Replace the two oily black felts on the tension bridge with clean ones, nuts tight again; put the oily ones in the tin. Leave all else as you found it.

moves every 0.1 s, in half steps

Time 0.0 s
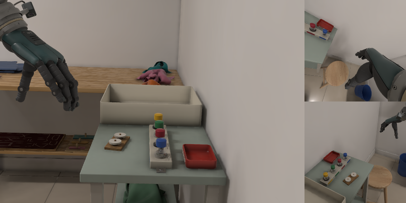C515 R447546418501600500596499474096t515488623i521606624m504606625r487607622l472604602e373532367

R498498503
B503500506
B510500521
B519501540
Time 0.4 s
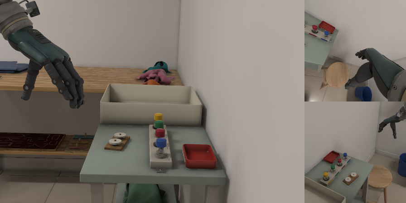C515 R451546421501600500597499477096t515488623i521606624m504606625r487607622l472604602e377532367

B526501554
B529501558
R501500503 B526501552
B518501537
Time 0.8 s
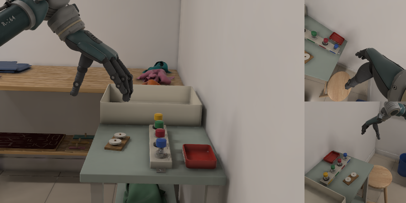C515 R473547438500600501600500493096t515488623i521606624m504606625r487607622l472604602e407532373

R492496502 B508501517
hold
hold
hold
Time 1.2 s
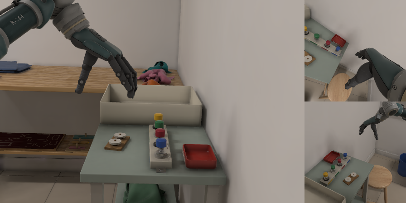C515 R473546440501600501600499494096t515488623i521606624m504606625r487607622l472604602e412532374

hold
hold
hold
hold
hold
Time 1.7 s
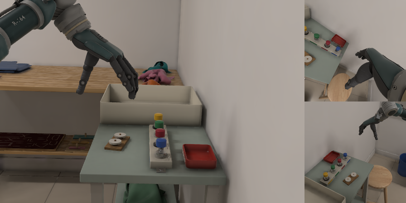C515 R474546440501600501600499494096t515488623i521606624m504606625r487607622l472604602e412532374

Rm500499500
Ri498500500m500488501r500494501l500499500
Ri496500500m500457488r500467498l502482507
Ri495500500m501443464r502439474l505451500
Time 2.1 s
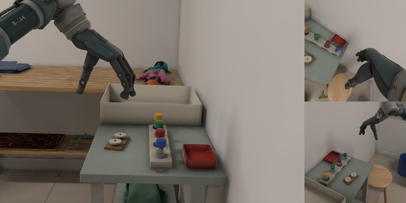C515 R474546440501600501600499494087t515488623i518605624m504573619r487582622l473592607e412532374

Rm502458455r502446453l507438474
Ri498500500m502482467r504472453l505458452
Rm501496487r501494474l503486463
Rm500498493r500499492l500502483
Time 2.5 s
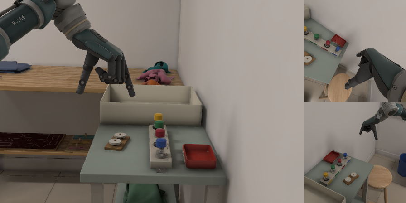C515 R474546440501600501600499494072t515488623i515605624m506544579r490540570l478538564e412532374

Rm500500495r500500498l500501496
R506504510500504500500t500505501i500495501r500501496l501501497
R518514524501512498500t500510502i500490502
R533526542503522499500t500512501i500488501
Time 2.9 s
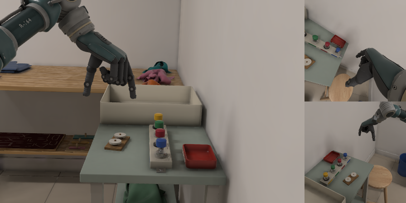C515 R477548443501600501599499489061t515495625i515597625m506544574r490540567l479539560e414533377

R547536559503530499500t500511499i500487494
R553540568504534498500t500510494i500489491
R555542569505536496500t500511488i501489484
R553542568505536496500t501511484i501489488
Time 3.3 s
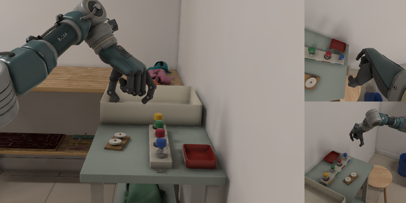C515 R489557457503600505593499464036t516511616i516580612m506544574r490540566l479540560e428538391

R555542569504536498500t501510488i500497493
R555542569504536498500t500505494i500497498
R555544569504536498500t500503498e543512589
R551548564504534498500i501495499r500500499l500500499
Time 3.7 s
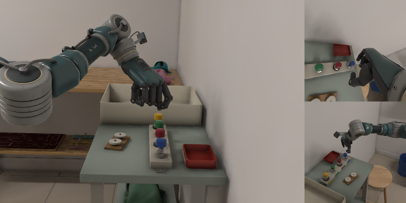C515 R501567471505600507581500441027t516518607i516575608m506544574r490540566l479540560e439542410

R544554555502530497500i500499500
R532558541502522497500
R517554523502512497500l500499500
R504540509
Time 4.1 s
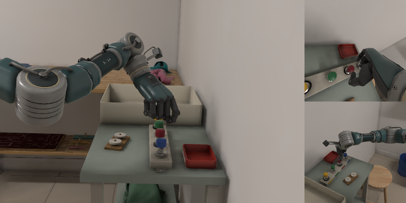C515 R507578479507599507572500430026t517519607i516574608m506544574r490540566l479539559e442547423

R499520502
hold
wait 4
R496498502
R495498504
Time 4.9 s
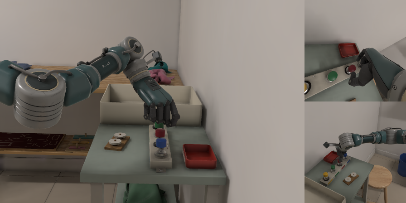C515 R507580479508599508572500431026t517519607i516574608m506544574r490540566l479539559e441548423

hold
hold
hold
R500512500
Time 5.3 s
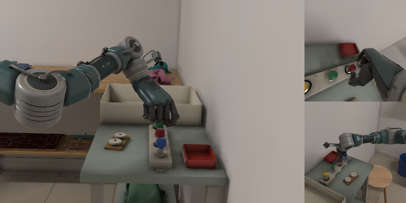C515 R507580479508599508572500431026t516519607i516574608m506544574r490540566l479539559e441548423

R500526500
R498534499
R497530501
R499518502
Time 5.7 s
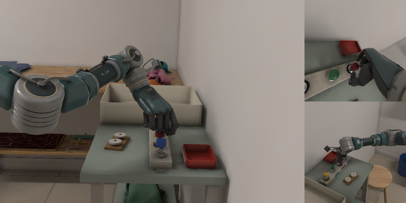C515 R507586479508599508572500431026t517519607i516575608m506544574r490540566l479539559e440551423

hold
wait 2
Rt501505500i501495500
hold
Rt500504500i500495500
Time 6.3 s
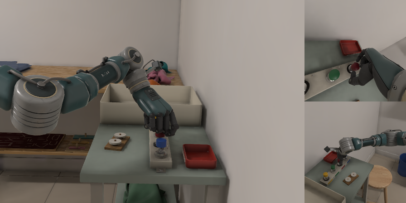C515 R507587479508599508572500431020t517522607i517571608m506544574r490540566l479539559e440552423

Ri501495500
Ri501495500
Rt500502500i500495500
Rt501504500i500499500
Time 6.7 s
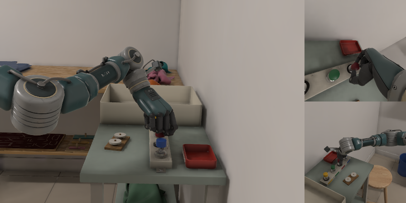C515 R507587479508599508572500431016t517524607i518566608m506544574r490540566l479539559e440552423

Rt501504500
Rt500501499i500499499
Rt500503498i501494498m500500499
Rt500507497i501490496m500500497r500500497l501501498
Rt501510496i502488494m500500497
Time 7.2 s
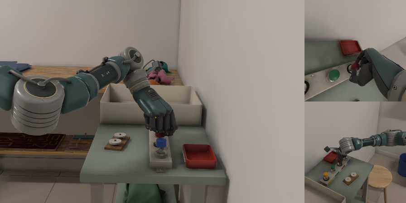C515 R507587479508599508572500431012t517527606i518565608m506544572r490540564l479539558e440552423

R496498502500484500500i502489495m500500497r500500497l501500497e498492483
R497498501500458500500t501509497m500500497r500500497l500500498
R499498502502438501500t500505498i501492497m500500497l500500498
R499498502502430501500t499504498i501493497m500500497r500500497l500500498
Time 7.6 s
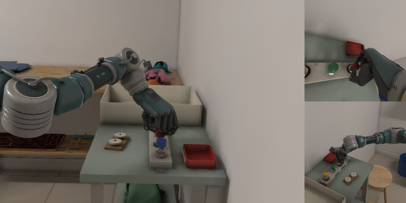C515 R507586479504599510590500457012t518527607i517565608m506544568r490540561l479540555e438550416

R499500502501428498500t499505498i501492497m500500497l500501498e479488440
R499500502501428498500t500506497i502491496m500500497r500501497l500501498
R499498502500444500500t500507497i502490496m500500497l500501498
R499498502500472500500t500508496i502489495r500501498l500501498
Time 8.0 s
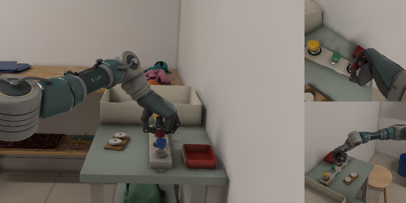C515 R507586479500599510600500500012t518528607i518565608m506544564r490541558l478541552e434548405

Rt500510496i502488494m500501498r500501498
Rt499506497i501491496l500501499
Rt499504498i501493497r499501499l500501499
Rt500502499i501496499
Rt501500500i500499500m500499501r500500501l500499501
Rt500499500i500501500l500499501
Rt500498500i500502500
Rt500497500i500502499
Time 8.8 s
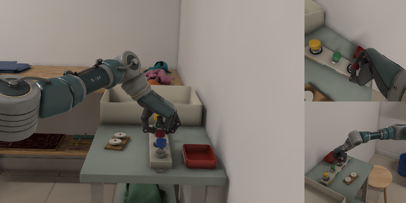C515 R507586479500599511600500501014t518526607i517566609m506544564r490542557l478541552e434548405

Rt500497500i500503499
Rt499492500i499508500m500500504r500499502l501500501
Rt497488504i498513503m500500506r500497503l501497503
Rt497486511i498516511m500500506r500499506l501498504
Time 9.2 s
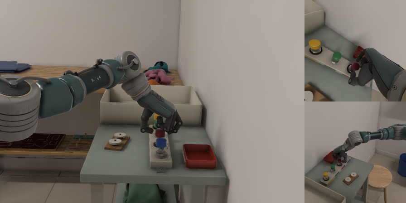C515 R507586479500599511600500501027t517518608i516575609m506544567r490540559l478540553e434548405

Rt499486515i499515516m500500506
Rt501485512i500516512r500500503
Rt502489506m500500503r500500502l500500502
Rt501494502i500504501r500500502
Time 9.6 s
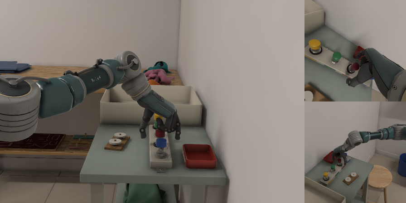C515 R507586479500599511600500501057t517499624i515596625m506544573r490540564l478539557e434548405

Rt500498500
Rt498499500r500500502l501500502
hold
R496494502500498504500
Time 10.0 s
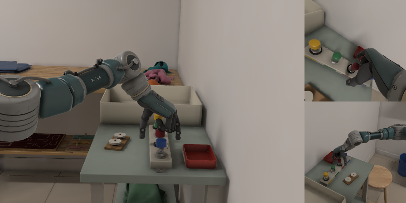C515 R507586479500599511600500501059t515497624i515597625m506544574r490540566l479539559e434548405

R491488504495498513500
R486482504494500519500
R486480504493500521500
R487480502493498521500
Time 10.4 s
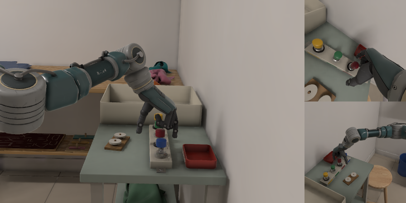C515 R505583479488599507599512501059t515496624i515597625m506544574r490540566l479539559e437544407

R487482502493498521500
R486482504493498521500
R486482504493498521500
R482484508493500517500
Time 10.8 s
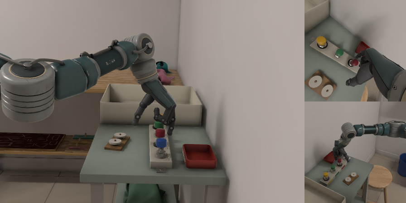C515 R501580479473596501596527502059t515496624i515597625m506544574r490540566l479539559e440540412

R476492514
R471496518
R470500515
R473500507i500493502
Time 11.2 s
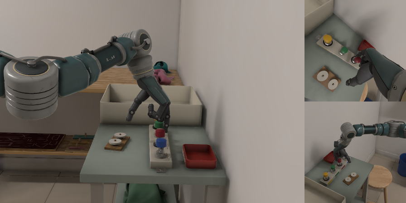C515 R497579482470595500595530501063t515496624i516604624m506544574r490540566l479539559e441540413

R474500497i499491502
R477500487i498489502
R482500478i497490502
R492500474e491494479
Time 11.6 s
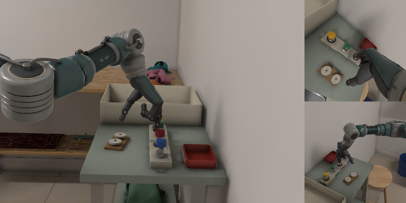C515 R492578480470595500595530502057t515497624i518593626m506544574r490540566l479539559e439541410

R502500473i496499500
R510500478i497502499
R519500488500500500500i498504499
R522500499i499506499
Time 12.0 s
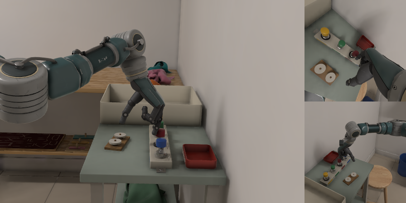C515 R494579475470595500595530501055t515496624i513589627m506544574r490540566l479539559e438540407

R523500508i500508498
R520498518i502510498
R514498524i503511498
R504498530i504507499
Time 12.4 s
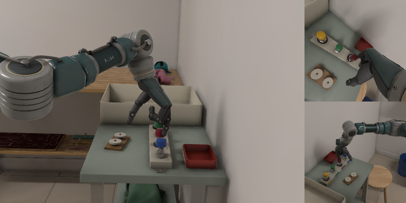C515 R498579477470595500595530500060t515496624i512600624m506544574r490540566l479539559e440539411

R495498529i504502500
R487498523i504498501
R479498516i503495502
R475500507i501494502
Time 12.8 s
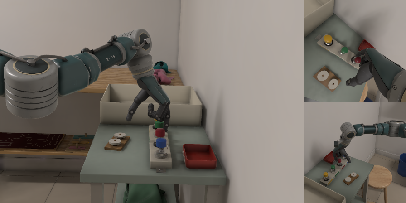C515 R497578482470595500595530502062t515497624i517603624m506544574r490540566l479539559e441540413

R476500498i499493502
R478500490i499492502
R483498481i498492502
R491500476i498494501
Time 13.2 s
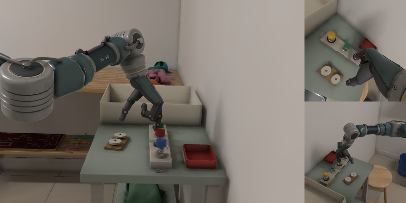C515 R492578481470595500595530503058t515497624i519595626m506544574r490540566l479539559e439541410

R500500472i497498500
R511500476i497502499
R521500484i496505499
R525500496i496508498
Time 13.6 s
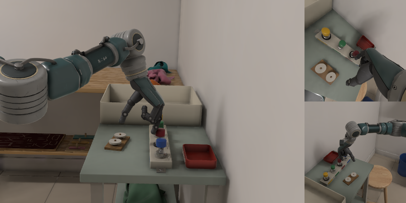C515 R494578475470595500595530502054t515496624i516587627m506544574r490540566l479539559e438540407

R524500507i497512498
R521498516i499514498
R516498525i501512498
R505498531i503507499
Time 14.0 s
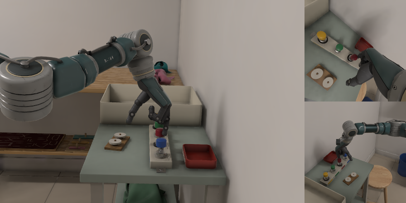C515 R498578477470595500595530501061t515496624i511601624m506544574r490540566l479539559e440540411

R496498528i504501500
R488498521i504497501
R480498514i503495501
R475498507i502494501e498498492
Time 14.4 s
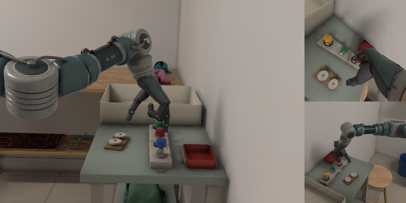C515 R496578482470595500595530502063t515497624i516605623m506544574r490540566l479539559e441540413

R476498498i500492502
R478498490i498491502
R483498481i498491502
R492500474i498493501
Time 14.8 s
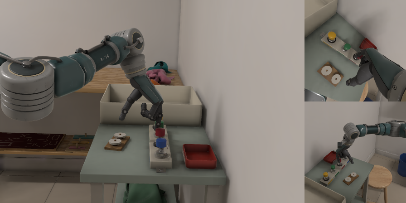C515 R492578481470595500595530503058t515497624i519596626m506544574r490540566l479539559e439540410

R501500470
R512500475i497501500
R521500484i496504500
R525500496i496507499
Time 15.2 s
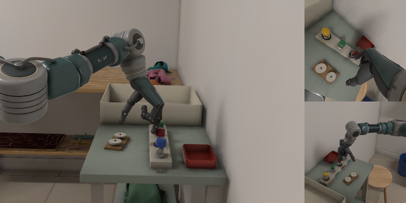C515 R493578475470595500595530502054t515496624i516587627m506544574r490540566l479539559e438540407

R527500506i497510498
R523498516i499514497
R516498525i501515497
R505498531i502510498
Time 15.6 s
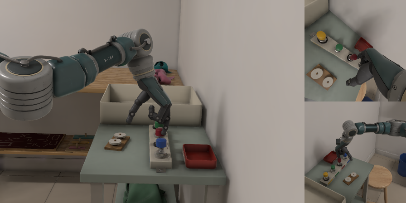C515 R498578477470595500595530501061t515496624i511600624m506544574r490540566l479539559e440539411

R495498529i504503500
R488498521i504498501
R481498512i503496502
R476500505i502494502
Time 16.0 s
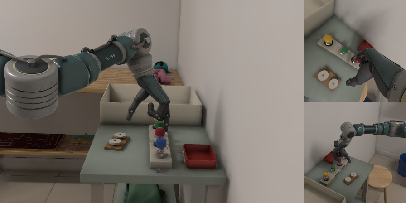C515 R496578482470595500595530502063t515497624i516605623m506544574r490540566l479539559e441540413

R476500498i500492502
R477500492i498490503
R483500481i498489502
R492500474i498491501
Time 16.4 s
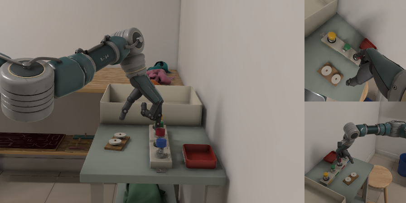C515 R492578481470595500595530503059t515497624i519596626m506544574r490540566l479539559e439541410

R501500470i497496500
R511500476i497501500
R521500484i496504499
R524498498i497507499
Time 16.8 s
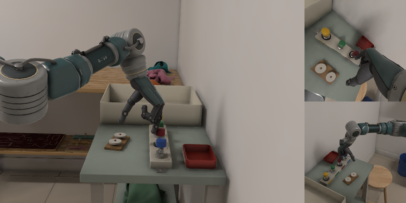C515 R494578475470595500595530502054t515496624i515587627m506544574r490540566l479539559e438540407

R524498507i498510498e512488516
R529498517i500513498
R537498524i501513498
R531500527i503508499
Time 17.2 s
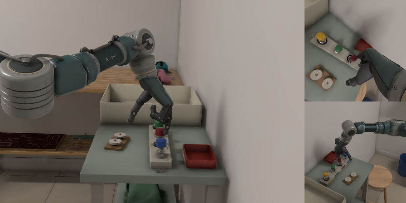C515 R500578477469595500595531501060t515496624i512599625m506544574r490540566l479539559e440539412

Ri502501500
R502498501i502497501
Ri501496501
hold
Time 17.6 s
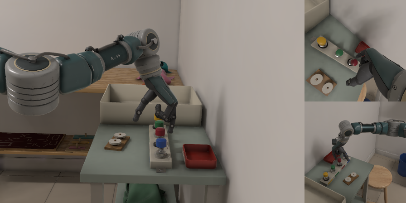C515 R502578479470595500595530502060t515496624i515598625m506544574r490540566l479539559e441538414

hold
hold
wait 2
R481500510
R464500519
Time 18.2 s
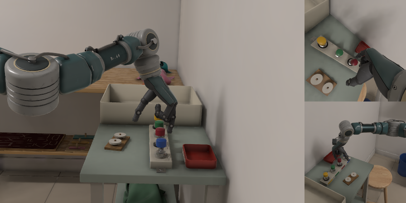C515 R501578479470595500595530501059t515496624i515597626m506544574r490540566l479539559e441539413

R462500518
R470500513
R473500503i499492502
R473500494i498490502
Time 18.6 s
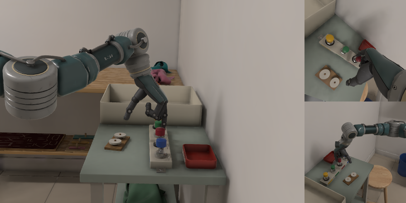C515 R495578482470596500596530502063t515496624i517604624m506544574r490540566l479539559e440540412

R479500484i497488502
R486500476i497490501
R497500473
R505500475i497501500
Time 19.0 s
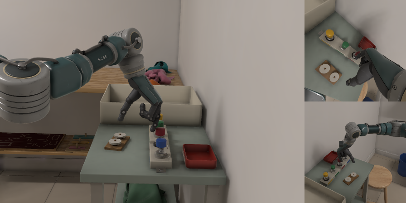C515 R492578478470595500595530502055t515497624i516589626m506544574r490540566l479539559e438541408

R514500483i497504499
R521500491i498506499
R524498502i499508499
R524498514i501510499
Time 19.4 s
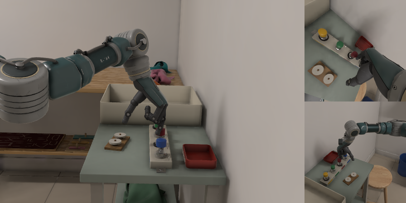C515 R496578475470595500595530501057t515496624i512593626m506544574r490540566l479539559e438540408

R528498523i502507499
R532500525i503503500
R522498515i503500500
R507498504i501498500
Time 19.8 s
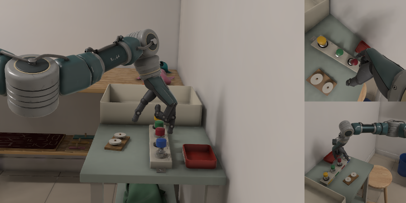C515 R502578479469595500595531502060t515496624i515600625m506544574r490540566l479539559e441539414

Ri500497500
hold
R495500504
R481500512e499498497
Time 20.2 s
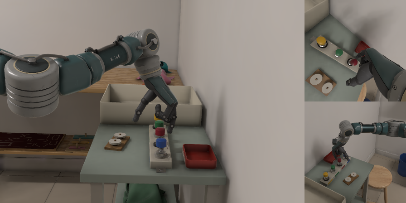C515 R502578479470595500595530502059t515496624i515597625m506544574r490540566l479539559e441539414

R467500518e499498495
R465498517
R471498511i500498501
R473500503i500494502
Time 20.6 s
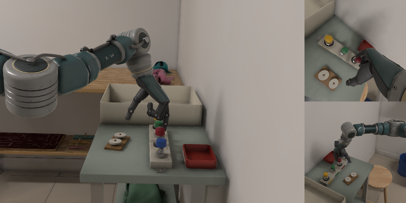C515 R496578482470596500596530502062t515496624i516602624m506544574r490540566l479539559e441539412

R474502492i499493502
R479502484i497493501
R488500477
R498498476
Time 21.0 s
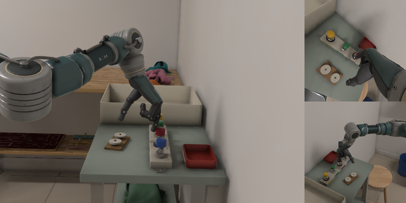C515 R492578479470595500595530502056t515496624i515591626m506544574r490540566l479539559e439540409

R507500476i498504499
R516500484i499506499
R523500492i500507499
R523498504i501508499
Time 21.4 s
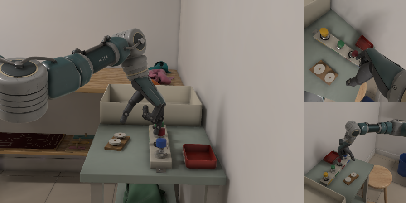C515 R494578475470595500595530501057t515496624i513592626m506544574r490540566l479539559e438540407

R524500514i502508499
R529500521
R533500523i503501500
R522498515i502498500
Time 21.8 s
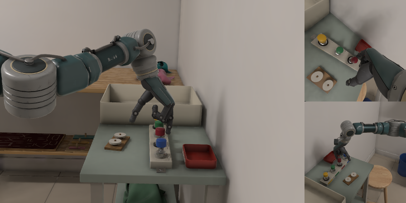C515 R501578478470595500595530501061t515496624i515600625m506544574r490540566l479539559e441539413

Ri501497501
R500498500i500497501
hold
R495500504
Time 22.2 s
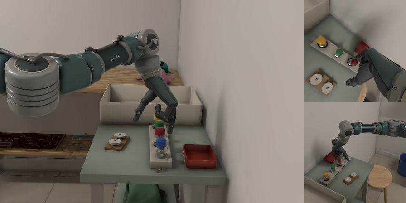C515 R502578479470595500595530502059t515496624i515597626m506544574r490540566l479539559e441539414

R480500511
R467500518
R465498517
R471498511
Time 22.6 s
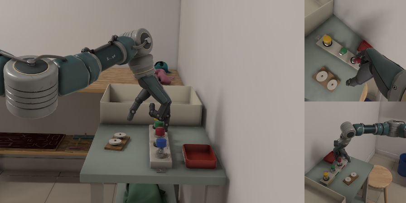C515 R497578481470595500595530502061t515496624i516602625m506544574r490540566l479539559e441540413

R474500501i499494501
R477500492i497493501
R482500483i497496500
R488500477
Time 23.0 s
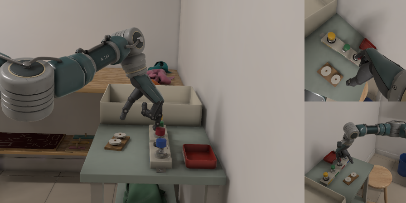C515 R492578481470595500595530503057t515496624i517592626m506544574r490540566l479539559e439541410

R496500475i497503499
R507500476i497505499
R516500484i498507499e500490493
R523500492i500507499
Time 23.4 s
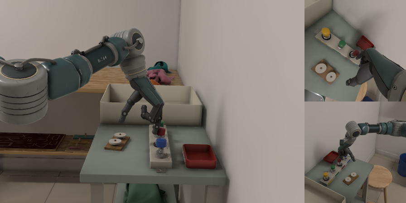C515 R493578475470595500595530501057t515496624i512593626m506544574r490540566l479539559e438540407

R523500504i501507499
R521498512i502505499
R526498519i503503499
R532498521i503500500
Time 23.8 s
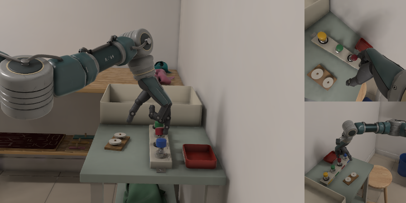C515 R499578477470595500595530501061t515496624i514600624m506544574r490540566l479539559e440539411

R523500516i502498501
Ri500497501
hold
hold
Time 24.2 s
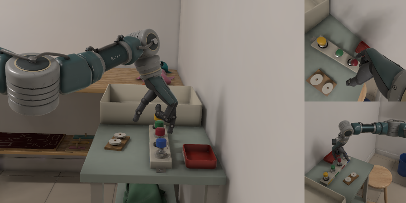C515 R502578479470595500595530502059t515496624i515598625m506544574r490540566l479539559e441538414

hold
hold
R502504501500518493500t500505500i500494500
R504510500500536484500t500509498i500488493
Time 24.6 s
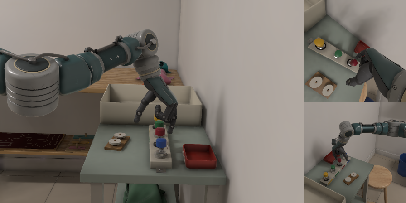C515 R503579479473596502596527493054t515500625i515593625m506544574r490540566l479539559e441539414

R504514500499542481500t500511492i500488490
R504514500498542480500t500512485i501489484
R504514500498544480500t501510485i502490488
R503514502498544483500t501510490i501491494
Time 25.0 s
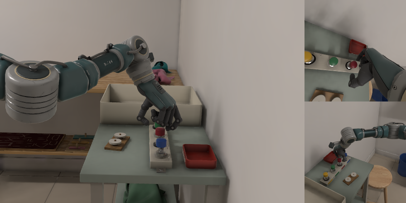C515 R505582478489599508592514463030t516515609i516576608m506544574r490540566l479539559e440542414

R503514502498542483500t500505495i500497498
R503514502499542481500i500497500e504510521
R503516502499544481500i500499500
R503514502498540483500t501503500i501496499m500500499r500500499
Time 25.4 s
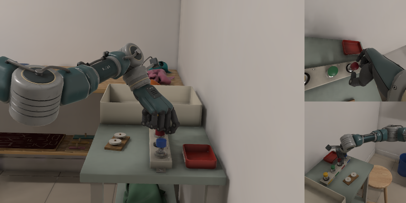C515 R506585479504599509577503436024t516519606i517572608m506544574r490540566l479539559e441545418

R501508503497526489500t501501500i500499500m500500501
Ri500498499m500500501
Rt500504499i500496498m500500498r500501498l500500498
Rt500499500i500501500m500500499r500501500l500500501
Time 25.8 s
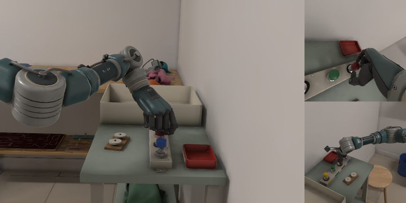C515 R507586479508599508572500430019t517522606i517569606m506544573r490540565l479539558e441547421

Rt500501500i500499501m500500501r500500501l500500501
R499500502t500504501i500497502m500500501
Rm500500501
Rt501504500i501495500
Rt501503500i501495500
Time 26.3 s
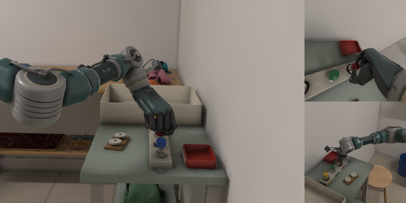C515 R507586478508599508572500430014t517526607i517566608m506543574r490540566l479539560e441547421

Rt501503500i501495500
Rt500499499i500499499
Rt500501499i500497498m500500498r500500499l500500499
Rt500504498i501495497m500500497r500500497l501500497
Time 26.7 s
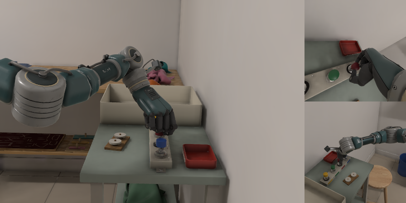C515 R507586478508599508572500430013t517526606i518564608m506543573r490540566l479539559e441547421

Rt500505498i501494497m500500497
R499498502500496500500t500506498i501493497m500500497r500500497l501500497
R499498502500472500500m500500497r500500497l500500497
R500498500500444500500m500500497
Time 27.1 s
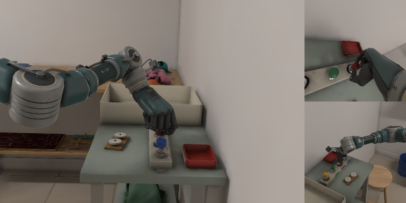C515 R507586479507599509581500441011t517528606i518564608m506544569r491540561l479539555e441546419

R500498500500430500500m500500497r500500497l500500498e480488438
R499500502500428500500m500500497l500501498
R501500503500428500500m500500497r500501497l500501498
R500498504501434498500
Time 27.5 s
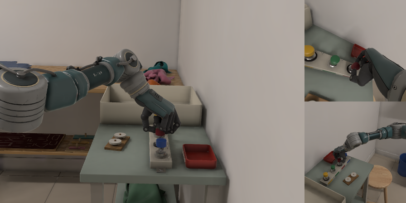C515 R507586479502599510599499489011t517528607i518564608m506544565r491540558l479540553e436544407

R499492502501458498500m500501497r499501498l500501499
R499490502
R498492503
Rr500501499l500501499
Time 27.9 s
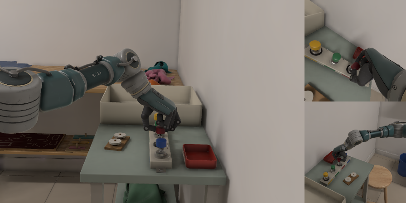C515 R507585479501599510600499501011t517528607i518564608m506545563r490541557l478541552e435543404

hold
hold
R499486502r500502499
R499472502e505482499
R499464502
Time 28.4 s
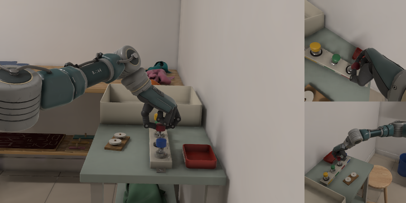C515 R507582479501599511600499501011t517528607i518564608m506545563r490543556l478542551e435542403

R494466506
R479470529
R459478559
R443486583
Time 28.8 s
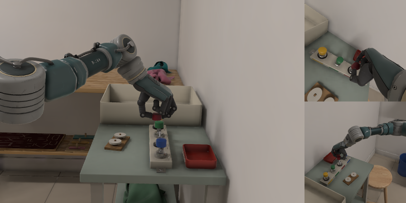C515 R503576484501599511600499501011t517528607i518564608m506545563r490543556l478542551e437540406

R437496593e522504550
R436502595e523504557
R440508588e521508560
R451532569
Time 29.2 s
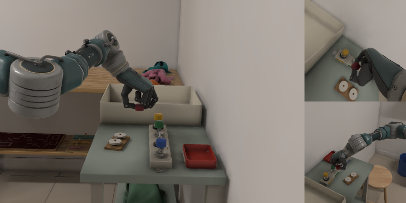C515 R490576504501599511600499501011t517528607i518564608m506545563r490543556l478542551e442541418

R467558546
R483572522
R493574508502498501500
R499570502
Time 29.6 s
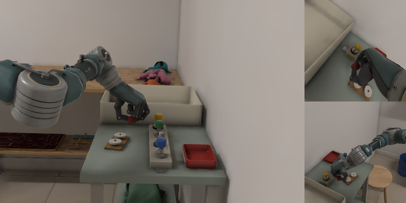C515 R486590510501599511600499502011t517528607i518564608m506545563r490543556l478542551e441549422

R499560502500500500500e490524501
R497542501
R499522502
hold
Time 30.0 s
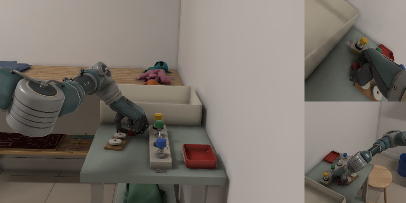C515 R486599509501599511600499502011t517528607i518564608m506545563r490543556l478542551e439553422

hold
hold
Rt500502499i501496499
Rt499500500i500499500
Rt500499500i500501500
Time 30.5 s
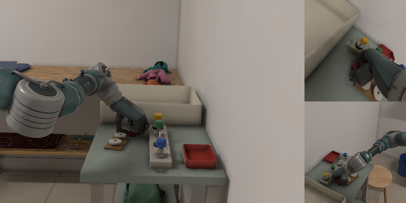C515 R486600510501599511600499502012t517528607i518565608m506545563r490543556l478542551e439553422

Rt500498500i500502500
Rt500497500i500502499
Rt500497500i500502499
Rt499495500i499506499m500499504r500498504l500499503
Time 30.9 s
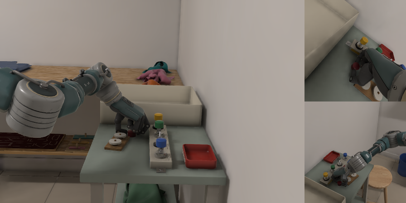C515 R486600510501599511600499502016t517525607i518567608m506545563r490543556l478542551e439553422

Rt500497500i499505500m500499507r500499503
Rm500499507r500498507l501498506
Rm500500506r500499504l500499503
R497490501m500500504r500500504l500500503
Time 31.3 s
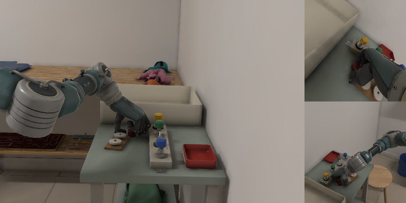C515 R486600510501599511600499502021t517522607i517572608m506543571r490541562l478540556e439553422

R497474501m500500503r500500502l500500502
R500450500r500500502
R501428498
R513424482r500499501l501500501e512458484
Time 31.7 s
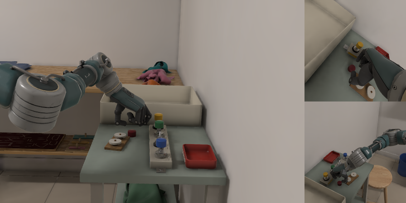C515 R486590509501599511600499502021t517522607i517572608m506543574r490541564l478540558e440549422

R531438453r500499501
R548460428r500499501
R558482415
R560496412l500499501
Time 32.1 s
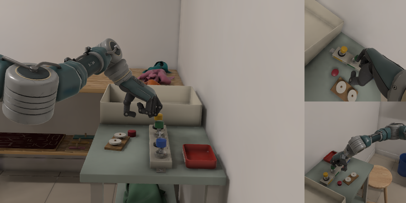C515 R495581496500599511600499502021t517522607i517572608m506543574r490540566l479540559e439543412

R560502412e480486450
R550508425
R535516446
R517518471
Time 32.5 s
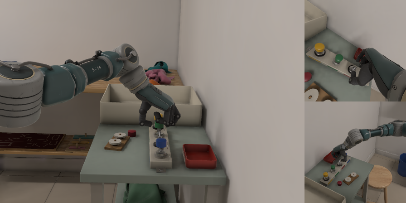C515 R506583480500599511600499502021t517522607i517572608m506543574r490540566l479539560e436541403

R506510490
hold
hold
hold
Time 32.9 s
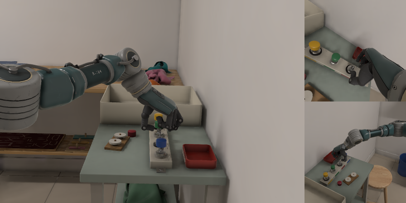C515 R507584478501599511600499502021t517522607i517572608m506543574r490540566l479539560e435542403

R498512503t500505500i500495500
R498524503
R496522502i500495500
R497512501i500497500
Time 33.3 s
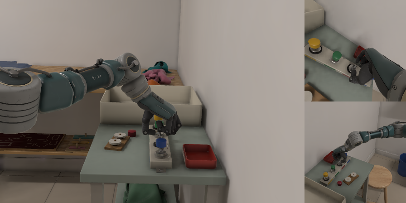C515 R507588479500599511600499502014t517526607i517567608m506543574r490540566l479539560e435544403

Rt500501500
R499502502t500498499
Rt500501499i500497499m500500499r500501499l500501499
Rt500500499i500499500m500500501r500501500
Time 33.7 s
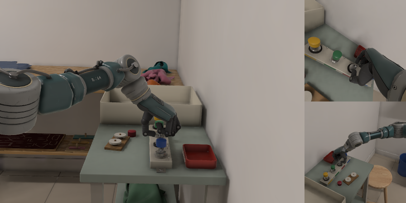C515 R507589478501599511600499502012t517527606i518564608m506543573r490540565l479539559e434544403

Rt500503500i500497499m500500499r500500499
Rt501504500i501496500m500500501r500500501l500500501
Ri501495500
Rt500504500i500496500
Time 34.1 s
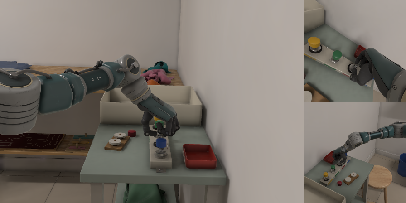C515 R507589478501599511600499502006t518531606i518560608m506543574r490540566l478539560e434544403

Ri500495500
Rt500503500i500495500
Rt500503500i500495500
Rt500500499i500499500
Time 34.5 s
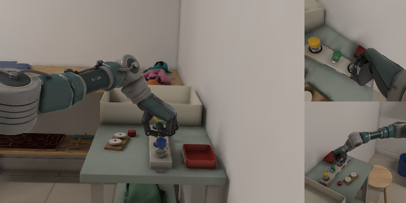C515 R507588478501599511600499502002t517533607i518557609m506543574r490541566l478539560e434544403

Rt501502498i501497498m500501498r500500498l501500498
Rt501503498i501497497m500500497r500500497
Rt501504499i501496498m500500497l501500497
Rm500500497r500500497
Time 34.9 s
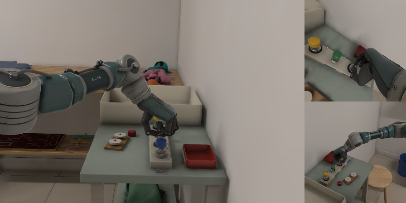C515 R507588478501599511600499502002t518533606i519557608m507543571r490540563l479539557e434544403

Rm500500497r500500497l500500498
R499496502t499503498m500500497r500500497l500500498
R499490502
R499478502m500500497r500501497l500501498
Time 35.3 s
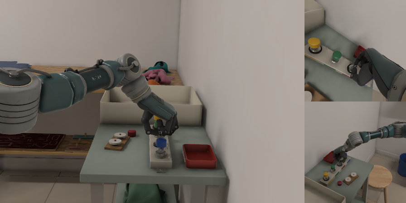C515 R507587478501599511600499502002t518534606i519557609m507543568r491540560l479540555e435544403

R496468502
R496460502
R499458502t500503498m500501498r499501499l500501498
R499458502
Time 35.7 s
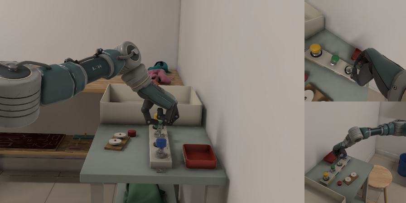C515 R507579478501599511600499502002t518534606i519557609m507544565r490542558l478541553e435541403

R494458499e505476496
R477466480e490478473
R458476457
R441488438
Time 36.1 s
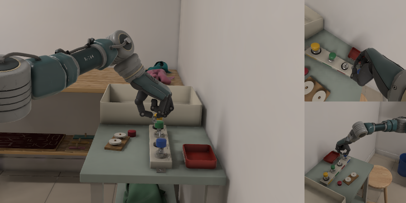C515 R501573472501599511600499502002t518534606i519557609m507544564r490542558l478541552e433537397

R431496431
R430508432
R438522439
R458542460
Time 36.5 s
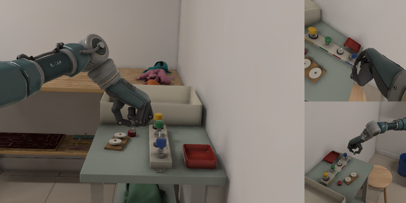C515 R488576458501599511600499501002t518534606i519557609m507544564r490542558l478541552e420538382

R477560480
R491570495e483520493
R496568500
R499560502
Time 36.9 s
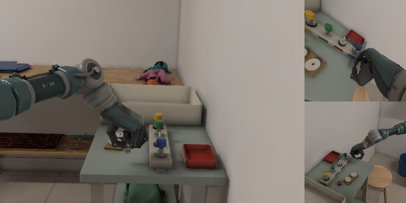C515 R486590456501599511600499502002t518534606i519557609m507544564r490542558l478541552e416542380

R499552502
R499536502
R497522501
hold
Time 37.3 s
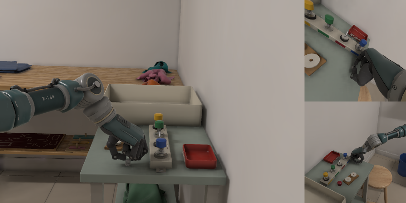C515 R487597456501599511600499502002t518534606i519557608m507544564r490542558l478541552e415546381

hold
R499500502
hold
Rt500502499
Rt500501499i500499499
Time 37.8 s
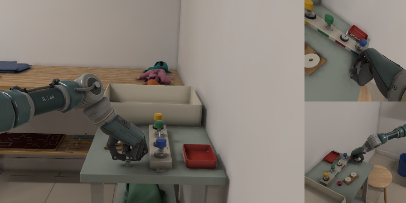C515 R487597456501599511600499502003t518534607i519557608m507544564r490542558l478541552e414546381

R499498502t500499500i500501500
Rt500498500i500502500
Rt500497500i500502500
Rt500494500i499508500m500499504r500499503l500498502
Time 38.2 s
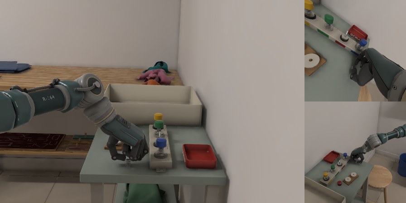C515 R487597456501599511600499502005t518532606i519559608m507544564r490542558l478541552e415546381

Rt499490501i498512499m500500506r500499505l501498503
Ri498511499m500500506r500499503l501498503
Rt499496500m500500505r500500502l500500505
Rm500500504r500500502l500500504
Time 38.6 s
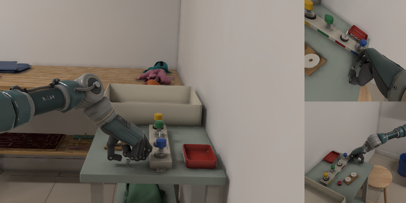C515 R487597456501599511600499502021t517522607i517571607m507544571r490541562l479539556e415546381

R496496502
R496484502r500500502
R499468502r500500502
R504444505
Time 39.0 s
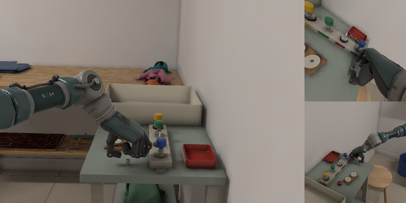C515 R486594456501599511600499502021t516522607i517572607m507544574r490541565l478539559e415545381

R511428513l500500501
R531436538r500499501e542476527
R553458560
R567480576
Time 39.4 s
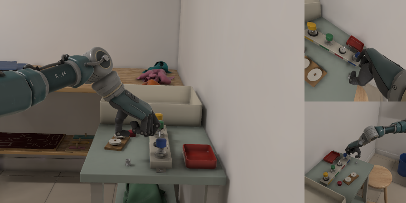C515 R493582463501599511600499502021t516522607i517572607m507544574r490540566l478539560e423540387

R568498578l501500500
R560520569
R547542555
R527550529
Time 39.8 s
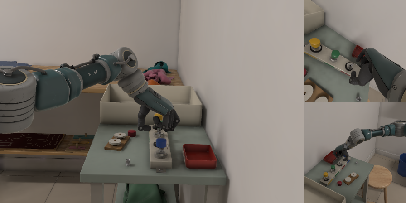C515 R506585478500599511600500502021t516522607i517572607m507544574r490540566l479539560e434543402

R508544509e502516513
R497528501
R497516501
hold
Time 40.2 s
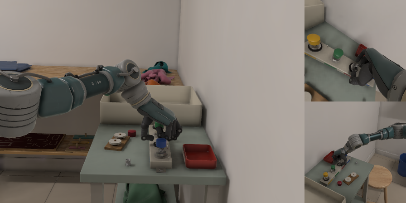C515 R507592479501599511600499502021t516522607i517572607m507544574r490540566l479539560e434546404

R499502502
hold
hold
Rt501505500i501495501
hold
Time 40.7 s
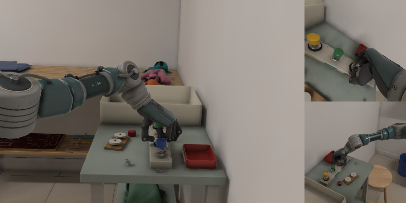C515 R507592479501599511600499502017t517525607i517569608m507544574r490540566l479539560e434546404

Ri501495500
Ri500494500
Rt500501500i500494500
Rt500502500i500495500
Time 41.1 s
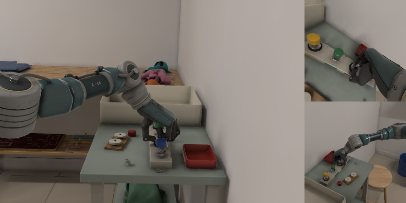C515 R507592479501599511600499502012t517527607i518563609m507544574r490540566l479539560e434546404

Rt500500499i501498499
Rt500503498i501496497m500500498r500501498l500500498
Rt500506497i501494496m500500497r500500497
Ri501495497m500500497r500500497l501500497
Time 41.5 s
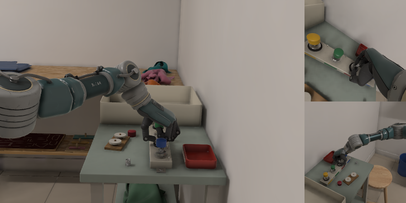C515 R507592479501599511600499502012t518527607i518564608m507544571r490540564l479539558e434546404

Rt500502498i501496498m500500497r500500497
Rt500501498i501496498m500500497r500500497l501500497
R499498502t500501499m500500497r500500497
R499494502m500500497r500501498
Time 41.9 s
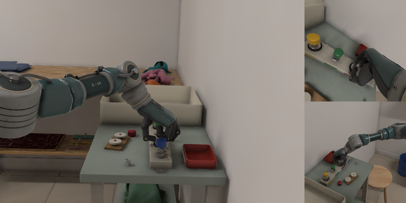C515 R507592479501599511600499502012t518527607i518564608m507544568r490540560l479539555e434546404

R499482502l500501499
R499470502
R499462502
R500458504r500501499l500501499
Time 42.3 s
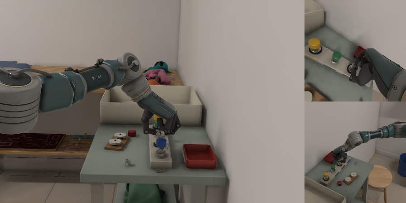C515 R507586479501599511600499502012t518527607i518564608m507544566r490541560l479540554e435544403

R500454504
R498452503
R482458492i500497499
R453470473e478482458
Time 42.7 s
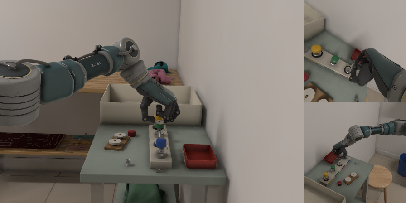C515 R505577478501599511600499502012t518527607i518564608m507544566r490542559l479541553e435540402

R428484456
R414496446
R419520452t500502498i501496498m500500499r499501499
R441548466t500503498i501495498m500500498r499501498l500500499
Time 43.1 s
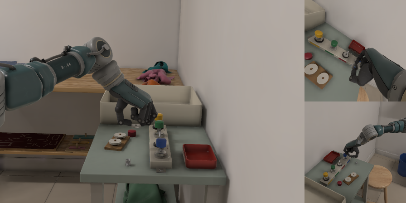C515 R489579467501599511600498501012t518527607i518564608m507544566r490542558l479541553e425540388

R466570483m500501498l500500498
R486576497t499501499i500497499l500500499
R495574501i500496498m500500501r500500501e490526501
R498566503l501500501
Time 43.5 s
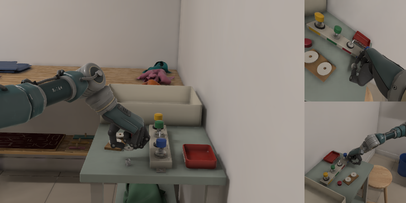C515 R486595465501599511600499502012t518527607i518564608m507545565r490542558l478541552e420546386

R500550500
R499530502
R499514502
hold
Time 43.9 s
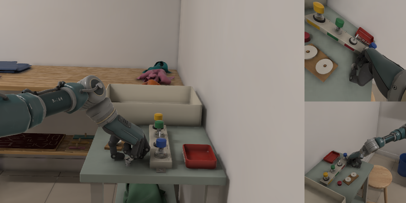C515 R487600465501599511600499502012t517527607i518564608m507544565r490542558l479541553e419549387

hold
R497500501i501497499
Rt500501500i500499500
Rt500499500i500501500
Rt500498500
Rt500497500i500502500
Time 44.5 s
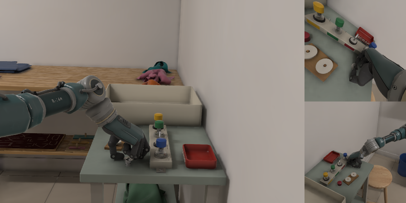C515 R486600465501599511600499502013t517526607i518564608m507544565r490542558l479541553e419549387

R499498502t499497500i499504500
Rt499496500i499507500m500499504r500498503l500499502
Rt499498500m500500506r500498504
Rt500499500m500500506r500500502l501498503
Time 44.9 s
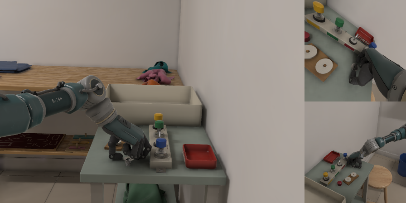C515 R486600465501599511600499502021t517522607i517571608m507544569r490541561l478540554e419549387

Rm500500505r500500502l501498503
R499496502r500500502l501499503
R499478502l500500502
R499456502r500500502
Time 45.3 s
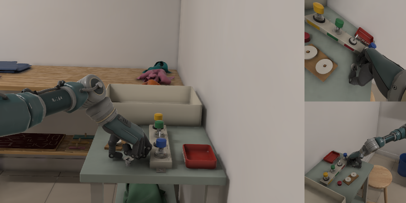C515 R486599465501599511600499502021t517522607i517572608m507544574r490541563l479539558e420549387

R502432504r500500502l500500501
R508420509r500500502l500500501
R528430523l500500501e534470522
R553450537e548474541
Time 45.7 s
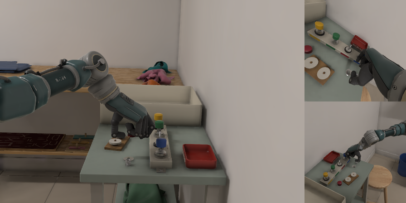C515 R489584467501599511600499501021t517522607i517572608m507544574r490541566l478539559e424543388

R570476547
R573498549
R563526543
R545548530
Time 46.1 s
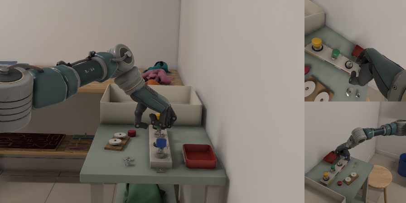C515 R504583477500599511600500502021t517522607i517572608m507544574r490541566l478539559e434542400

R522554515
R506546506
R499528502
R497516501
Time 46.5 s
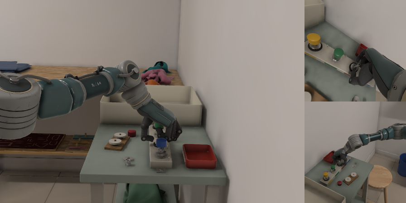C515 R507593479500599511600500502021t517522607i517572608m507544574r490541566l478539559e434547404

hold
hold
hold
Rt501505500i501495500
hold
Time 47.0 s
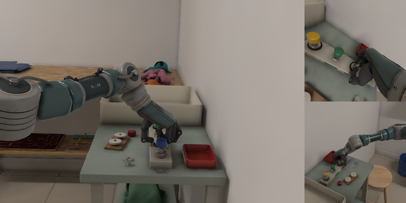C515 R507593478501599511600499502019t517523607i517571608m507544574r490541566l478539559e434547404

Ri500495500
Ri501495500
Rt500501500i501495500
Rt500502500i501495500
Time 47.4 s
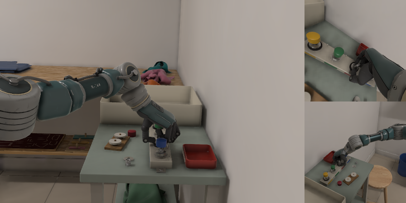C515 R507593479501599511600499502012t518527607i518564608m507544574r490541566l478539559e434547404

Rt500499499i500499499
Rt500502498i500497498m500500499r500500499
Rt500505498i501494497m500500497r500500497l501501498
Rt500507498i501493497l501501497
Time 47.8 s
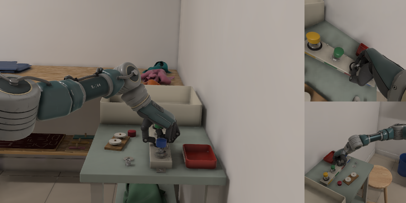C515 R507593478501599511600499502012t518527607i518564608m507544573r490541565l478539559e434547404

Rm500500497r500500497
Rt500507497i501491496m500500497r500500497l501501498
R499498502m500500497l501501498
R499494502m500500497r500500497l500500498
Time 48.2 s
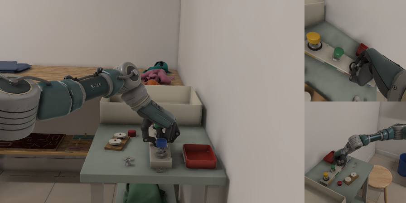C515 R507593478501599511600499502011t518528607i517564608m507544569r490541561l479540555e434547404

R501484503t500504498i501493497m500500497l500500498
R501470503t500503498i501495498m500500497r500501497l500500498e506478497
R499458502m500501498l500501498e508474498
R499452502l500501499
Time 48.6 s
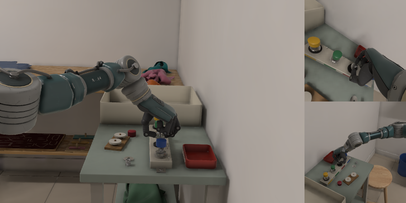C515 R507588479501599511600499502012t518528607i518564608m507544565r490541558l479540553e435544403

R499452502
R498450503m500500501r500501501l500500501
R480456498
R449468492
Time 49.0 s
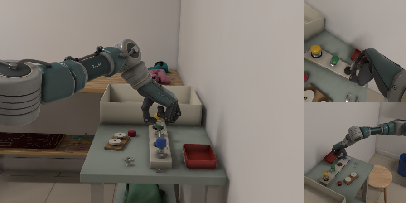C515 R506578478501599511600499502012t518528607i518564609m507545565r490542558l478541553e435540402

R423486486
R409502485i501494497r500500499e467504453
R419526488t499504498m500500499l501500499e467512461
R447550492t499505497i501493496m500500498r500500498e473524475
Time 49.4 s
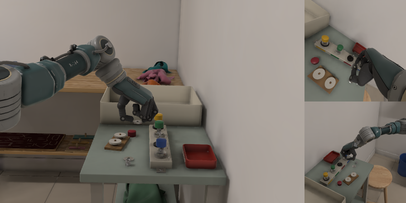C515 R490578475501599511600498502012t518528607i518564609m507545565r490542558l478541553e429541393

R471570497l500501498e478534490
R489574498t500504498i501493497m500500498r499501498e483532497
R497570501t500502498i501495498m499500500r499500500
R499562502m500500501r500500501l501499501
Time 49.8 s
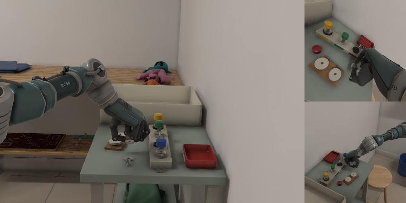C515 R486593474501599511600499501012t518528607i518564608m506545563r490543556l478542551e425547392

R496548502m500500502
R497528501r500500502l501499502
R499512502
R499504502
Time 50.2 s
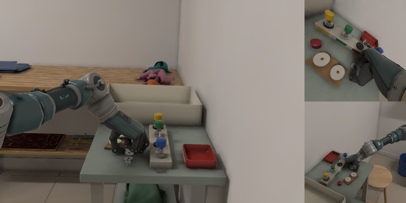C515 R486600474501599511600499502012t518528607i518564608m506545565r490542558l479541553e424551393

Ri501494498
Rt499503498i501494497r500500499l500500499
Rt499504498i501493497m500500499r500500498l500501499
Rt500502499i501496499r500500499
Rt501500500i501500500m500500501r500500501l500500501
Rt500499500i500501500m500500501
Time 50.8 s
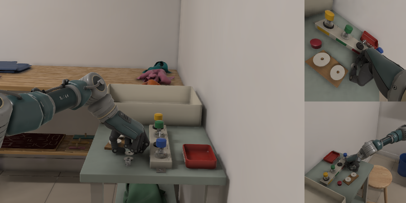C515 R486600474501599511600499502012t518528607i518564608m506545565r490542558l478541553e424551393

R499500502t499498500i499502500
Rt499497500i499503500
Rt499496500i499504500
Rt499492500i499509499m500499504r500500502l500500502
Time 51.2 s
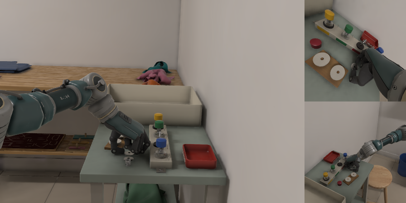C515 R486600474501599511600499502017t517525607i517567608m506545565r490542559l478541553e424551393

Ri499509499m500500506r500500503l500500503
Rm500500506r500501503l501498504
Ri500502500m500500504r500500502
R499488502m500499503r500500502l501499503
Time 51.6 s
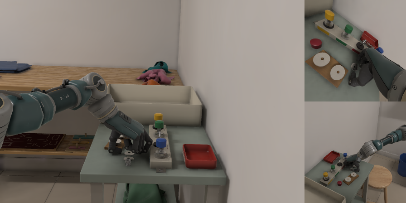C515 R486600474501599511600499502027t516518607i516575607m506544572r490543562l479539558e424551393

R499468502
R499444502r500499502
R501422503e515462495
R515416506e523456504
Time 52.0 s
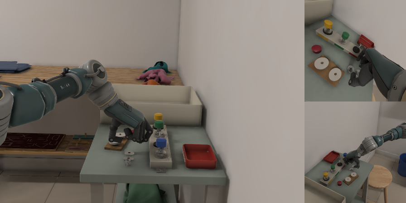C515 R486590474501599511600499502027t516518607i516576608m506543574r490541565l479539559e426546392

R541428512r500499501e531460518
R567456515
R584484518r500499501
R576518516
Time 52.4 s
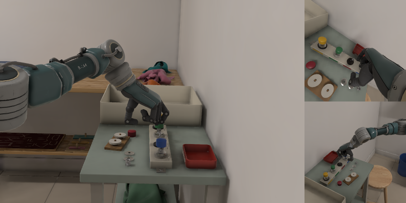C515 R499580477500599511600500502027t516518607i516576608m506543574r490540566l479539559e433541398

R553552512
R528568507
R510562503
R499544502
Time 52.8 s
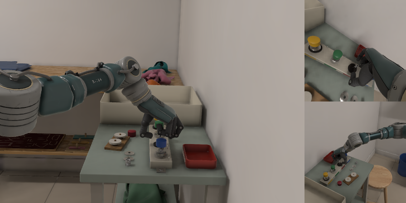C515 R507591479500599511600500502027t516518607i516576608m506543574r490540566l479539559e434546404

R496526502
R498510503
hold
hold
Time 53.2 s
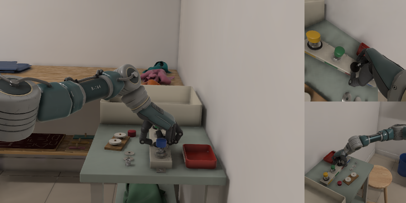C515 R507595479501599511600499502027t516518607i516576608m506543574r490540566l479539559e434548404

R497500501
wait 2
Rt500503500i500497500
Rt500505500i500495500
hold
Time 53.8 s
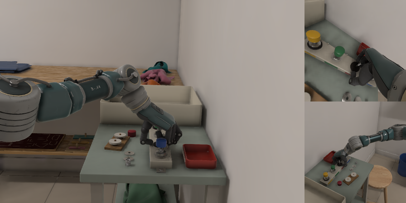C515 R507595479501599511600499502022t516521607i517572608m506543574r490540566l479539559e433548404

Ri501495500
Ri501495500
Ri500498500
Rt500500499i500499499
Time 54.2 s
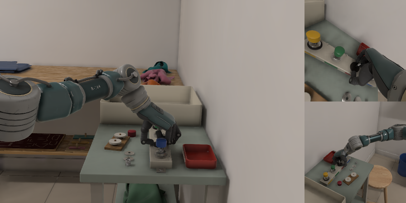C515 R507595479501599511600499502019t516522607i517569608m506543574r490540566l479539559e433548404

Rt500501499i500498499m500500498r500500498l500500498
Rm500500497r500500497
Rt501504499i501496499m500500497r500500497l500500497
Rm500500497r500500497
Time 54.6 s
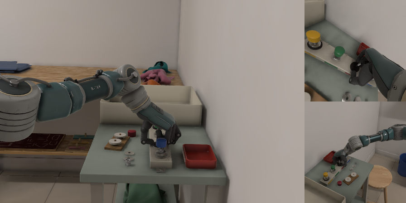C515 R507595479501599511600499502019t517523606i517569607m506543571r490540563l479539557e433548404

R499496502m500500497r500501498l500501498
R502490501i501495499r500501498
R501474503t500504498i501494498m500500498r500501498l500501498e505484499
R499460502m500500497r500500497l501501498e508476498
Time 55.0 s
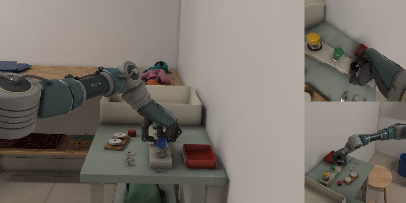C515 R507591479501599511600499502018t517523607i518569608m506543568r490541560l478540554e434546404

R499450502t500505498i501493498m500500497r500500497l501501498e508474498
R498448503t500506498i501492498m500500497l500501498
R499446502t499504498i500494498m500501498r499501498l500500498
R503448502t499502499i500495498l500500499
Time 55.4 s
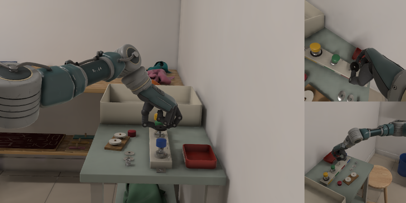C515 R507581479501599511600499502018t517523607i517569608m506544564r490542557l478541552e435541403

R528458495m500501501r500501500
R554474487l500500501
R576488479r500500501
R586502478e521486535
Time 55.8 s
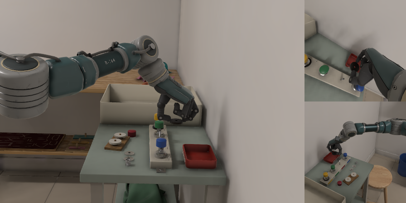C515 R520576475500599511600500502019t517523607i517569608m506545565r490542558l478541553e438538407

R575524481t499503499
R556542486t499504498i501494497
R529560494m500500499r500501499l501500499
R509564496t500505498i501493497m500500498
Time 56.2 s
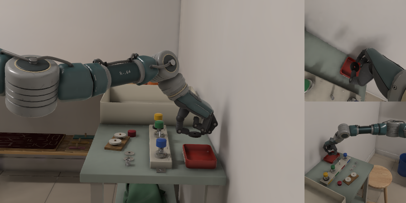C515 R530587473500599511600500502019t517523607i517569608m506545564r490542557l479541552e440541414

R497558501t500504498r500501498
R497544501t500502498i501495498r500500499
R499526502m500500501r500500501
Rm500500502l500500501
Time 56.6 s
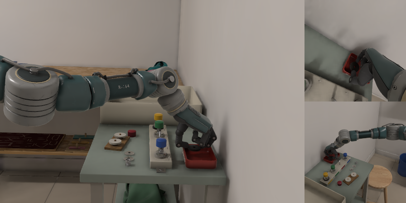C515 R531594473501599511600499502019t517523607i517569608m506545564r490542557l479541552e440544414

Rt499502499
hold
hold
hold
Rt500501499i501498499
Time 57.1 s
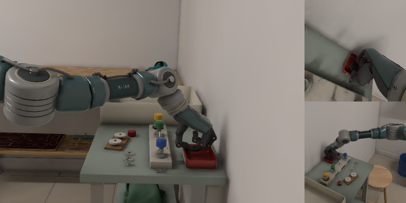C515 R531594473501599511600499502019t517523607i517569608m506545565r490543558l478541553e440544414

Rt501500500i500499500
Rt500499500i500501500
Rt499498500i499502500
Rt499497500i499504500
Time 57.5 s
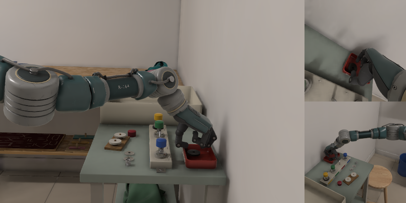C515 R531594473501599511600499502020t517522607i517570608m506545565r490543558l478541553e440544414

Rt499494500i499508499m500499504r500500502l500499502
Rm500500506r500501504
Rt500497500i500504500m500500506r500498506l501498503
Rm500500505l501499503
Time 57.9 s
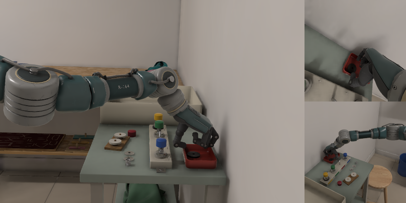C515 R531594473501599511600499502030t516517607i516577607m506544571r490542562l478540555e440544414

Rr500500502l501499503
R496484502r500500502l500500502
R496462502l500500502
R483444506e502474485
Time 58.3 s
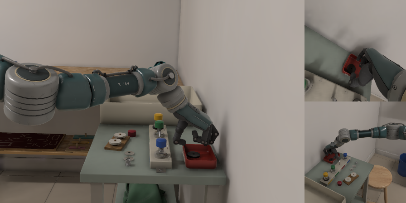C515 R530590473501599511600499502030t516516607i516577608m506544574r490541565l479539558e440543414

R456438512r500499501l500500501e496474470
R427450518l500500501e486486460
R409476522e480500459
R400494526
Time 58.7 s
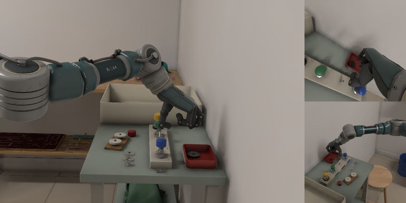C515 R517581476501599511600498502030t516516607i516577608m506544574r490540566l479539559e437539406

R397502526
R395502527
R395502527
R397502526e487506483
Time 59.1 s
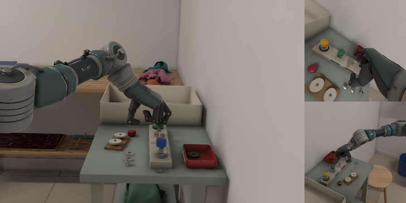C515 R496581480502599511600498502030t516516607i516577608m506544574r490540566l479539560e433543400

R397504526
R410518524
R431542520
R458556513
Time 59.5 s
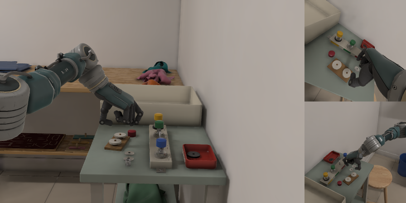C515 R478585485501599511600499501030t516516607i516577608m506544574r490540566l479539560e430546398

R480554507
R494538503
hold
R499504502
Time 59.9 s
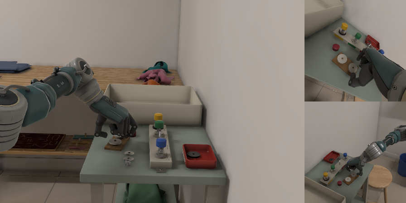C515 R475593485501599511600499501030t516516607i516577608m506544574r490540566l479539560e429551398

R497500501
hold
R499506502
R498516503
R497520505
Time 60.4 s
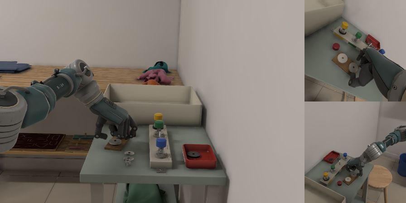C515 R475595485501599511600499502030t516516607i516577608m506544574r490540566l479539560e428552399

R498514503
R499506502
hold
hold
R499500502t500504500i500497500
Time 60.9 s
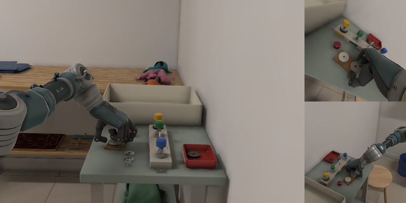C515 R475597485501599511600499502030t516516607i516577608m506544574r490540566l479539560e428553399

Rt500506500i500495500
Ri500495500
Ri501495500
Ri501495500
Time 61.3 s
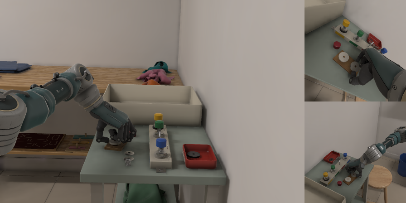C515 R475597485501599511600499502021t516522607i517572608m506544574r490540566l479539560e428553399

Ri501495500
Rt500496500i500495500
Rt501500499i500499499
Rt500504498i500498498m500500499r500500498l500500499
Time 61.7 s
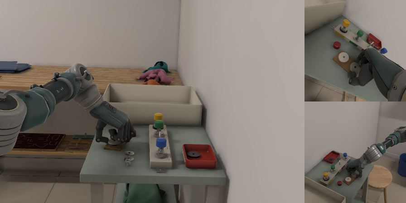C515 R475597486501599511600499502021t516520607i517567608m506544574r490540566l479539560e428553399

Rt501506498i501497498m500500497r500500497l501500497
Rt500504499r500500497
Rt500504499i501494498m500500497r500500497l501501497
Rm500500497r500500497
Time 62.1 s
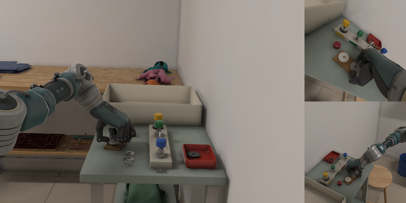C515 R475597486501599511600499502018t517524606i517568607m506544571r490540563l479539556e428553399

R499496502m500500497r500500497l500500498e504490498
R499490502t499503499m500500497r500500497l500500498
R497478501
R497468501m500500497r500501497l500501498
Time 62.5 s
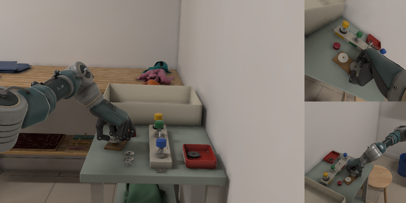C515 R475595485501599511600499502018t517524607i517568608m506544567r491540559l479540554e429551398

R502450501
R509438501m500500497l500501498
R533440496m500501498r499501499
R560454488
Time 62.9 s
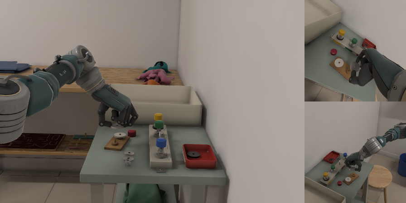C515 R478584485501599511600499502018t517524607i517568608m507544564r490541557l479541552e431546399

R579474483e512472502
R587490481r500501499l500501499
R589498482
R583502483
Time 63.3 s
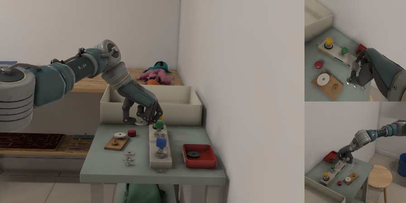C515 R496580481500599511600500502018t517524607i517568608m506545563r490542556l478542551e434542400

R565506487
R545512489
R524512495
R506510501
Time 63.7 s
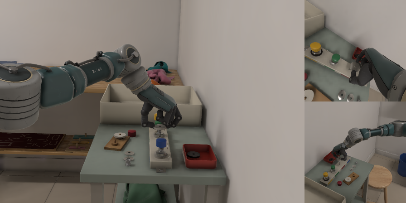C515 R507582478500599511600500502018t517524607i517568608m506545563r490542556l478542551e435542403

hold
hold
hold
hold
R497502501
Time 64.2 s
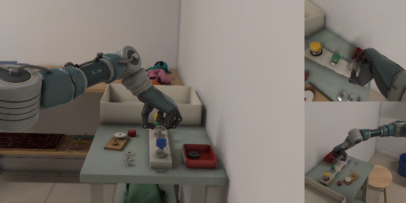C515 R507583479501599511600499502018t517524607i517568608m506545563r490542556l478542551e435542403

R497506501
R499510502
R499510502
R499510502
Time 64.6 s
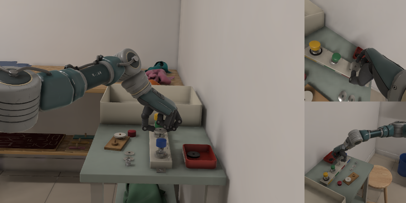C515 R507585479501599511600499502018t517524607i517568608m506545563r490542556l478542551e435543403

R497510501
R497510501
R499510502e500498500
R499510502
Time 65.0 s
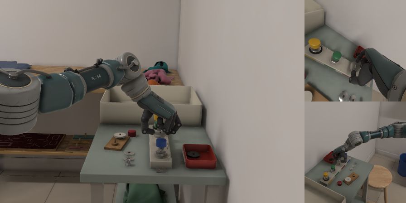C515 R507587478500599511600499502018t517524607i517568608m506545563r490542556l478542551e435544403

R499510502
R497512501
R499510502
R499510502
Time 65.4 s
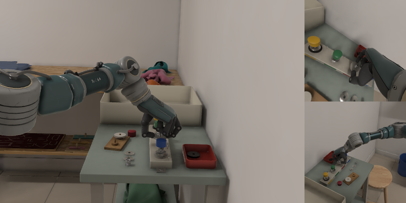C515 R507590478501599511600499502018t517524607i517568608m506545563r490542556l478542551e434545403

R499510502
R497512501
R496512502
R496510502
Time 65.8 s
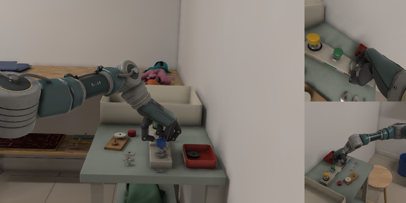C515 R507592478501599511600499502018t517524607i517568608m506545563r490542556l478542551e434546403

R499508502
R499510502
R499510502
hold
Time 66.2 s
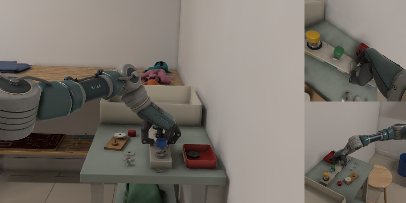C515 R507595478501599511600499502018t517524607i517568608m506545563r490542556l478542551e434547404

Rt498503498i501495498r500501500
hold
hold
Rt500501499i501497499
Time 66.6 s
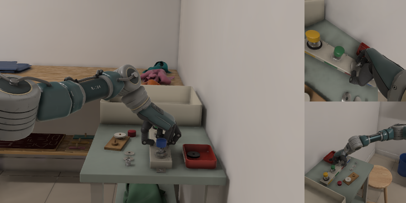C515 R507595478501599511600499502018t516524607i517568608m506545563r490543556l478542551e433547404

Rt501500500i500499500r500499500
Rt501499500i500501500
Rt500498500i499502500
Rt499497500i499503500
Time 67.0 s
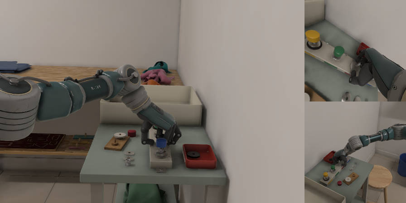C515 R507595478501599511600499502020t517523607i517570608m506545563r490542556l478542551e433547404

Rt499496500i499504500m500500501r500500501l500500501
Rt499495500i499506500m500499505r500500503l500498504
Rm500500506r500499504l501497504
Rt500498500m500500506r500498507l500499503
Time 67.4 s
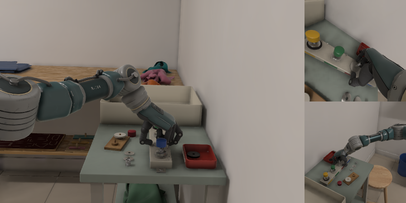C515 R507595478501599511600499502028t516518607i516576608m506544568r490542559l478540554e433547404

Rm500500505r500499505l500500502
R499492502m500499505r500500504l500500502
R499478502r500500502
R499468502r500500502l500500502
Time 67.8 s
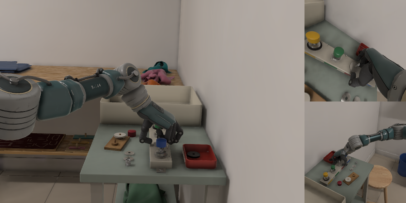C515 R507593478501599511600499502028t516517607i516576608m506544574r490540565l478540556e434546404

R497462501
R488458500l501500502
R474452497l501499502
R451458493e489480471
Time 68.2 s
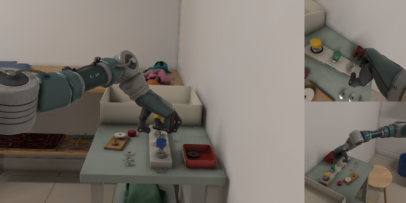C515 R505584478501599511600499502028t516517607i516576608m506544574r490540566l479539559e434543402

R426474488e477488459
R416502486e469504457
R424526488e467518465
R447546492e473522478
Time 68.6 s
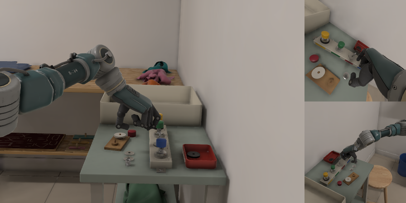C515 R489584475501599511600499502028t516517607i516576608m506544574r490540566l479539559e428543393

R471558497
R490558501
R497550501
R499534502
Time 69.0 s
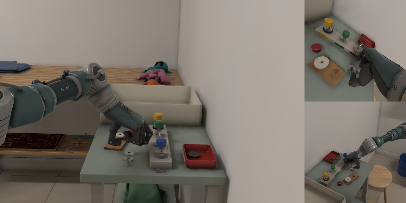C515 R486595474501599511600499502028t516517607i516576608m506544574r490540566l479539559e425549392

hold
hold
hold
hold
R498512503t501503500i501497500
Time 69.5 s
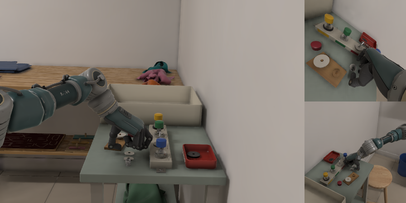C515 R486597474501599511600499502028t516517607i516576608m506544574r490540566l479539559e425550393

R498522503t500502499i500498499
R498520503t500504499i500496499m500500498r500500498l500501499
R499510502t500503500i500497500m499500500r499500500l500501500
Rt500501500i500498500
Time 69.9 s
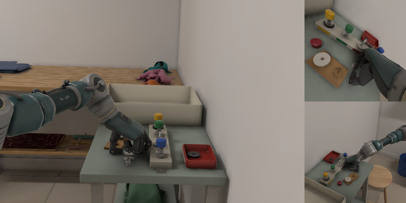C515 R486601475501599511600499502022t516521606i517572607m506544573r490540565l479540559e424551393

Rm500500501r500500501l500500501
Rt500499500i500499500
Rt500502500i500496499m501500499r500500498l500500499
Rt501504500i501494499m500500497r500500497l501500497
R497498501t501505500r500500497
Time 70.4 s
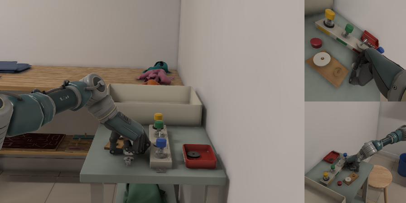C515 R486601474501599511600499502018t517523606i517567606m506544572r490540564l479540558e424551393

R500496500t500505499i500496499m500500497r500500497l501501497
Rt500504499i500497499m500500497r500500497
R499498502t500503500i500497500m500500497r500500497l500500498
Rm500500497r500500497l500500498
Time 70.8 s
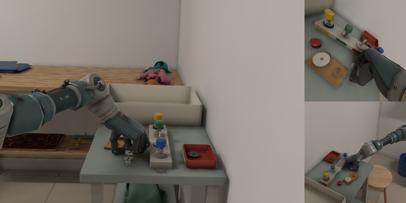C515 R486601474501599511600499502012t517527606i518564606m506544568r490540560l479540555e424551393

Ri500499501m500500497l500500498
R499500502i500498500m500501498r500501499
R502500501
Ri500497500m500500501r500501501l500500501
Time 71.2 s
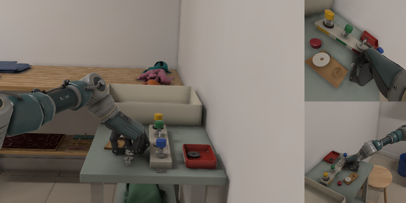C515 R486600474501599511600499502012t517528606i518564607m506544566r490541559l479540553e424551393

hold
hold
R499502502t500502499i501497499m500500501
Rt500503499
Ri501496498m500500499r500501499l500500499
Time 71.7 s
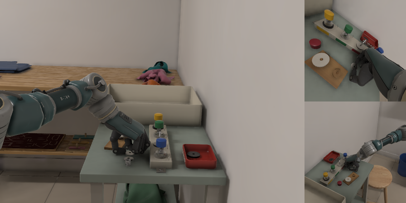C515 R487600474501599511600499502011t518528607i518564607m506544567r490541560l478540554e424551393

R499498502t500504498m500500498r500501498l500501498
R501494503i501495498m500500497r500501498
R501474503r499501498l500501498
R499450502t499502499i500496499m500501498
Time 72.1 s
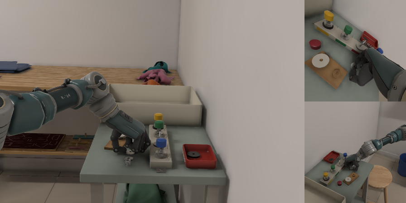C515 R487599474501599511600499502011t518528607i518564608m506544565r490543558l478541552e425550393

R508424502t499501499i500497499m500500501r500500501l501499501
R519408506m500500502r500499502l501499502
R549422512m500499503r500499502l501499502e534460522
R581458519l500500502e542470540
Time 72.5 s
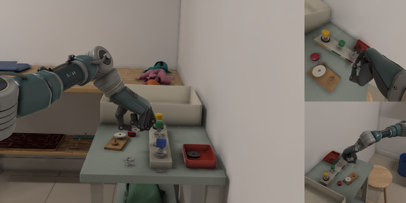C515 R492582475501599511600499502011t518528607i518564608m506544566r490542559l479541553e429543395

R588490520e537484544
R572508516m500500501r500500501
R542514508t499502499i501496498
R514512503m500501499r500500499l501500499
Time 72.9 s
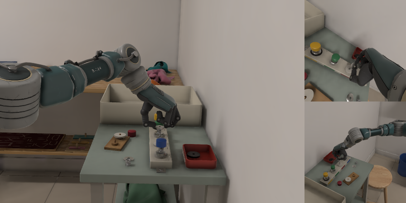C515 R507582478500599511600500502011t518528607i518564608m506544568r490542560l478541555e435541403

R499508502m500501498r500500498
Rt499501499i500497499m500500499r500500499
hold
Rm500499501r500500501l500500501
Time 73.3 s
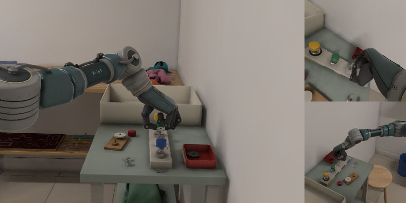C515 R507583478501599511600499502011t517528607i518564608m506544566r490542559l479541554e435542403

Rm500500501
hold
R497502501
R497506501
R496508502
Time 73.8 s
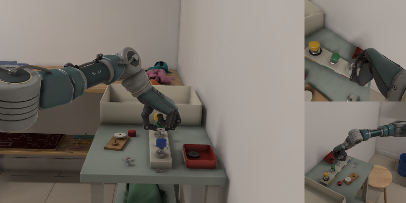C515 R507584478501599511600499502011t517528607i518564608m506544567r490542560l478541554e435542403

R498510503
R498510503
R499512502
R499510502
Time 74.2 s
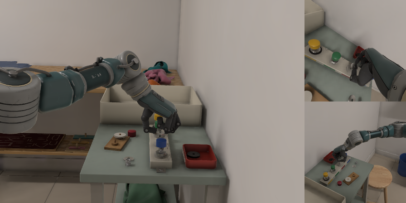C515 R507586478501599511600499502011t517528607i518564608m506544567r490542560l478541554e435544403

R499510502
R499510502
R497510501
R497510501
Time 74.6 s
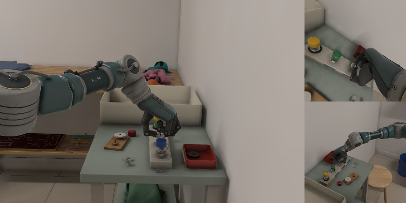C515 R507589478501599511600499502011t517528607i518564608m506544567r490542560l478541554e434545403

R497512501
R499512502t500502499i501496498m500500501
R499510502
R499510502
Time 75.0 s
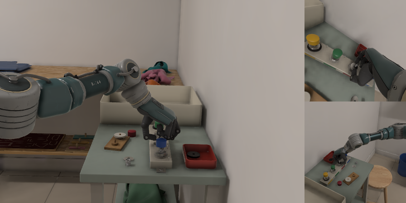C515 R507591478501599511600499502011t517529607i518564608m506544568r490542560l478541554e434546403

R498510503
R498510503
R498506503
hold
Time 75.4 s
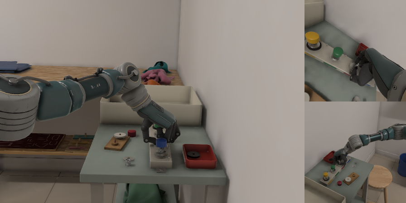C515 R507593478501599511600499502010t517529607i518564608m506544568r490542560l478541554e433547404

hold
Rt500501499i500498499
Rt500501500i500499500
Rt500499500i500501500
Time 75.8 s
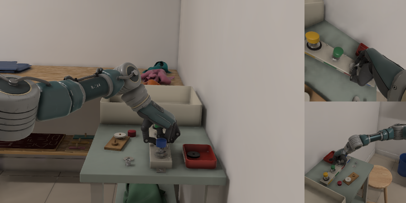C515 R507593478501599511600499502011t517529607i518564608m506544568r490542560l478541554e433547404

Rt500498500i500502500
Rt500497500i500503500
Rt499494501i499507500m500500502r500500502l500500502
Rt500495500m500500504
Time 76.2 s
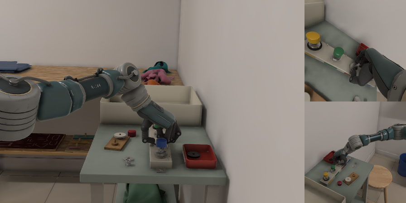C515 R507593478501599511600499502018t516524607i517569608m506544569r490542561l478541556e434547404

Rm500500505r500500502
Rr500500502l500500502
Rr500500502
R497494501r500500502
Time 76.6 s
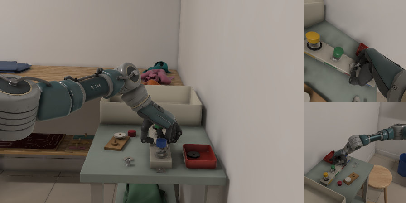C515 R507593478501599511600499502021t517522607i517571608m506544574r490542563l478540558e433547404

R499482502m500500501
R499470502r500499501l501499501
R499464502r500499501
R492460498
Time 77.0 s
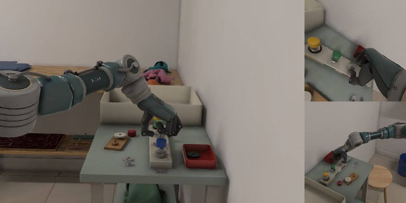C515 R507587478501599511600499502021t517522607i517572608m506544574r490541565l479540559e434545403

R475458488r500499501l500499501e494480478
R454462476e482478460
R434476462
R424496456
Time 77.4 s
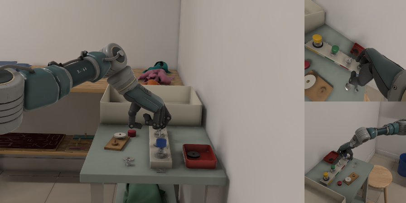C515 R497581472501599511600499502021t517522607i517572608m506544574r490540566l478539560e430541395

R427520458
R443538467
R466556483
R484560496
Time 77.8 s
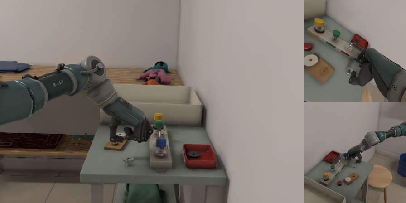C515 R487590466501599511600499502021t517522607i517572608m506544574r490540566l478539560e421545386

R496556500
R497540501e495512501
R497520501
hold
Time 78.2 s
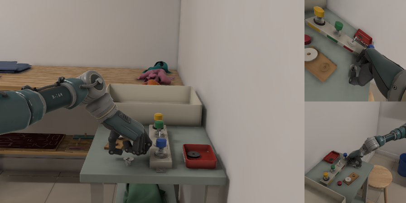C515 R486597465501599511600499502021t517522607i517572608m506544574r490540566l478539560e420548387

R499500502
hold
R499502502
R497512501
R497520501
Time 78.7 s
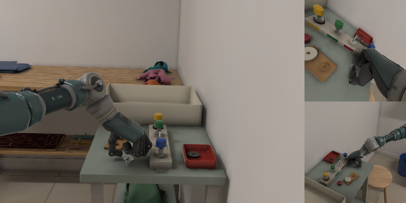C515 R486599465501599511600499502021t517522607i517572608m506544574r490540566l478539560e419549387

R497516501
R499508502
hold
hold
R499498502t500504500i500496500
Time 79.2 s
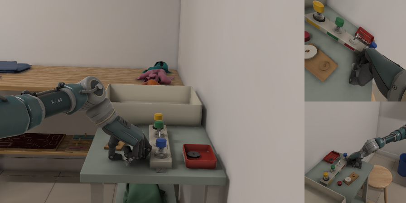C515 R486601465501599511600499502021t517522607i517571608m506544574r490540566l478539560e419550387

Rt501505500i501495500
Ri501495500
Rt500503500i500495500
Ri500495500
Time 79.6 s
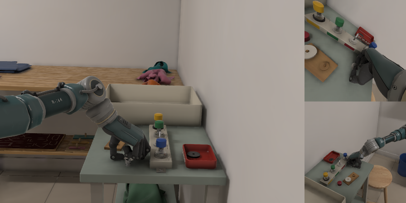C515 R486601465501599511600499502013t517527607i518566608m506544574r490540566l478539560e419550387

Rt500502500i500495500
Rt500499499i500499499
Rt500502498i500497498m500500498r500500498l501501498
Rm500500497r500500497
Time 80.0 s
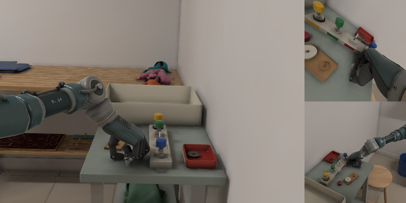C515 R486601465501599511600499502012t517527606i518564607m506544574r490540565l479539559e419550387

Rt501505499i501496499m500500497r500500497l501500497
Rt500502499i500497499m500500497r500500497l500500498
Rm500500497l500500498
Rm500500497r500501498l500501498
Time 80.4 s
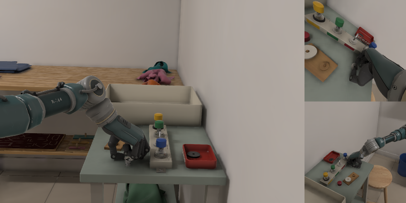C515 R486600465501599511600499502012t518528606i518564608m506544570r490540562l479539556e419550387

R499498502
R499496502
R499488502
R499472502
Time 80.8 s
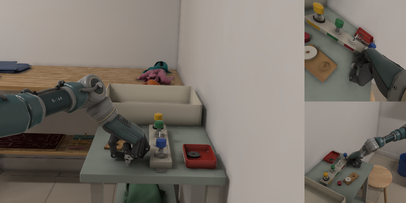C515 R486599465501599511600499502012t518528606i518564608m506544568r490541560l479540555e419549387

R501452503
R502430504
R508418509e521462503
R533430523e536466521
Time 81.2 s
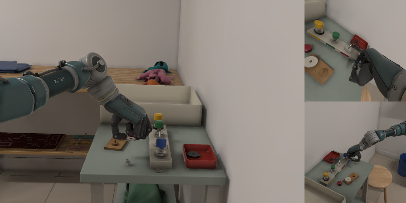C515 R488584466501599511600499502012t518528606i518564608m506544568r490541560l479540555e422544387

R556452539
R571478550
R572494551
R559506541
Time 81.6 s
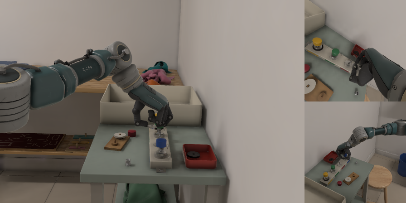C515 R503580476500599511600500502012t518528606i518564608m506544568r490541560l479540555e432541398

R543512529i501496498
R522512515t499502499i501495498m500500499r500501499l500500499
R506510506t499501500i500497499
Rt499501499
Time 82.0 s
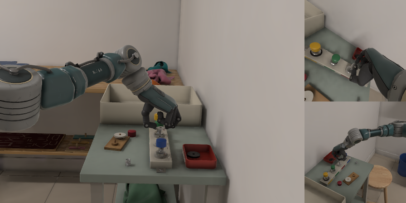C515 R507583479500599511600499502012t517528607i518564608m506544567r490542560l478540554e435542403

Ri501497499m500500501l500500501
Rr500500501
Rt500502499i500497499
R497500501i500497499
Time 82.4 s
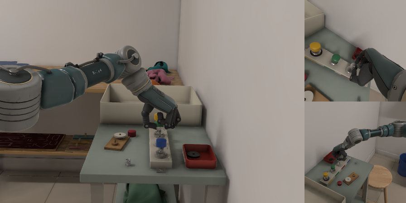C515 R507583479501599511600499502011t517528606i518563608m506544568r490542560l478540555e435543403

R498502499
R498504496
R499508497
R497510501
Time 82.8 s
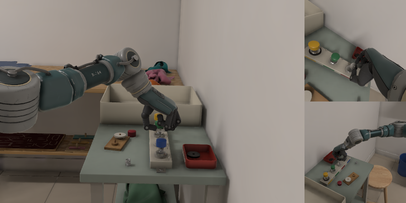C515 R507584478501599511600499502011t517528606i518563608m506544568r490542561l478540555e435543403

R498512503
R498510503
R499510502
R499510502
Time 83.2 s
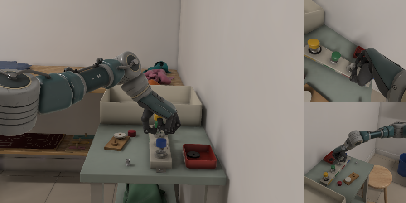C515 R507587478501599511600499502011t517528606i518563608m506544568r490542561l478540555e434544403

R499512502
R499512502e500500500
R497512501
R499510502
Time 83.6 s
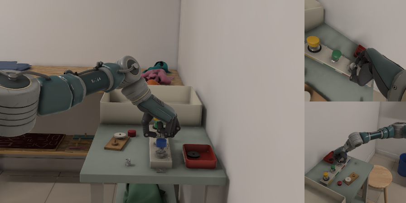C515 R507589478501599511600499502010t517528606i518563608m506544568r490542561l478540555e434545403

R499510502
R499510502
R498512503
R498512503
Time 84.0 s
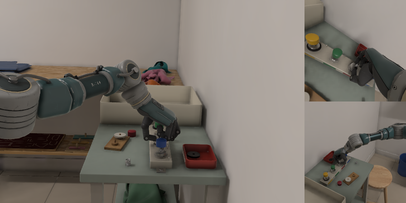C515 R507592478501599511600499502011t517528606i518563608m506544568r490542561l478540555e434546403

hold
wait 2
Rt500501500i500498499
Rt500500499i500499500
Rt500499500i500501500
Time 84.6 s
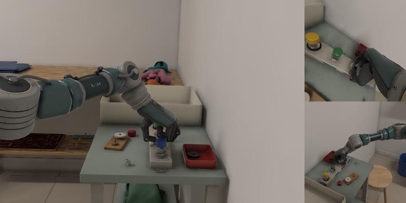C515 R507592478501599511600499502011t517528606i518563608m506544568r490542561l478540555e434547403

Rt500498500i500502500
R497498501t500497500i500503500
Rt499493501i499508500m500500502r500500502l500500502
Rt499496500i499506500m500500504
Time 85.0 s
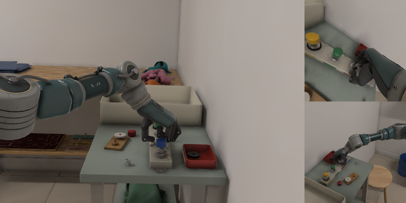C515 R507592478501599511600499502019t517523607i517569608m506544569r490542562l478540556e434546403

Rt500498500m500500505
Rr500500502l500500502
Rm500500502
R499492502r500500502
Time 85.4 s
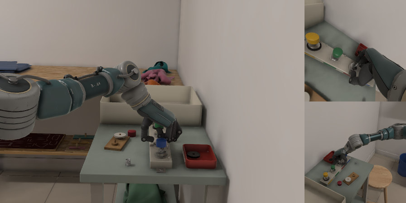C515 R507592478501599511600499502021t517522607i517571608m506544574r490542564l478540558e434546403

R499478502r500499501
R499468502r500499501l501499501
R499464502r500499501
R488464493
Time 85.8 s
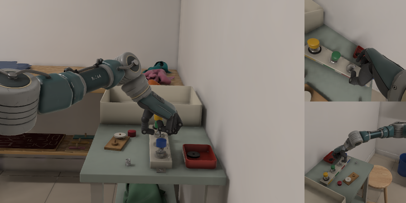C515 R507586478501599511600499502021t517522607i517571608m506544574r490540565l479539559e434544403

R470462476
R451470453
R436484438e451486428
R430500432
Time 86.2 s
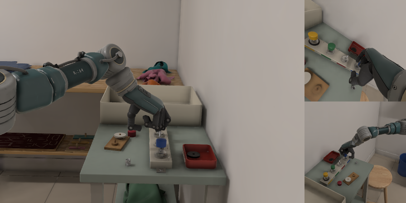C515 R497581467501599511600499501021t517522607i517571608m506544574r490540566l479539559e428541392

R432510433
R445528448
R463550467
R483560486
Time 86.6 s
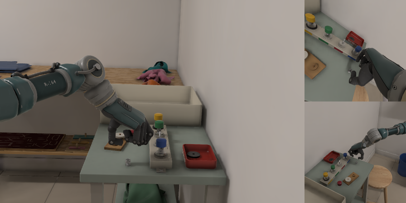C515 R487589457501599511600499502021t517522607i517571608m506544574r490540566l479539559e416543381

R493554496
R497536501
R498516503
R499504502
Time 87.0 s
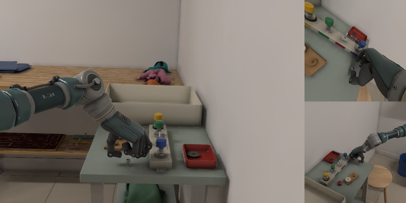C515 R487595457501599511600499502021t517522607i517571608m506544574r490540566l479539559e415546381

hold
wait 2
R497504501t500503500i500497500
R497508498t500502499i500498499
R498510499t500504498i501496498m500500498r500500499l500500499
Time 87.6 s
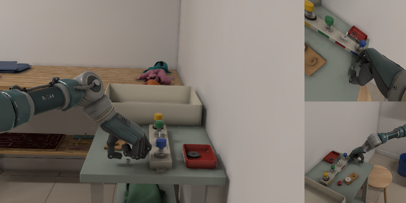C515 R486596456501599511600499502018t517524607i517569608m506544574r490540566l479539559e414547381

R499506502t500503500i500498500m500500501r500500501l500500501
R498504503t500501500i500498500m500500501r499500500l501500500
Rt500499501i500500501r500500501l500500501
Rt500499500i500499500
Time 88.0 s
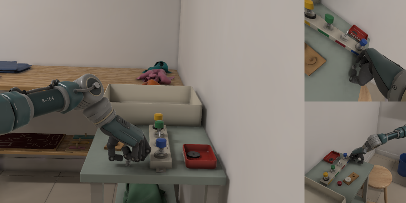C515 R486598456501599511600499502015t517526606i517567608m506544574r490540566l479539560e414547381

Rt501503499i501496499m500500498r500500498l500500499
Rt500501500i500499500m500499500r499500500l501500500
Rt500501500i500499500m500500501
Rt500504501i500496501r500500501l500500501
hold
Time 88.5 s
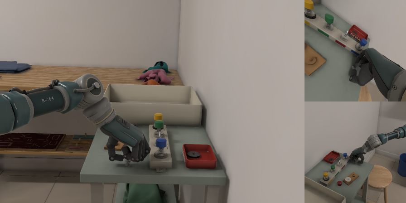C515 R486598456501599511600499502011t517528606i518564608m506543574r490540566l479539560e414547381

Rt500504500i500495500
Rt500503500i501495500
Ri501495500
Rt500502500i500495500
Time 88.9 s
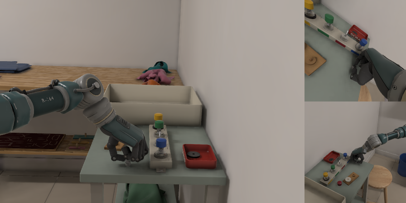C515 R486597456501599511600499502003t517533607i519558608m506544574r490540566l479539560e414547381

Rt500503500i500495500
Rt500500499i500498499m500500499l500500499
Rt501503498i501496497m500500497r500500497l500500497
Ri501497497l501500497
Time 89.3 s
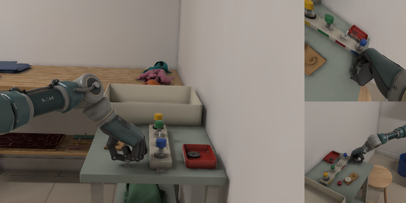C515 R486597456501599511600499502003t517533607i519556608m506544573r490540565l478539559e414547381

Rt501505498i501496498m500500497r500500497
Rt500504498i501495498m500500497r500500497l501501498
R499498502m500500497l500500498
R499496502m500500497r500500497l500500498
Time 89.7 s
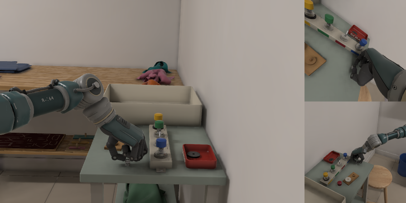C515 R486597456501599511600499502002t518533607i519557608m506544569r490540561l479540556e414547381

R499488502m500500497r500500497l500500498
R499468502e505480496
R498446503m500500497r500501498l500501498
R504422509
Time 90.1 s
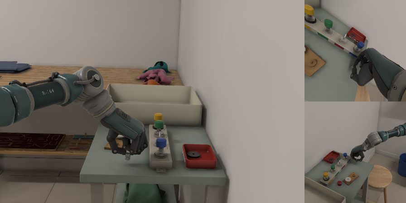C515 R486591456501599511600499502002t518533607i519556609m507544566r490540558l478540553e415544380

R514410520
R538430542m500501500r500502499l500501499
R559464566
R570488579e572496576
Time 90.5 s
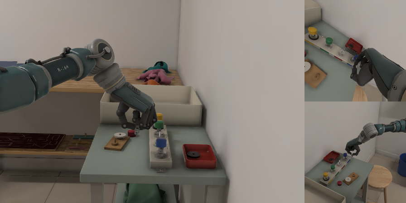C515 R494578464501599511600499502002t518533607i519556609m506545565r490542557l478541552e425540388

R569498577
R556506562
R539512545
R521514524
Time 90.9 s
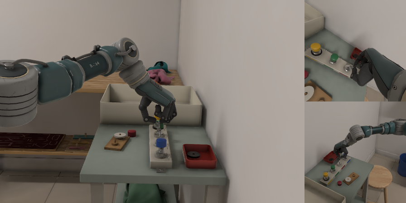C515 R506578478500599511600500502003t518533607i519556609m506545565r490543557l478541552e435540402

R507512508
hold
hold
hold
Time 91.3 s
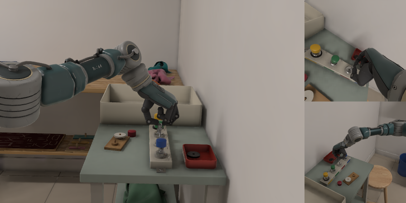C515 R507580478501599511600499502003t518533607i519556609m506545565r490543557l478541552e436541403

R497500501
R498504499
R498506499
R500510500
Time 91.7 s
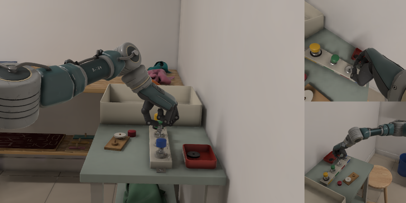C515 R507581478501599511600499502003t518533607i519556609m506545565r490543557l478541552e435541403

R499510502
R498510503
R498510503
R499512502
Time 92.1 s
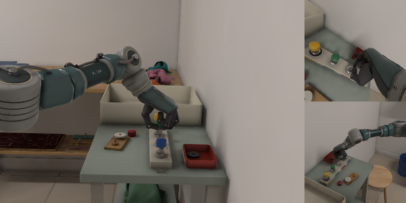C515 R507584478501599511600499502003t518533607i519556609m506545565r490543557l478541552e435543403

R497512501
R497510501
R497510501
R499510502
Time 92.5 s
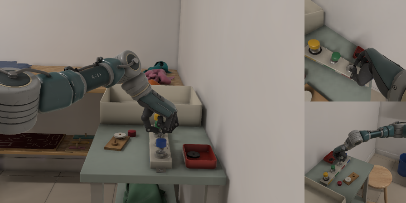C515 R507586478501599511600499502003t518533607i519556609m506545565r490543557l478541552e434544403

R499512502
R499510502
R499510502
R498506503
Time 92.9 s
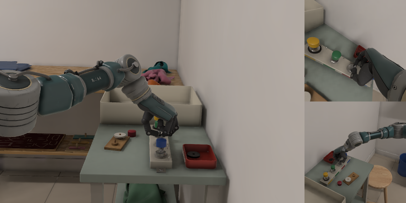C515 R507588478501599511600499502003t518533607i519556609m506545565r490543557l478541552e434545403

hold
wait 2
Rt500502499i500497498
Rt500501500i500499500
Rt500499500i500501500
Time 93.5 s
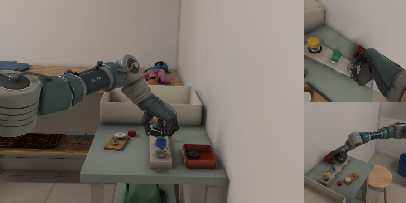C515 R507588478501599511600499502003t518533607i518557608m507545565r490543557l478541552e434545403

Rt500498500i500502500
Rt500497501i500503500
R499498502t500497500i500503500
Rt500493500i499509500m500499504r500499502l500499501
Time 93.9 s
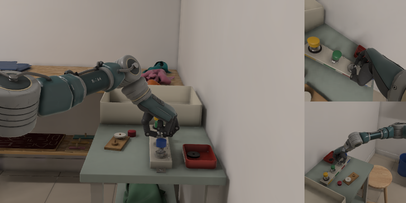C515 R507589478501599511600499502008t518530607i519560608m507545565r490543557l478541552e434545403

Rt499488499i498513499m500499506r500500504l500500503
Rt499490501i498512499m500499507r500499504l500499504
Rt499496499m500500505
Rr500500502
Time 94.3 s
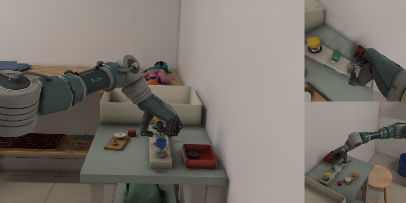C515 R507589478501599511600499502024t517519607i517573608m507543572r490541561l478540556e434545403

Rm500500502r500500502l501498503
R497492501l501499503
R497480501r499500502
R499468502l500500502e505482499
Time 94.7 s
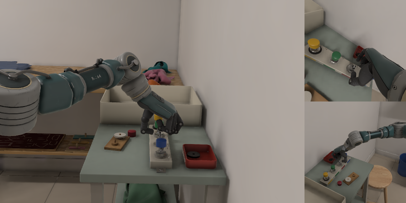C515 R507586478501599511600499502024t516520606i516574608m506543574r490542564l479539559e434545403

R498462503r500500502e506476497
R490464513r500499501
R475474536r500499501
R461482560r500499501
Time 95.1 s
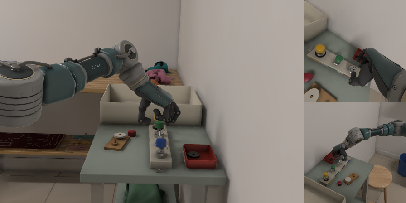C515 R504580483501599511600499502024t516520606i516574608m506543574r490541565l478539560e436541404

R450492575
R443498583
R442500585
R444506581e519508552
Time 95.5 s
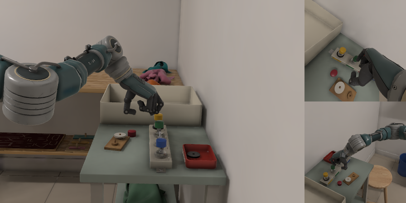C515 R492579500501599511600499502024t516520606i516574608m506543574r490540566l478539560e440543413

R451520573e513514549
R463536557e507520541
R477554533
R490560513
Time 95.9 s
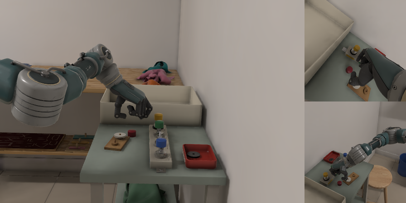C515 R486588509501599511600499502024t516520606i516574608m506543574r490540566l478539560e441547422

R496554502
R497538501
R499518502
hold
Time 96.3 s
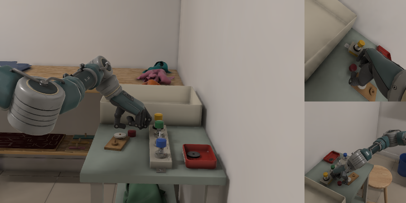C515 R486595509500599511600499502024t516520606i516574608m506543574r490540566l478539560e440552422

hold
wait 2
R499508502
R499516502
R499520502
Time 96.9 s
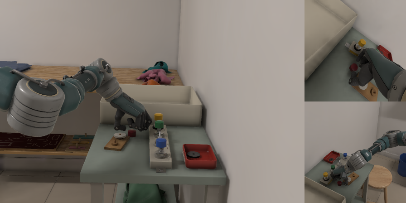C515 R486597509501599511600499502024t516520606i516574608m506543574r490540566l478539560e439552422

R499518502
R497514501
R497508501
R499504502
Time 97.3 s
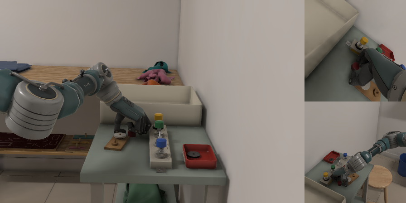C515 R486600509500599511600499502024t516520606i516574608m506543574r490540566l478539560e439554422

hold
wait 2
Rt501504500i501495500
hold
Ri500495500
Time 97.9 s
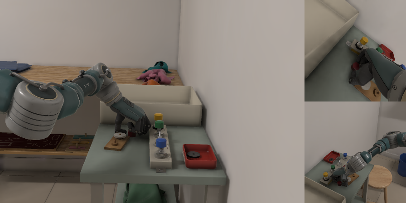C515 R486600509501599511600499502019t517523606i517570608m506543574r490540566l478539560e438554422

Rt500503500i500495500
Ri500495500
Rt500502500i501495500
Rt500503500i500495500
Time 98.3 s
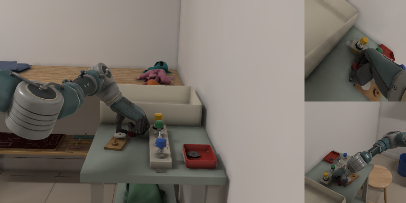C515 R486600509501599511600499502014t517526606i518565608m507543574r490540566l478539560e438554422

Rt500499500i500499500
Rt500502499i500498498m500500498r500500499l501501498
Rt501505498i501496497m500500497r500500497
Rm500500497l501500497
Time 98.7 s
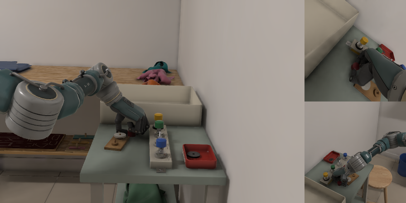C515 R486600509501599511600499502012t517527606i518564607m507543572r490540565l479540558e438554422

Rt500506498i501494498m500500497r500500497l501500497
R499496502i501493498m500500497r500500497
R499492502m500500497r500500497l500500498
R497480501t500504498m500500497r500500497l500500498e505486499
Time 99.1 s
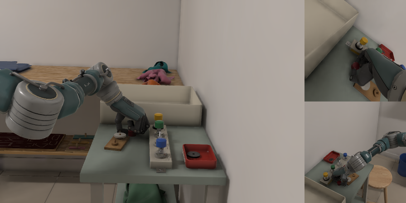C515 R486599510501599511600499502011t517528606i518564608m507544568r490540561l479540555e439553422

R497464501e510476499
R501440498m500500497r500501497l500501498
R503418495
R513420477
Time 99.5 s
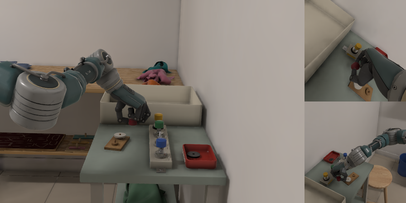C515 R486587509501599511600499501011t517528606i518564608m507544565r490541558l478540553e441548422

R532442452m500501498r500501499l500501498
R547470430
R553490420e484480443
R554498418m500501499r499501499
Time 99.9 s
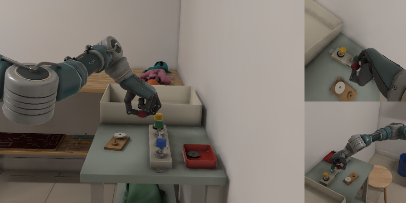C515 R495580495500599511600499502011t517528606i518564608m507545563r490542557l478541551e439542412

R554498418
R547504430
R535512446
R521514468
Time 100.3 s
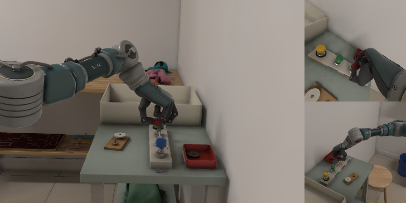C515 R506581480500599511600499502012t517528606i518564608m507545563r490542556l478541551e436541404

R508512486
R500506500
R498502503
R498500503
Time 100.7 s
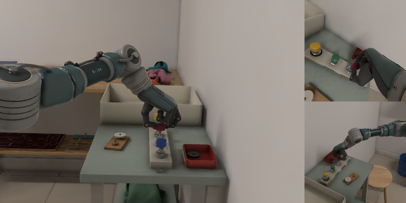C515 R507582478501599511600499502012t517528606i518564608m507545563r490542556l478541551e435542403

hold
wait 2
R497504501
R497506501
R497508501
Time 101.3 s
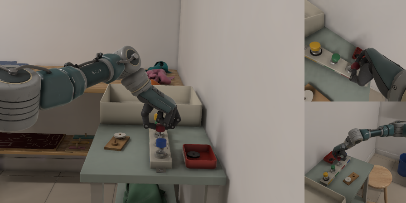C515 R507583478501599511600499502012t517528606i518564608m507545563r490542556l478541551e435543403

R499508502
R499510502
R498510503
R496510502
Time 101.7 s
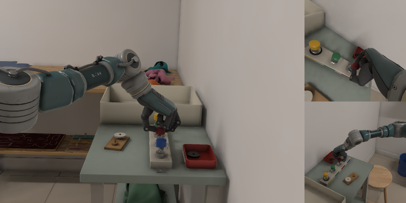C515 R507585478501599511600499502012t517528606i518564608m507545563r490542556l478541551e435544403

R497506501
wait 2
R499500502t500502499i501496499
Rt499500500i500499500
Rt500499500i500501500
Rt500498500i500502500
Rt500497500i500502500
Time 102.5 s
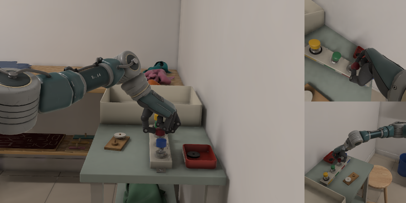C515 R507586478501599511600499502014t517527607i518566608m507545563r490542556l478541551e434544403

Rt500497500i500503500
Rt499492501i499508500m500499504r500500503l500500502
Rt498489503i498513502m500498507r500499504l500499503
Rt497485510i498516510m500498507r501497504l501498506
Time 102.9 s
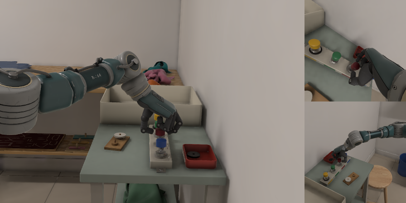C515 R507586478501599511600499502026t516518608i517574609m507544566r490542559l478541553e434544403

Rt499486514i499514516m500500506r500499505
Rt502484513i499515513m500500505r500500504l500500503
Rt502489507i500508506r500501503l500500502
Rt501495502i500506501r500500502l500500502
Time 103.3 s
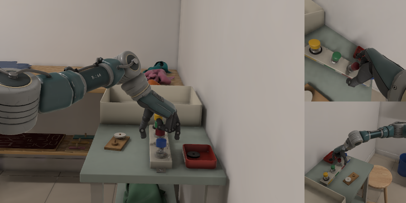C515 R507586478501599511600499502055t517499624i515594625m507543574r490541564l478540558e434544403

Rt499498500r500500502
hold
Rt498498500
R495494501498500503500t499499500
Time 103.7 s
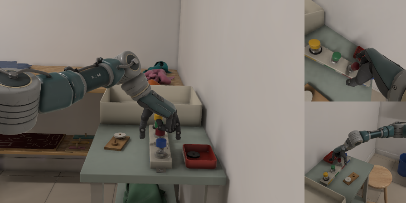C515 R507586478501599511600499502058t515497624i515597625m507543574r490541566l478540559e435544403

R491486504495500513500
R488480505494498519500
R486480504493498521500
R487480502493500521500e518470517
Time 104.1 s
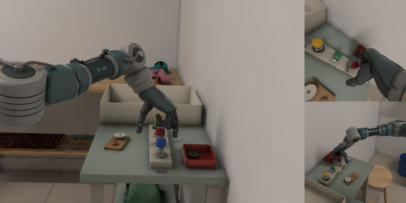C515 R504583479487599506599513502059t515497624i515597625m507543574r490541566l478540559e438539407

R486478504493500521500e519472523
R486478504493498521500
R486480504493498521500
R483486497493500517500
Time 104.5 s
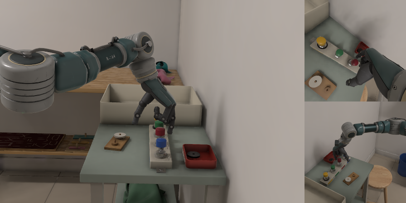C515 R501579479474596501596526502059t515497624i515597625m507543574r490541566l478540559e441535410

R475492491
R472498484499500502500
R472500484
R472500493i500493501
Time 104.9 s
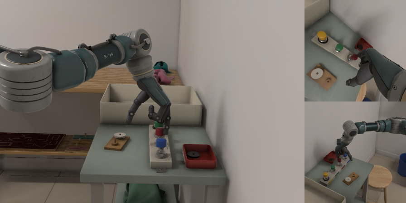C515 R497578475470596500596530501062t515497624i514603624m507543574r490541566l478540559e439535407

R472500505i501492502
R475500516i502491502
R481500526i503492502
R491500532
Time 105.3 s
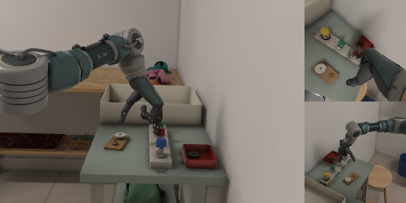C515 R492578476470596500596530500056t515497624i513592626m507543574r490541566l478540559e438536406

R504502530i503500501
R514502524i503504500
R519502515i502507499
R522500506i501509499
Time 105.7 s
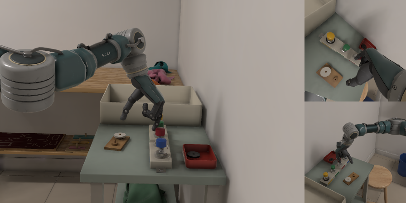C515 R494578482470595500595530502054t515497624i517588627m507543574r490541566l478540559e441536411

R522500499i499511498
R520500489i499511498
R515500481i499510498
R508500474
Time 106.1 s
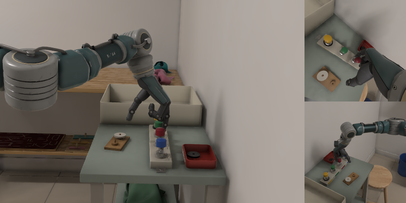C515 R498578480470595500595530502061t515497624i519601625m507543574r490541566l478540559e441536411

R498500476i497501499
R488500481i497498500
R480500486i496495501e491494479
R476498493i496492502e492496482
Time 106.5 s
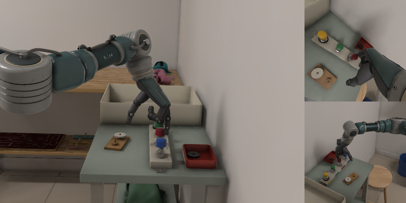C515 R497578475470596500596530501063t515497624i515606623m507543574r490541566l478540559e439535407

R473498503i497490502
R476500514i500490502
R482500524i502491502
R492500530i503494502
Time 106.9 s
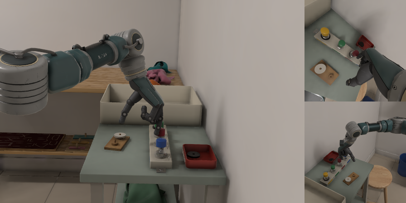C515 R492578476470596500596530500057t515497624i511594625m507543574r490541566l478540559e438536406

R503500532i504499501
R513502526
R518502517i503507499
R521500507i502510499
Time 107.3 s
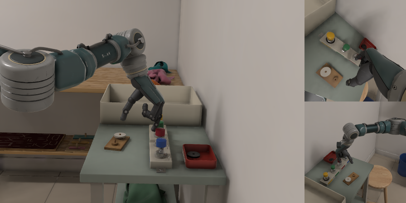C515 R494578482470595500595530501054t515496624i516586627m507543574r490541566l478540559e441536410

R523500500i501512498
R522500490i499514498
R516500479i499512498
R507500476
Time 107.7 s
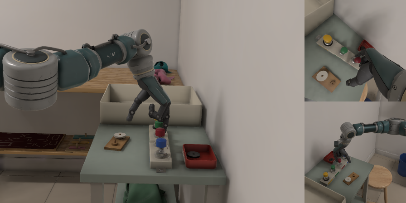C515 R498579480470595500595530502061t515496624i518602625m507543574r490541566l478540559e441536411

R497498477i498501499
R487498483i497497500
R482498487i497495500
R476500493i497493501
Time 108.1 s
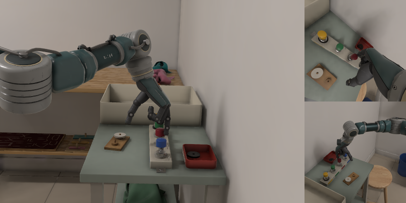C515 R497579475470596500595530501063t515497624i515605623m507543574r490541566l478540559e439536407

R473500503i498491502
R476500514i500491503
R481500526i502491503
R491500532i504493502
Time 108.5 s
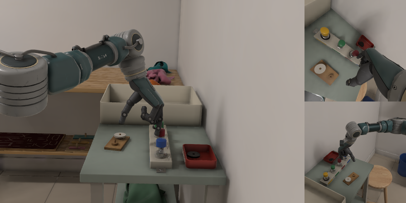C515 R492579476470596500596530500058t515497624i511595625m507543574r490541566l478540559e438536406

R503500532i504498501
R514500524i504503500
R520500518i503506499e509492517
R523500508i502509499
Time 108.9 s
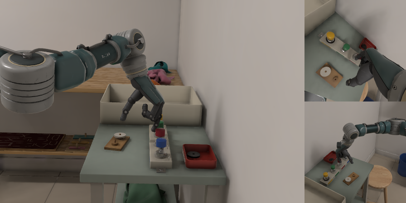C515 R494579481470595500595530501054t515496624i517587627m507543574r490541566l478540559e441536410

R523500500i500511498
R529500489i499512498
R537500480i499511498
R533500479i498507498
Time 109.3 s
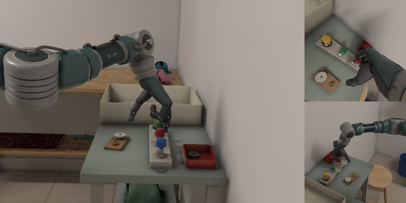C515 R500579480470595500595530502060t515496624i518600625m507543574r490541566l478540559e441535412

R516498493i497501499
Ri498496500
Ri499496501
hold
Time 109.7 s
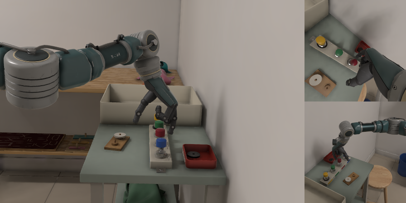C515 R502579478470595500595530501059t515497624i515598625m507543574r490541566l478540559e442535412

hold
R481500494i500499500
R464500486
R463498484
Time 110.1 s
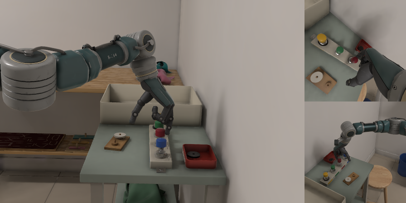C515 R499579477470596500596530501060t515497624i515600624m507543574r490541566l478540559e440535409

R471498490
R472500500i500493502
R472500509i501491502
R476500521i502490503
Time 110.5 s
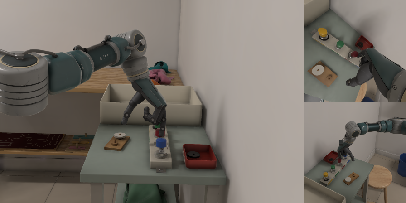C515 R494579475471596500596529500061t515497624i512600624m507543574r490541566l478540559e438536405

R486500529i504491503
R498500531
R507500527i504501500
R514500520i502505499
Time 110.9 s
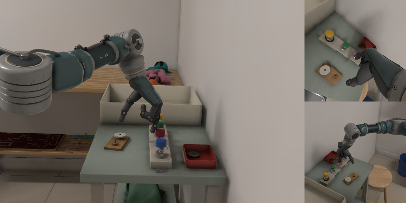C515 R492579480470595500595530501055t515497624i516588627m507543574r490541566l478540559e440537409

R519500511i501507499
R522500501i500509499
R522500494i499510498
R518500485i499510498e500490496
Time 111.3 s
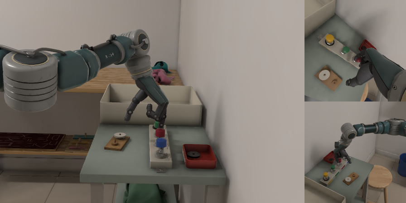C515 R497579482470595500595530502057t515496624i519594627m507543574r490541566l478540559e441536412

R510500478i499508498
R501500475i498504499
R491500476i498500500
R483500477i497496500
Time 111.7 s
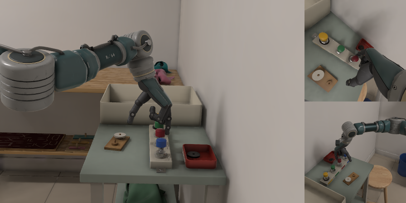C515 R498579477470596500596530502063t515496624i518605624m507543574r490541566l478540559e440535408

R477500480i497493501
R471498495i497492501
R467498509i498492502
R475500523i499494502
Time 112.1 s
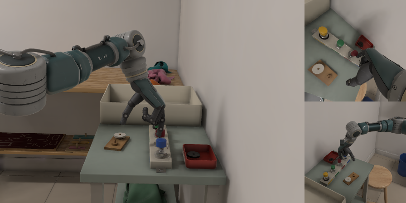C515 R493579474470596500596530501059t515497624i513598624m507543574r490541566l478540559e438536404

R485500530
R498500536i502499501
R509500533
R519500523i502502499
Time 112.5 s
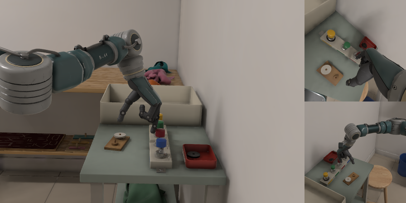C515 R492579481470595500595530501057t515496624i514593627m507543574r490541566l478540559e440536409

R525498512i501503499
R529498503i501505499
R530498492i500506499
R532498481i499507499
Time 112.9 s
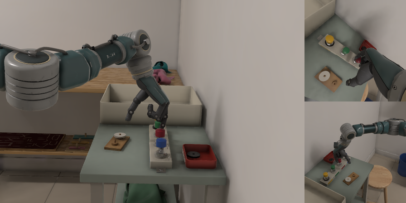C515 R498579482470595500595530502058t515496624i517594626m507543574r490541566l478540559e442536413

R530498476
R519498483
Ri499498500
hold
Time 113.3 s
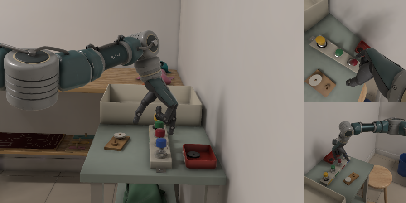C515 R502579478470595500595530501060t515496624i515599625m507543574r490541566l478540559e442535412

Ri500498500
R499500502501496498500t500504500i500497500
R501506503506482494500t500508499i500492498
R503512502509468489500t500511494i500488490
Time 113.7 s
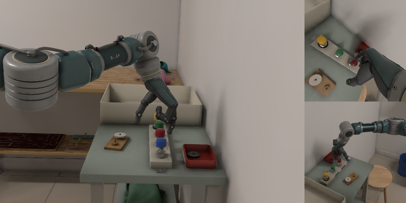C515 R503579479472596500596528507052t515501624i515593625m507543574r490541566l478540559e441536411

R504514500510460487500t500513486i500487484e484512472
R504514500512460486500t501511484i501489485e484512472
R506514501512460486500t501509488i502490492
R506514501512458486500i501497498
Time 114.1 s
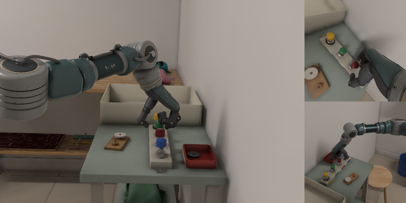C515 R504583479481598501591517537028t516516608i516575608m507543574r490541566l478540559e437539406

R506516501512458486500i500497500
R504514500512460486500t500501500i500499500
R504514500513460485500t500503500i500496499m500500499r500500499l501500499
R506514501512462486500i500499500m500500501r500500501l501499500
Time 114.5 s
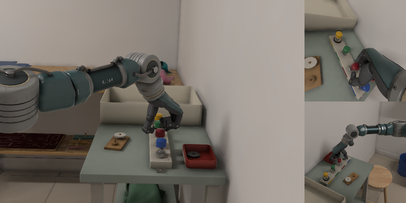C515 R506586479490599505577504563023t516520606i517572607m507543574r490541565l478540559e434544402

R504510500508476491500t500501500i500498500m499500500r500499500
R500502500502490497500i500501500m500500501r500500501l500500501
Rt500501500
R498498503i500501500
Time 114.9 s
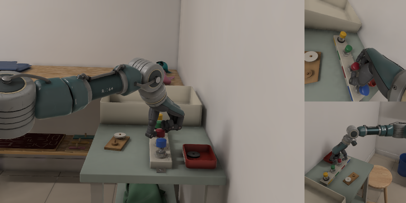C515 R507587479494600508569499572022t516521606i517572607m506543574r490540566l479539560e433545402

Rt500502500i500497500
Rt501504500i500495500
Rt501504500
Ri501495500
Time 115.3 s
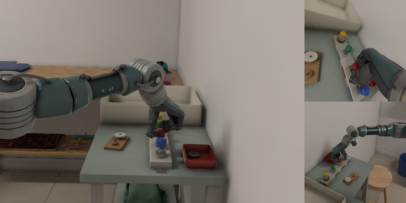C515 R507587479494600508570499572016t517525606i517568607m507543575r490540566l479539560e433545402

Rt500502500i500495500
Rt500497500i501495500
Rt500500499i500499499
Rt501504499i501496498m500500498r500500498l500500498
Rt501509498i501493497m500500497r500500497
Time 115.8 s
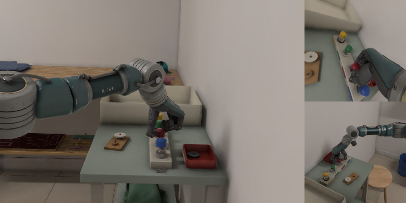C515 R507587479494600508570499572013t517526606i518564607m507543573r490541565l479539559e433545402

R497498501i501492497m500500497r500500497l501500497
R497498501500504500500t501509497i502490496m500500497r500500497
R497498501500524500500m500500497r500500497l501501497
R497498501500548500500m500500497r500500497
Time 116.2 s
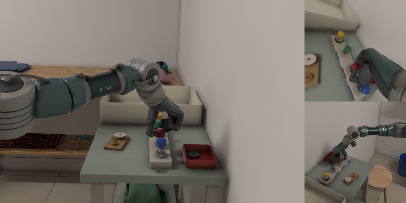C515 R507587479494599508578499563012t517527607i518565608m507543569r490540561l479540555e433545401

R497500501500560500500m500500497r500500497l500500498
R496500502500562500500m500500497r500500497l500500498
R497500501500562500500
R499500502500562500500m500500497r500501498l500501498e507506516
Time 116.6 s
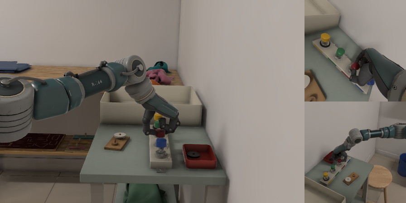C515 R507587478499599511597499523012t518528607i518565608m507543566r490540558l479540553e432547401

R498500503500562500500
R498500503500560500500
R498500503500560500500m500501499r499501499l500501499
R499500502500562500500
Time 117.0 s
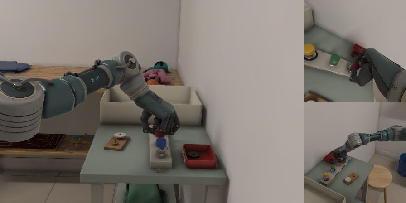C515 R507587478504599511598499479012t517528607i518565608m507544564r490542557l478541551e435549407

R499500502500562500500
R499500502499562502500m500501499r500501499e521504551
R499500502499562502500
R499500502500558500500
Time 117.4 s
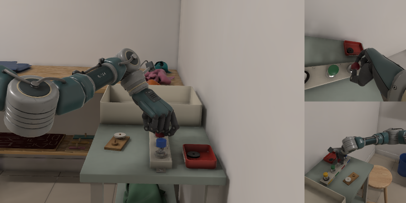C515 R507587478508599509579499439012t516528607i518565608m507545563r490542556l478542551e439551418

R499498502500538500500
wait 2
R499498502t503506497i501492496
Rt501502499i500497499
Rt500499500i500501500
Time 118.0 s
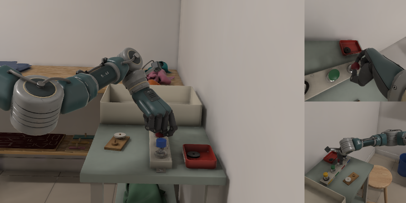C515 R507587478509599508572499430012t516528607i518564608m507545563r490542556l478542551e440551422

Rt500498500
Rt499498500i500502500
Rt500497500i500503500
Rt499494500i499507500m500499502r500499501l500499501
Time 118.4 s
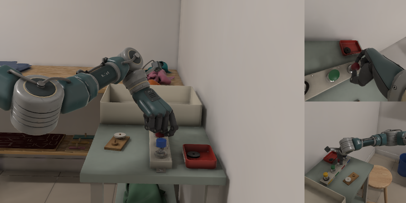C515 R507587478508599508572500430016t515525607i518567608m507545563r490542556l478542551e440551422

Rt501494499m500499505r500497503l500500503
Rt501498499m500500506r500498506l500499503
Ri499501499m500500506l501498506
R497500501500494500500t501501500m500500506r500500503
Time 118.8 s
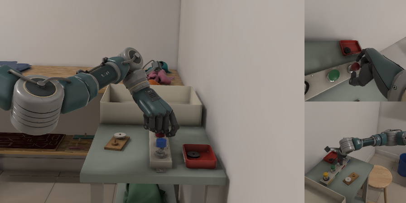C515 R507587478508599508572500430023t516521606i517573608m507544569r490540561l478540555e440551422

R499500502500466500500m500499505r500500502l500500503
R500500500500434500500r500500502l500500502e482490439
R498500499500418500500r500500502
R499498502500414500500r500500502
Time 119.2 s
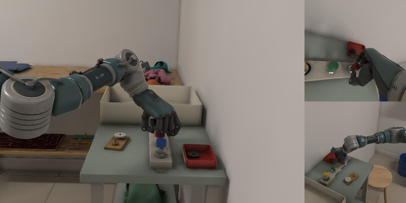C515 R507587478504599510593500463023t516521606i517573607m507543574r490540564l478539559e437550412

R501500503500412500500r500500502e478482441
R501498503500416500500
R499498502501432498500
R499498502501446498500
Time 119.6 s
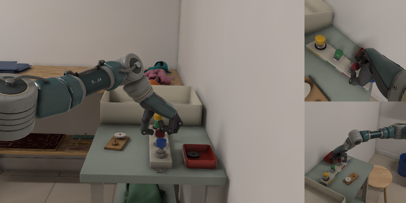C515 R507587479499599510598499520023t516521606i517573607m507543574r490540566l478539559e433547402

R499498502501454498500
R499498502500458500500
R499498502500458500500
R501498503500458500500
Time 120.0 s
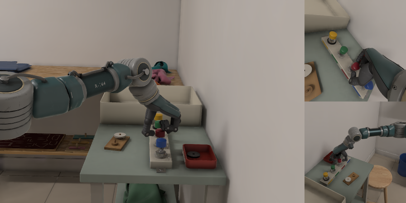C515 R507587479496600509586499551023t516521606i517573607m507543574r490540566l478539559e432545400

R499498502500458500500
R498498503500460500500
R498498503500474500500
hold
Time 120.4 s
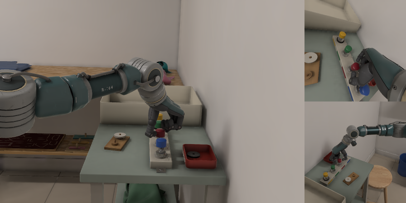C515 R507587479494600508570499571023t516521606i517573607m507543574r490540566l478539559e433545402

hold
hold
Rt501505500i501495500
hold
Ri500495500
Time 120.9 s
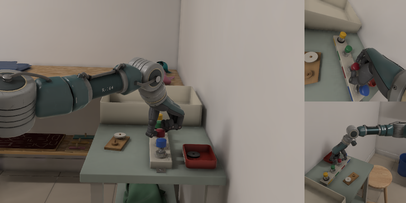C515 R507587479493600507570499572017t517524606i517569607m507543574r490540566l478539559e433545402

Rt500502500i500495500
Ri500495500
Rt499497500i500495500
Rt500500499i500499499
Rt500504499i501496498m500500498r500501498l501500499
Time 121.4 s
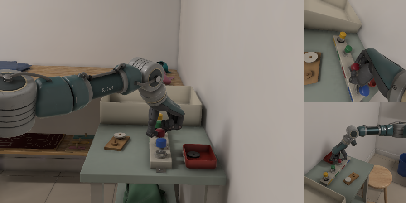C515 R507587479493600507570499572014t517525606i518564607m507543574r490540566l478539559e433545402

Rt501509497i501493496m500500497r500500497l501500497
Rt501509497i502492496m500500497r500500497
R497498501500512500500t501509497i502490496m500500497r500500497l501500497
R497500501500536500500m500500497r500500497e495492488
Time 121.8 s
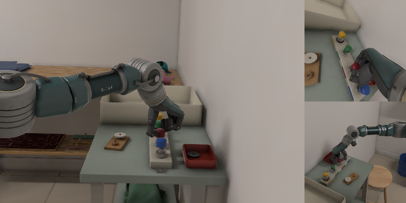C515 R507587479494599508574499567011t517528606i518564607m507543570r490540562l479539556e433545401

R497500501500554500500m500500497r500500497l500500498
R497500501500562500500i501490496m500500497r500500497l500500498
R497500501500562500500
R497500501500562500500m500500497r500501497l500501498
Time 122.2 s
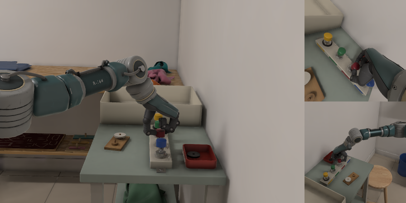C515 R507587479498599510596499529011t516528606i518564608m507544566r490540559l479540553e433545400

R497500501500562500500
R497500501500562500500
R497500501500554500500m500501498r500501499l500501499
R499498502500538500500
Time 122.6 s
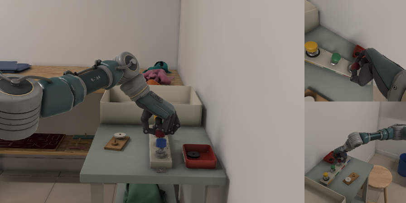C515 R507587479503599511599499489011t515528606i518564608m507544563r490541557l478541552e434547405

R499498502499526502500
R497498501499522502500r499501499l500501499
R497498501500522500500
R499498502500498500500
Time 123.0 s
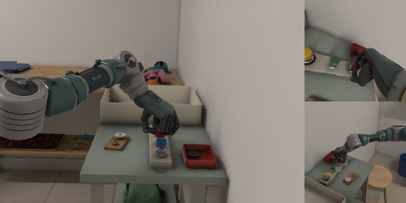C515 R507587479504599511598499478011t515528607i518564608m507545563r490542556l478542551e435549408

hold
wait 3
Rt503507497i501492496r500501500
Rt501503499i500496499
Rt500499500i500501500r500499500
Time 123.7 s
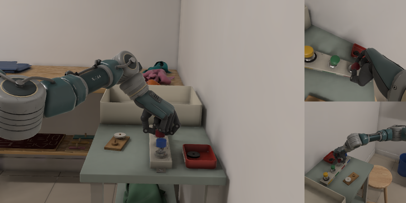C515 R507587479503599511598499481012t516528607i517564608m507545563r490543556l478542551e435548408

Rr500499500
Rt500498500i500502500
Rt500497500i500502500
Rt500495500i500505500m500500501l500500501
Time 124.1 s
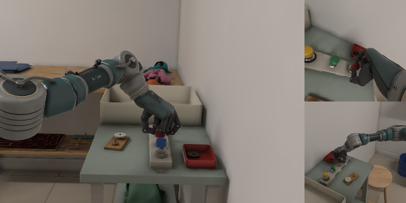C515 R507587479503599511598499480016t516525607i517567608m507545563r490542556l478542551e435548408

Rt499490500i499509499m500499505r500499504l500499501
Rt500494499m500498507r500499503l501498505
Rt501498499m500499507r500499507l501498506
R497498501m500500506l500499504
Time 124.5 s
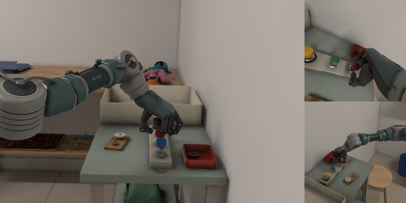C515 R507587479503599511598499480026t516518606i517575607m507543571r490540562l478540556e435548408

R496486502r500500503l500500503
R498468503r500500502
R498458527500506500500r500500502
R496460555500514500500m499500501r500500502l501500501
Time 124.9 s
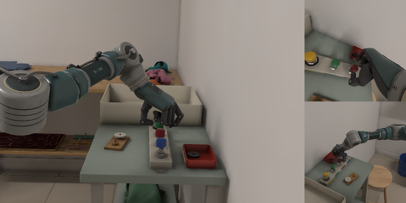C515 R507581482503599511597499477026t516519606i517575607m507543573r490540565l478540558e437546410

R497472586500520500500e538486582
R499488603500526500500r500500501l500499501e537490604
R499496610498528499500l500499501e531494619
R496502608497526501500e522494623
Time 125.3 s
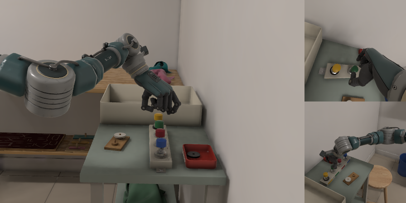C515 R507578503505599510592499460026t516519606i517575607m506543574r490540566l478539559e444544430

R495506589500522500500e512494604
R497510565500516500500e506490575
R499510534500508500500e503490539
hold
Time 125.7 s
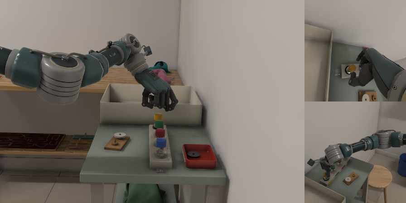C515 R506580515505599509587500451026t516519606i517575607m506543574r490540566l478539560e446542447

hold
hold
hold
hold
R497514501e501496498
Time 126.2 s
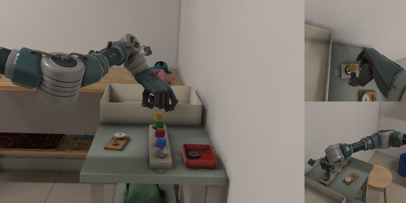C515 R506580515505599510587500451026t516519606i517575607m506543574r490540566l478539560e446542447

R497528501e502494497
R498532499e501500498
R498526499e497510501
R498516499e497508501
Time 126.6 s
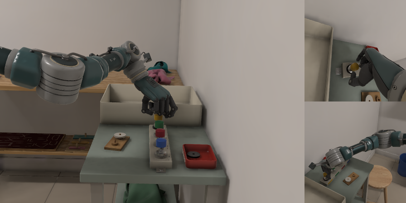C515 R506586515505599510587500451026t516519606i517575607m506543574r490540566l478539560e446543446

R499506502
hold
hold
Rt500503500i500497500
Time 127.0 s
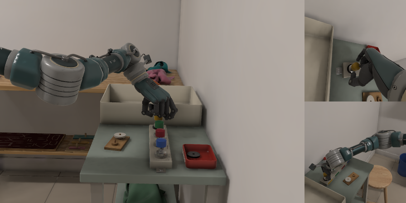C515 R506587515505599510587500451026t516519606i517575607m506543574r490540566l478539560e446543446

Rt500505500i500495500
hold
Rt501502500i501495500
Ri501495500
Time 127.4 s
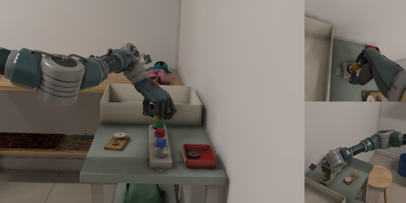C515 R506587515505599510587500451018t517523606i517569607m506543574r490540566l478539560e446543446

Ri500495500
Rt500503500i500495500
Rt500504500i500495500
Rt500504500i500499500
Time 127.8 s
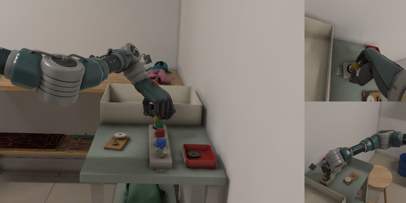C515 R506587515505599510587500451013t517526607i517564608m506543574r490540566l478539560e446543446

Rt500504500i500501500
Rt500501499i501497499
Rt500505498i501492497m501500498r500500497l500501498
Rt501509496i502488495m501500497l501500497
Rm500500497r500500497l501501497
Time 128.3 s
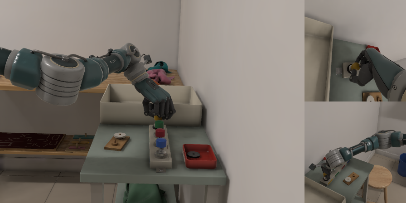C515 R506587515505599510587500451011t517528606i518564608m507543572r490540563l479539557e446543446

R497498501500496500500t501511496i502488495m500500497r500500497l501501498
R497498501500472500500m500500497r500500497l501500498
R498498499500446500500m500500497r500500497l500500498
R500500500500432500500m500500497r500500497l500500498e497496436
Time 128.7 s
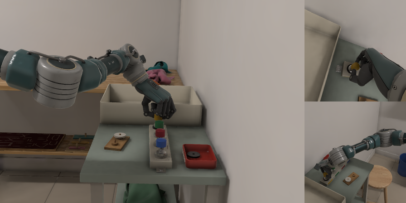C515 R506587514503599510597499475011t518528607i518564608m506543568r490540560l479540554e446543440

R499500502500432500500
R499498502500456500500m500500497r500501498l500501498
hold
hold
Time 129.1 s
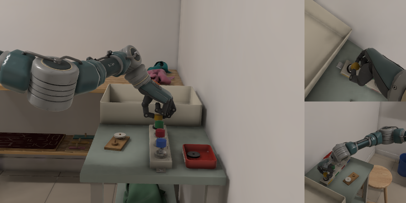C515 R506587515501599510600499501011t518528607i518564608m506543565r490541558l478541552e445542433

Rm500501498r500501498l500501498
Rt500508497i502491496m500501499r500501499l500501499
Rt500503499i501497499l500500501
Rt500499500i500501500m500499501r500499501l500499501
Rt500498500
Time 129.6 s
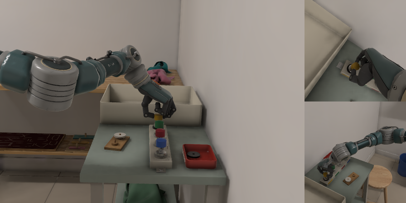C515 R506587515501599511600499501012t518527607i518565609m506543564r490541557l478541552e445542433

Rt499498500i499502500
Rt500497500i500502500
Rt499495500i499507499m500500502r500500502l501500501
Rt498490500i499511499m500500505r500499503l501498503
Rt497487507i498514505m500500506r500501504l501497503
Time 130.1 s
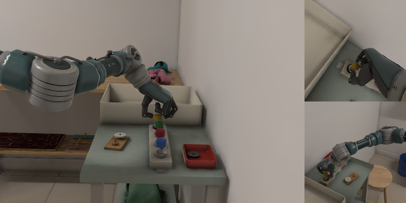C515 R506587515501599511600499501023t517520607i517572608m506543567r490540559l479540554e445542433

Rt498486513i499516514m500500506r500500504l500499504
Rt499485515i499515516m500501505l500500503
Rt502486510i500511510r500500502l500501503
Rt502491504i500507503r500500502l500500502
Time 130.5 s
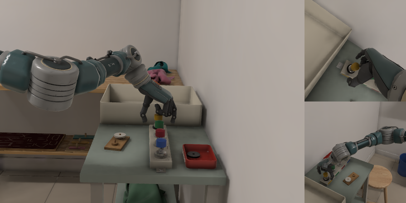C515 R506587515501599511600499501053t516501624i515593625m506544574r491540563l479539558e445542433

Rt499496501
R497498501t498499500r500500502
R492492502498498508500
R487484502495498518500
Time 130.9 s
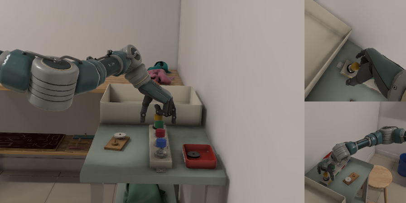C515 R506586514498599510600502501058t515497625i515596625m506544574r491540566l478539559e445542433

R486480504493498521500
R486480504493500521500
R487480502493500521500
R487480502493498521500
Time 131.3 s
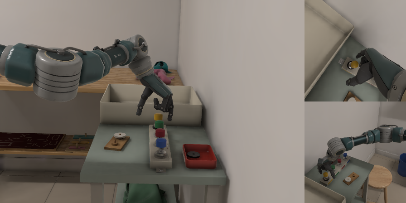C515 R503582515483598505599517501058t515497625i515596625m506544574r491540566l478539559e447538438

R487482502493498521500
R485482505494500519500
R478488510495500513500
R471496518e501492510
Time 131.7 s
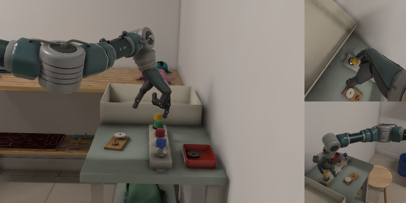C515 R499579515470595500595530501059t515497625i515597625m506544574r491540566l478539559e448535442

R472498516
R472498512
R473500503i500492503
R473500494i499489503
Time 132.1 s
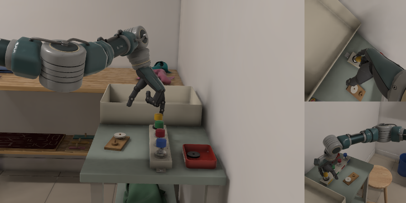C515 R494579518470595500595530502062t515497625i517604624m506544574r491540566l478539559e448534442

R479500481i498488503
R485502473i497491501
R498502471i497497500
R505500475i497501499
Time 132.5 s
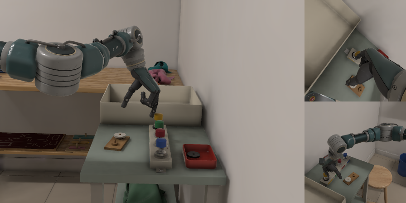C515 R491579514470595500595530502055t515497625i516589627m506544574r491540566l478539559e447535437

R514500483i498504499
R519500490i499506499
R522500501i500508499
R521500512i501511498
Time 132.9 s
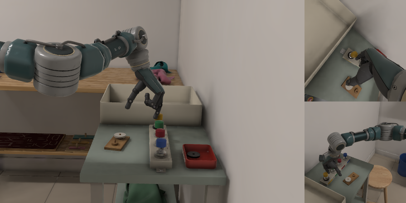C515 R495579511469595500595531501055t515497625i513589626m506544574r491540566l478539559e447535437

R518500522i502511498
R509500528i503509499
R499498530i504504500
R490498526i504499501
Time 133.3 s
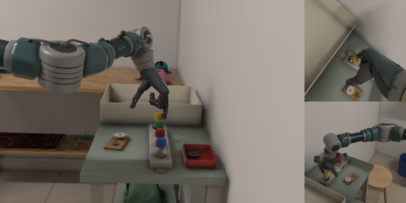C515 R498579515470595500595530501062t515497625i514604624m506544574r491540566l478539559e448534442

R482498520i502496501
R478498510i501494501
R476498502i500492502
R476500493i499491502
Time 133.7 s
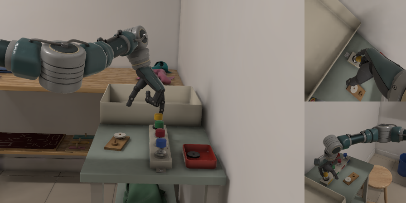C515 R494579518470595500595530502062t515497625i518604624m506544574r491540566l478539559e448535442

R479500484i498490502
R486500476i498492501
R496500470i495495500
R505500471
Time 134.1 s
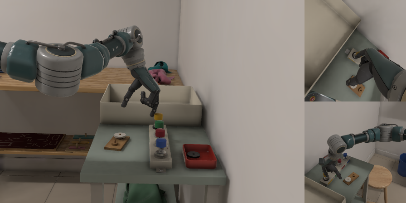C515 R491579514470595500595530502055t515497625i518590626m506544574r491540566l478539559e447536438

R516500479i496504499
R523500488i497506499e501492498
R525500501i498509499e502488508
R524500511i500512499
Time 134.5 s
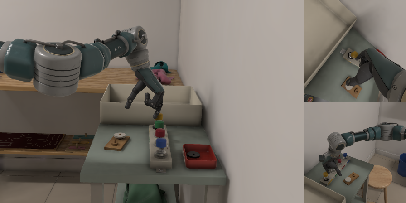C515 R495578511470595500595530501055t515497625i512588626m506544574r491540566l478539559e447535437

R516500521i502512499
R510500527i503508499
R500498528i504503500
R491498525i504499501
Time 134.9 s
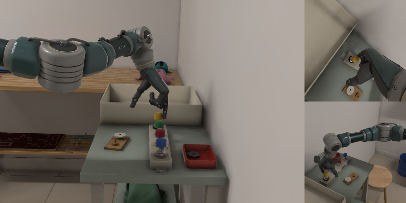C515 R498579515470595500595530500062t515497625i513604624m506544574r491540566l478539559e448534442

R483498518i504496501
R478498510i503493501
R476498502i501491502
R475498495i499491502
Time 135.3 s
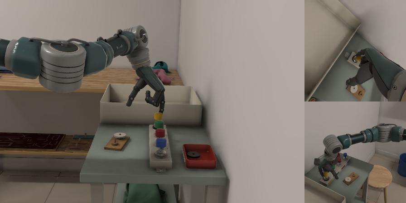C515 R494578518470595500595530501062t515497625i519603624m506544574r491540566l478539559e448534442

R479498484i499490502
R486500476
R498500471i498497500
R506500473i497501500
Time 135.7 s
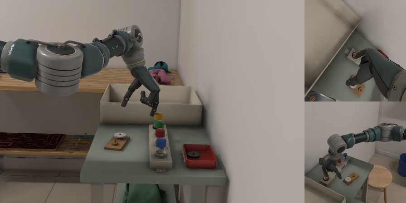C515 R491578514470595500595530502055t515497625i519590626m506544574r491540566l478539559e447535438

R516500479i497504499
R523502488i496507499
R526502499i496510498
R525500509i497514498
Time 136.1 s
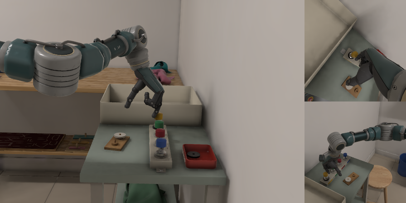C515 R495578511470595500595530501053t515497625i513585626m506544574r491540566l478539559e447535437

R519500520i500516498
R510500527i502513498
R500498528i503506499
R493498524i504500500
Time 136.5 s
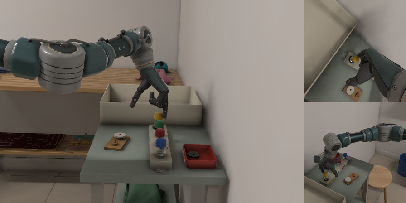C515 R498578515470595500595530501063t515497625i513605623m506544574r491540566l478539559e448534442

R484498516i503497501
R479498509i502495501
R476498502i501493502
R475500495i499490503e500496484
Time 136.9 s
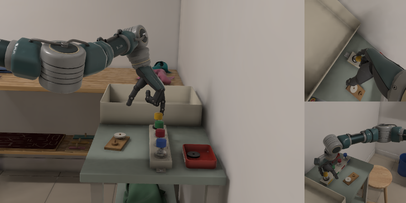C515 R494578518470595500595530501063t515497625i518606623m506544574r491540566l478539559e448535442

R479500484i498488503e500496477
R486498476i498489502e498502476
R497500468i496493501
R508500470i496498500
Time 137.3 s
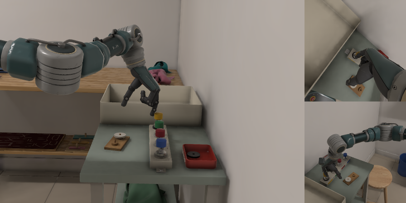C515 R491578515470595500595530502056t515497625i518590627m506544574r491540566l478539559e447535438

R516500479i496503499
R523500488i497506499
R523500500i498508499
R525500509i500511498
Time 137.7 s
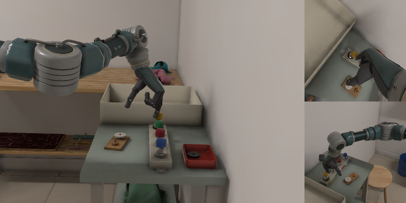C515 R495578511469595500595531501055t515497625i512589626m506544574r491540566l478539559e447534437

R532500521i501511498
R536500525i503510498
R524498518i503505499
Ri502500501
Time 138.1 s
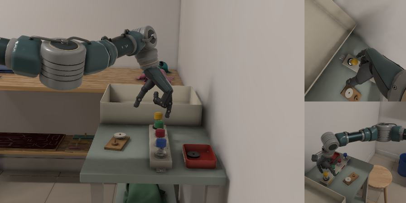C515 R501578515469595500595531501061t515497625i514600624m506544574r491540566l478539559e448533443

Ri501497501
Ri500496501
hold
hold
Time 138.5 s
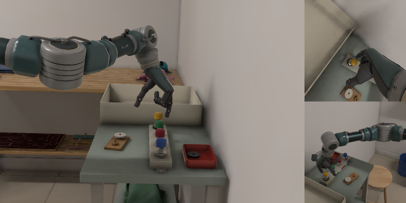C515 R501578515470595500595530501059t515497625i515597625m506544574r491540566l478539559e448533443

R481500510
R465502517
R464502519
R471500511i500496501
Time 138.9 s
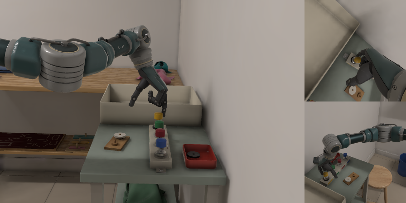C515 R496578517470595500595530501063t515497625i515604624m506544574r491540566l478539559e448534443

R473500503i500492502
R473500494i499489503
R478500483i498488503
R485500473i497490502
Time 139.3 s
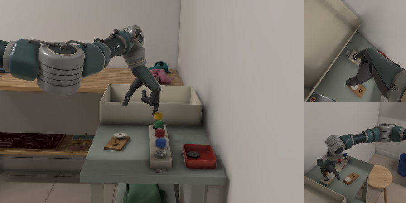C515 R491578517470595500595530502057t515497625i517594627m506544574r491540566l478539559e448535440

R496500470i497495500
R506500473i497500499e499496481
R514500483i498503499e501494491
R521500491i499505499e502492501
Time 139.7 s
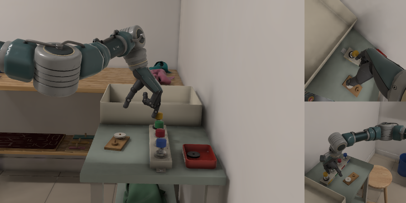C515 R493578511470595500595530501055t515497625i513589626m506544574r491540566l478539559e447535436

R521500503i500507499
R523500513i501508499
R528498520i502506499
R532498525
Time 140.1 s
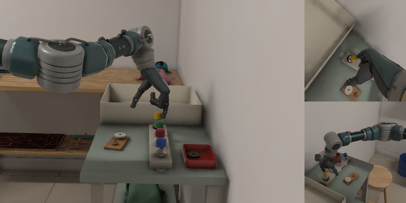C515 R499578513469595500595531501060t515497625i514598625m506544574r491540566l478539559e448534440

R522498517i502501500
Ri501499501
hold
Ri500498500
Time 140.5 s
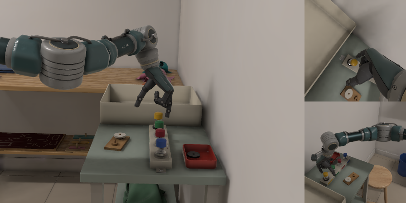C515 R501578515470595500595530501059t515497625i515597626m506544574r491540566l478539559e448533443

hold
hold
R481500510
R465500517
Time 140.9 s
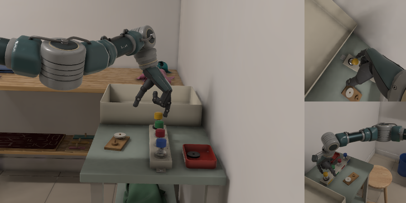C515 R499578516470595500595530501059t515497625i515597625m506544574r491540566l478539559e448533443

R463500516
R471500511
R474502501i499494502
R475502491i498493502
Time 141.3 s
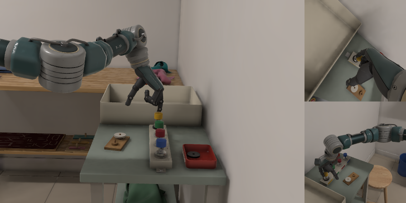C515 R493578518470595500595530502060t515497625i517598625m506544574r491540566l478539559e448535442

R481500480i497494501
R489500475
R497500473i497502499
R505500475i498505499
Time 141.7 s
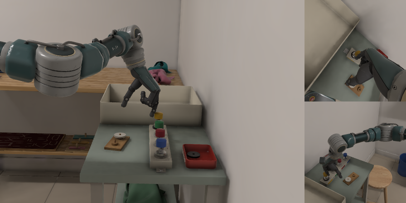C515 R491578513470595500595530501055t515497625i514590626m506544574r491540566l478539559e447536438

R515500481i499507499
R522500490i500508499
R524500502i501509499
R524500514i502507499
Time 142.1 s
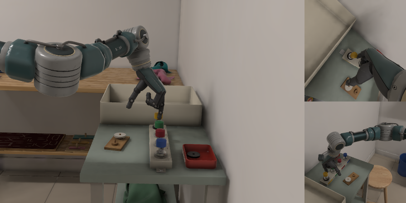C515 R496578511470595500595530500060t515497625i512599625m506544574r491540566l478539559e447535437

R528498520
R531498522i503500500
R523498513i502498500
Ri500497500
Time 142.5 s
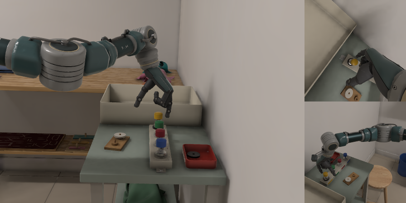C515 R501578515469595500595531501060t515497625i516599625m506544574r491540566l478539559e448534443

R500498500
hold
R495500504
R481500510e501496498
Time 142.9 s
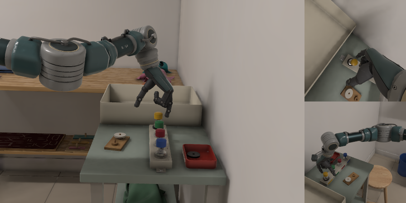C515 R501578515470595500595530501059t515497625i515597625m506544574r491540566l478539559e448534443

R467500518
R466498515
R471500511i500497501
R473502498
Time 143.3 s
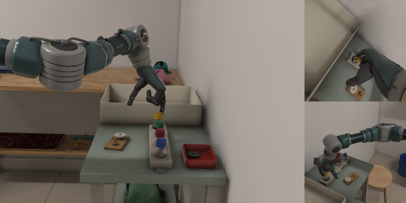C515 R495578518470595500595530502061t515497625i517601624m506544574r491540566l478539559e448534443

R475502491i498492502
R481500480i498494501
R489500475i497497500
R497500473i497501500
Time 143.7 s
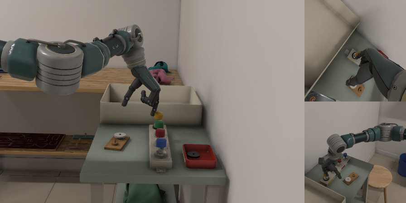C515 R491578515470595500595530502056t515497625i515591626m506544574r491540566l478539559e448535439

R505502475i498504499
R515502481i499506499
R522500490
R522500501i501507499
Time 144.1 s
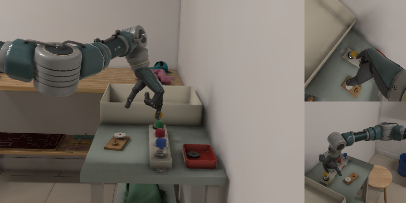C515 R495578511470595500595530501058t515497625i513595626m506544574r491540566l478539559e447535436

R521500512i501506499
R528498520i502504499
R533498523
R522498515i502499500
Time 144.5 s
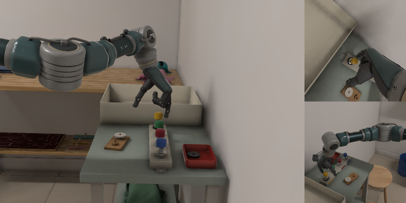C515 R501578515469595500595531501060t515497625i515600625m506544574r491540566l478539559e448534442

R507500504i501498501
Ri500498501
hold
hold
Ri500499500
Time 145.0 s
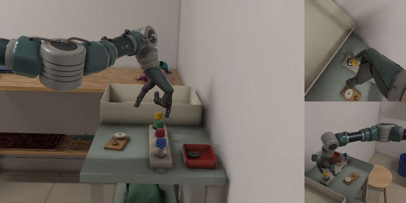C515 R501578515470595500595530501059t515497625i515597626m506544574r491540566l478539559e448534443

R500502500500506496500t500504500i500496500
R503506499502518489500t500508498i500490495
R504512500500526484500t500511492i500490492
R504514500501528482500t500511486i500490486e499504497
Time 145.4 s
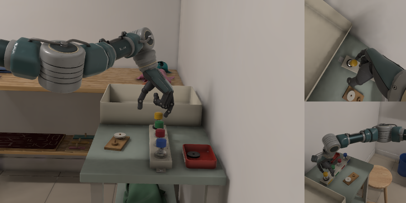C515 R502580514476597503597524491045t515506622i515586621m506544574r491540566l478539559e448535442

R504514500502530480500t501510484i501489486
R505514499502530480500t501511490i501489491
R504516500501528482500t500503497i500500501
R503514502501528482500t500507497i500497498m500500498r499500498l501501499
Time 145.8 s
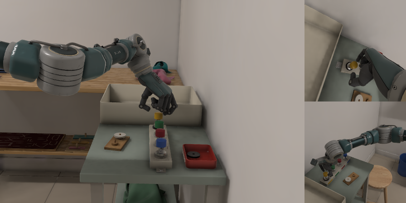C515 R504583514491599509595511470027t516518608i516575609m506544574r491540566l478539559e447537442

R503514502501530482500t500501499i500499498m500500501r499500500l501500501
R504514500499530481500t501503499i501499498m500500501r500500501l500500501
R503512499499522486500t500499500i500499500
R500506500500510493500t500503499i501495498m500500499r500500499l500500499
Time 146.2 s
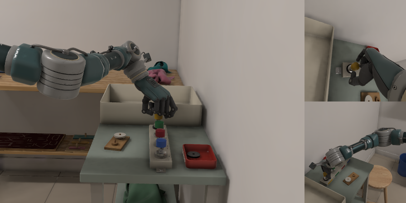C515 R506586515505599509588500452024t516520606i517574608m506544574r490540566l478539560e447540445

Rt500501500i500498500m499500500r499500500l501500500
Rt500501500i500498500m500500499r500500499
Ri500501501m500500501r500500501
Rt501504500i501496500
Ri501495500
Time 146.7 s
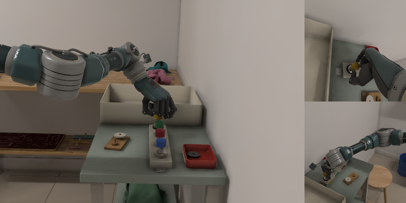C515 R506586514506599509587500451020t516523606i517570607m506544574r490540566l479539560e447540445

Rt501504500
Rt500503500i500496500
Ri500496500
Rt500498500i499500500
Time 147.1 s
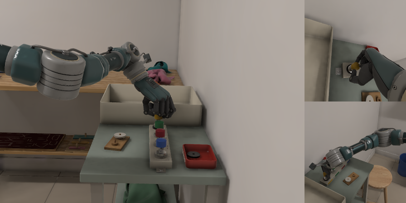C515 R506586514506599509587500451014t517526607i518566608m506544575r490540566l479539560e447540445

Rt500500499i500498499m500500498r500500499l500500499
Rt501504498i501496498m500500497r500500497l500500497
Rt500505498i501495498m500500497
Rm500500497r500500497l501500497
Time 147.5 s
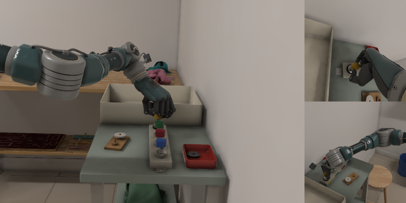C515 R506586514506599509587500451013t517527606i518565607m506544572r490540564l479539557e447540445

R499498502500486500500t500505499i501494498m500500497r500500497
R499498502500458500500i501493498m500500497r500500497l501501498
R499498502500436500500m500500497r500500497l500500498e499494442
R500500500500428500500t501505498m500500497r500500497l500500498
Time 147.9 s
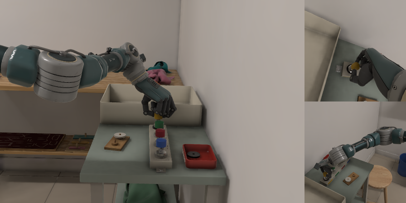C515 R506586515503599510597499476012t517528607i518564608m506544568r490540560l479540555e447539438

R499496502500444500500
R499492502500472500500m500500497r500501498l500501498
R499492502
hold
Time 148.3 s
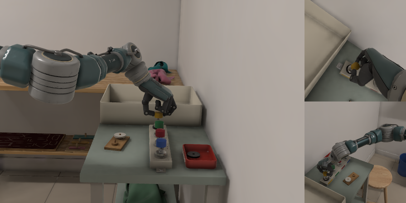C515 R506585515500599510600499501012t517528607i518564608m506544565r490541558l479540552e446538432

R497498501m500501498r500501499l500501499
hold
hold
R499486502r499501499l500501499
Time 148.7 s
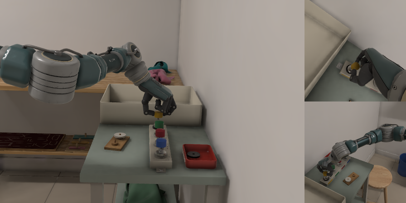C515 R506585514500599510600499501012t517528607i518564608m506545563r490541557l478541551e446538432

R499472502
R496464502e504480498
R495466497e504476493
R488470472
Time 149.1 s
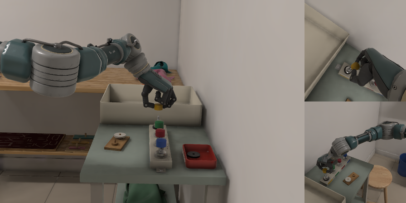C515 R506578514501599510600499501012t517528607i518564608m506545563r490542556l478542551e447535432

R479478444
R469488422
R464496410
R463498407e464502406
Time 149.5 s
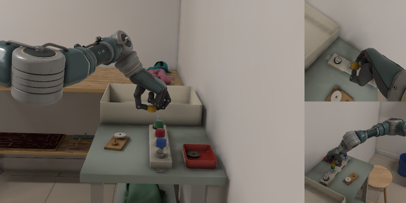C515 R500575496501599511600499501012t517528607i518564608m506545563r490542556l478542551e443534416

R463500407e459498407
R463500407e454496411
R463500407e447498412
R463500407e442496416
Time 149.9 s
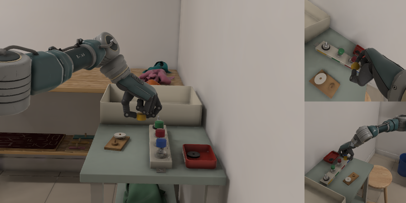C515 R493576476501599511600499501012t517528607i518564608m506545563r490542556l478542551e433534397

R462502409e437496420
R466508414e435498428
R470520423e436502438
R479542449e452510459
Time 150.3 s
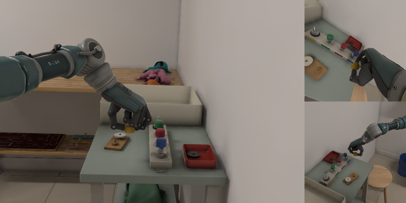C515 R486579458501599511600499501012t517528607i518564608m506545563r490542556l478542551e420533381

R488560472
R495570493
R498568499
R499560502
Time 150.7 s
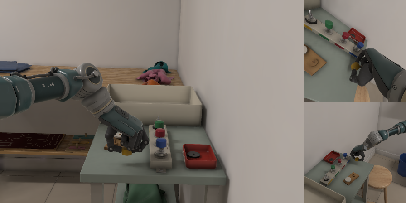C515 R486593456500599510600499501012t517528607i518564608m506545563r490542556l478542551e416539379

R497550501
R497534501
R499520502
hold
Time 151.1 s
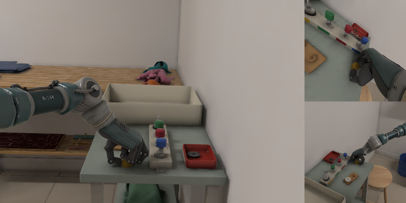C515 R486600456501599510600499501012t517528607i518564608m506545563r490542556l478542551e415543380

R498502503
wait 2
Rt501504498i501495498r500501500
R499498502t500501499i500498499
Rt500499500i500501500r500499500
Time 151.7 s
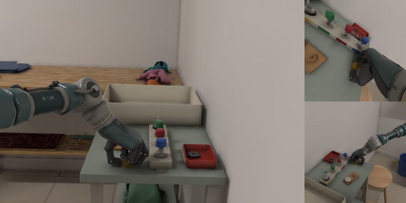C515 R485600456501599510600499501012t517528607i518565608m506545563r490543556l478542551e415543380

Rt500498500i500501500r500499500
Rt500498500i500502500
Rt500497500i500502500
Rt499495500i499506500m500500502r500500501l500499501
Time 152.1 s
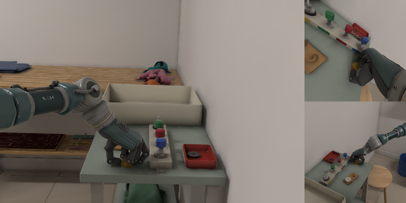C515 R486600456501599510600499501016t517525607i518567608m506545563r490542556l478542551e415543380

Rt499496500m500499506r500498503l501497503
Rm500498507r500499506l500499504
Rm500499507l500499503
R499496502m500500505r500500503l501499505
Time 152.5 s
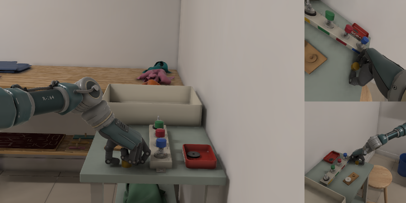C515 R486600456501599510600499501022t516521607i517572608m506543570r490540562l478540554e415543380

R499482502m500500504r500500502
R499462502m500500502r500500502l501500504e501478491
R498438503r500500502l500500502e506468494
R502424513r500500502e513464498
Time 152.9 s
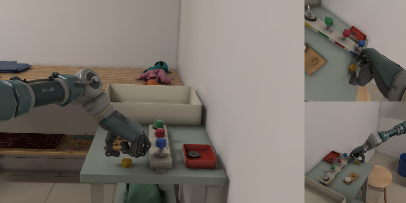C515 R486592456501599511600499501022t516521607i517572608m506543574r490540564l479539559e416539380

R513430542r500500502
R524448574
R533474595
R537490604
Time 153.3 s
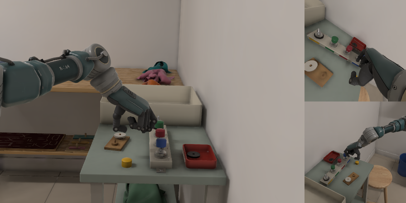C515 R490581469501599511600499501022t516521607i517572608m506543574r490540566l478539559e427536389

R536498606e565504588
R536498606
R537498604
R537500604
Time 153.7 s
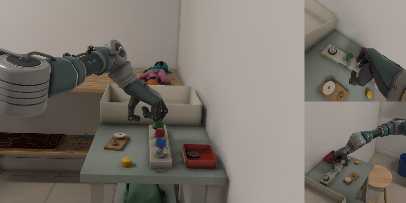C515 R498581492500599510600500501022t516521607i517572608m506543574r490540566l478539559e440537409

R537500604501500498500e537500600
R535502601e529498598
R525512577e518502577
R516520548
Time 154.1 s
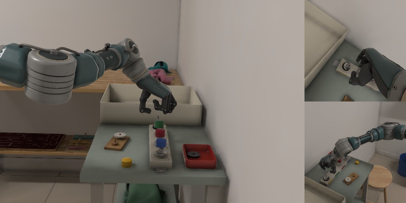C515 R505582512500599511600500501022t516521607i517572608m506543574r490540566l478539559e446537429

R508514523
hold
hold
hold
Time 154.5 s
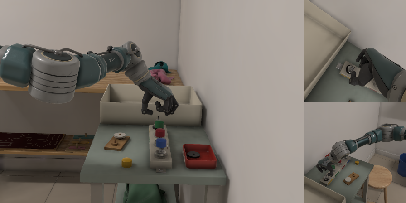C515 R506584514500599511600499501022t516521607i517572608m506543574r490540566l478539559e446538432

hold
R497514501t501503500i501497500
R497526501t501505500i501495500
R497524501i501495500
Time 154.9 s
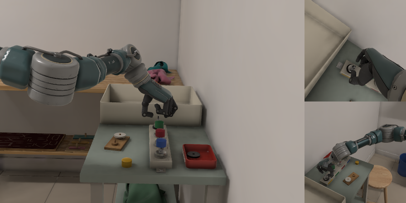C515 R506587514501599511600499501018t517524607i517570608m506543574r490540566l478539559e446540432

R499512502i500496500
Rt500502500
Rt500502500
Rt500499499i500498499
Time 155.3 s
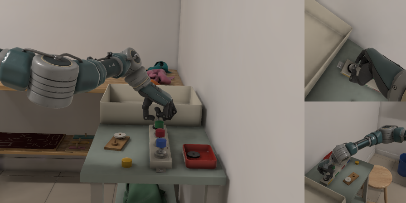C515 R506589514501599511600499501012t517528607i517566608m506543574r490540566l478539559e446541432

Rt500501498i501496498m500500499r500500498l500501499
Rt500504500i500497500m500500501r500499500l501500500
Rt500504501i500496501r500500501
Rt500503501i500496501r500500501l500500501
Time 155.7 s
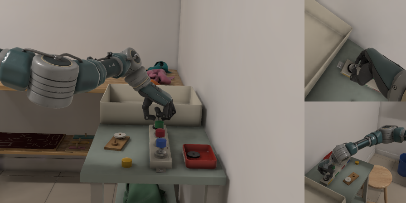C515 R506589514501599511600499501007t517530607i518562608m506543574r490540566l479539559e446541432

Rt500503500i500495500
Ri501495500
Rt501503500i501495500
Rt501503500i501495500
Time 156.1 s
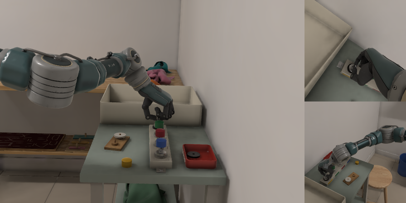C515 R506588514501599511600499501002t517533607i519557609m506543575r490540566l478539560e446541432

Rt500500499i500499499m500501500
Rt500503497i500497497m500500498r500500498l501500498
Rm500500497r500500497
Rt500504498i501495498m500500497r500500497l501500497
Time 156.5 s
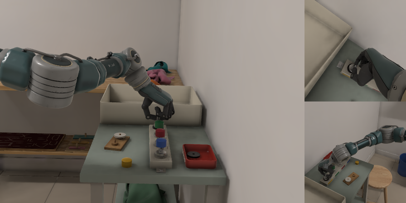C515 R506589514501599511600499501002t518534606i518557608m506543572r490540564l479539558e446541432

Rt500502499i501496498m500500497r500500497
Rt500501499m500500497r500500497l500500498
R499496502m500500497r500501498l500501498
R499490502
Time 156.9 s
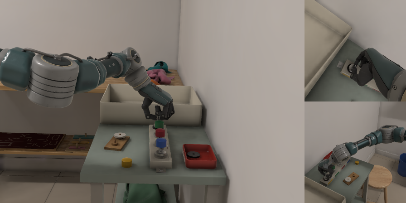C515 R507588514501599511600499501002t518533606i519557608m506544569r490540561l479540555e446541432

R499478502r500501499
R497468501
R497462501
R497460501
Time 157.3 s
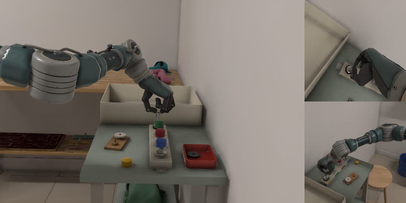C515 R506582514501599511600499501002t518533606i519557608m506544568r490541560l479540555e446538432

R499458502e506474501
R497458498
R485466473
R475476444
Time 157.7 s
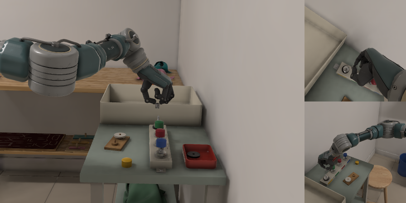C515 R505574511501599511600499501002t518533606i519557608m506544568r490541560l479540555e447534429

R465486420
R459496410e472498408
R457500406
R457500406
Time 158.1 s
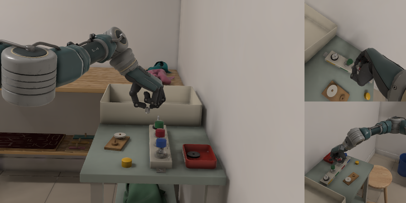C515 R497573491501599511600499501002t518533606i519557608m506544568r490541560l479540555e441533410

R459500407t499502499
R458500409i501495498m500500499r500501499l500500499
R460508413e441500418
R465520420i500496499e441500427
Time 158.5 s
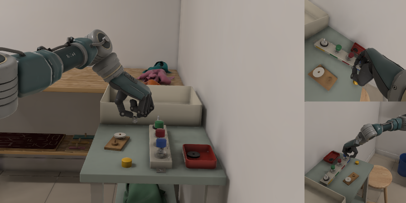C515 R489574471501599511600499501002t517533607i519557608m506544567r490542560l479540554e430534392

R475542444e453510450
R485562470
R495570493m500500501r500500501l500500501
R498570499
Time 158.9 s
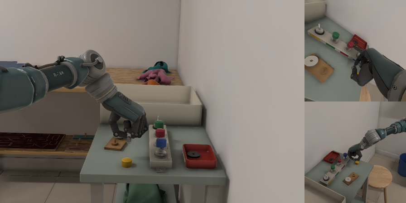C515 R486587465501599511600499501002t517533607i518557609m507543568r490542560l478540555e423538385

R499562502
R499552502
R498536503
R499520502
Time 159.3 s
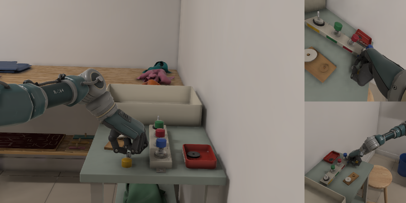C515 R487597465501599511600499501002t517533607i518557609m507543568r490542561l478540555e421544386

R499508502
hold
hold
Rt500501499i500498499
Rt500500501i500499500
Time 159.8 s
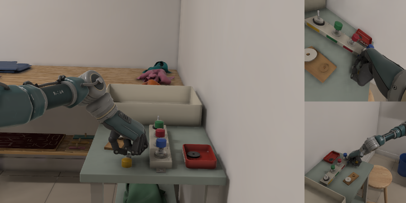C515 R487597465501599511600499501002t517533607i518557609m507543568r490542561l478540555e421544386

R497500501t500499500i500501500
Rt500498500i500502500
Rt500497500i500503500
Rt500497500i499504500
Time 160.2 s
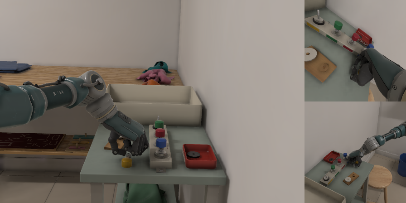C515 R487597465501599511600499501006t517531607i518559609m506544568r490542561l478540555e421544386

Rt500492499i499510499m500500503r500500502l500500502
Rt499490500i498512499m500500504r500498503
Rt500494500i499509499m500500505r500498503
Rr500499503l500500502
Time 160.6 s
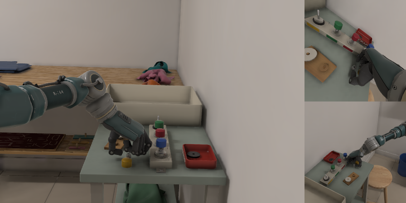C515 R487597465501599511600499501021t517522607i517571608m506543573r490540564l478540557e421544386

Ri500501500
Rr500500502
R498490503l501499501
R498476503l501499501e504486498
R500456504e508474498
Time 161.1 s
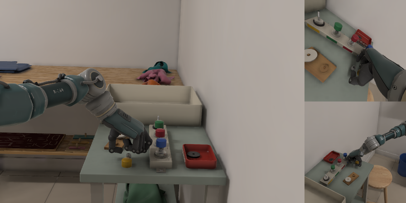C515 R487595465501599511600499501021t517522607i517572608m506543574r490540566l479539559e421543386

R500434507
R511430529
R523448564
R534470589
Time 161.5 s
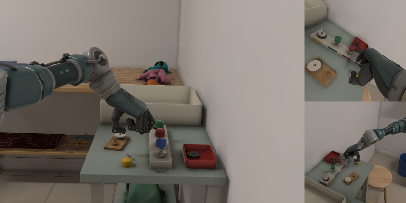C515 R489583471501599511600499501021t517522607i517572608m506543574r490540566l479539559e427538390

R538488598e562498584
R540496599e556498587
R540498599e550500593
R539498601e542504596
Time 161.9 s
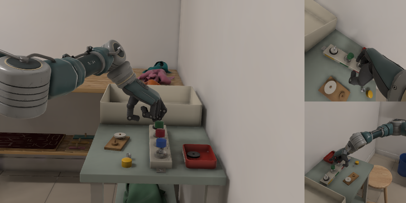C515 R497581492500599511600500501021t517522607i517572608m506543574r490540566l479539559e440538409

R539500601e537500600
R537512593e527504594
R531534578e517512583
R520548553
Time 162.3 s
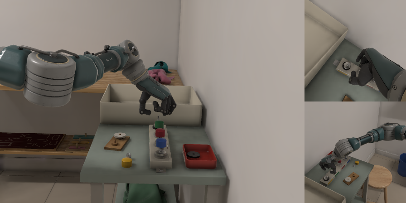C515 R505584512500599511600500501021t517522607i517572608m506543574r490540566l479539559e446539429

R507548525
R500536504
R498522499
R498510499
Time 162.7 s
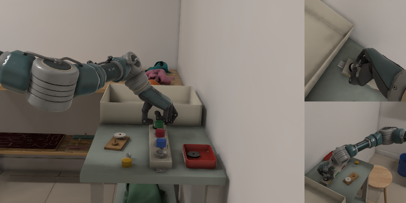C515 R507592515500599511600499501021t517522607i517572608m506543574r490540566l479539559e445543433

hold
hold
hold
Rt500505500i500495500
hold
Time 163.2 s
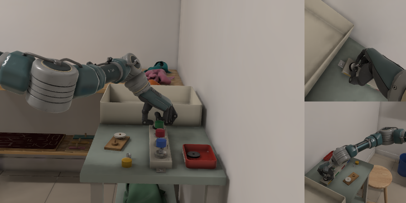C515 R507593515501599511600499501017t517524607i517569608m506543574r490540566l479539559e445543433

Ri501495500
Rt500502500i501495500
Ri500495500
R499500502t500502500i500495500
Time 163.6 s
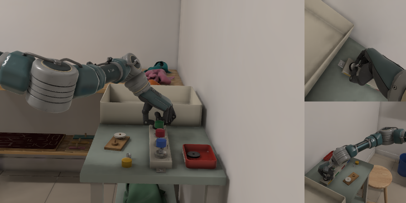C515 R507592514501599511600499501012t517527607i518564608m507543574r490540566l479539559e445543433

Rt500500499i500499499
Rt500503498i500497498m500500499r500501498l500500499
Rm500500497r500500497l500500497
Rt501505498i501495498
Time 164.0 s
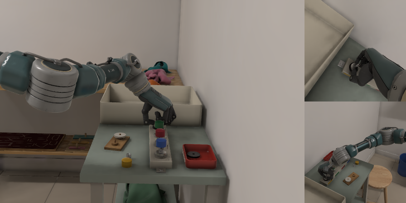C515 R507593515501599511600499501012t517528607i518564608m507543572r490540564l479539557e445543433

R499498502i501494498m500500497r500500497l500500497
R499494502t500505498i501493498m500500497r500500497
R499484502m500500497r500500497l501501498
R499470502t499503498i501495498m500500497r500500497l501501498
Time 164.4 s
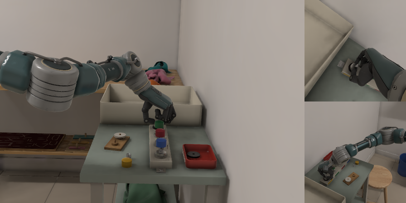C515 R507591515501599511600499501011t518528607i518564608m507544568r491540560l479540554e445543433

R499460502m500500497l500501498
R499456502m500501498r499501499
R499456502t500502498
R499454502r500502500e507470500
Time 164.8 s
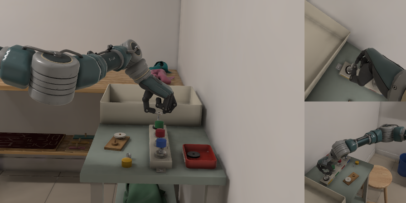C515 R507582515501599511600499501012t518528607i518564608m507544566r490541559l478541553e446539432

R490458485e503478483
R476470458r500501500e492490449
R462484430e484498424
R453492413t499503498e473502406
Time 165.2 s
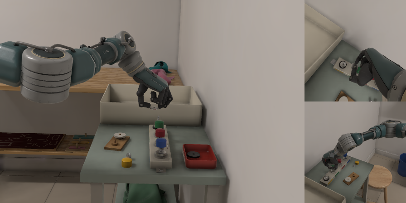C515 R501576504501599511600499501012t518528607i518564608m507544566r490542559l479541553e445536423

R448498406i501494497r500500499e464504401
R446500405t499504498m500500499r500501498l500501499e457502402
R449504408t499505497i501493496m500500498e453500409
R451508412t500506497i502492496r500501498l500501499
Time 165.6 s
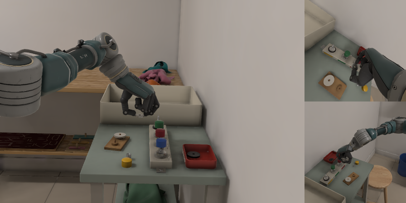C515 R491576484501599511600499501012t517528607i518564608m507544564r490543557l478542552e436536402

R458526428i502491496l500500499
R472550452t500504498i501493497m500501499
R485568478t500502498i500495498
R494574494m500500501r500499501l501500501
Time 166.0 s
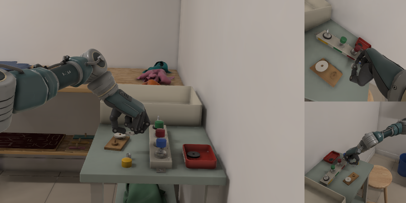C515 R486588474501599511600499501012t517528607i517564608m507545563r490543556l478542551e428540392

R499570502m500499502
R499562502m500499502r500499502l501499502e494524503
R497548501
R499528502
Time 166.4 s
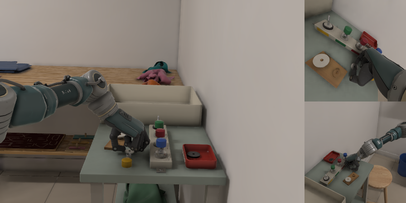C515 R486600474501599511600499501012t517528607i517564609m507544565r490542558l479541553e426546392

R499514502
hold
Rt499503498
Rt499504498i501494497r499501499l500501499
Ri501493497m500501499r499501498
Rt500502499i501496499m500500499r500500499
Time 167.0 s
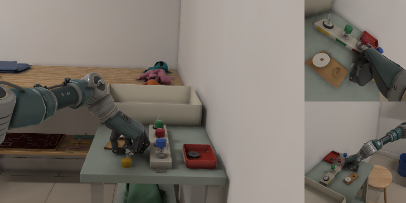C515 R486600474501599511600499501012t517528607i518564608m507545565r490543557l478541552e426547392

Rt501500500i500500501m500499500r501499501l500499501
Rt500499500i500501500m500499501
Rt500498500i500502500
Rt499497500i499503500
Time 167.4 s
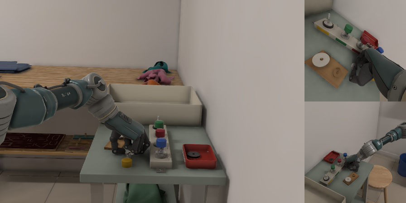C515 R486601474501599511600499501014t518526607i518565608m507544565r491542559l478540553e426547392

R498498503t499496500i499503500
Rt499494501i499506500m500500503r500500502l500500502
Rt499496500m500500506r500498503l501498503
Rt500499499m500500506r500498504l501498503
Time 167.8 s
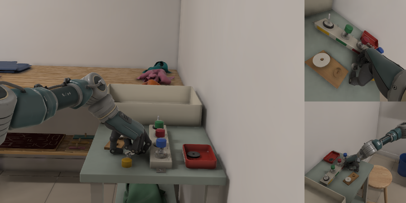C515 R486600474501599511600499501022t516521607i517571608m507544570r491540561l479539556e426547393

Rt500501499m500500505l501499503
R497484501r499500502
R497460501m500500502r499500502
R500432507l500500501
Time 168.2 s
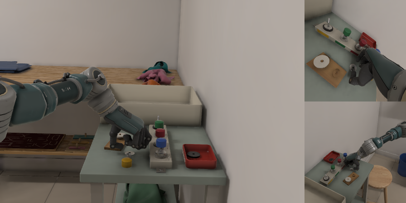C515 R486595474501599511600499501021t517522606i517572608m507543574r490540564l479539558e426546392

R506412517r500500502l500500501e523458508
R520418541
R535450571r500501501l500501501
R546482593
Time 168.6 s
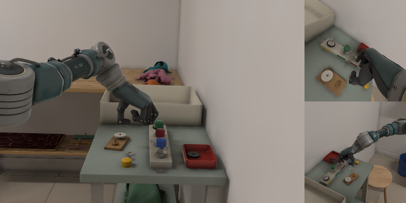C515 R492582485500599511600499501021t517522606i517572608m507544574r490540566l479539559e434539399

R549494600e553498597
R549498600e545494598
R549500600e538498603
R544514592e528504597
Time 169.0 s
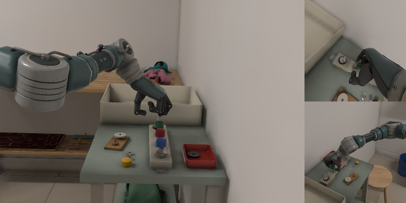C515 R502582506500599511600500501021t517522606i517572608m507544574r490540566l479539560e444539420

R537538576
R525554549
R510552522
R500538504
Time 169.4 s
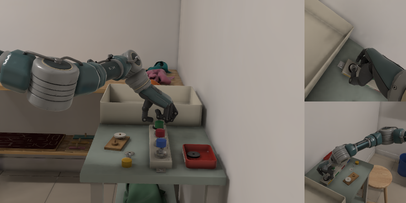C515 R507592515500599511600500501021t517522606i517572608m507544574r490540566l479539560e445542433

R497522501
R497510501
R497504501
hold
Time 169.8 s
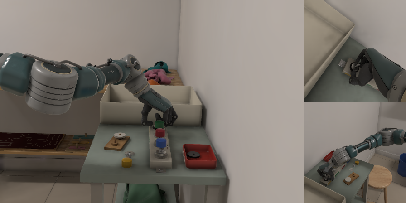C515 R507594515501599511600499501021t517522606i517572608m507544574r490540566l479539560e445544433

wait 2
Rt501505500i501494499
hold
R500498500i501495500
Rt500502500i500495500
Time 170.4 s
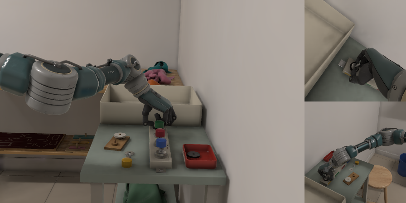C515 R507594515501599511600499501014t517526606i518566607m507544574r490540566l479539560e445544433

Ri500495500
Rt500502500i501495500
Rt500500499i500499499
Rt500503498i501497498m500500498r500500498l500500498
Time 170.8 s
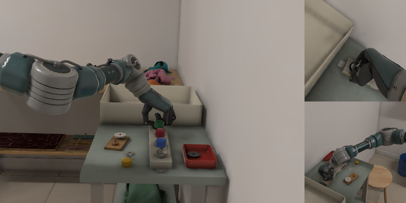C515 R507593515501599511600499501012t517527607i518563608m507544574r490540566l479539560e445544433

Rt500506497i501494497m500500497r500500497
Rm500500497r500500497l501500497
Rt500507497i501492497m500500497r500500497
Rm500500497r500500497l501501498
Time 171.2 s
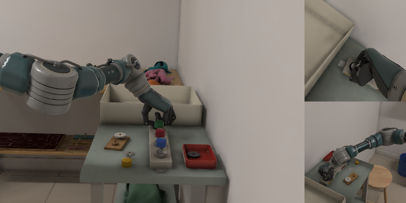C515 R507593515501599511600499501011t518528607i518564608m507544570r490540562l479539556e445544433

R499498502m500500497r500500497l501501498
R499494502m500500497r500500497l500500498
R499484502m500500497l500500498
R499470502m500500497r500501497l500500498
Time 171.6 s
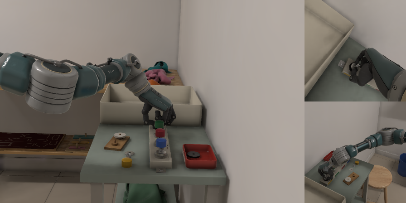C515 R507592515500599511600499501011t517528607i518564608m507544566r490540559l479540554e445544433

R499458502
R499454502m500501498l500501498e508470498
R499452502e508468498
R499452502m500501498r500501499e505476499
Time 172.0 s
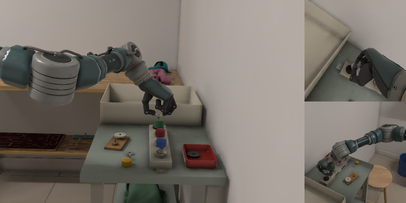C515 R507583515501599511600499501012t517528607i517564608m507545564r490541557l478541552e446538432

R481458501
R450468499
R423484497r499501499l500501500
R407502497
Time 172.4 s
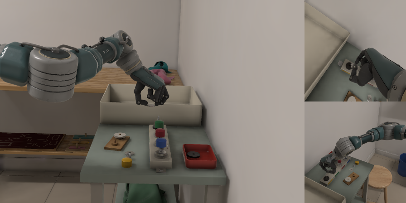C515 R498576514501599511600499501012t517528607i517564608m507545562r490542556l478541551e446537429

R419528497e491518476
R445554499
R472570500
R489574503
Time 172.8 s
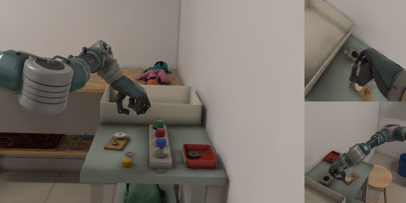C515 R486586513501599511600499501012t517528607i517564608m507545562r490543556l478542551e444543425

R497568501
R499560502
R497546501e494518503
R499530502
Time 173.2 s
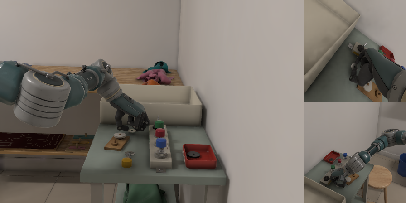C515 R486599513500599511600499501012t517528607i517564608m507545562r490543556l478542551e441549426

R499514502
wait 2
Rt500503498i501495498
Rt500500501i500499500
Rt500499500i500501500
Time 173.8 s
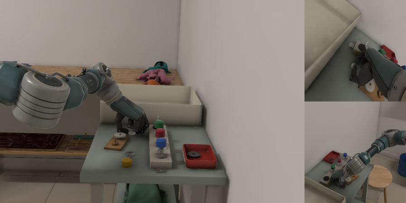C515 R486600513501599511600499501012t518528607i518564608m507545562r490543556l478542551e441550426

Rt500498500i500502500
Rt500497500i500503500
Rt499496500i499503500
Rt499491500i499509500m500499504r500499504l501498502
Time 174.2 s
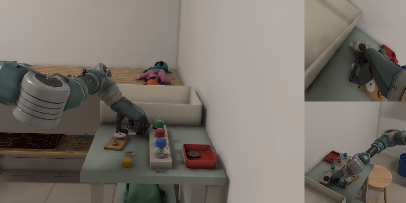C515 R486601513501599511600499501016t517525607i517567608m507545562r490543556l478542551e441550426

Rt497489501i499509500m500498507l500499503
R499498502t497490500m500499509r500498507l501498505
Rt498494499i500504499l500499504
R499490502m500500504r500500503
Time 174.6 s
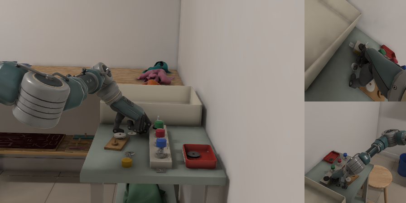C515 R486600513501599511600499501030t514514607i516575608m507543571r490540563l478540556e441550426

R499470502t501499498m500500502r500500502l500500502
R499444502t501502499i499501500m500500502r500500502
R498422503t502503499l501500502
R514416503t501503499i500499500r500500502e516456504
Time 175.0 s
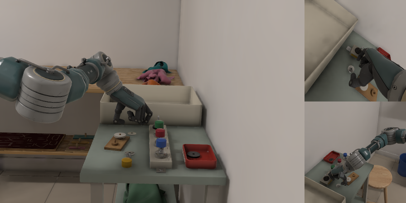C515 R486590513501599511600499501029t515516607i516577607m507543574r490540565l478540558e443545425

R541428505r500500501e516456512
R569456505l500499501e514466520
R584486507e510480527
R578520505
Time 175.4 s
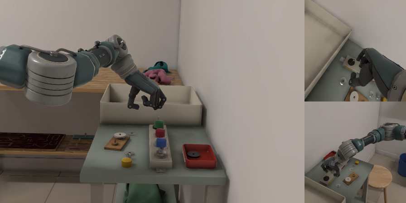C515 R499580514500599511600500501027t516518606i516576607m507543574r490540566l478539560e446538429

R553552505
R529566503
R509562501
R500544500
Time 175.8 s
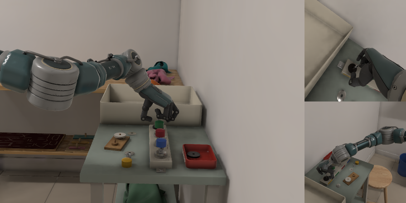C515 R507591515500599511600500501027t516518606i516576607m507543574r490540566l478539560e445543433

R497524501
R499510502
hold
hold
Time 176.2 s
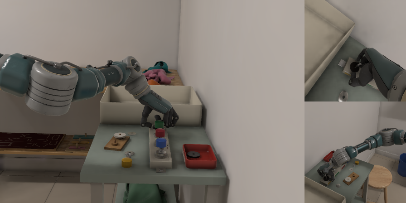C515 R507595515501599511600499501027t516518606i516576607m507543574r490540566l478539560e444545433

R497500501
hold
Rt501504500i501495500
hold
Ri500495500
Rt500502500i500496500
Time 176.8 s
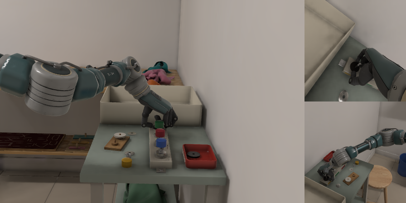C515 R507595515501599511600499501021t517521606i517571607m507543574r490540566l478539560e444545433

Rt500502500i500496500
Rt500500501i500498500
Rt500499500m500500499l501500499
Rt500502499i501497499m500500497r500500497l501501498
Rt500502499l501500497
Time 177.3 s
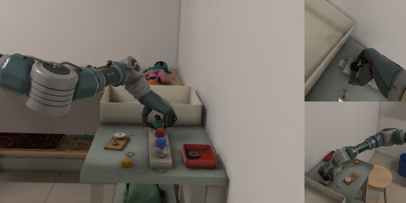C515 R507595515501599511600499501020t517522606i517569607m507543573r490540565l479539559e444545433

Rt500504499i500496499m500500497r500500497
R499498502i500495499m500500497r500500497l500500498
R499494502l500501498
R501484503m500500498r500501498
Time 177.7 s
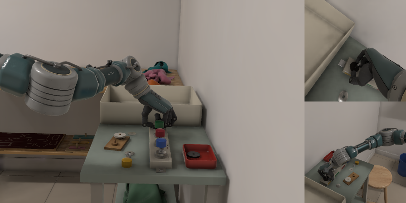C515 R507594514501599511600499501018t517523607i517568608m507543569r490540561l479539556e444545433

R501468503t500504498l500501499e507478500
R501454503i501495498m500501498r500501498l500501498
R501446503t501505498i501494498m500501498r500501498
R501444503
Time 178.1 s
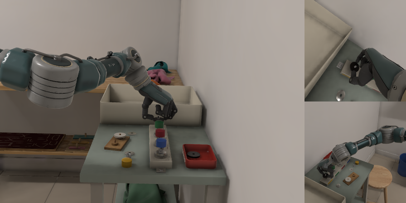C515 R507587515501599511600499501019t517523607i517568608m507544567r490542559l478541554e446540433

R499444502t501507497i501493497m500500497r500501498l500501498
R505450487
R516466461
R529480434m500501498r500501498l500500499
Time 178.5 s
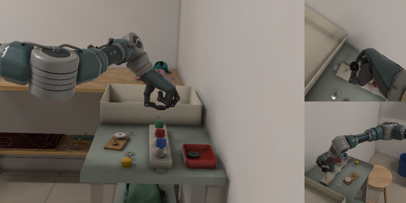C515 R508577511501599511600499501018t517523607i517568608m507544564r490542557l478542552e446536430

R536492417e490492446
R538498409e485494441
R539500407e485494445
R538500409
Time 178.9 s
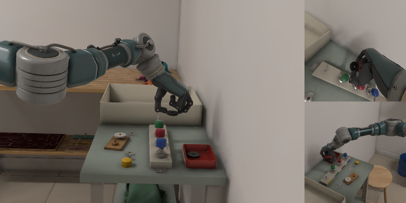C515 R517576492501599511600499501019t517523607i517568608m507545563r490543556l478542551e444534418

R538498409
R538500409
R538500409
R534512416
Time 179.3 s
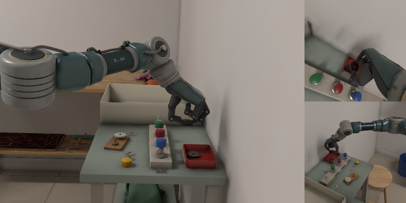C515 R526576473501599511600499501019t517523607i517568608m507545563r490543556l478542551e440534409

R529532434e489508482
R518550457e492518493
R509562480e495524501
R500562496
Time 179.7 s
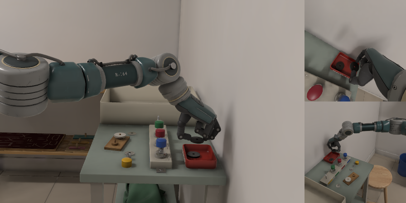C515 R531586462500599511600499501019t517523607i517568608m507545563r490543556l478542551e438537406

R498554503
R498534503
R497516501
hold
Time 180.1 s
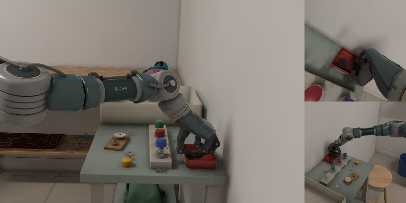C515 R531594462501599511600499501019t517523607i517568608m507545563r490543556l478542551e438541407

hold
hold
Rt500503499i501496499
R498496503t499500500i500499500
Rt500499500i500501500
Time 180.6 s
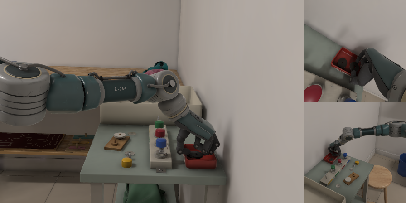C515 R531594462501599511600499501019t517523607i517568608m507545563r490543556l478542551e438541407

Rt500498500i500502500
Rt500497500i499504500m500500501
Rt499493500i499508499m500499505r500500503l500500503
Rt499495500m500499506r500498506l500499504
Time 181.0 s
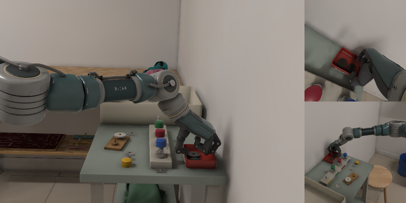C515 R531594462501599511600499501027t516518607i516575608m507544566r490543558l478541553e438541407

Rm500500506r500499504l501498506
Ri500501500m500500506r500498505
Rm500499505r500499504l500500502
R497484501r500498503l500500502
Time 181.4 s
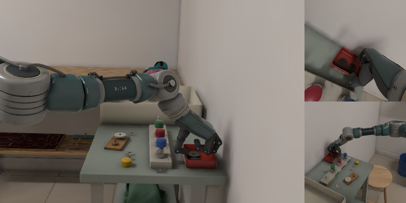C515 R531593462501599511600499501029t516516607i516577608m507543573r490540564l478540558e438541407

R496458502r500500502
R481440512
R454438531r500500501
R428456549m500500501
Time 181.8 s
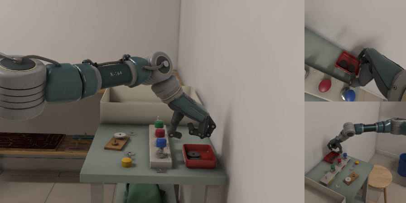C515 R522581468501599511600499501029t516516607i516577608m507543574r490540566l478540559e437537403

R414478561e491496483
R408496565e493502489
R406502568e497508498
R404502567e500512504
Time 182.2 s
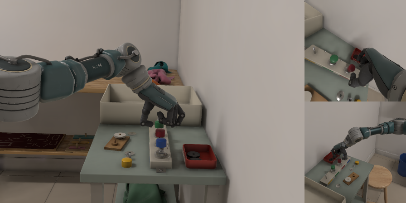C515 R505581479501599511600498501029t516516607i516577608m507543574r490540566l478540559e436538402

R404500567e503512511
R407500566e507514520
R407502566e510514527
R417514561e509518528
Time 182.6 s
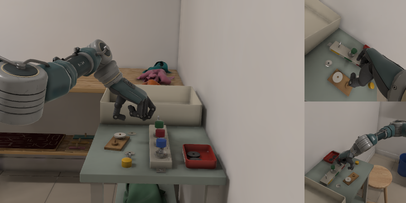C515 R485582493501599511600499501029t516516607i516577608m507543574r490540566l478540559e437541406

R433536549
R454554531
R478556515
R493542505
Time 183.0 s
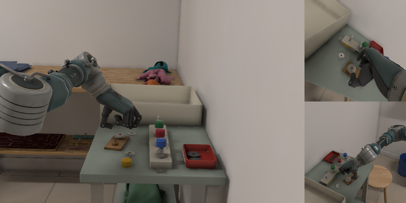C515 R478592498501599511600499501029t516516607i516577608m507543574r490540566l478540559e437547410

hold
R499504502
hold
hold
R498510503
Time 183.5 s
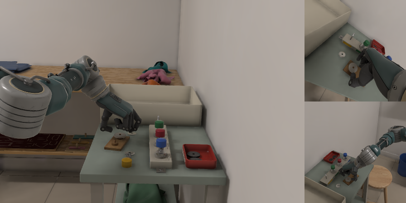C515 R478594498501599511600499501029t516516607i516577608m507543574r490540566l478540559e436549410

R500520504
R500520504
R499510502
hold
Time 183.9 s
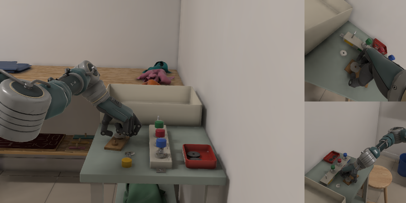C515 R478597498501599511600499501029t516516607i516577608m507543574r490540566l478540559e436551410

hold
R499500502
hold
Rt500504499i500497500
Rt501506499i501495500
Ri501495500
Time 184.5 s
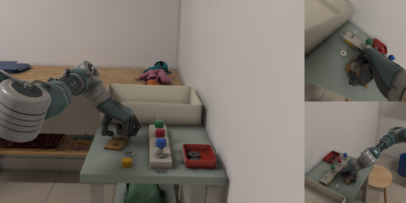C515 R478597498501599511600499501023t516521606i517573608m507543574r490540566l478540559e435551410

Rt501503500i501495500
Ri500495500
Rt500501500i500495500
Rt499496500i500495500
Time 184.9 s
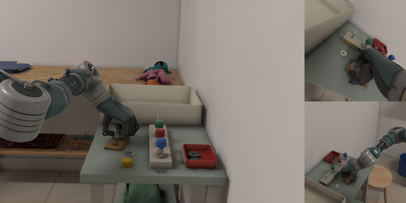C515 R478597498501599511600499501019t517522606i517568608m507543574r490540566l478540559e435551410

Rt500501500i500499500
Rt500504499i500498499m500500497r500500498l501500499
Rt500507499r500500497l501501497
Ri501495498m500500497r500500497
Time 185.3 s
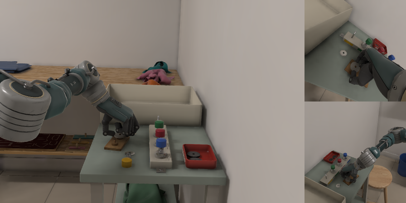C515 R478597498501599511600499501018t517523606i517568608m507543572r490540564l479540557e435551410

Rt500505499m500500497r500500497l501500498
Rm500500497r500500497l500500498
R499496502m500500497r500500497l500500498
R499492502
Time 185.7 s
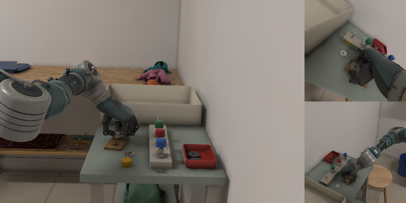C515 R478597498501599511600499501017t517524607i517568608m507543568r490540560l479540554e436550410

R499480502m500500497r500501497l500501498e507484500
R499466502
R501448503m500500497l500501498
R508438507m500501497r499501498l500501498
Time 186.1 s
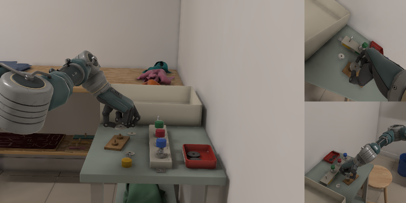C515 R478588498501599511600499501017t517524607i517568608m507544565r490541558l478542552e437547410

R530442520
R555454534
R570476543m500501499r500502499e527476550
R578490545e524482555
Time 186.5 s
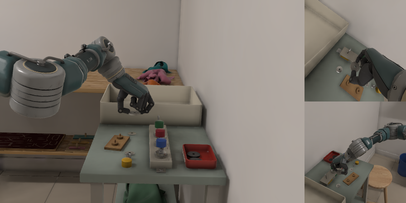C515 R490581506500599511600500501018t517524607i517568608m507545563r490543556l478542551e442541418

R580500546e521488560
R576502544
R561508535
R542512524
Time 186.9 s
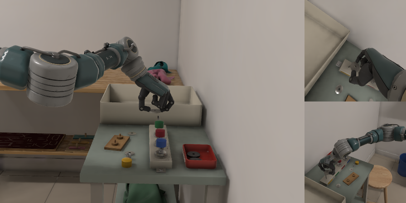C515 R505581514500599511600500501018t517524607i517568608m507545562r490543556l478542551e446539430

R521514512
R506510506
R499506502
hold
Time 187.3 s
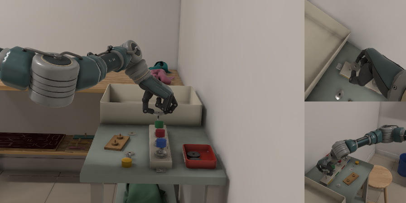C515 R507583515500599511600499501018t517524607i517568608m507545562r490543556l478542551e446540433

hold
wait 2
R498502499
R498506499
R497510501
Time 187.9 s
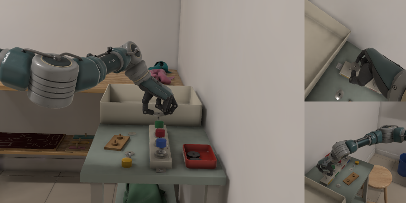C515 R507584514501599511600499501018t517524607i517568608m507545562r490543556l478542551e446540432

R499512502
R499512502
R499510502
R497510501
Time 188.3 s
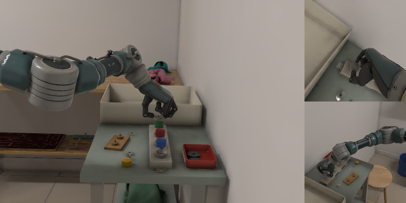C515 R507587514501599511600499501018t517524607i517568608m507545562r490543556l478542551e445542433

R497510501
R499512502
R499510502
R499510502
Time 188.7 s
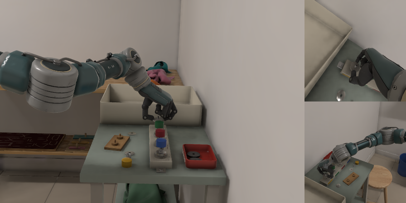C515 R507589514501599511600499501018t517524607i517568608m507545562r490543556l478542551e445543433

R499514502
R499500502
hold
hold
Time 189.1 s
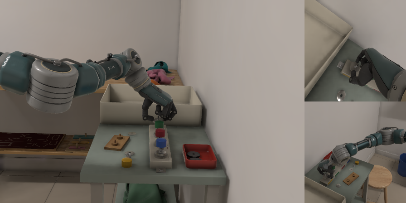C515 R507589515500599511600499501017t517524607i518567607m507545562r490543556l478542551e445543433

Rt501505497i500496499
hold
hold
hold
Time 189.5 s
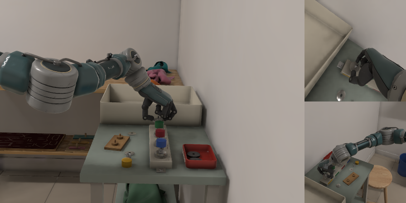C515 R507589514501599511600499501017t518524607i517567608m507545562r490543556l478542551e445543433

R499502502
R499508502
R499512502
R499514502
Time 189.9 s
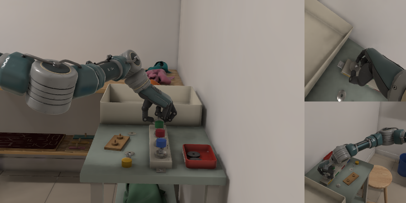C515 R507590514501599511600499501017t518524607i517567608m507545562r490543556l478542551e445544433

R499512502
R499512502
R499512502
R499512502
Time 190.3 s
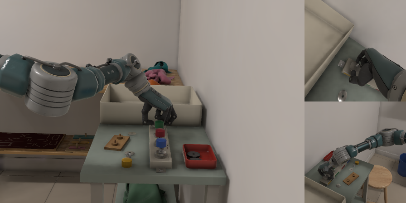C515 R507593514501599511600499501017t518524607i517567608m507545562r490543556l478542551e444545433

R499512502
R499512502
hold
hold
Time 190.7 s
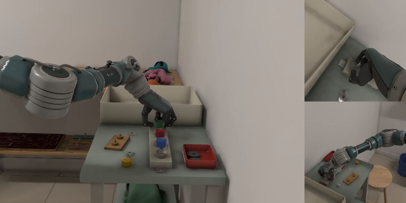C515 R507595515501599511600499501017t518524607i517567608m507545562r490543556l478542551e444546433

Rt499504498i500496499
Rt500501500i500499500
Rt500499500i500501500
Rt500498500
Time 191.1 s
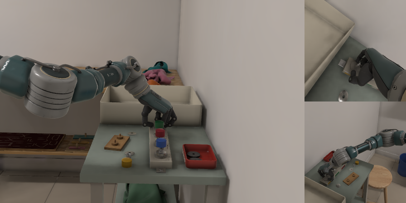C515 R507595514501599511600499501019t518524607i517568608m507545562r490543556l478542551e444546433

Rt500498500i500501500
R497500501t500497500i500502500
Rt499495500i499506499m500500501r500499501l500500501
Rt498495500i499507500m500499505r500498504l500498503
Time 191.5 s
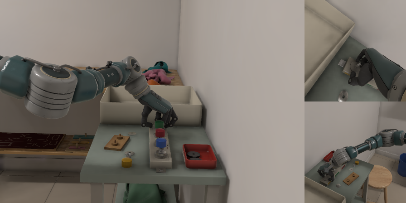C515 R507595514501599511600499501025t518519607i517573608m507545563r490542556l478542551e444546433

Ri499505500m500498507l501497504
Rm500498508r500499506l500499503
R499498502m500500506r500499505l500500502
R499486502m500500504r500499504l500500502
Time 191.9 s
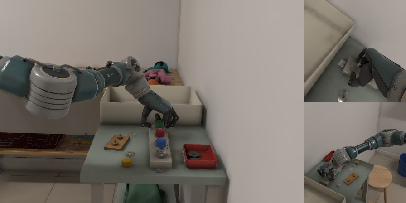C515 R507595514501599511600499501028t516517607i516576608m507543572r490540563l478540555e444546433

R499474502r500500502
R499466502r500500502l500500502
R496462502r500500502
R483454502m500500501l500500502e507476492
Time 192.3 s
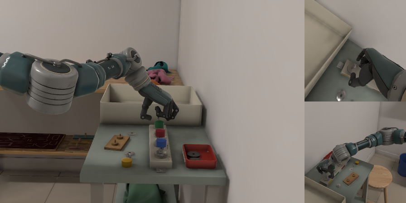C515 R506587515501599511600499501028t516517607i516576608m507543574r490540566l478540558e445544433

R465450501l501499502
R439464497
R420486495
R419514497
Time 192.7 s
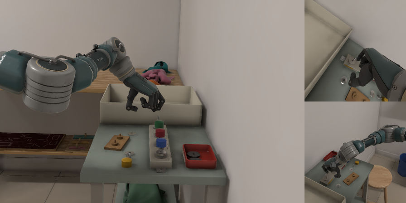C515 R493581514501599511600499501028t516517607i516576608m507543574r490540566l479539559e445542428

R434534499e489522482
R458552501e489524491
R481560501e489528496
R493556500
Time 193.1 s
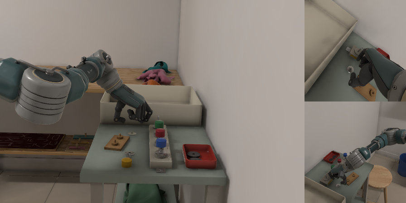C515 R486593513501599511600499501028t516517607i516576608m507543574r490540566l479539559e442547426

R497544501
R499526502
hold
hold
hold
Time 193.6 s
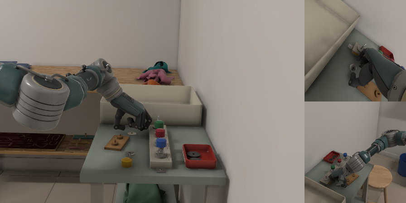C515 R486597513501599511600499501028t516517607i516576608m507543574r490540566l479539559e441550426

R499510502t501505500i501495500
R499520502t500504499i500497499m500500499r500500499
R497520501t500502500i500498500m499500500r499500500
R497510501t500499500i500499500r499500500
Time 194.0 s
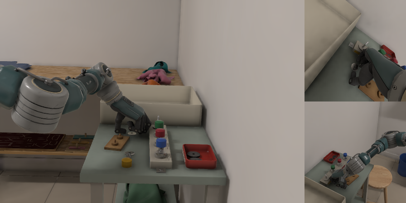C515 R486600513501599511600499501023t516520607i517573607m506543574r490540566l479539559e440552426

R499504502t500501499i501497499m500500499r500500499l500500499
Rt500504499i501495499m500500497r501500497l501500497
hold
Rt500501501i499502501m500500502r500500501l500500501
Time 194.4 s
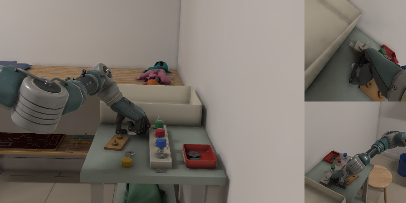C515 R486601513501599511600499501018t516523606i517569607m506543572r490540564l479539557e440552426

Rt501501501i500499501
R497498501t501503501i500496501
R497498501t501504500
Rt500505500i500495500
R499498502i501495500
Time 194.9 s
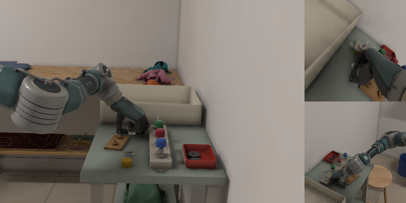C515 R486601513501599511600499501012t517527607i517565608m506543575r490540566l478539559e440552426

Rt500498500i500499500
Rt500500499i500498499m500500499
Rt500502498i500497498m500500497r500500498l501501498
Rt500505498i501495498r500500497
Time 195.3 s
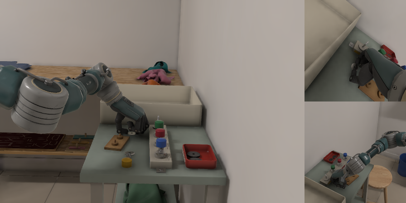C515 R486600513501599511600499501012t517527606i518564608m506543573r490540565l479539559e440552426

Ri501494498m500500497r500500497l501500497
Rt500503499i501495498m500500497r500500497l500500498
Rt500501499i501496498m500500497r500500497l500500498
Rm500500497r500501498l500501498
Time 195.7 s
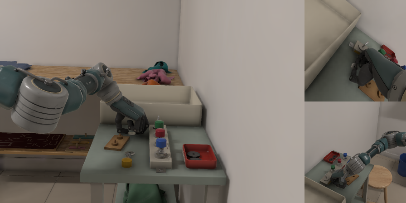C515 R486600513501599511600499501011t518528607i518564608m506543569r490540561l479540555e440552426

Rm500501498
hold
R499496502
R499488502
R501466503
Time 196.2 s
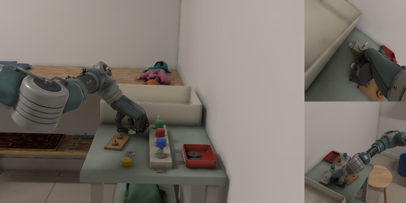C515 R486599513500599511600499501012t518527607i518564608m506544567r490541560l479541554e440552426

R501442503e513468498
R510418503e518454501
R526410503
R559434506
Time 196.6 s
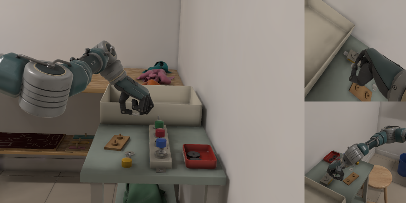C515 R490582514501599511600499501012t518527607i518564608m506544567r490541560l479541554e444544426

R587468506
R585498505
R564510505t499502499r500501500
R532514505t499503498i500495498r500501499
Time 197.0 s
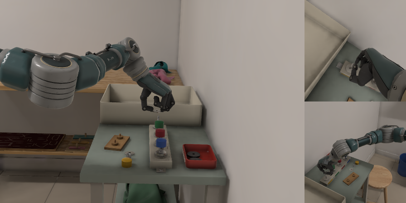C515 R506582515500599511600500501012t518528607i518564608m506544567r490541560l479541554e446541432

R510510503m500500499r500501498l500500499e501498505
R499506502i501495498m500500498
Rt499501499i501496498m500500499
Rm500500501r499500501
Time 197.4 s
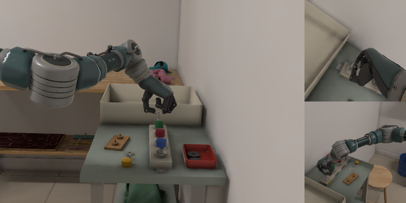C515 R507583515500599511600499501012t518528607i518564608m506544566r490542558l478541553e446540433

Rl500500501
R497500501
R497502501
R497506501
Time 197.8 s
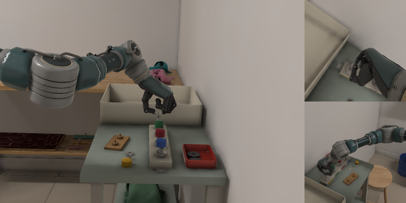C515 R506583515501599511600499501012t518528607i518564608m506544567r490542560l478541554e446540433

R497510501
R500510500
R500510500
R497512501
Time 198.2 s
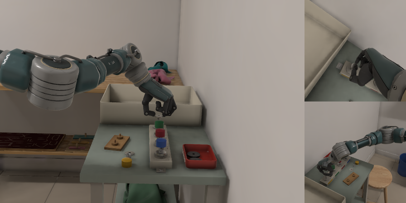C515 R507586514501599511600499501012t518528607i518564608m506544567r490542560l478541554e445542433

R496512502
R499510502
R499510502
R499510502
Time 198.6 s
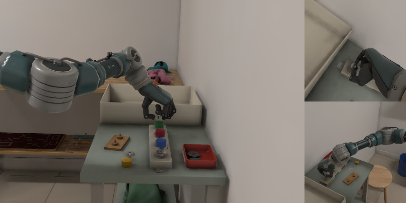C515 R507588515500599511600499501012t518528607i518564608m506544567r490542560l478541554e445543433

R497510501
R497510501
R499512502
R499512502
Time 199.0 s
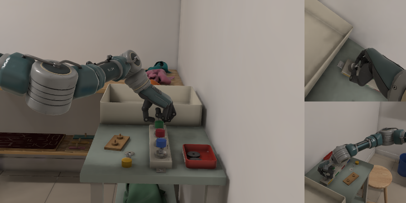C515 R507591515501599511600499501012t518528607i518564608m506544567r490542560l478541554e445544433

R499510502
R497510501
R497510501
R497510501
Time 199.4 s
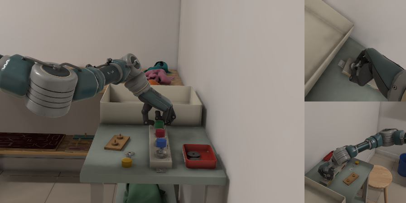C515 R507593514501599511600499501012t518528607i518564608m506544567r490542560l478541554e444546433

hold
hold
hold
Ri500498499
Rt500501500i500499500
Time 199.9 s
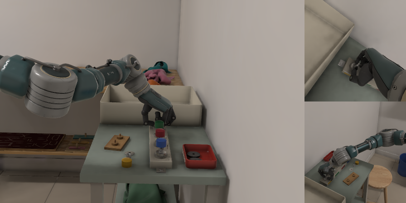C515 R507594514501599511600499501012t517528607i518564608m506544567r490542560l478541554e444546433

R499498502t500499500i500501500
Rt500498500i500502500
Rt500497500i500503500
Rt499494500i499507499m500500503r500500502l500499502
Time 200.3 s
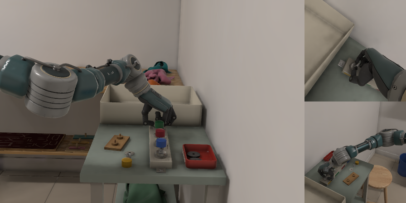C515 R507593514501599511600499501016t517525607i518567608m506544567r490542560l478541554e444546433

Rt499496500m500499505l501498503
Rm500499505r500500502l501499504
Rm500500504r500500502l501499503
Rr500500502
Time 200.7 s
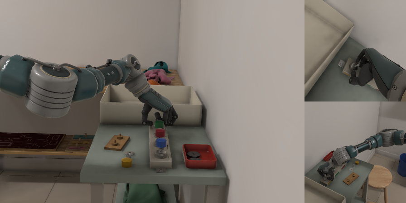C515 R507593514501599511600499501021t517522607i517572607m506543573r490541563l479539558e444546433

R497492501r500500502l500500501
R497480501r500500502
R499468502
R499464502r500499501
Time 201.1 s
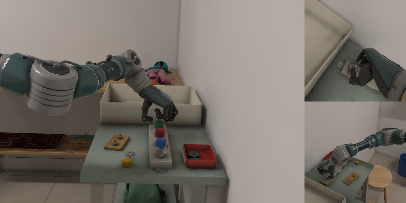C515 R507589514501599511600499501021t516522607i517572607m506544574r490541565l478539559e445544433

R493460492e505476487
R482458471r500499501
R472464449
R460482429
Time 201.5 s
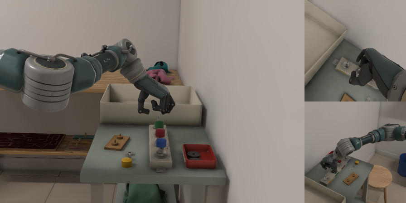C515 R503581507501599511600499501021t517522607i517572607m506544574r490540566l478539559e444540426

R455494417
R453500413e467498409
R454500416
R454500416
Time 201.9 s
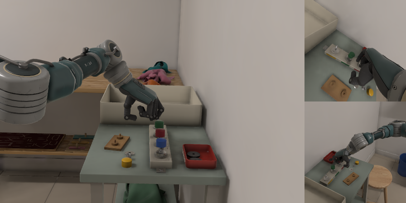C515 R493581488501599511600499501021t516522607i517572607m506544574r490540566l478539559e438541407

R457508422
R462524430
R473542450
R484558475
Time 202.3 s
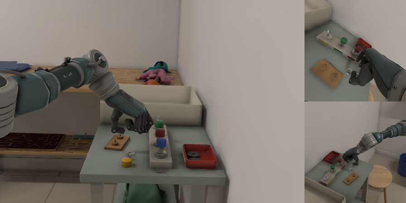C515 R487587475501599511600499501021t516522607i517572607m506544574r490540566l478539559e428543393

R494560494
R497552501e493518500
R499534502
R499516502
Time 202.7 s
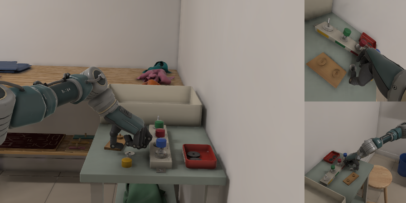C515 R486597474501599511600499501021t516522607i517572607m506544574r490540566l478539559e426547392

hold
hold
hold
R499510502
R499520502
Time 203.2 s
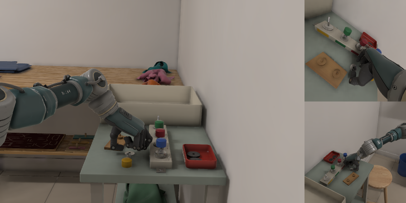C515 R487599474501599511600499501021t516522607i517572607m506544574r490540566l478539559e426548393

R497518501
R499510502
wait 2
Ri500500501
hold
Rt500503500i500498501
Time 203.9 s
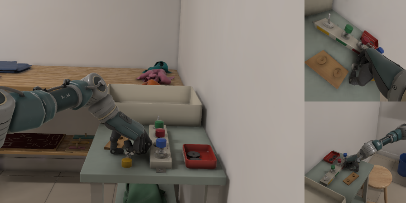C515 R487601474501599511600499501021t516522607i517571608m506544574r490540566l478539559e425549393

Rt501505500i501495500
R497498501i501495500
R497498501i501495500
Rt500502500i500495500
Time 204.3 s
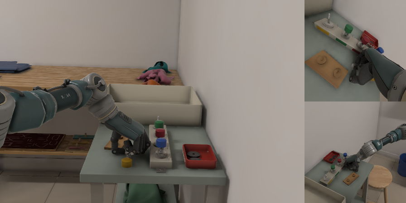C515 R486601474501599511600499501014t517526607i518566608m506544574r490540566l478539559e425549393

Rt500502500i500495500
Rt500500499i500499500
Rt500501499i501498499r500500499
Rt500502499i501497498m500500497r500500497l501501498
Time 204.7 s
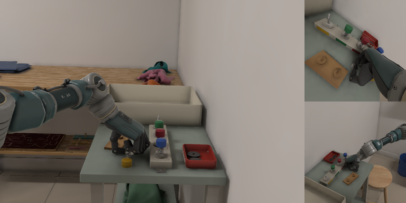C515 R487600474501599511600499501012t517527606i518564608m506544574r490540566l478539559e425549393

Rt500503499i500496498
Rt500504499i500494498m500500497r500500497l501501497
R499496502t500502499i501496498m500500497r500500497
R501488503t500501499m500500497l500500498
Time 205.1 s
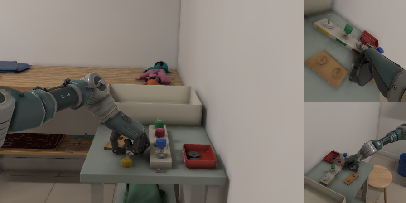C515 R486600474501599511600499501011t518528607i518564608m506544570r490540562l479540556e425549393

R501466503i501496498r500501498
R500442504
R505418512e520460505
R510410527e531456518
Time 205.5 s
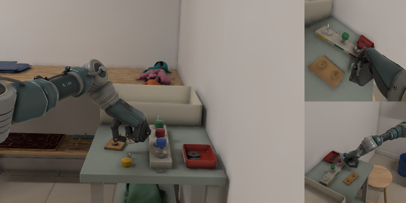C515 R487589475501599511600499501012t518528607i518564608m506544568r490541560l479540555e427544393

R526432559e547470550
R540468587e555492577
R548490601e555500596
R550496602e549498600
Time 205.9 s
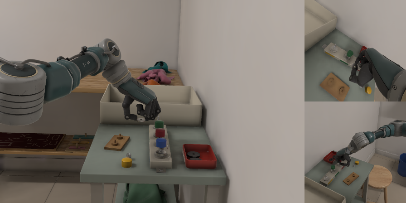C515 R495580491500599511600500501012t518528607i518564608m506544568r490541560l479540555e438541408

R548498601t499502499i501495498e541498602
R545500598t499503499m500500499r500501499l500501499e533496600
R539508580t499503498i501494498m500501498r500501498l500501498e522500586
R529514558t499504498m500500497r500501498e513500563
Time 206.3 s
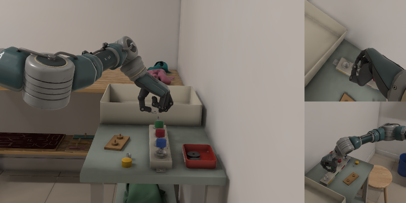C515 R504581511500599510600500501011t518528607i518564608m506544567r490542559l478541554e445540428

R514514531m500500497r500501498l500501498e505504535
R503510511m500501498r500501498
Rt499502499i500495498m500501499r500500499
Rt499501499i500496498m500500502r500499501l501499501
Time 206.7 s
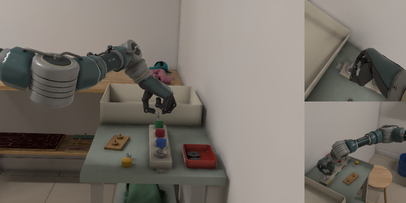C515 R506583515500599511600499501012t518528607i518564609m506545564r490543557l478542552e446540433

R499500502m500499503r500499502l501499502
hold
Rm500500502r500500502
R497502501
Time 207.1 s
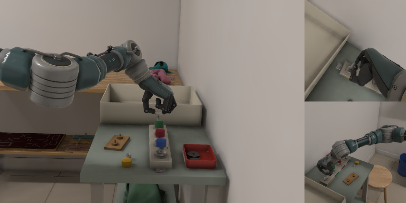C515 R507583515501599511600499501012t517528607i518564608m506544567r490542559l479541554e446540433

R497506501
R499508502
R499510502
R499512502
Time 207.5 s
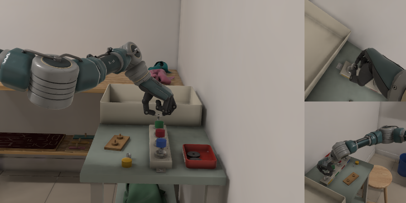C515 R507585515501599511600499501012t517528607i518564608m506544568r490542560l479541554e445541433

R497512501
R497510501
R497510501
R500512500
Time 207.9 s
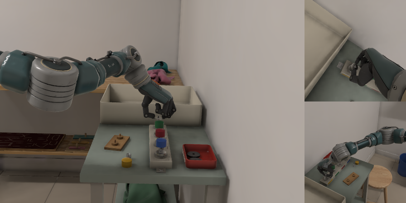C515 R506587515501599511600499501012t517528607i518564608m506544568r490542560l479541554e445543433

R499512502
R499510502
R499510502
R497510501
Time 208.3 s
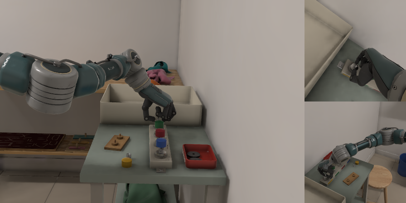C515 R507590514501599511600499501011t517528607i518563608m506544568r490542560l479541554e445544433

R496512502
R499510502
R499510502
hold
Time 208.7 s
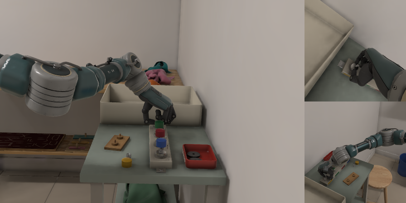C515 R507592515501599511600499501011t517528607i518563608m506544568r490542560l479541554e444545433

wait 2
Ri500499499
Rt500500501i500499500
Rt500499500i500501500
Rt500498500i500502500
Rt500496501i500503500
Rt499494500i499508500m500500502r500500502l500500502
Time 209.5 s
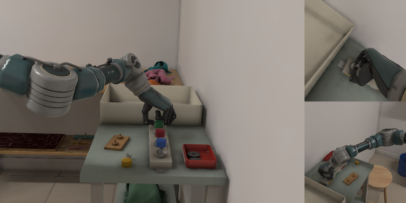C515 R507593515501599511600499501014t517526607i518565608m506544568r490542560l479541554e444545433

Rt500496499m500499504l500499504
Rm500499505r500500502
Rr500500502l501499503
Rm500500502l500500501
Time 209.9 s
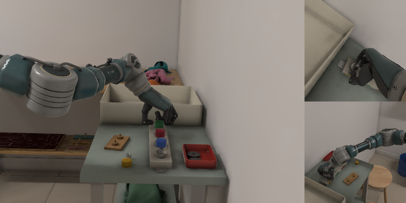C515 R507593515501599511600499501021t517522606i517572608m506543573r490542563l479540558e444545433

R499492502r500500502l500500501
R499478502m500500501
R497466501r500499501
R497462501r500499501
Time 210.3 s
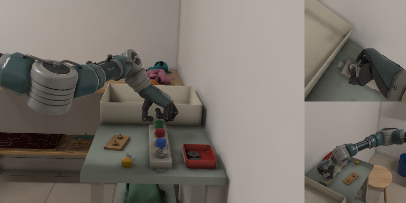C515 R507589515501599511600499501021t517522606i517572608m506543574r490541565l478540559e445544433

R493464489e504476484
R483464465e498482460
R472470436r500500501e489490431
R463486416e478500414
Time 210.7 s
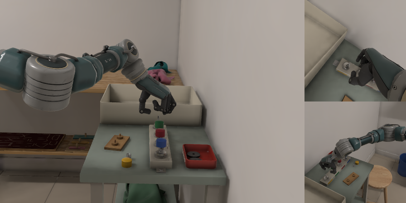C515 R504582508501599511600499501021t517522606i517572608m506543574r490540566l478540559e444540425

R459496407e469502406
R457500406e461502406
R459500407e456500408
R459500407e450500411
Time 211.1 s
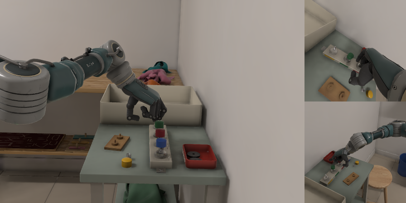C515 R495581487501599511600499501021t517522606i517572608m506543574r490541566l478540559e436541404

R459502410e445498415
R461508411e440496420
R467526428e446502437
R478550453
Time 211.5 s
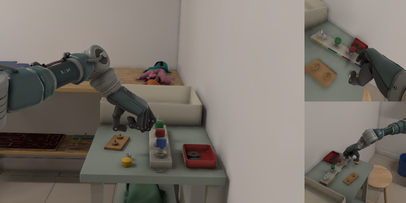C515 R488584468501599511600499501021t517522606i517572608m506543574r490541566l478540559e425540388

R490560478
R495556493
R497538501
hold
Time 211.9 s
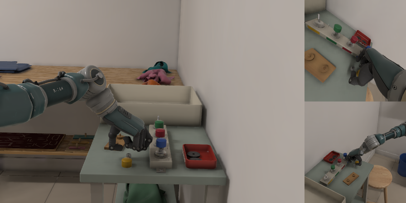C515 R487595465501599511600499501021t517522606i517572608m506543574r490541566l478540559e421545386

R498502503
hold
hold
R498504499t500505500i500495500
R497510498t500503500i501497499m500500499r500500499
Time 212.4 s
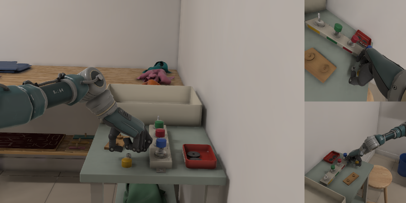C515 R487596465501599511600499501020t517523606i517571608m506543574r490541566l478540559e421545386

R497512498t500501500i500498500m500501500r499500500
R497508501i500499500
Rt500501499i500497499m500500499r500500499
Rt500503500i500498500m500500501r501500500l501499501
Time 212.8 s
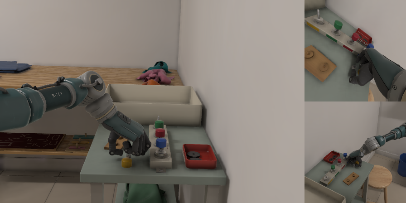C515 R486598465501599511600499501017t517524606i517568608m506544574r490540566l478540559e420546386

Rt500502500i500498500m500499500l501500500
Ri500500501m500500501r500500501
Rt500501500i500498500
Rt501504500i501495500
hold
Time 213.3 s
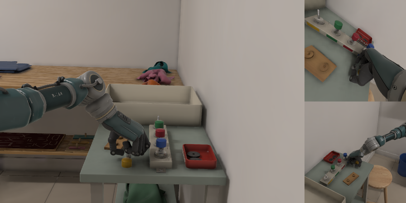C515 R486598465501599511600499501012t517528606i518565608m506543574r490540566l479540559e420546386

Rt500504500i500495500
Ri500495500
Rt500502500i501495500
Rt500503500i501495500
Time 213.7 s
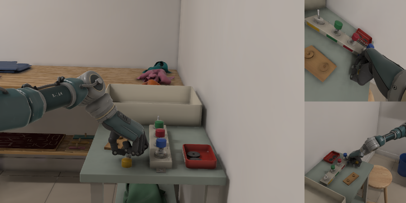C515 R486598465501599511600499501004t517532606i518558608m506544574r490540566l479540559e420546386

Rt500503500i500495500
Rt500499500i500499500
Rt500502499i500497498m500500499r500500499
Rt501503498i501496497m500500497r500500497l500500497
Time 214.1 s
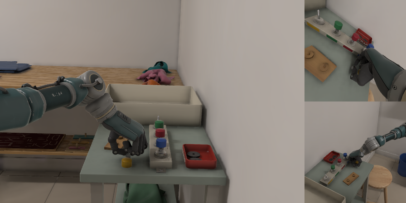C515 R486597465501599511600499501003t517532607i519556608m506544574r490540566l479540559e420546386

Ri501497498
Rt500504498i501495498m500500497r500500497
R499496502m500500497r500500497l500500498
R499490502m500500497r500500497l500500498
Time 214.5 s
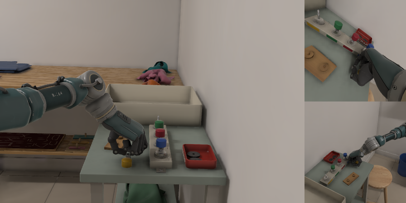C515 R486597465501599511600499501002t518533607i519557609m506544570r490540562l479540556e420546386

R499468502
R499444502i501495497m500500497r500500497l500501498
R501420510e516462500
R507412525e530458512
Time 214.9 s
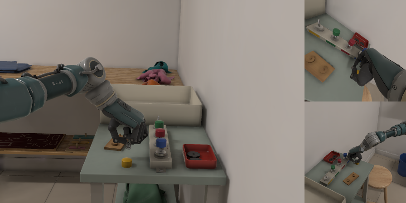C515 R486587465501599511600499501002t518533607i519556609m506544567r490540559l478541553e422542386

R521430556m500501498r499501499l500501499e547472539
R534464582e561492570
R540486599e564500585
R541496602r500502499e558502591
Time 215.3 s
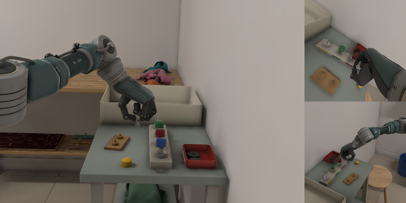C515 R493577481500599511600500501003t518533607i519556609m506545565r490541558l478541552e434538399

R539498601e550502593
R539500601e544502597
R539500601e538498598
R538502598e531498599
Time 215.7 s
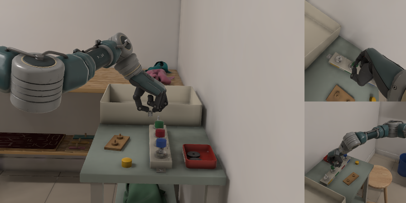C515 R501577502500599511600500501003t518533607i519556609m506545565r490543557l478542552e443538419

R530506580e520500581
R520514558e510506559
R511514529e504506533
R503510511
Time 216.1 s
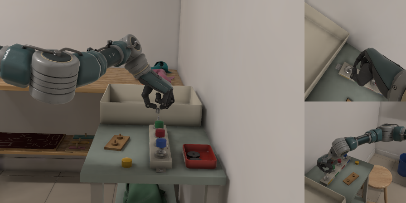C515 R506580515500599511600500501003t518533607i519556609m506545565r490543557l478542552e446538433

R500504500
hold
hold
hold
R498500499
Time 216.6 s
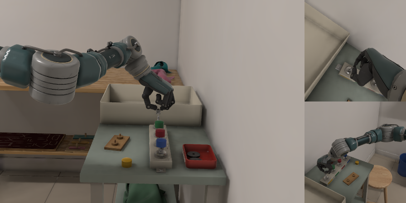C515 R507580515501599511600499501003t518533607i519556609m506545565r490543557l478542552e446539433

R499504497
R499508497
R500510500
R499510502
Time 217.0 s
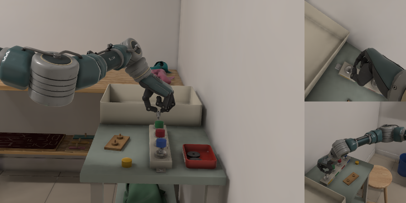C515 R507582514501599511600499501003t518533607i519556609m506545565r490543557l478542552e446539432

R498510503
R497510501
R497510501
R499512502
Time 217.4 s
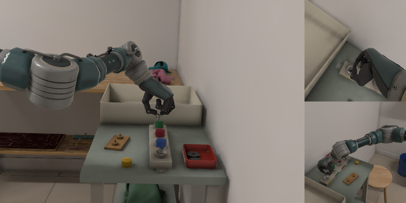C515 R507584514501599511600499501003t518533607i519556609m506545565r490543557l478542552e446541432

R499512502
R497512501
R497510501
R499510502
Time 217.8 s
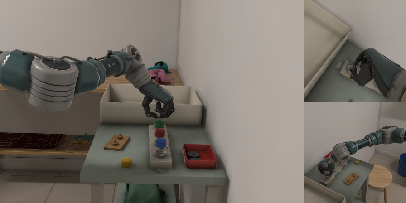C515 R507587514501599511600499501003t518533607i519556609m506545565r490543557l478542552e445542432

R499510502
R499510502
R497506501
hold
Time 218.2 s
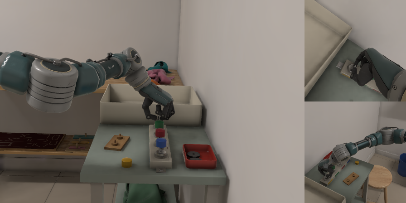C515 R507588514501599511600499501003t518533607i519556609m506545565r490543557l478542552e445543433

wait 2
Rt500502499i501497499
R499500502t500501500i500499500
Rt500499500i500501500
Rt500498500i500502500
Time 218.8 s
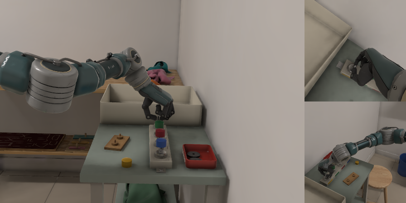C515 R507588514501599511600499501003t518533607i519556609m506545565r490543557l478542552e445543432

Rt500497501i500503500
Rt500495500i499507500m500499502r500500502l500500502
Rt499491500i498511499m500499505r500498503l501498503
Rt498488499i498514499m500500506r500499503l500499503
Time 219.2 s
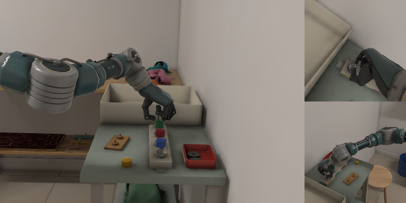C515 R507589514501599511600499501013t518527607i518564608m506544567r490542559l478541554e445543433

Rt499493499m500500506r500497504l501498503
Rm500500504r500498504l501498503
Rm500500503l501499503
Rr500500502
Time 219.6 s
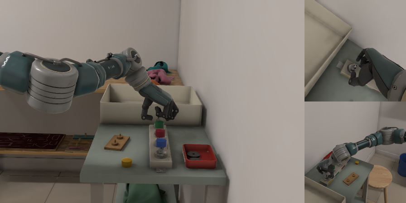C515 R507589514501599511600499501025t517520606i517574608m506544573r490539564l479538558e445543433

R499492502
R497480501r500501501l500500501
R497468501r500501501
R497464501
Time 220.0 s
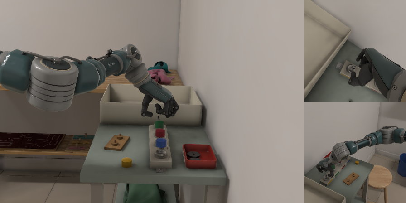C515 R507585514501599511600499501025t517520606i517574608m506544574r490540565l479539559e445542432

R493466489r500500501e503478486
R482472462
R474480432
R466492414
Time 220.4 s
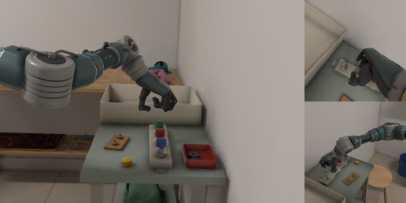C515 R504579507501599511600499501025t517520606i517574608m506544574r490540566l479539559e444539424

R463498407
R461500406e461500406
R461500406e456496408
R461500406e451494412
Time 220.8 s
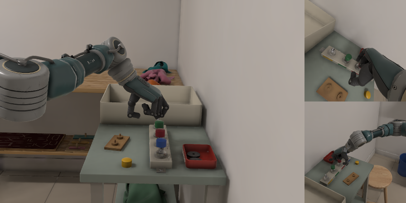C515 R496579486501599511600499501025t517520606i517574608m506544574r490540566l479539559e436539404

R461500406
R463498407
R464504410
R467518417
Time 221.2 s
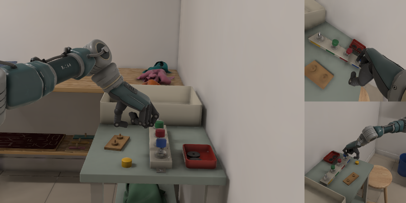C515 R489579466501599511600499501025t517520606i517574608m506544574r490540566l479539559e424538386

R473536434
R484554463e463510472
R492562486
R498556499
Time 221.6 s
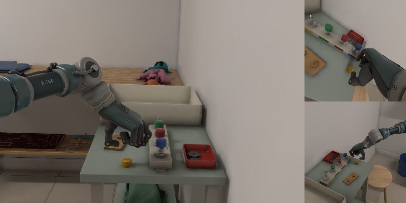C515 R485589456501599511600499501025t517520606i517574608m506544574r490540566l479539559e415541380

R499540502
R499518502
hold
hold
hold
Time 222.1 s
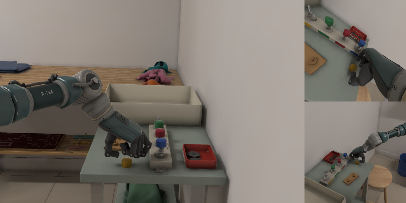C515 R486595456501599511600499501025t517520606i517574608m506544574r490540566l479539559e415543380

hold
hold
R499496502
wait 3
R499508502
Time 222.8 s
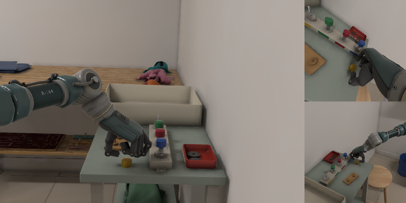C515 R486594456501599511600499501025t517520606i517574608m506544574r490540566l479539559e415543380

R498518503
R498522503
R499518502
R499514502
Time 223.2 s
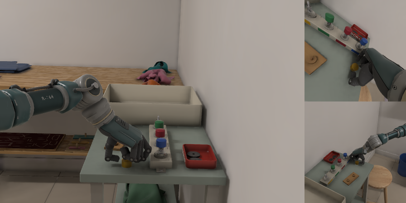C515 R486598456501599511600499501025t517520606i517574608m506544574r490540566l479539559e415545381

R499508502
R499504502
hold
hold
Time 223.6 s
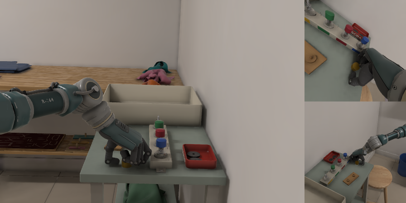C515 R486600456501599511600499501025t517520606i517574608m506544574r490540566l479539559e414545381

hold
Rt500504500i500495500
hold
Ri500495500
Rt500503500i500495500
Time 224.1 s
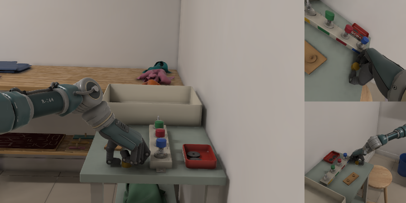C515 R486600456501599511600499501018t517523606i517569608m506544574r490540566l479539559e414545381

Ri501495500
Rt501502500i501495500
Rt501503500i501495500
Rt500499500i500499500
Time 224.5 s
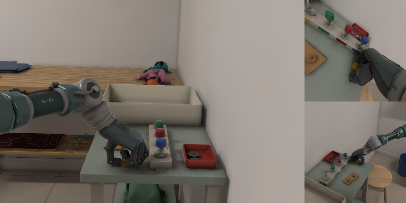C515 R486600456501599511600499501013t517526607i518564608m506544574r490540566l479539559e414545381

Rt500502499i500498498m500500499r500500499l500501499
Rt500504498i501496497m500500497r500500497l501500498
Rt500506498i501495497l501500497
Rm500500497r500500497l501500497
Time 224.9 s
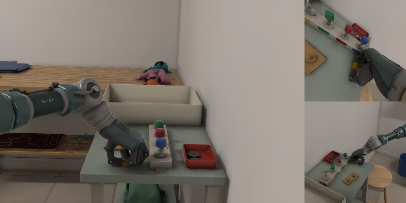C515 R486600456501599511600499501012t517527606i518564607m506544571r490540563l479539557e414545381

Rt500505498i501493498m500500497r500500497
Rm500500497r500500497l501500498
R499496502m500500497r500500497l500500498
R499492502
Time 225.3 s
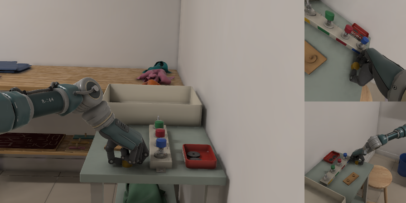C515 R486600456501599511600499501012t517528606i518564608m507544567r490540560l479539554e414545381

R499480502m500500497r500501497l500500498
R496460502
R499436506m500500497l500501498
R502416513e517462498
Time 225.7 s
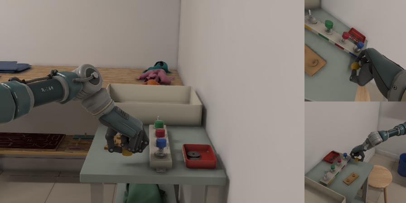C515 R486590457501599511600499501012t517528607i518564608m507544564r491540557l479540552e415543380

R511418534m500501498r499501499l500501499e535464515
R523444564
R532472590
R534490598r500502499l500501499
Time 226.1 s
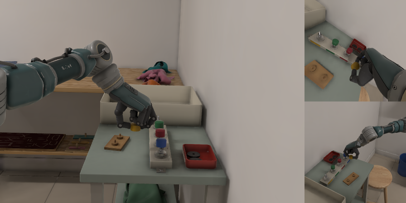C515 R491579471501599511600499501012t517528607i518564608m507545563r490541557l478540551e426538389

R535498601
R533500600e557502586
R533500600e551496587
R536498599
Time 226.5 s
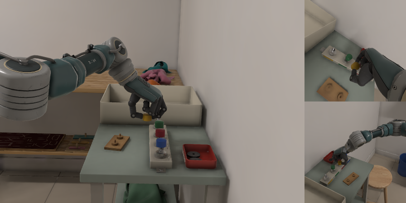C515 R498579492500599511600500501012t517528607i518564608m507545563r490543556l478541551e438539407

R536500599
R534500598
R528502588
R521508568
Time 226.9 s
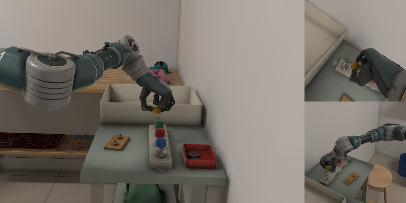C515 R505580511500599511600500501012t517528606i518564608m507545563r490543556l478541551e445539427

R513514542e507500541
R506514517
R501506503
R497502501
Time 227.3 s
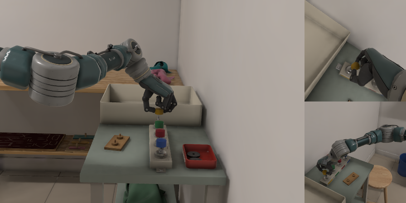C515 R507582515500599511600499501012t517528606i518564608m507545563r490543556l478541551e446540433

hold
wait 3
R497502501
R497506501
R497510501
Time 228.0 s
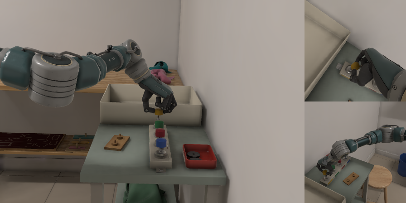C515 R506583515501599511600499501012t517528606i518564608m507545563r490543556l478541551e446540433

R497510501
R497510501
R497508501
R499510502
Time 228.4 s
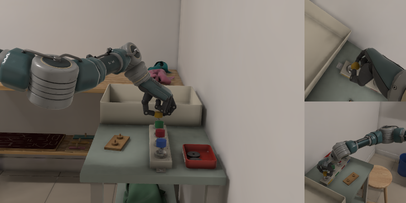C515 R506585515501599511600499501012t517528606i518564608m507545563r490543556l478541551e445541432

R500508500
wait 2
R499500502t500502499i500496499
Rt499500500i500499500
Rt500499500i500501500
Rt500498500i500502500
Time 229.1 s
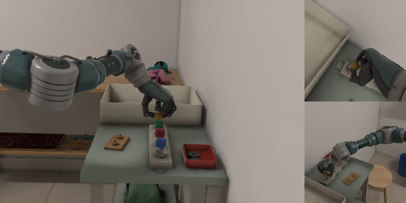C515 R506586514501599511600499501014t517527607i518565608m507545563r490543556l478541551e445542433

Rt500497500i500503500
Rt500497500i500503500
Rt499492500i499508499m500499504r500499504l500499503
Rt498488504i498513502m500499506
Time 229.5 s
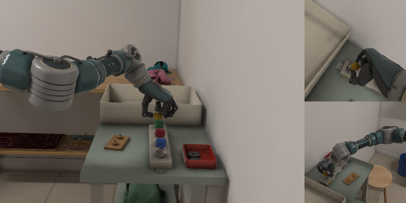C515 R506586514501599511600499501023t516520607i517572608m507544565r490542558l478541552e445542433

Rt498485511i498516511m500500506r500498507l501498506
Rt499486515i499514517m500500506l501499503
Rt502484512i500515512m500500505r500501503
Ri500507505m500499504r500500502l500500502
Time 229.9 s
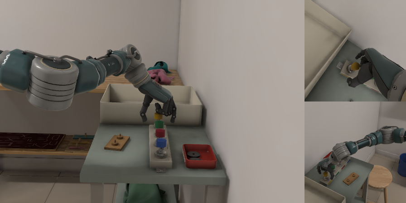C515 R506586514501599511600499501054t516500623i515594625m507544573r490541563l479539556e445542433

Rt501494502i500505501r500500502l500500503
Rr500499502l500500502
Rt499499500l500500502
Rt499500500
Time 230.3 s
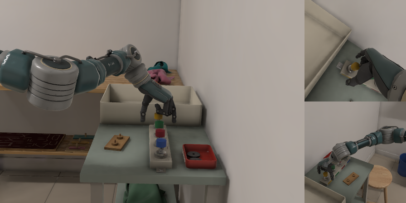C515 R506586514501599511600499501058t516497624i515596625m507543574r490540566l478539559e445542433

R496494502498500503500t499500500
R492486502495500513500l501500500
R487480502494498519500
R486480504493498521500
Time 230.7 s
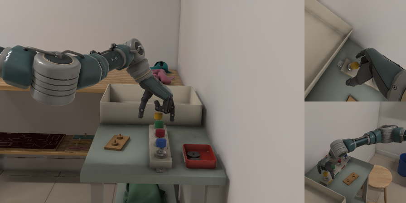C515 R504584514491599507600509502058t515497624i515596625m507543574r490540566l479539560e446540435

R486480504493498521500
R486480504493498521500
R486480504493500521500
R487478502493500521500
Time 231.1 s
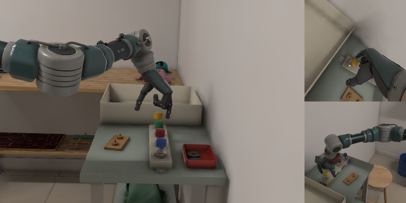C515 R501579515475597502597525501058t515497624i515596625m507543574r490540566l479539560e447536440

R482484499495498518500
R475492488
R472498484
R472500484
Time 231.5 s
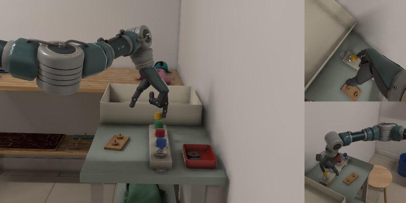C515 R497578512470595500595530502061t515497624i515603624m507543574r490540566l479539560e448535439

R472500493e500498484
R470500504i500492502
R473500515500500500500i501491502
R481502526i503491502
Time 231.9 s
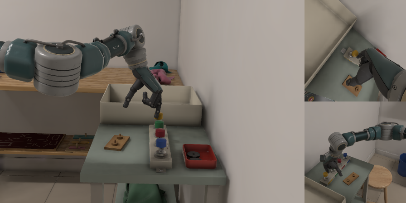C515 R492578511470595500595530500058t515497624i512595625m507543574r490540566l479539560e447535436

R491502532i504494502
R503502532i504499501
R512502523i503503500
R517500514i502507499
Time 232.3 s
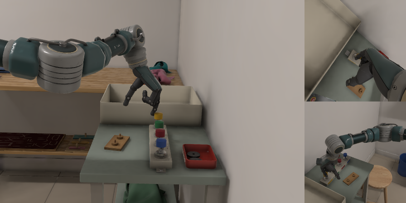C515 R493578517470595500595530501054t515497624i517587627m507543574r490540566l479539560e448535441

R520500505i501509499
R524500498i500511498
R522500490i499512498
R515500481i499510498
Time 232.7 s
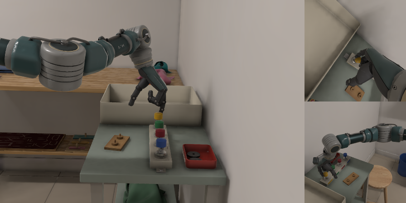C515 R497578517470595500595530502059t515497624i519598626m507543574r490540566l479539560e448534443

R506500473i498506498
R497500473i497502499
R487500479i497498500
R480498486i496495501
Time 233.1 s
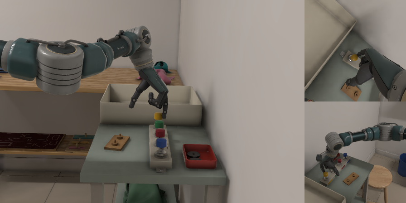C515 R497578512470595500595530501062t515497624i516604624m507543574r490540566l479539560e448535438

R476498493i497494501
R473500503i498492502
R474500513i500491502
R482500524i502491502
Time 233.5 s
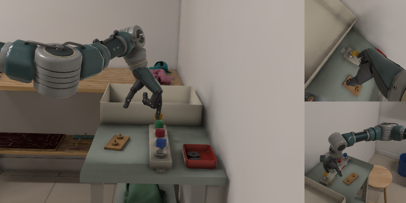C515 R492578511470595500595530500059t515497625i511597625m507543574r490540566l479539560e447535436

R491500532i504493502
R502502533
R511502525i504503500
R518502517i503507500
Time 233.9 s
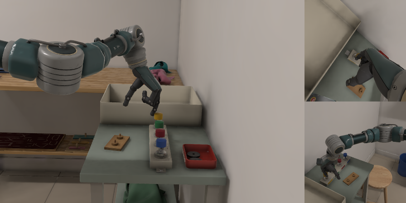C515 R493578517470595500595530501054t515497624i515587627m507543574r490540566l479539560e448535441

R522500506i502510499
R524500498i501512498
R523500488i499512498
R516500479i499510498
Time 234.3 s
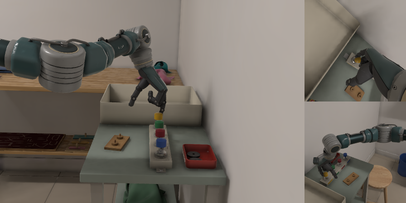C515 R497578517470595500595530502060t515497624i518599626m507543574r490540566l479539560e448535443

R506500478i498506498e499496481
R495500476i498501499e500496477
R487498479i497498500
R481500485i497495501
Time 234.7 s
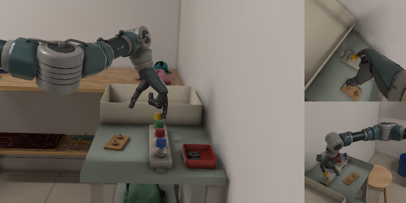C515 R497578512470595500595530501062t515497624i516605623m507543574r490540566l479539560e448534438

R476500493i497493502
R473500503i498492502
R476500514i500491502
R482500524i502491502
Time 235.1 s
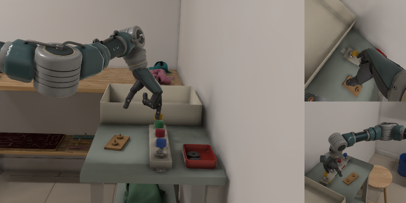C515 R492578511470595500595530500059t515497625i511597625m507543574r490540566l479539560e447535436

R491500532i504493502
R502500533i504498501
R511500525i504503500
R518502517i503507500
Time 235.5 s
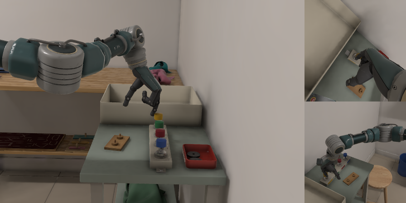C515 R493578517470595500595530501054t515497624i516587627m507543574r490540566l479539560e448535441

R521502507i502509499
R524502498i501512498
R530500487i499512497
R537500480i499511498
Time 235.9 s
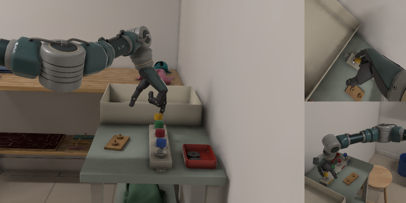C515 R498579517470595500595530502059t515497624i519598625m507543574r490540566l479539560e448534443

R533498479i498507498
Ri497500500
R502498501i498496501
Ri498495501
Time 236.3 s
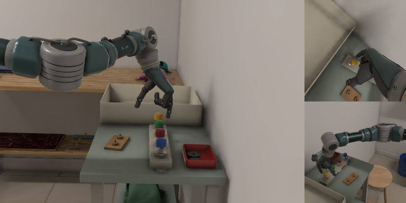C515 R502579515470595500595530501060t515497624i515599625m507543574r490540566l479539560e448534443

R499500502
R489500496
R472500489
R463500484
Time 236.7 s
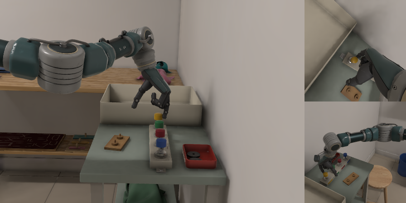C515 R498579513470595500595530501060t515497624i515599625m507543574r490540566l479539560e448535441

R469498487
R472500493i501495501e500498484
R470500504i502493502
R473500515i502492502
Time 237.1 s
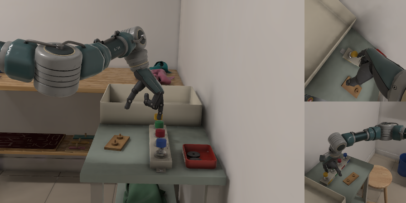C515 R493579511470596500596530500060t515497624i513600624m507543574r490540566l479539560e447535436

R481500526i503492502
R490500533i504494502
R502502533i504500501
R512502523i503504500
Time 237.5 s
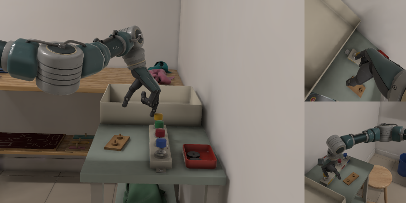C515 R492579517470595500595530501055t515497624i516590627m507543574r490540566l479539560e448535440

R518500513i501506499
R520500505i500507499
R523500500i499509498
R520500489i499510498
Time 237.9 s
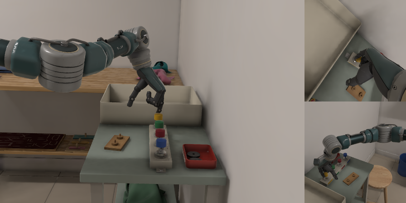C515 R496579518470595500595530502057t515497624i518593626m507543574r490540566l479539560e448535443

R515498478i499509498
R506498473i498506498
R497498473
R488500477i497498500
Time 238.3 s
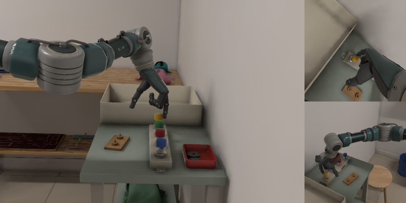C515 R497579513470595500595530501062t515497624i518604623m507543574r490540566l479539560e448535440

R481500477i496495501
R474500485i496493502
R469500498i498492502
R470498515i500494501
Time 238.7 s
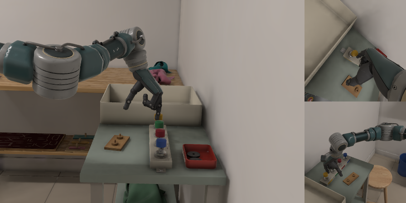C515 R492579510470595500595530501059t515497625i513597625m507543574r490540566l479539560e447536435

R480500528i501496501
R492500534
R503500534
R515498527i502502500
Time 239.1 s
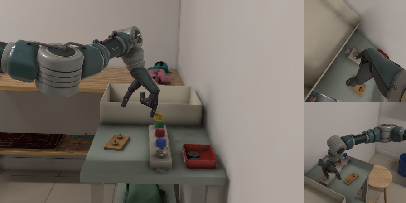C515 R491579517470595500595530501056t515497624i514592626m507543574r490540566l479539560e447536440

R523500520i502504499
R527500509i501505499
R530500496i500506499e503488511
R531498486i499506499
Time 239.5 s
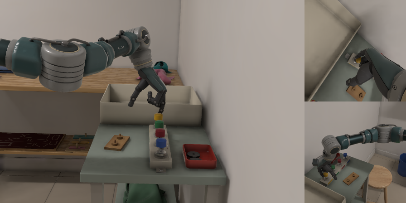C515 R497579518470595500595530501058t515497624i516596626m507543574r490540566l479539560e448534444

R532498477
R525498477
Ri500499500
Ri500498500
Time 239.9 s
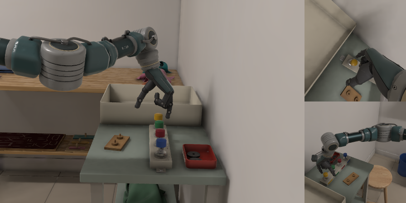C515 R502579515470595500595530501059t515497624i515598625m507543574r490540566l479539560e448533443

hold
R497500501
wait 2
R497502501
hold
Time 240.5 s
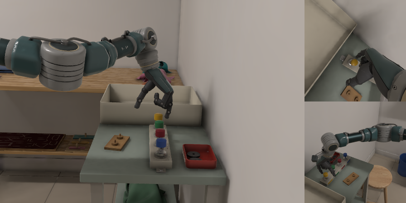C515 R501579515470595500595530501059t515497624i515597625m507543574r490540566l479539560e448534443

hold
hold
R500504500504486493500t500505500i500493500
R504510500509474489500t500508498i500488492
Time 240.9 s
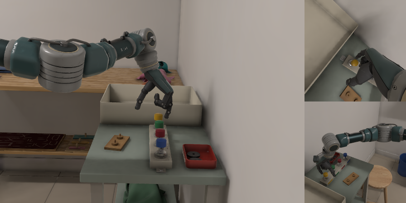C515 R502580515473596500596527508053t515500625i515592625m507543574r490540566l479539560e448534442

R505514499511468485500t500511492i500487488
R505514499511468485500t500512485i501489484
R504514500511468485500t500510485i501490490
R506514501511468485500t501510490i501495495
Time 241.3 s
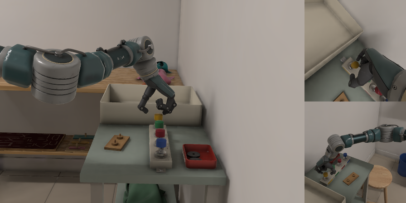C515 R504583515483598502593516532030t516515609i516575608m507543574r490540566l479539560e446539435

R506514501512468484500t500505496i500498499
R507514500512468484500t500503498i500497499
R505514499511470485500t500500499i500499499e489516471
R504512500510472487500t500502499i500497499m500500499r500500499l500500499e491512476
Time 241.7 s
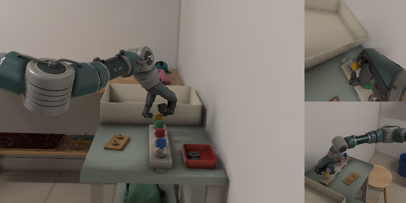C515 R506586514493600507585502553024t516519606i517573607m507543574r490540566l479539560e444543428

R502508501507482492500t501501500i500499500m500500501r500500501l500499500
Rr500500501l500500501
R499500502501500498500t500502500i500497500m500500499r500500499l500500499
Rt500499500i500500501m500501500r499500500l500501500
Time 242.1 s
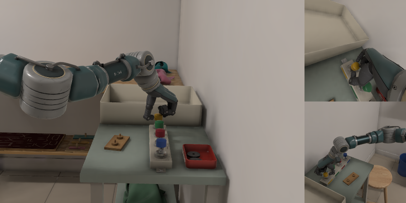C515 R506587515495599509581499558021t516521606i517571607m507543574r490540565l479539559e443544426

Rt500501500r499500500
Rt500503500i500498500m500500501r500500501l500500501
Rt501505500i501495500
Rt501505500i501495500
Ri501495500
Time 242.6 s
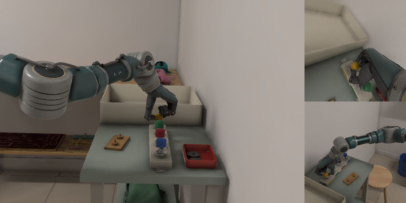C515 R506587514495599509582499558016t517525606i518567608m507544575r490540566l478539560e443544426

Rt500502500i500495500
Rt500502500i499500500
Rt499500500i500499499
Rt500502499i501496498m500500499r500500499l501500499
Rt501505498i502492497m500500497r500500497l501500497
Rt501508497i502490496
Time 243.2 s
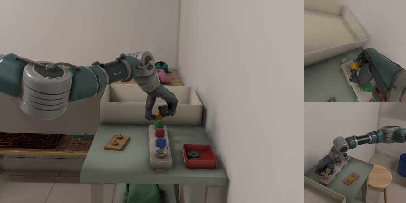C515 R507587515495599509582499558012t517528606i518564608m507544573r490540565l479539559e443544426

R499498502500504500500m500500497r500500497l501500497
R499498502500524500500t501509497i501490496m500500497r500500497l501500497
R496498502500546500500m500500497r500500497
R496500502500558500500m500500497r500500497l500500498
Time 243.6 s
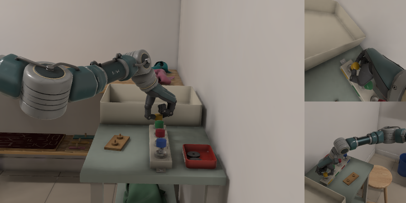C515 R506587515496599510590499543011t517528607i518564608m507544569r490540561l479539555e443545427

R497500501500562500500m500500497r500500497l500500498
R497500501500564500500
R497500501500564500500m500500497r500501498l500501498e506502542
R497500501500562500500
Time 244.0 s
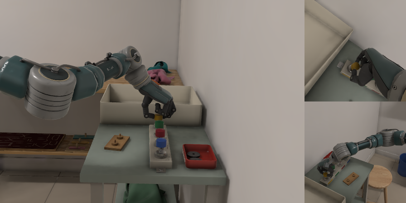C515 R506587515501599511600499499011t516528607i518564608m507544566r490540558l479540553e444546434

R497500501500562500500
R497500501499562502500m500501498r499501499l500501499
R497500501499558502500e507488557
R497500501500538500500
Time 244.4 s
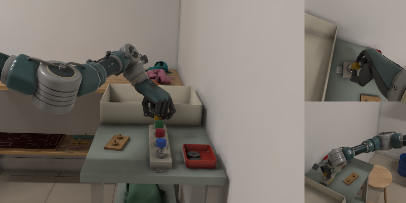C515 R506587514505599510590500457011t515528607i518564608m507545563r490541557l478541551e445546445

Rt504508496r500501499l500501499
hold
hold
Rt502504498i501495498
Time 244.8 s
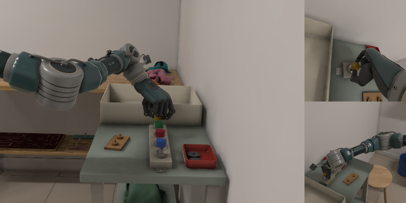C515 R506587514506599510587499451011t515528607i518564608m507545563r490542556l478542551e445545446

R497498501t499500500i500499500
Rt500499500i500501500l500499501
Rt500498500i500502500
Rt500497500i499502500
R499498502t500497500i500503499
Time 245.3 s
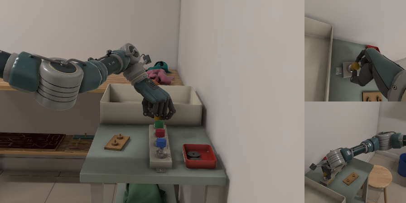C515 R506587514506599510587500451015t514526607i518566608m507545563r490542556l478541551e445545446

Rt500492501i499508500m500499504r500499504l501499502
Rt500488503i498513502m500498507l501498505
Rt499485510i498516510m500498507r500497504
Rt500486515i499512515m500500506r500499505
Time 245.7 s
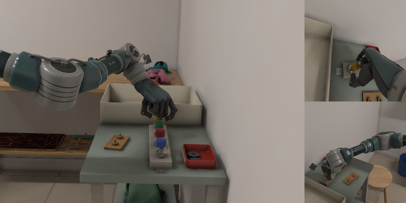C515 R506587514506599510587500451033t514513612i516580613m507543569r490540560l478539555e445545446

Rt501491512i500506511m500501504r500500504l501500502
Ri500504505m500501503r500501503
Rr500500502l500500502
Rr500500502l500500502
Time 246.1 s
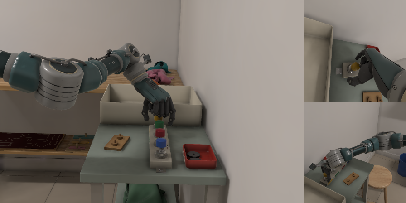C515 R506587514506599510587500451047t515505624i515589624m507543574r490540565l479539558e445545446

R498486499
R497464501
R495438501500498500500
R490416501498494499500e513454494
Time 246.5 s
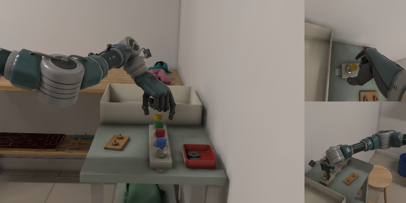C515 R506580515506599510588500452047t515505624i515589624m507543574r490540566l479539559e446543446

R478410499498486499500
R459420499500474500500
R447440500499466502500
R447454500499464502500
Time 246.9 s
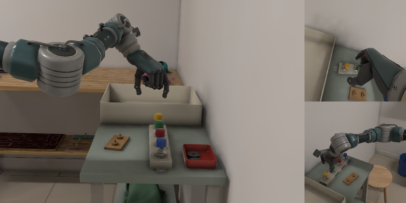C515 R499564514505599510594499467047t515505624i515589624m507543574r490540566l479539559e448535440

R446466501500464500500
R446470501500466500500
R449474501499468502500
R455476502500470500500
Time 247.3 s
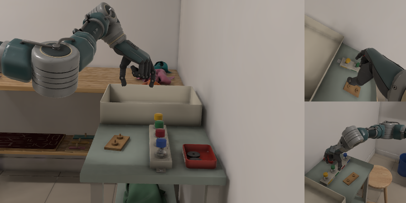C515 R488557514502599511600499491047t515505624i515589624m507543574r490540566l479539559e447534432

R468482503500478500500
R485492503
R496498502
hold
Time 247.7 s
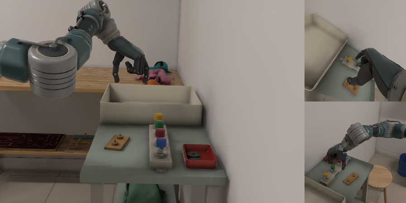C515 R484555514501599511600499501047t515505624i515589624m507543574r490540566l479539559e447534430

hold
hold
hold
hold
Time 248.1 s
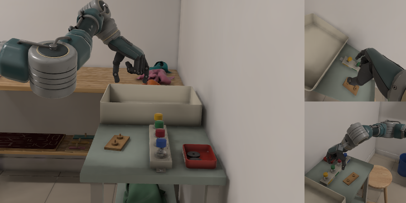C515 R484555514501599511600499501047t515505624i515589624m507543574r490540566l479539559e447534430

hold
hold
hold
hold
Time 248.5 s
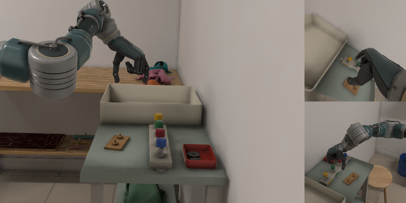C515 R484555514501599511600499501047t515505624i515589624m507543574r490540566l479539559e447534430

done
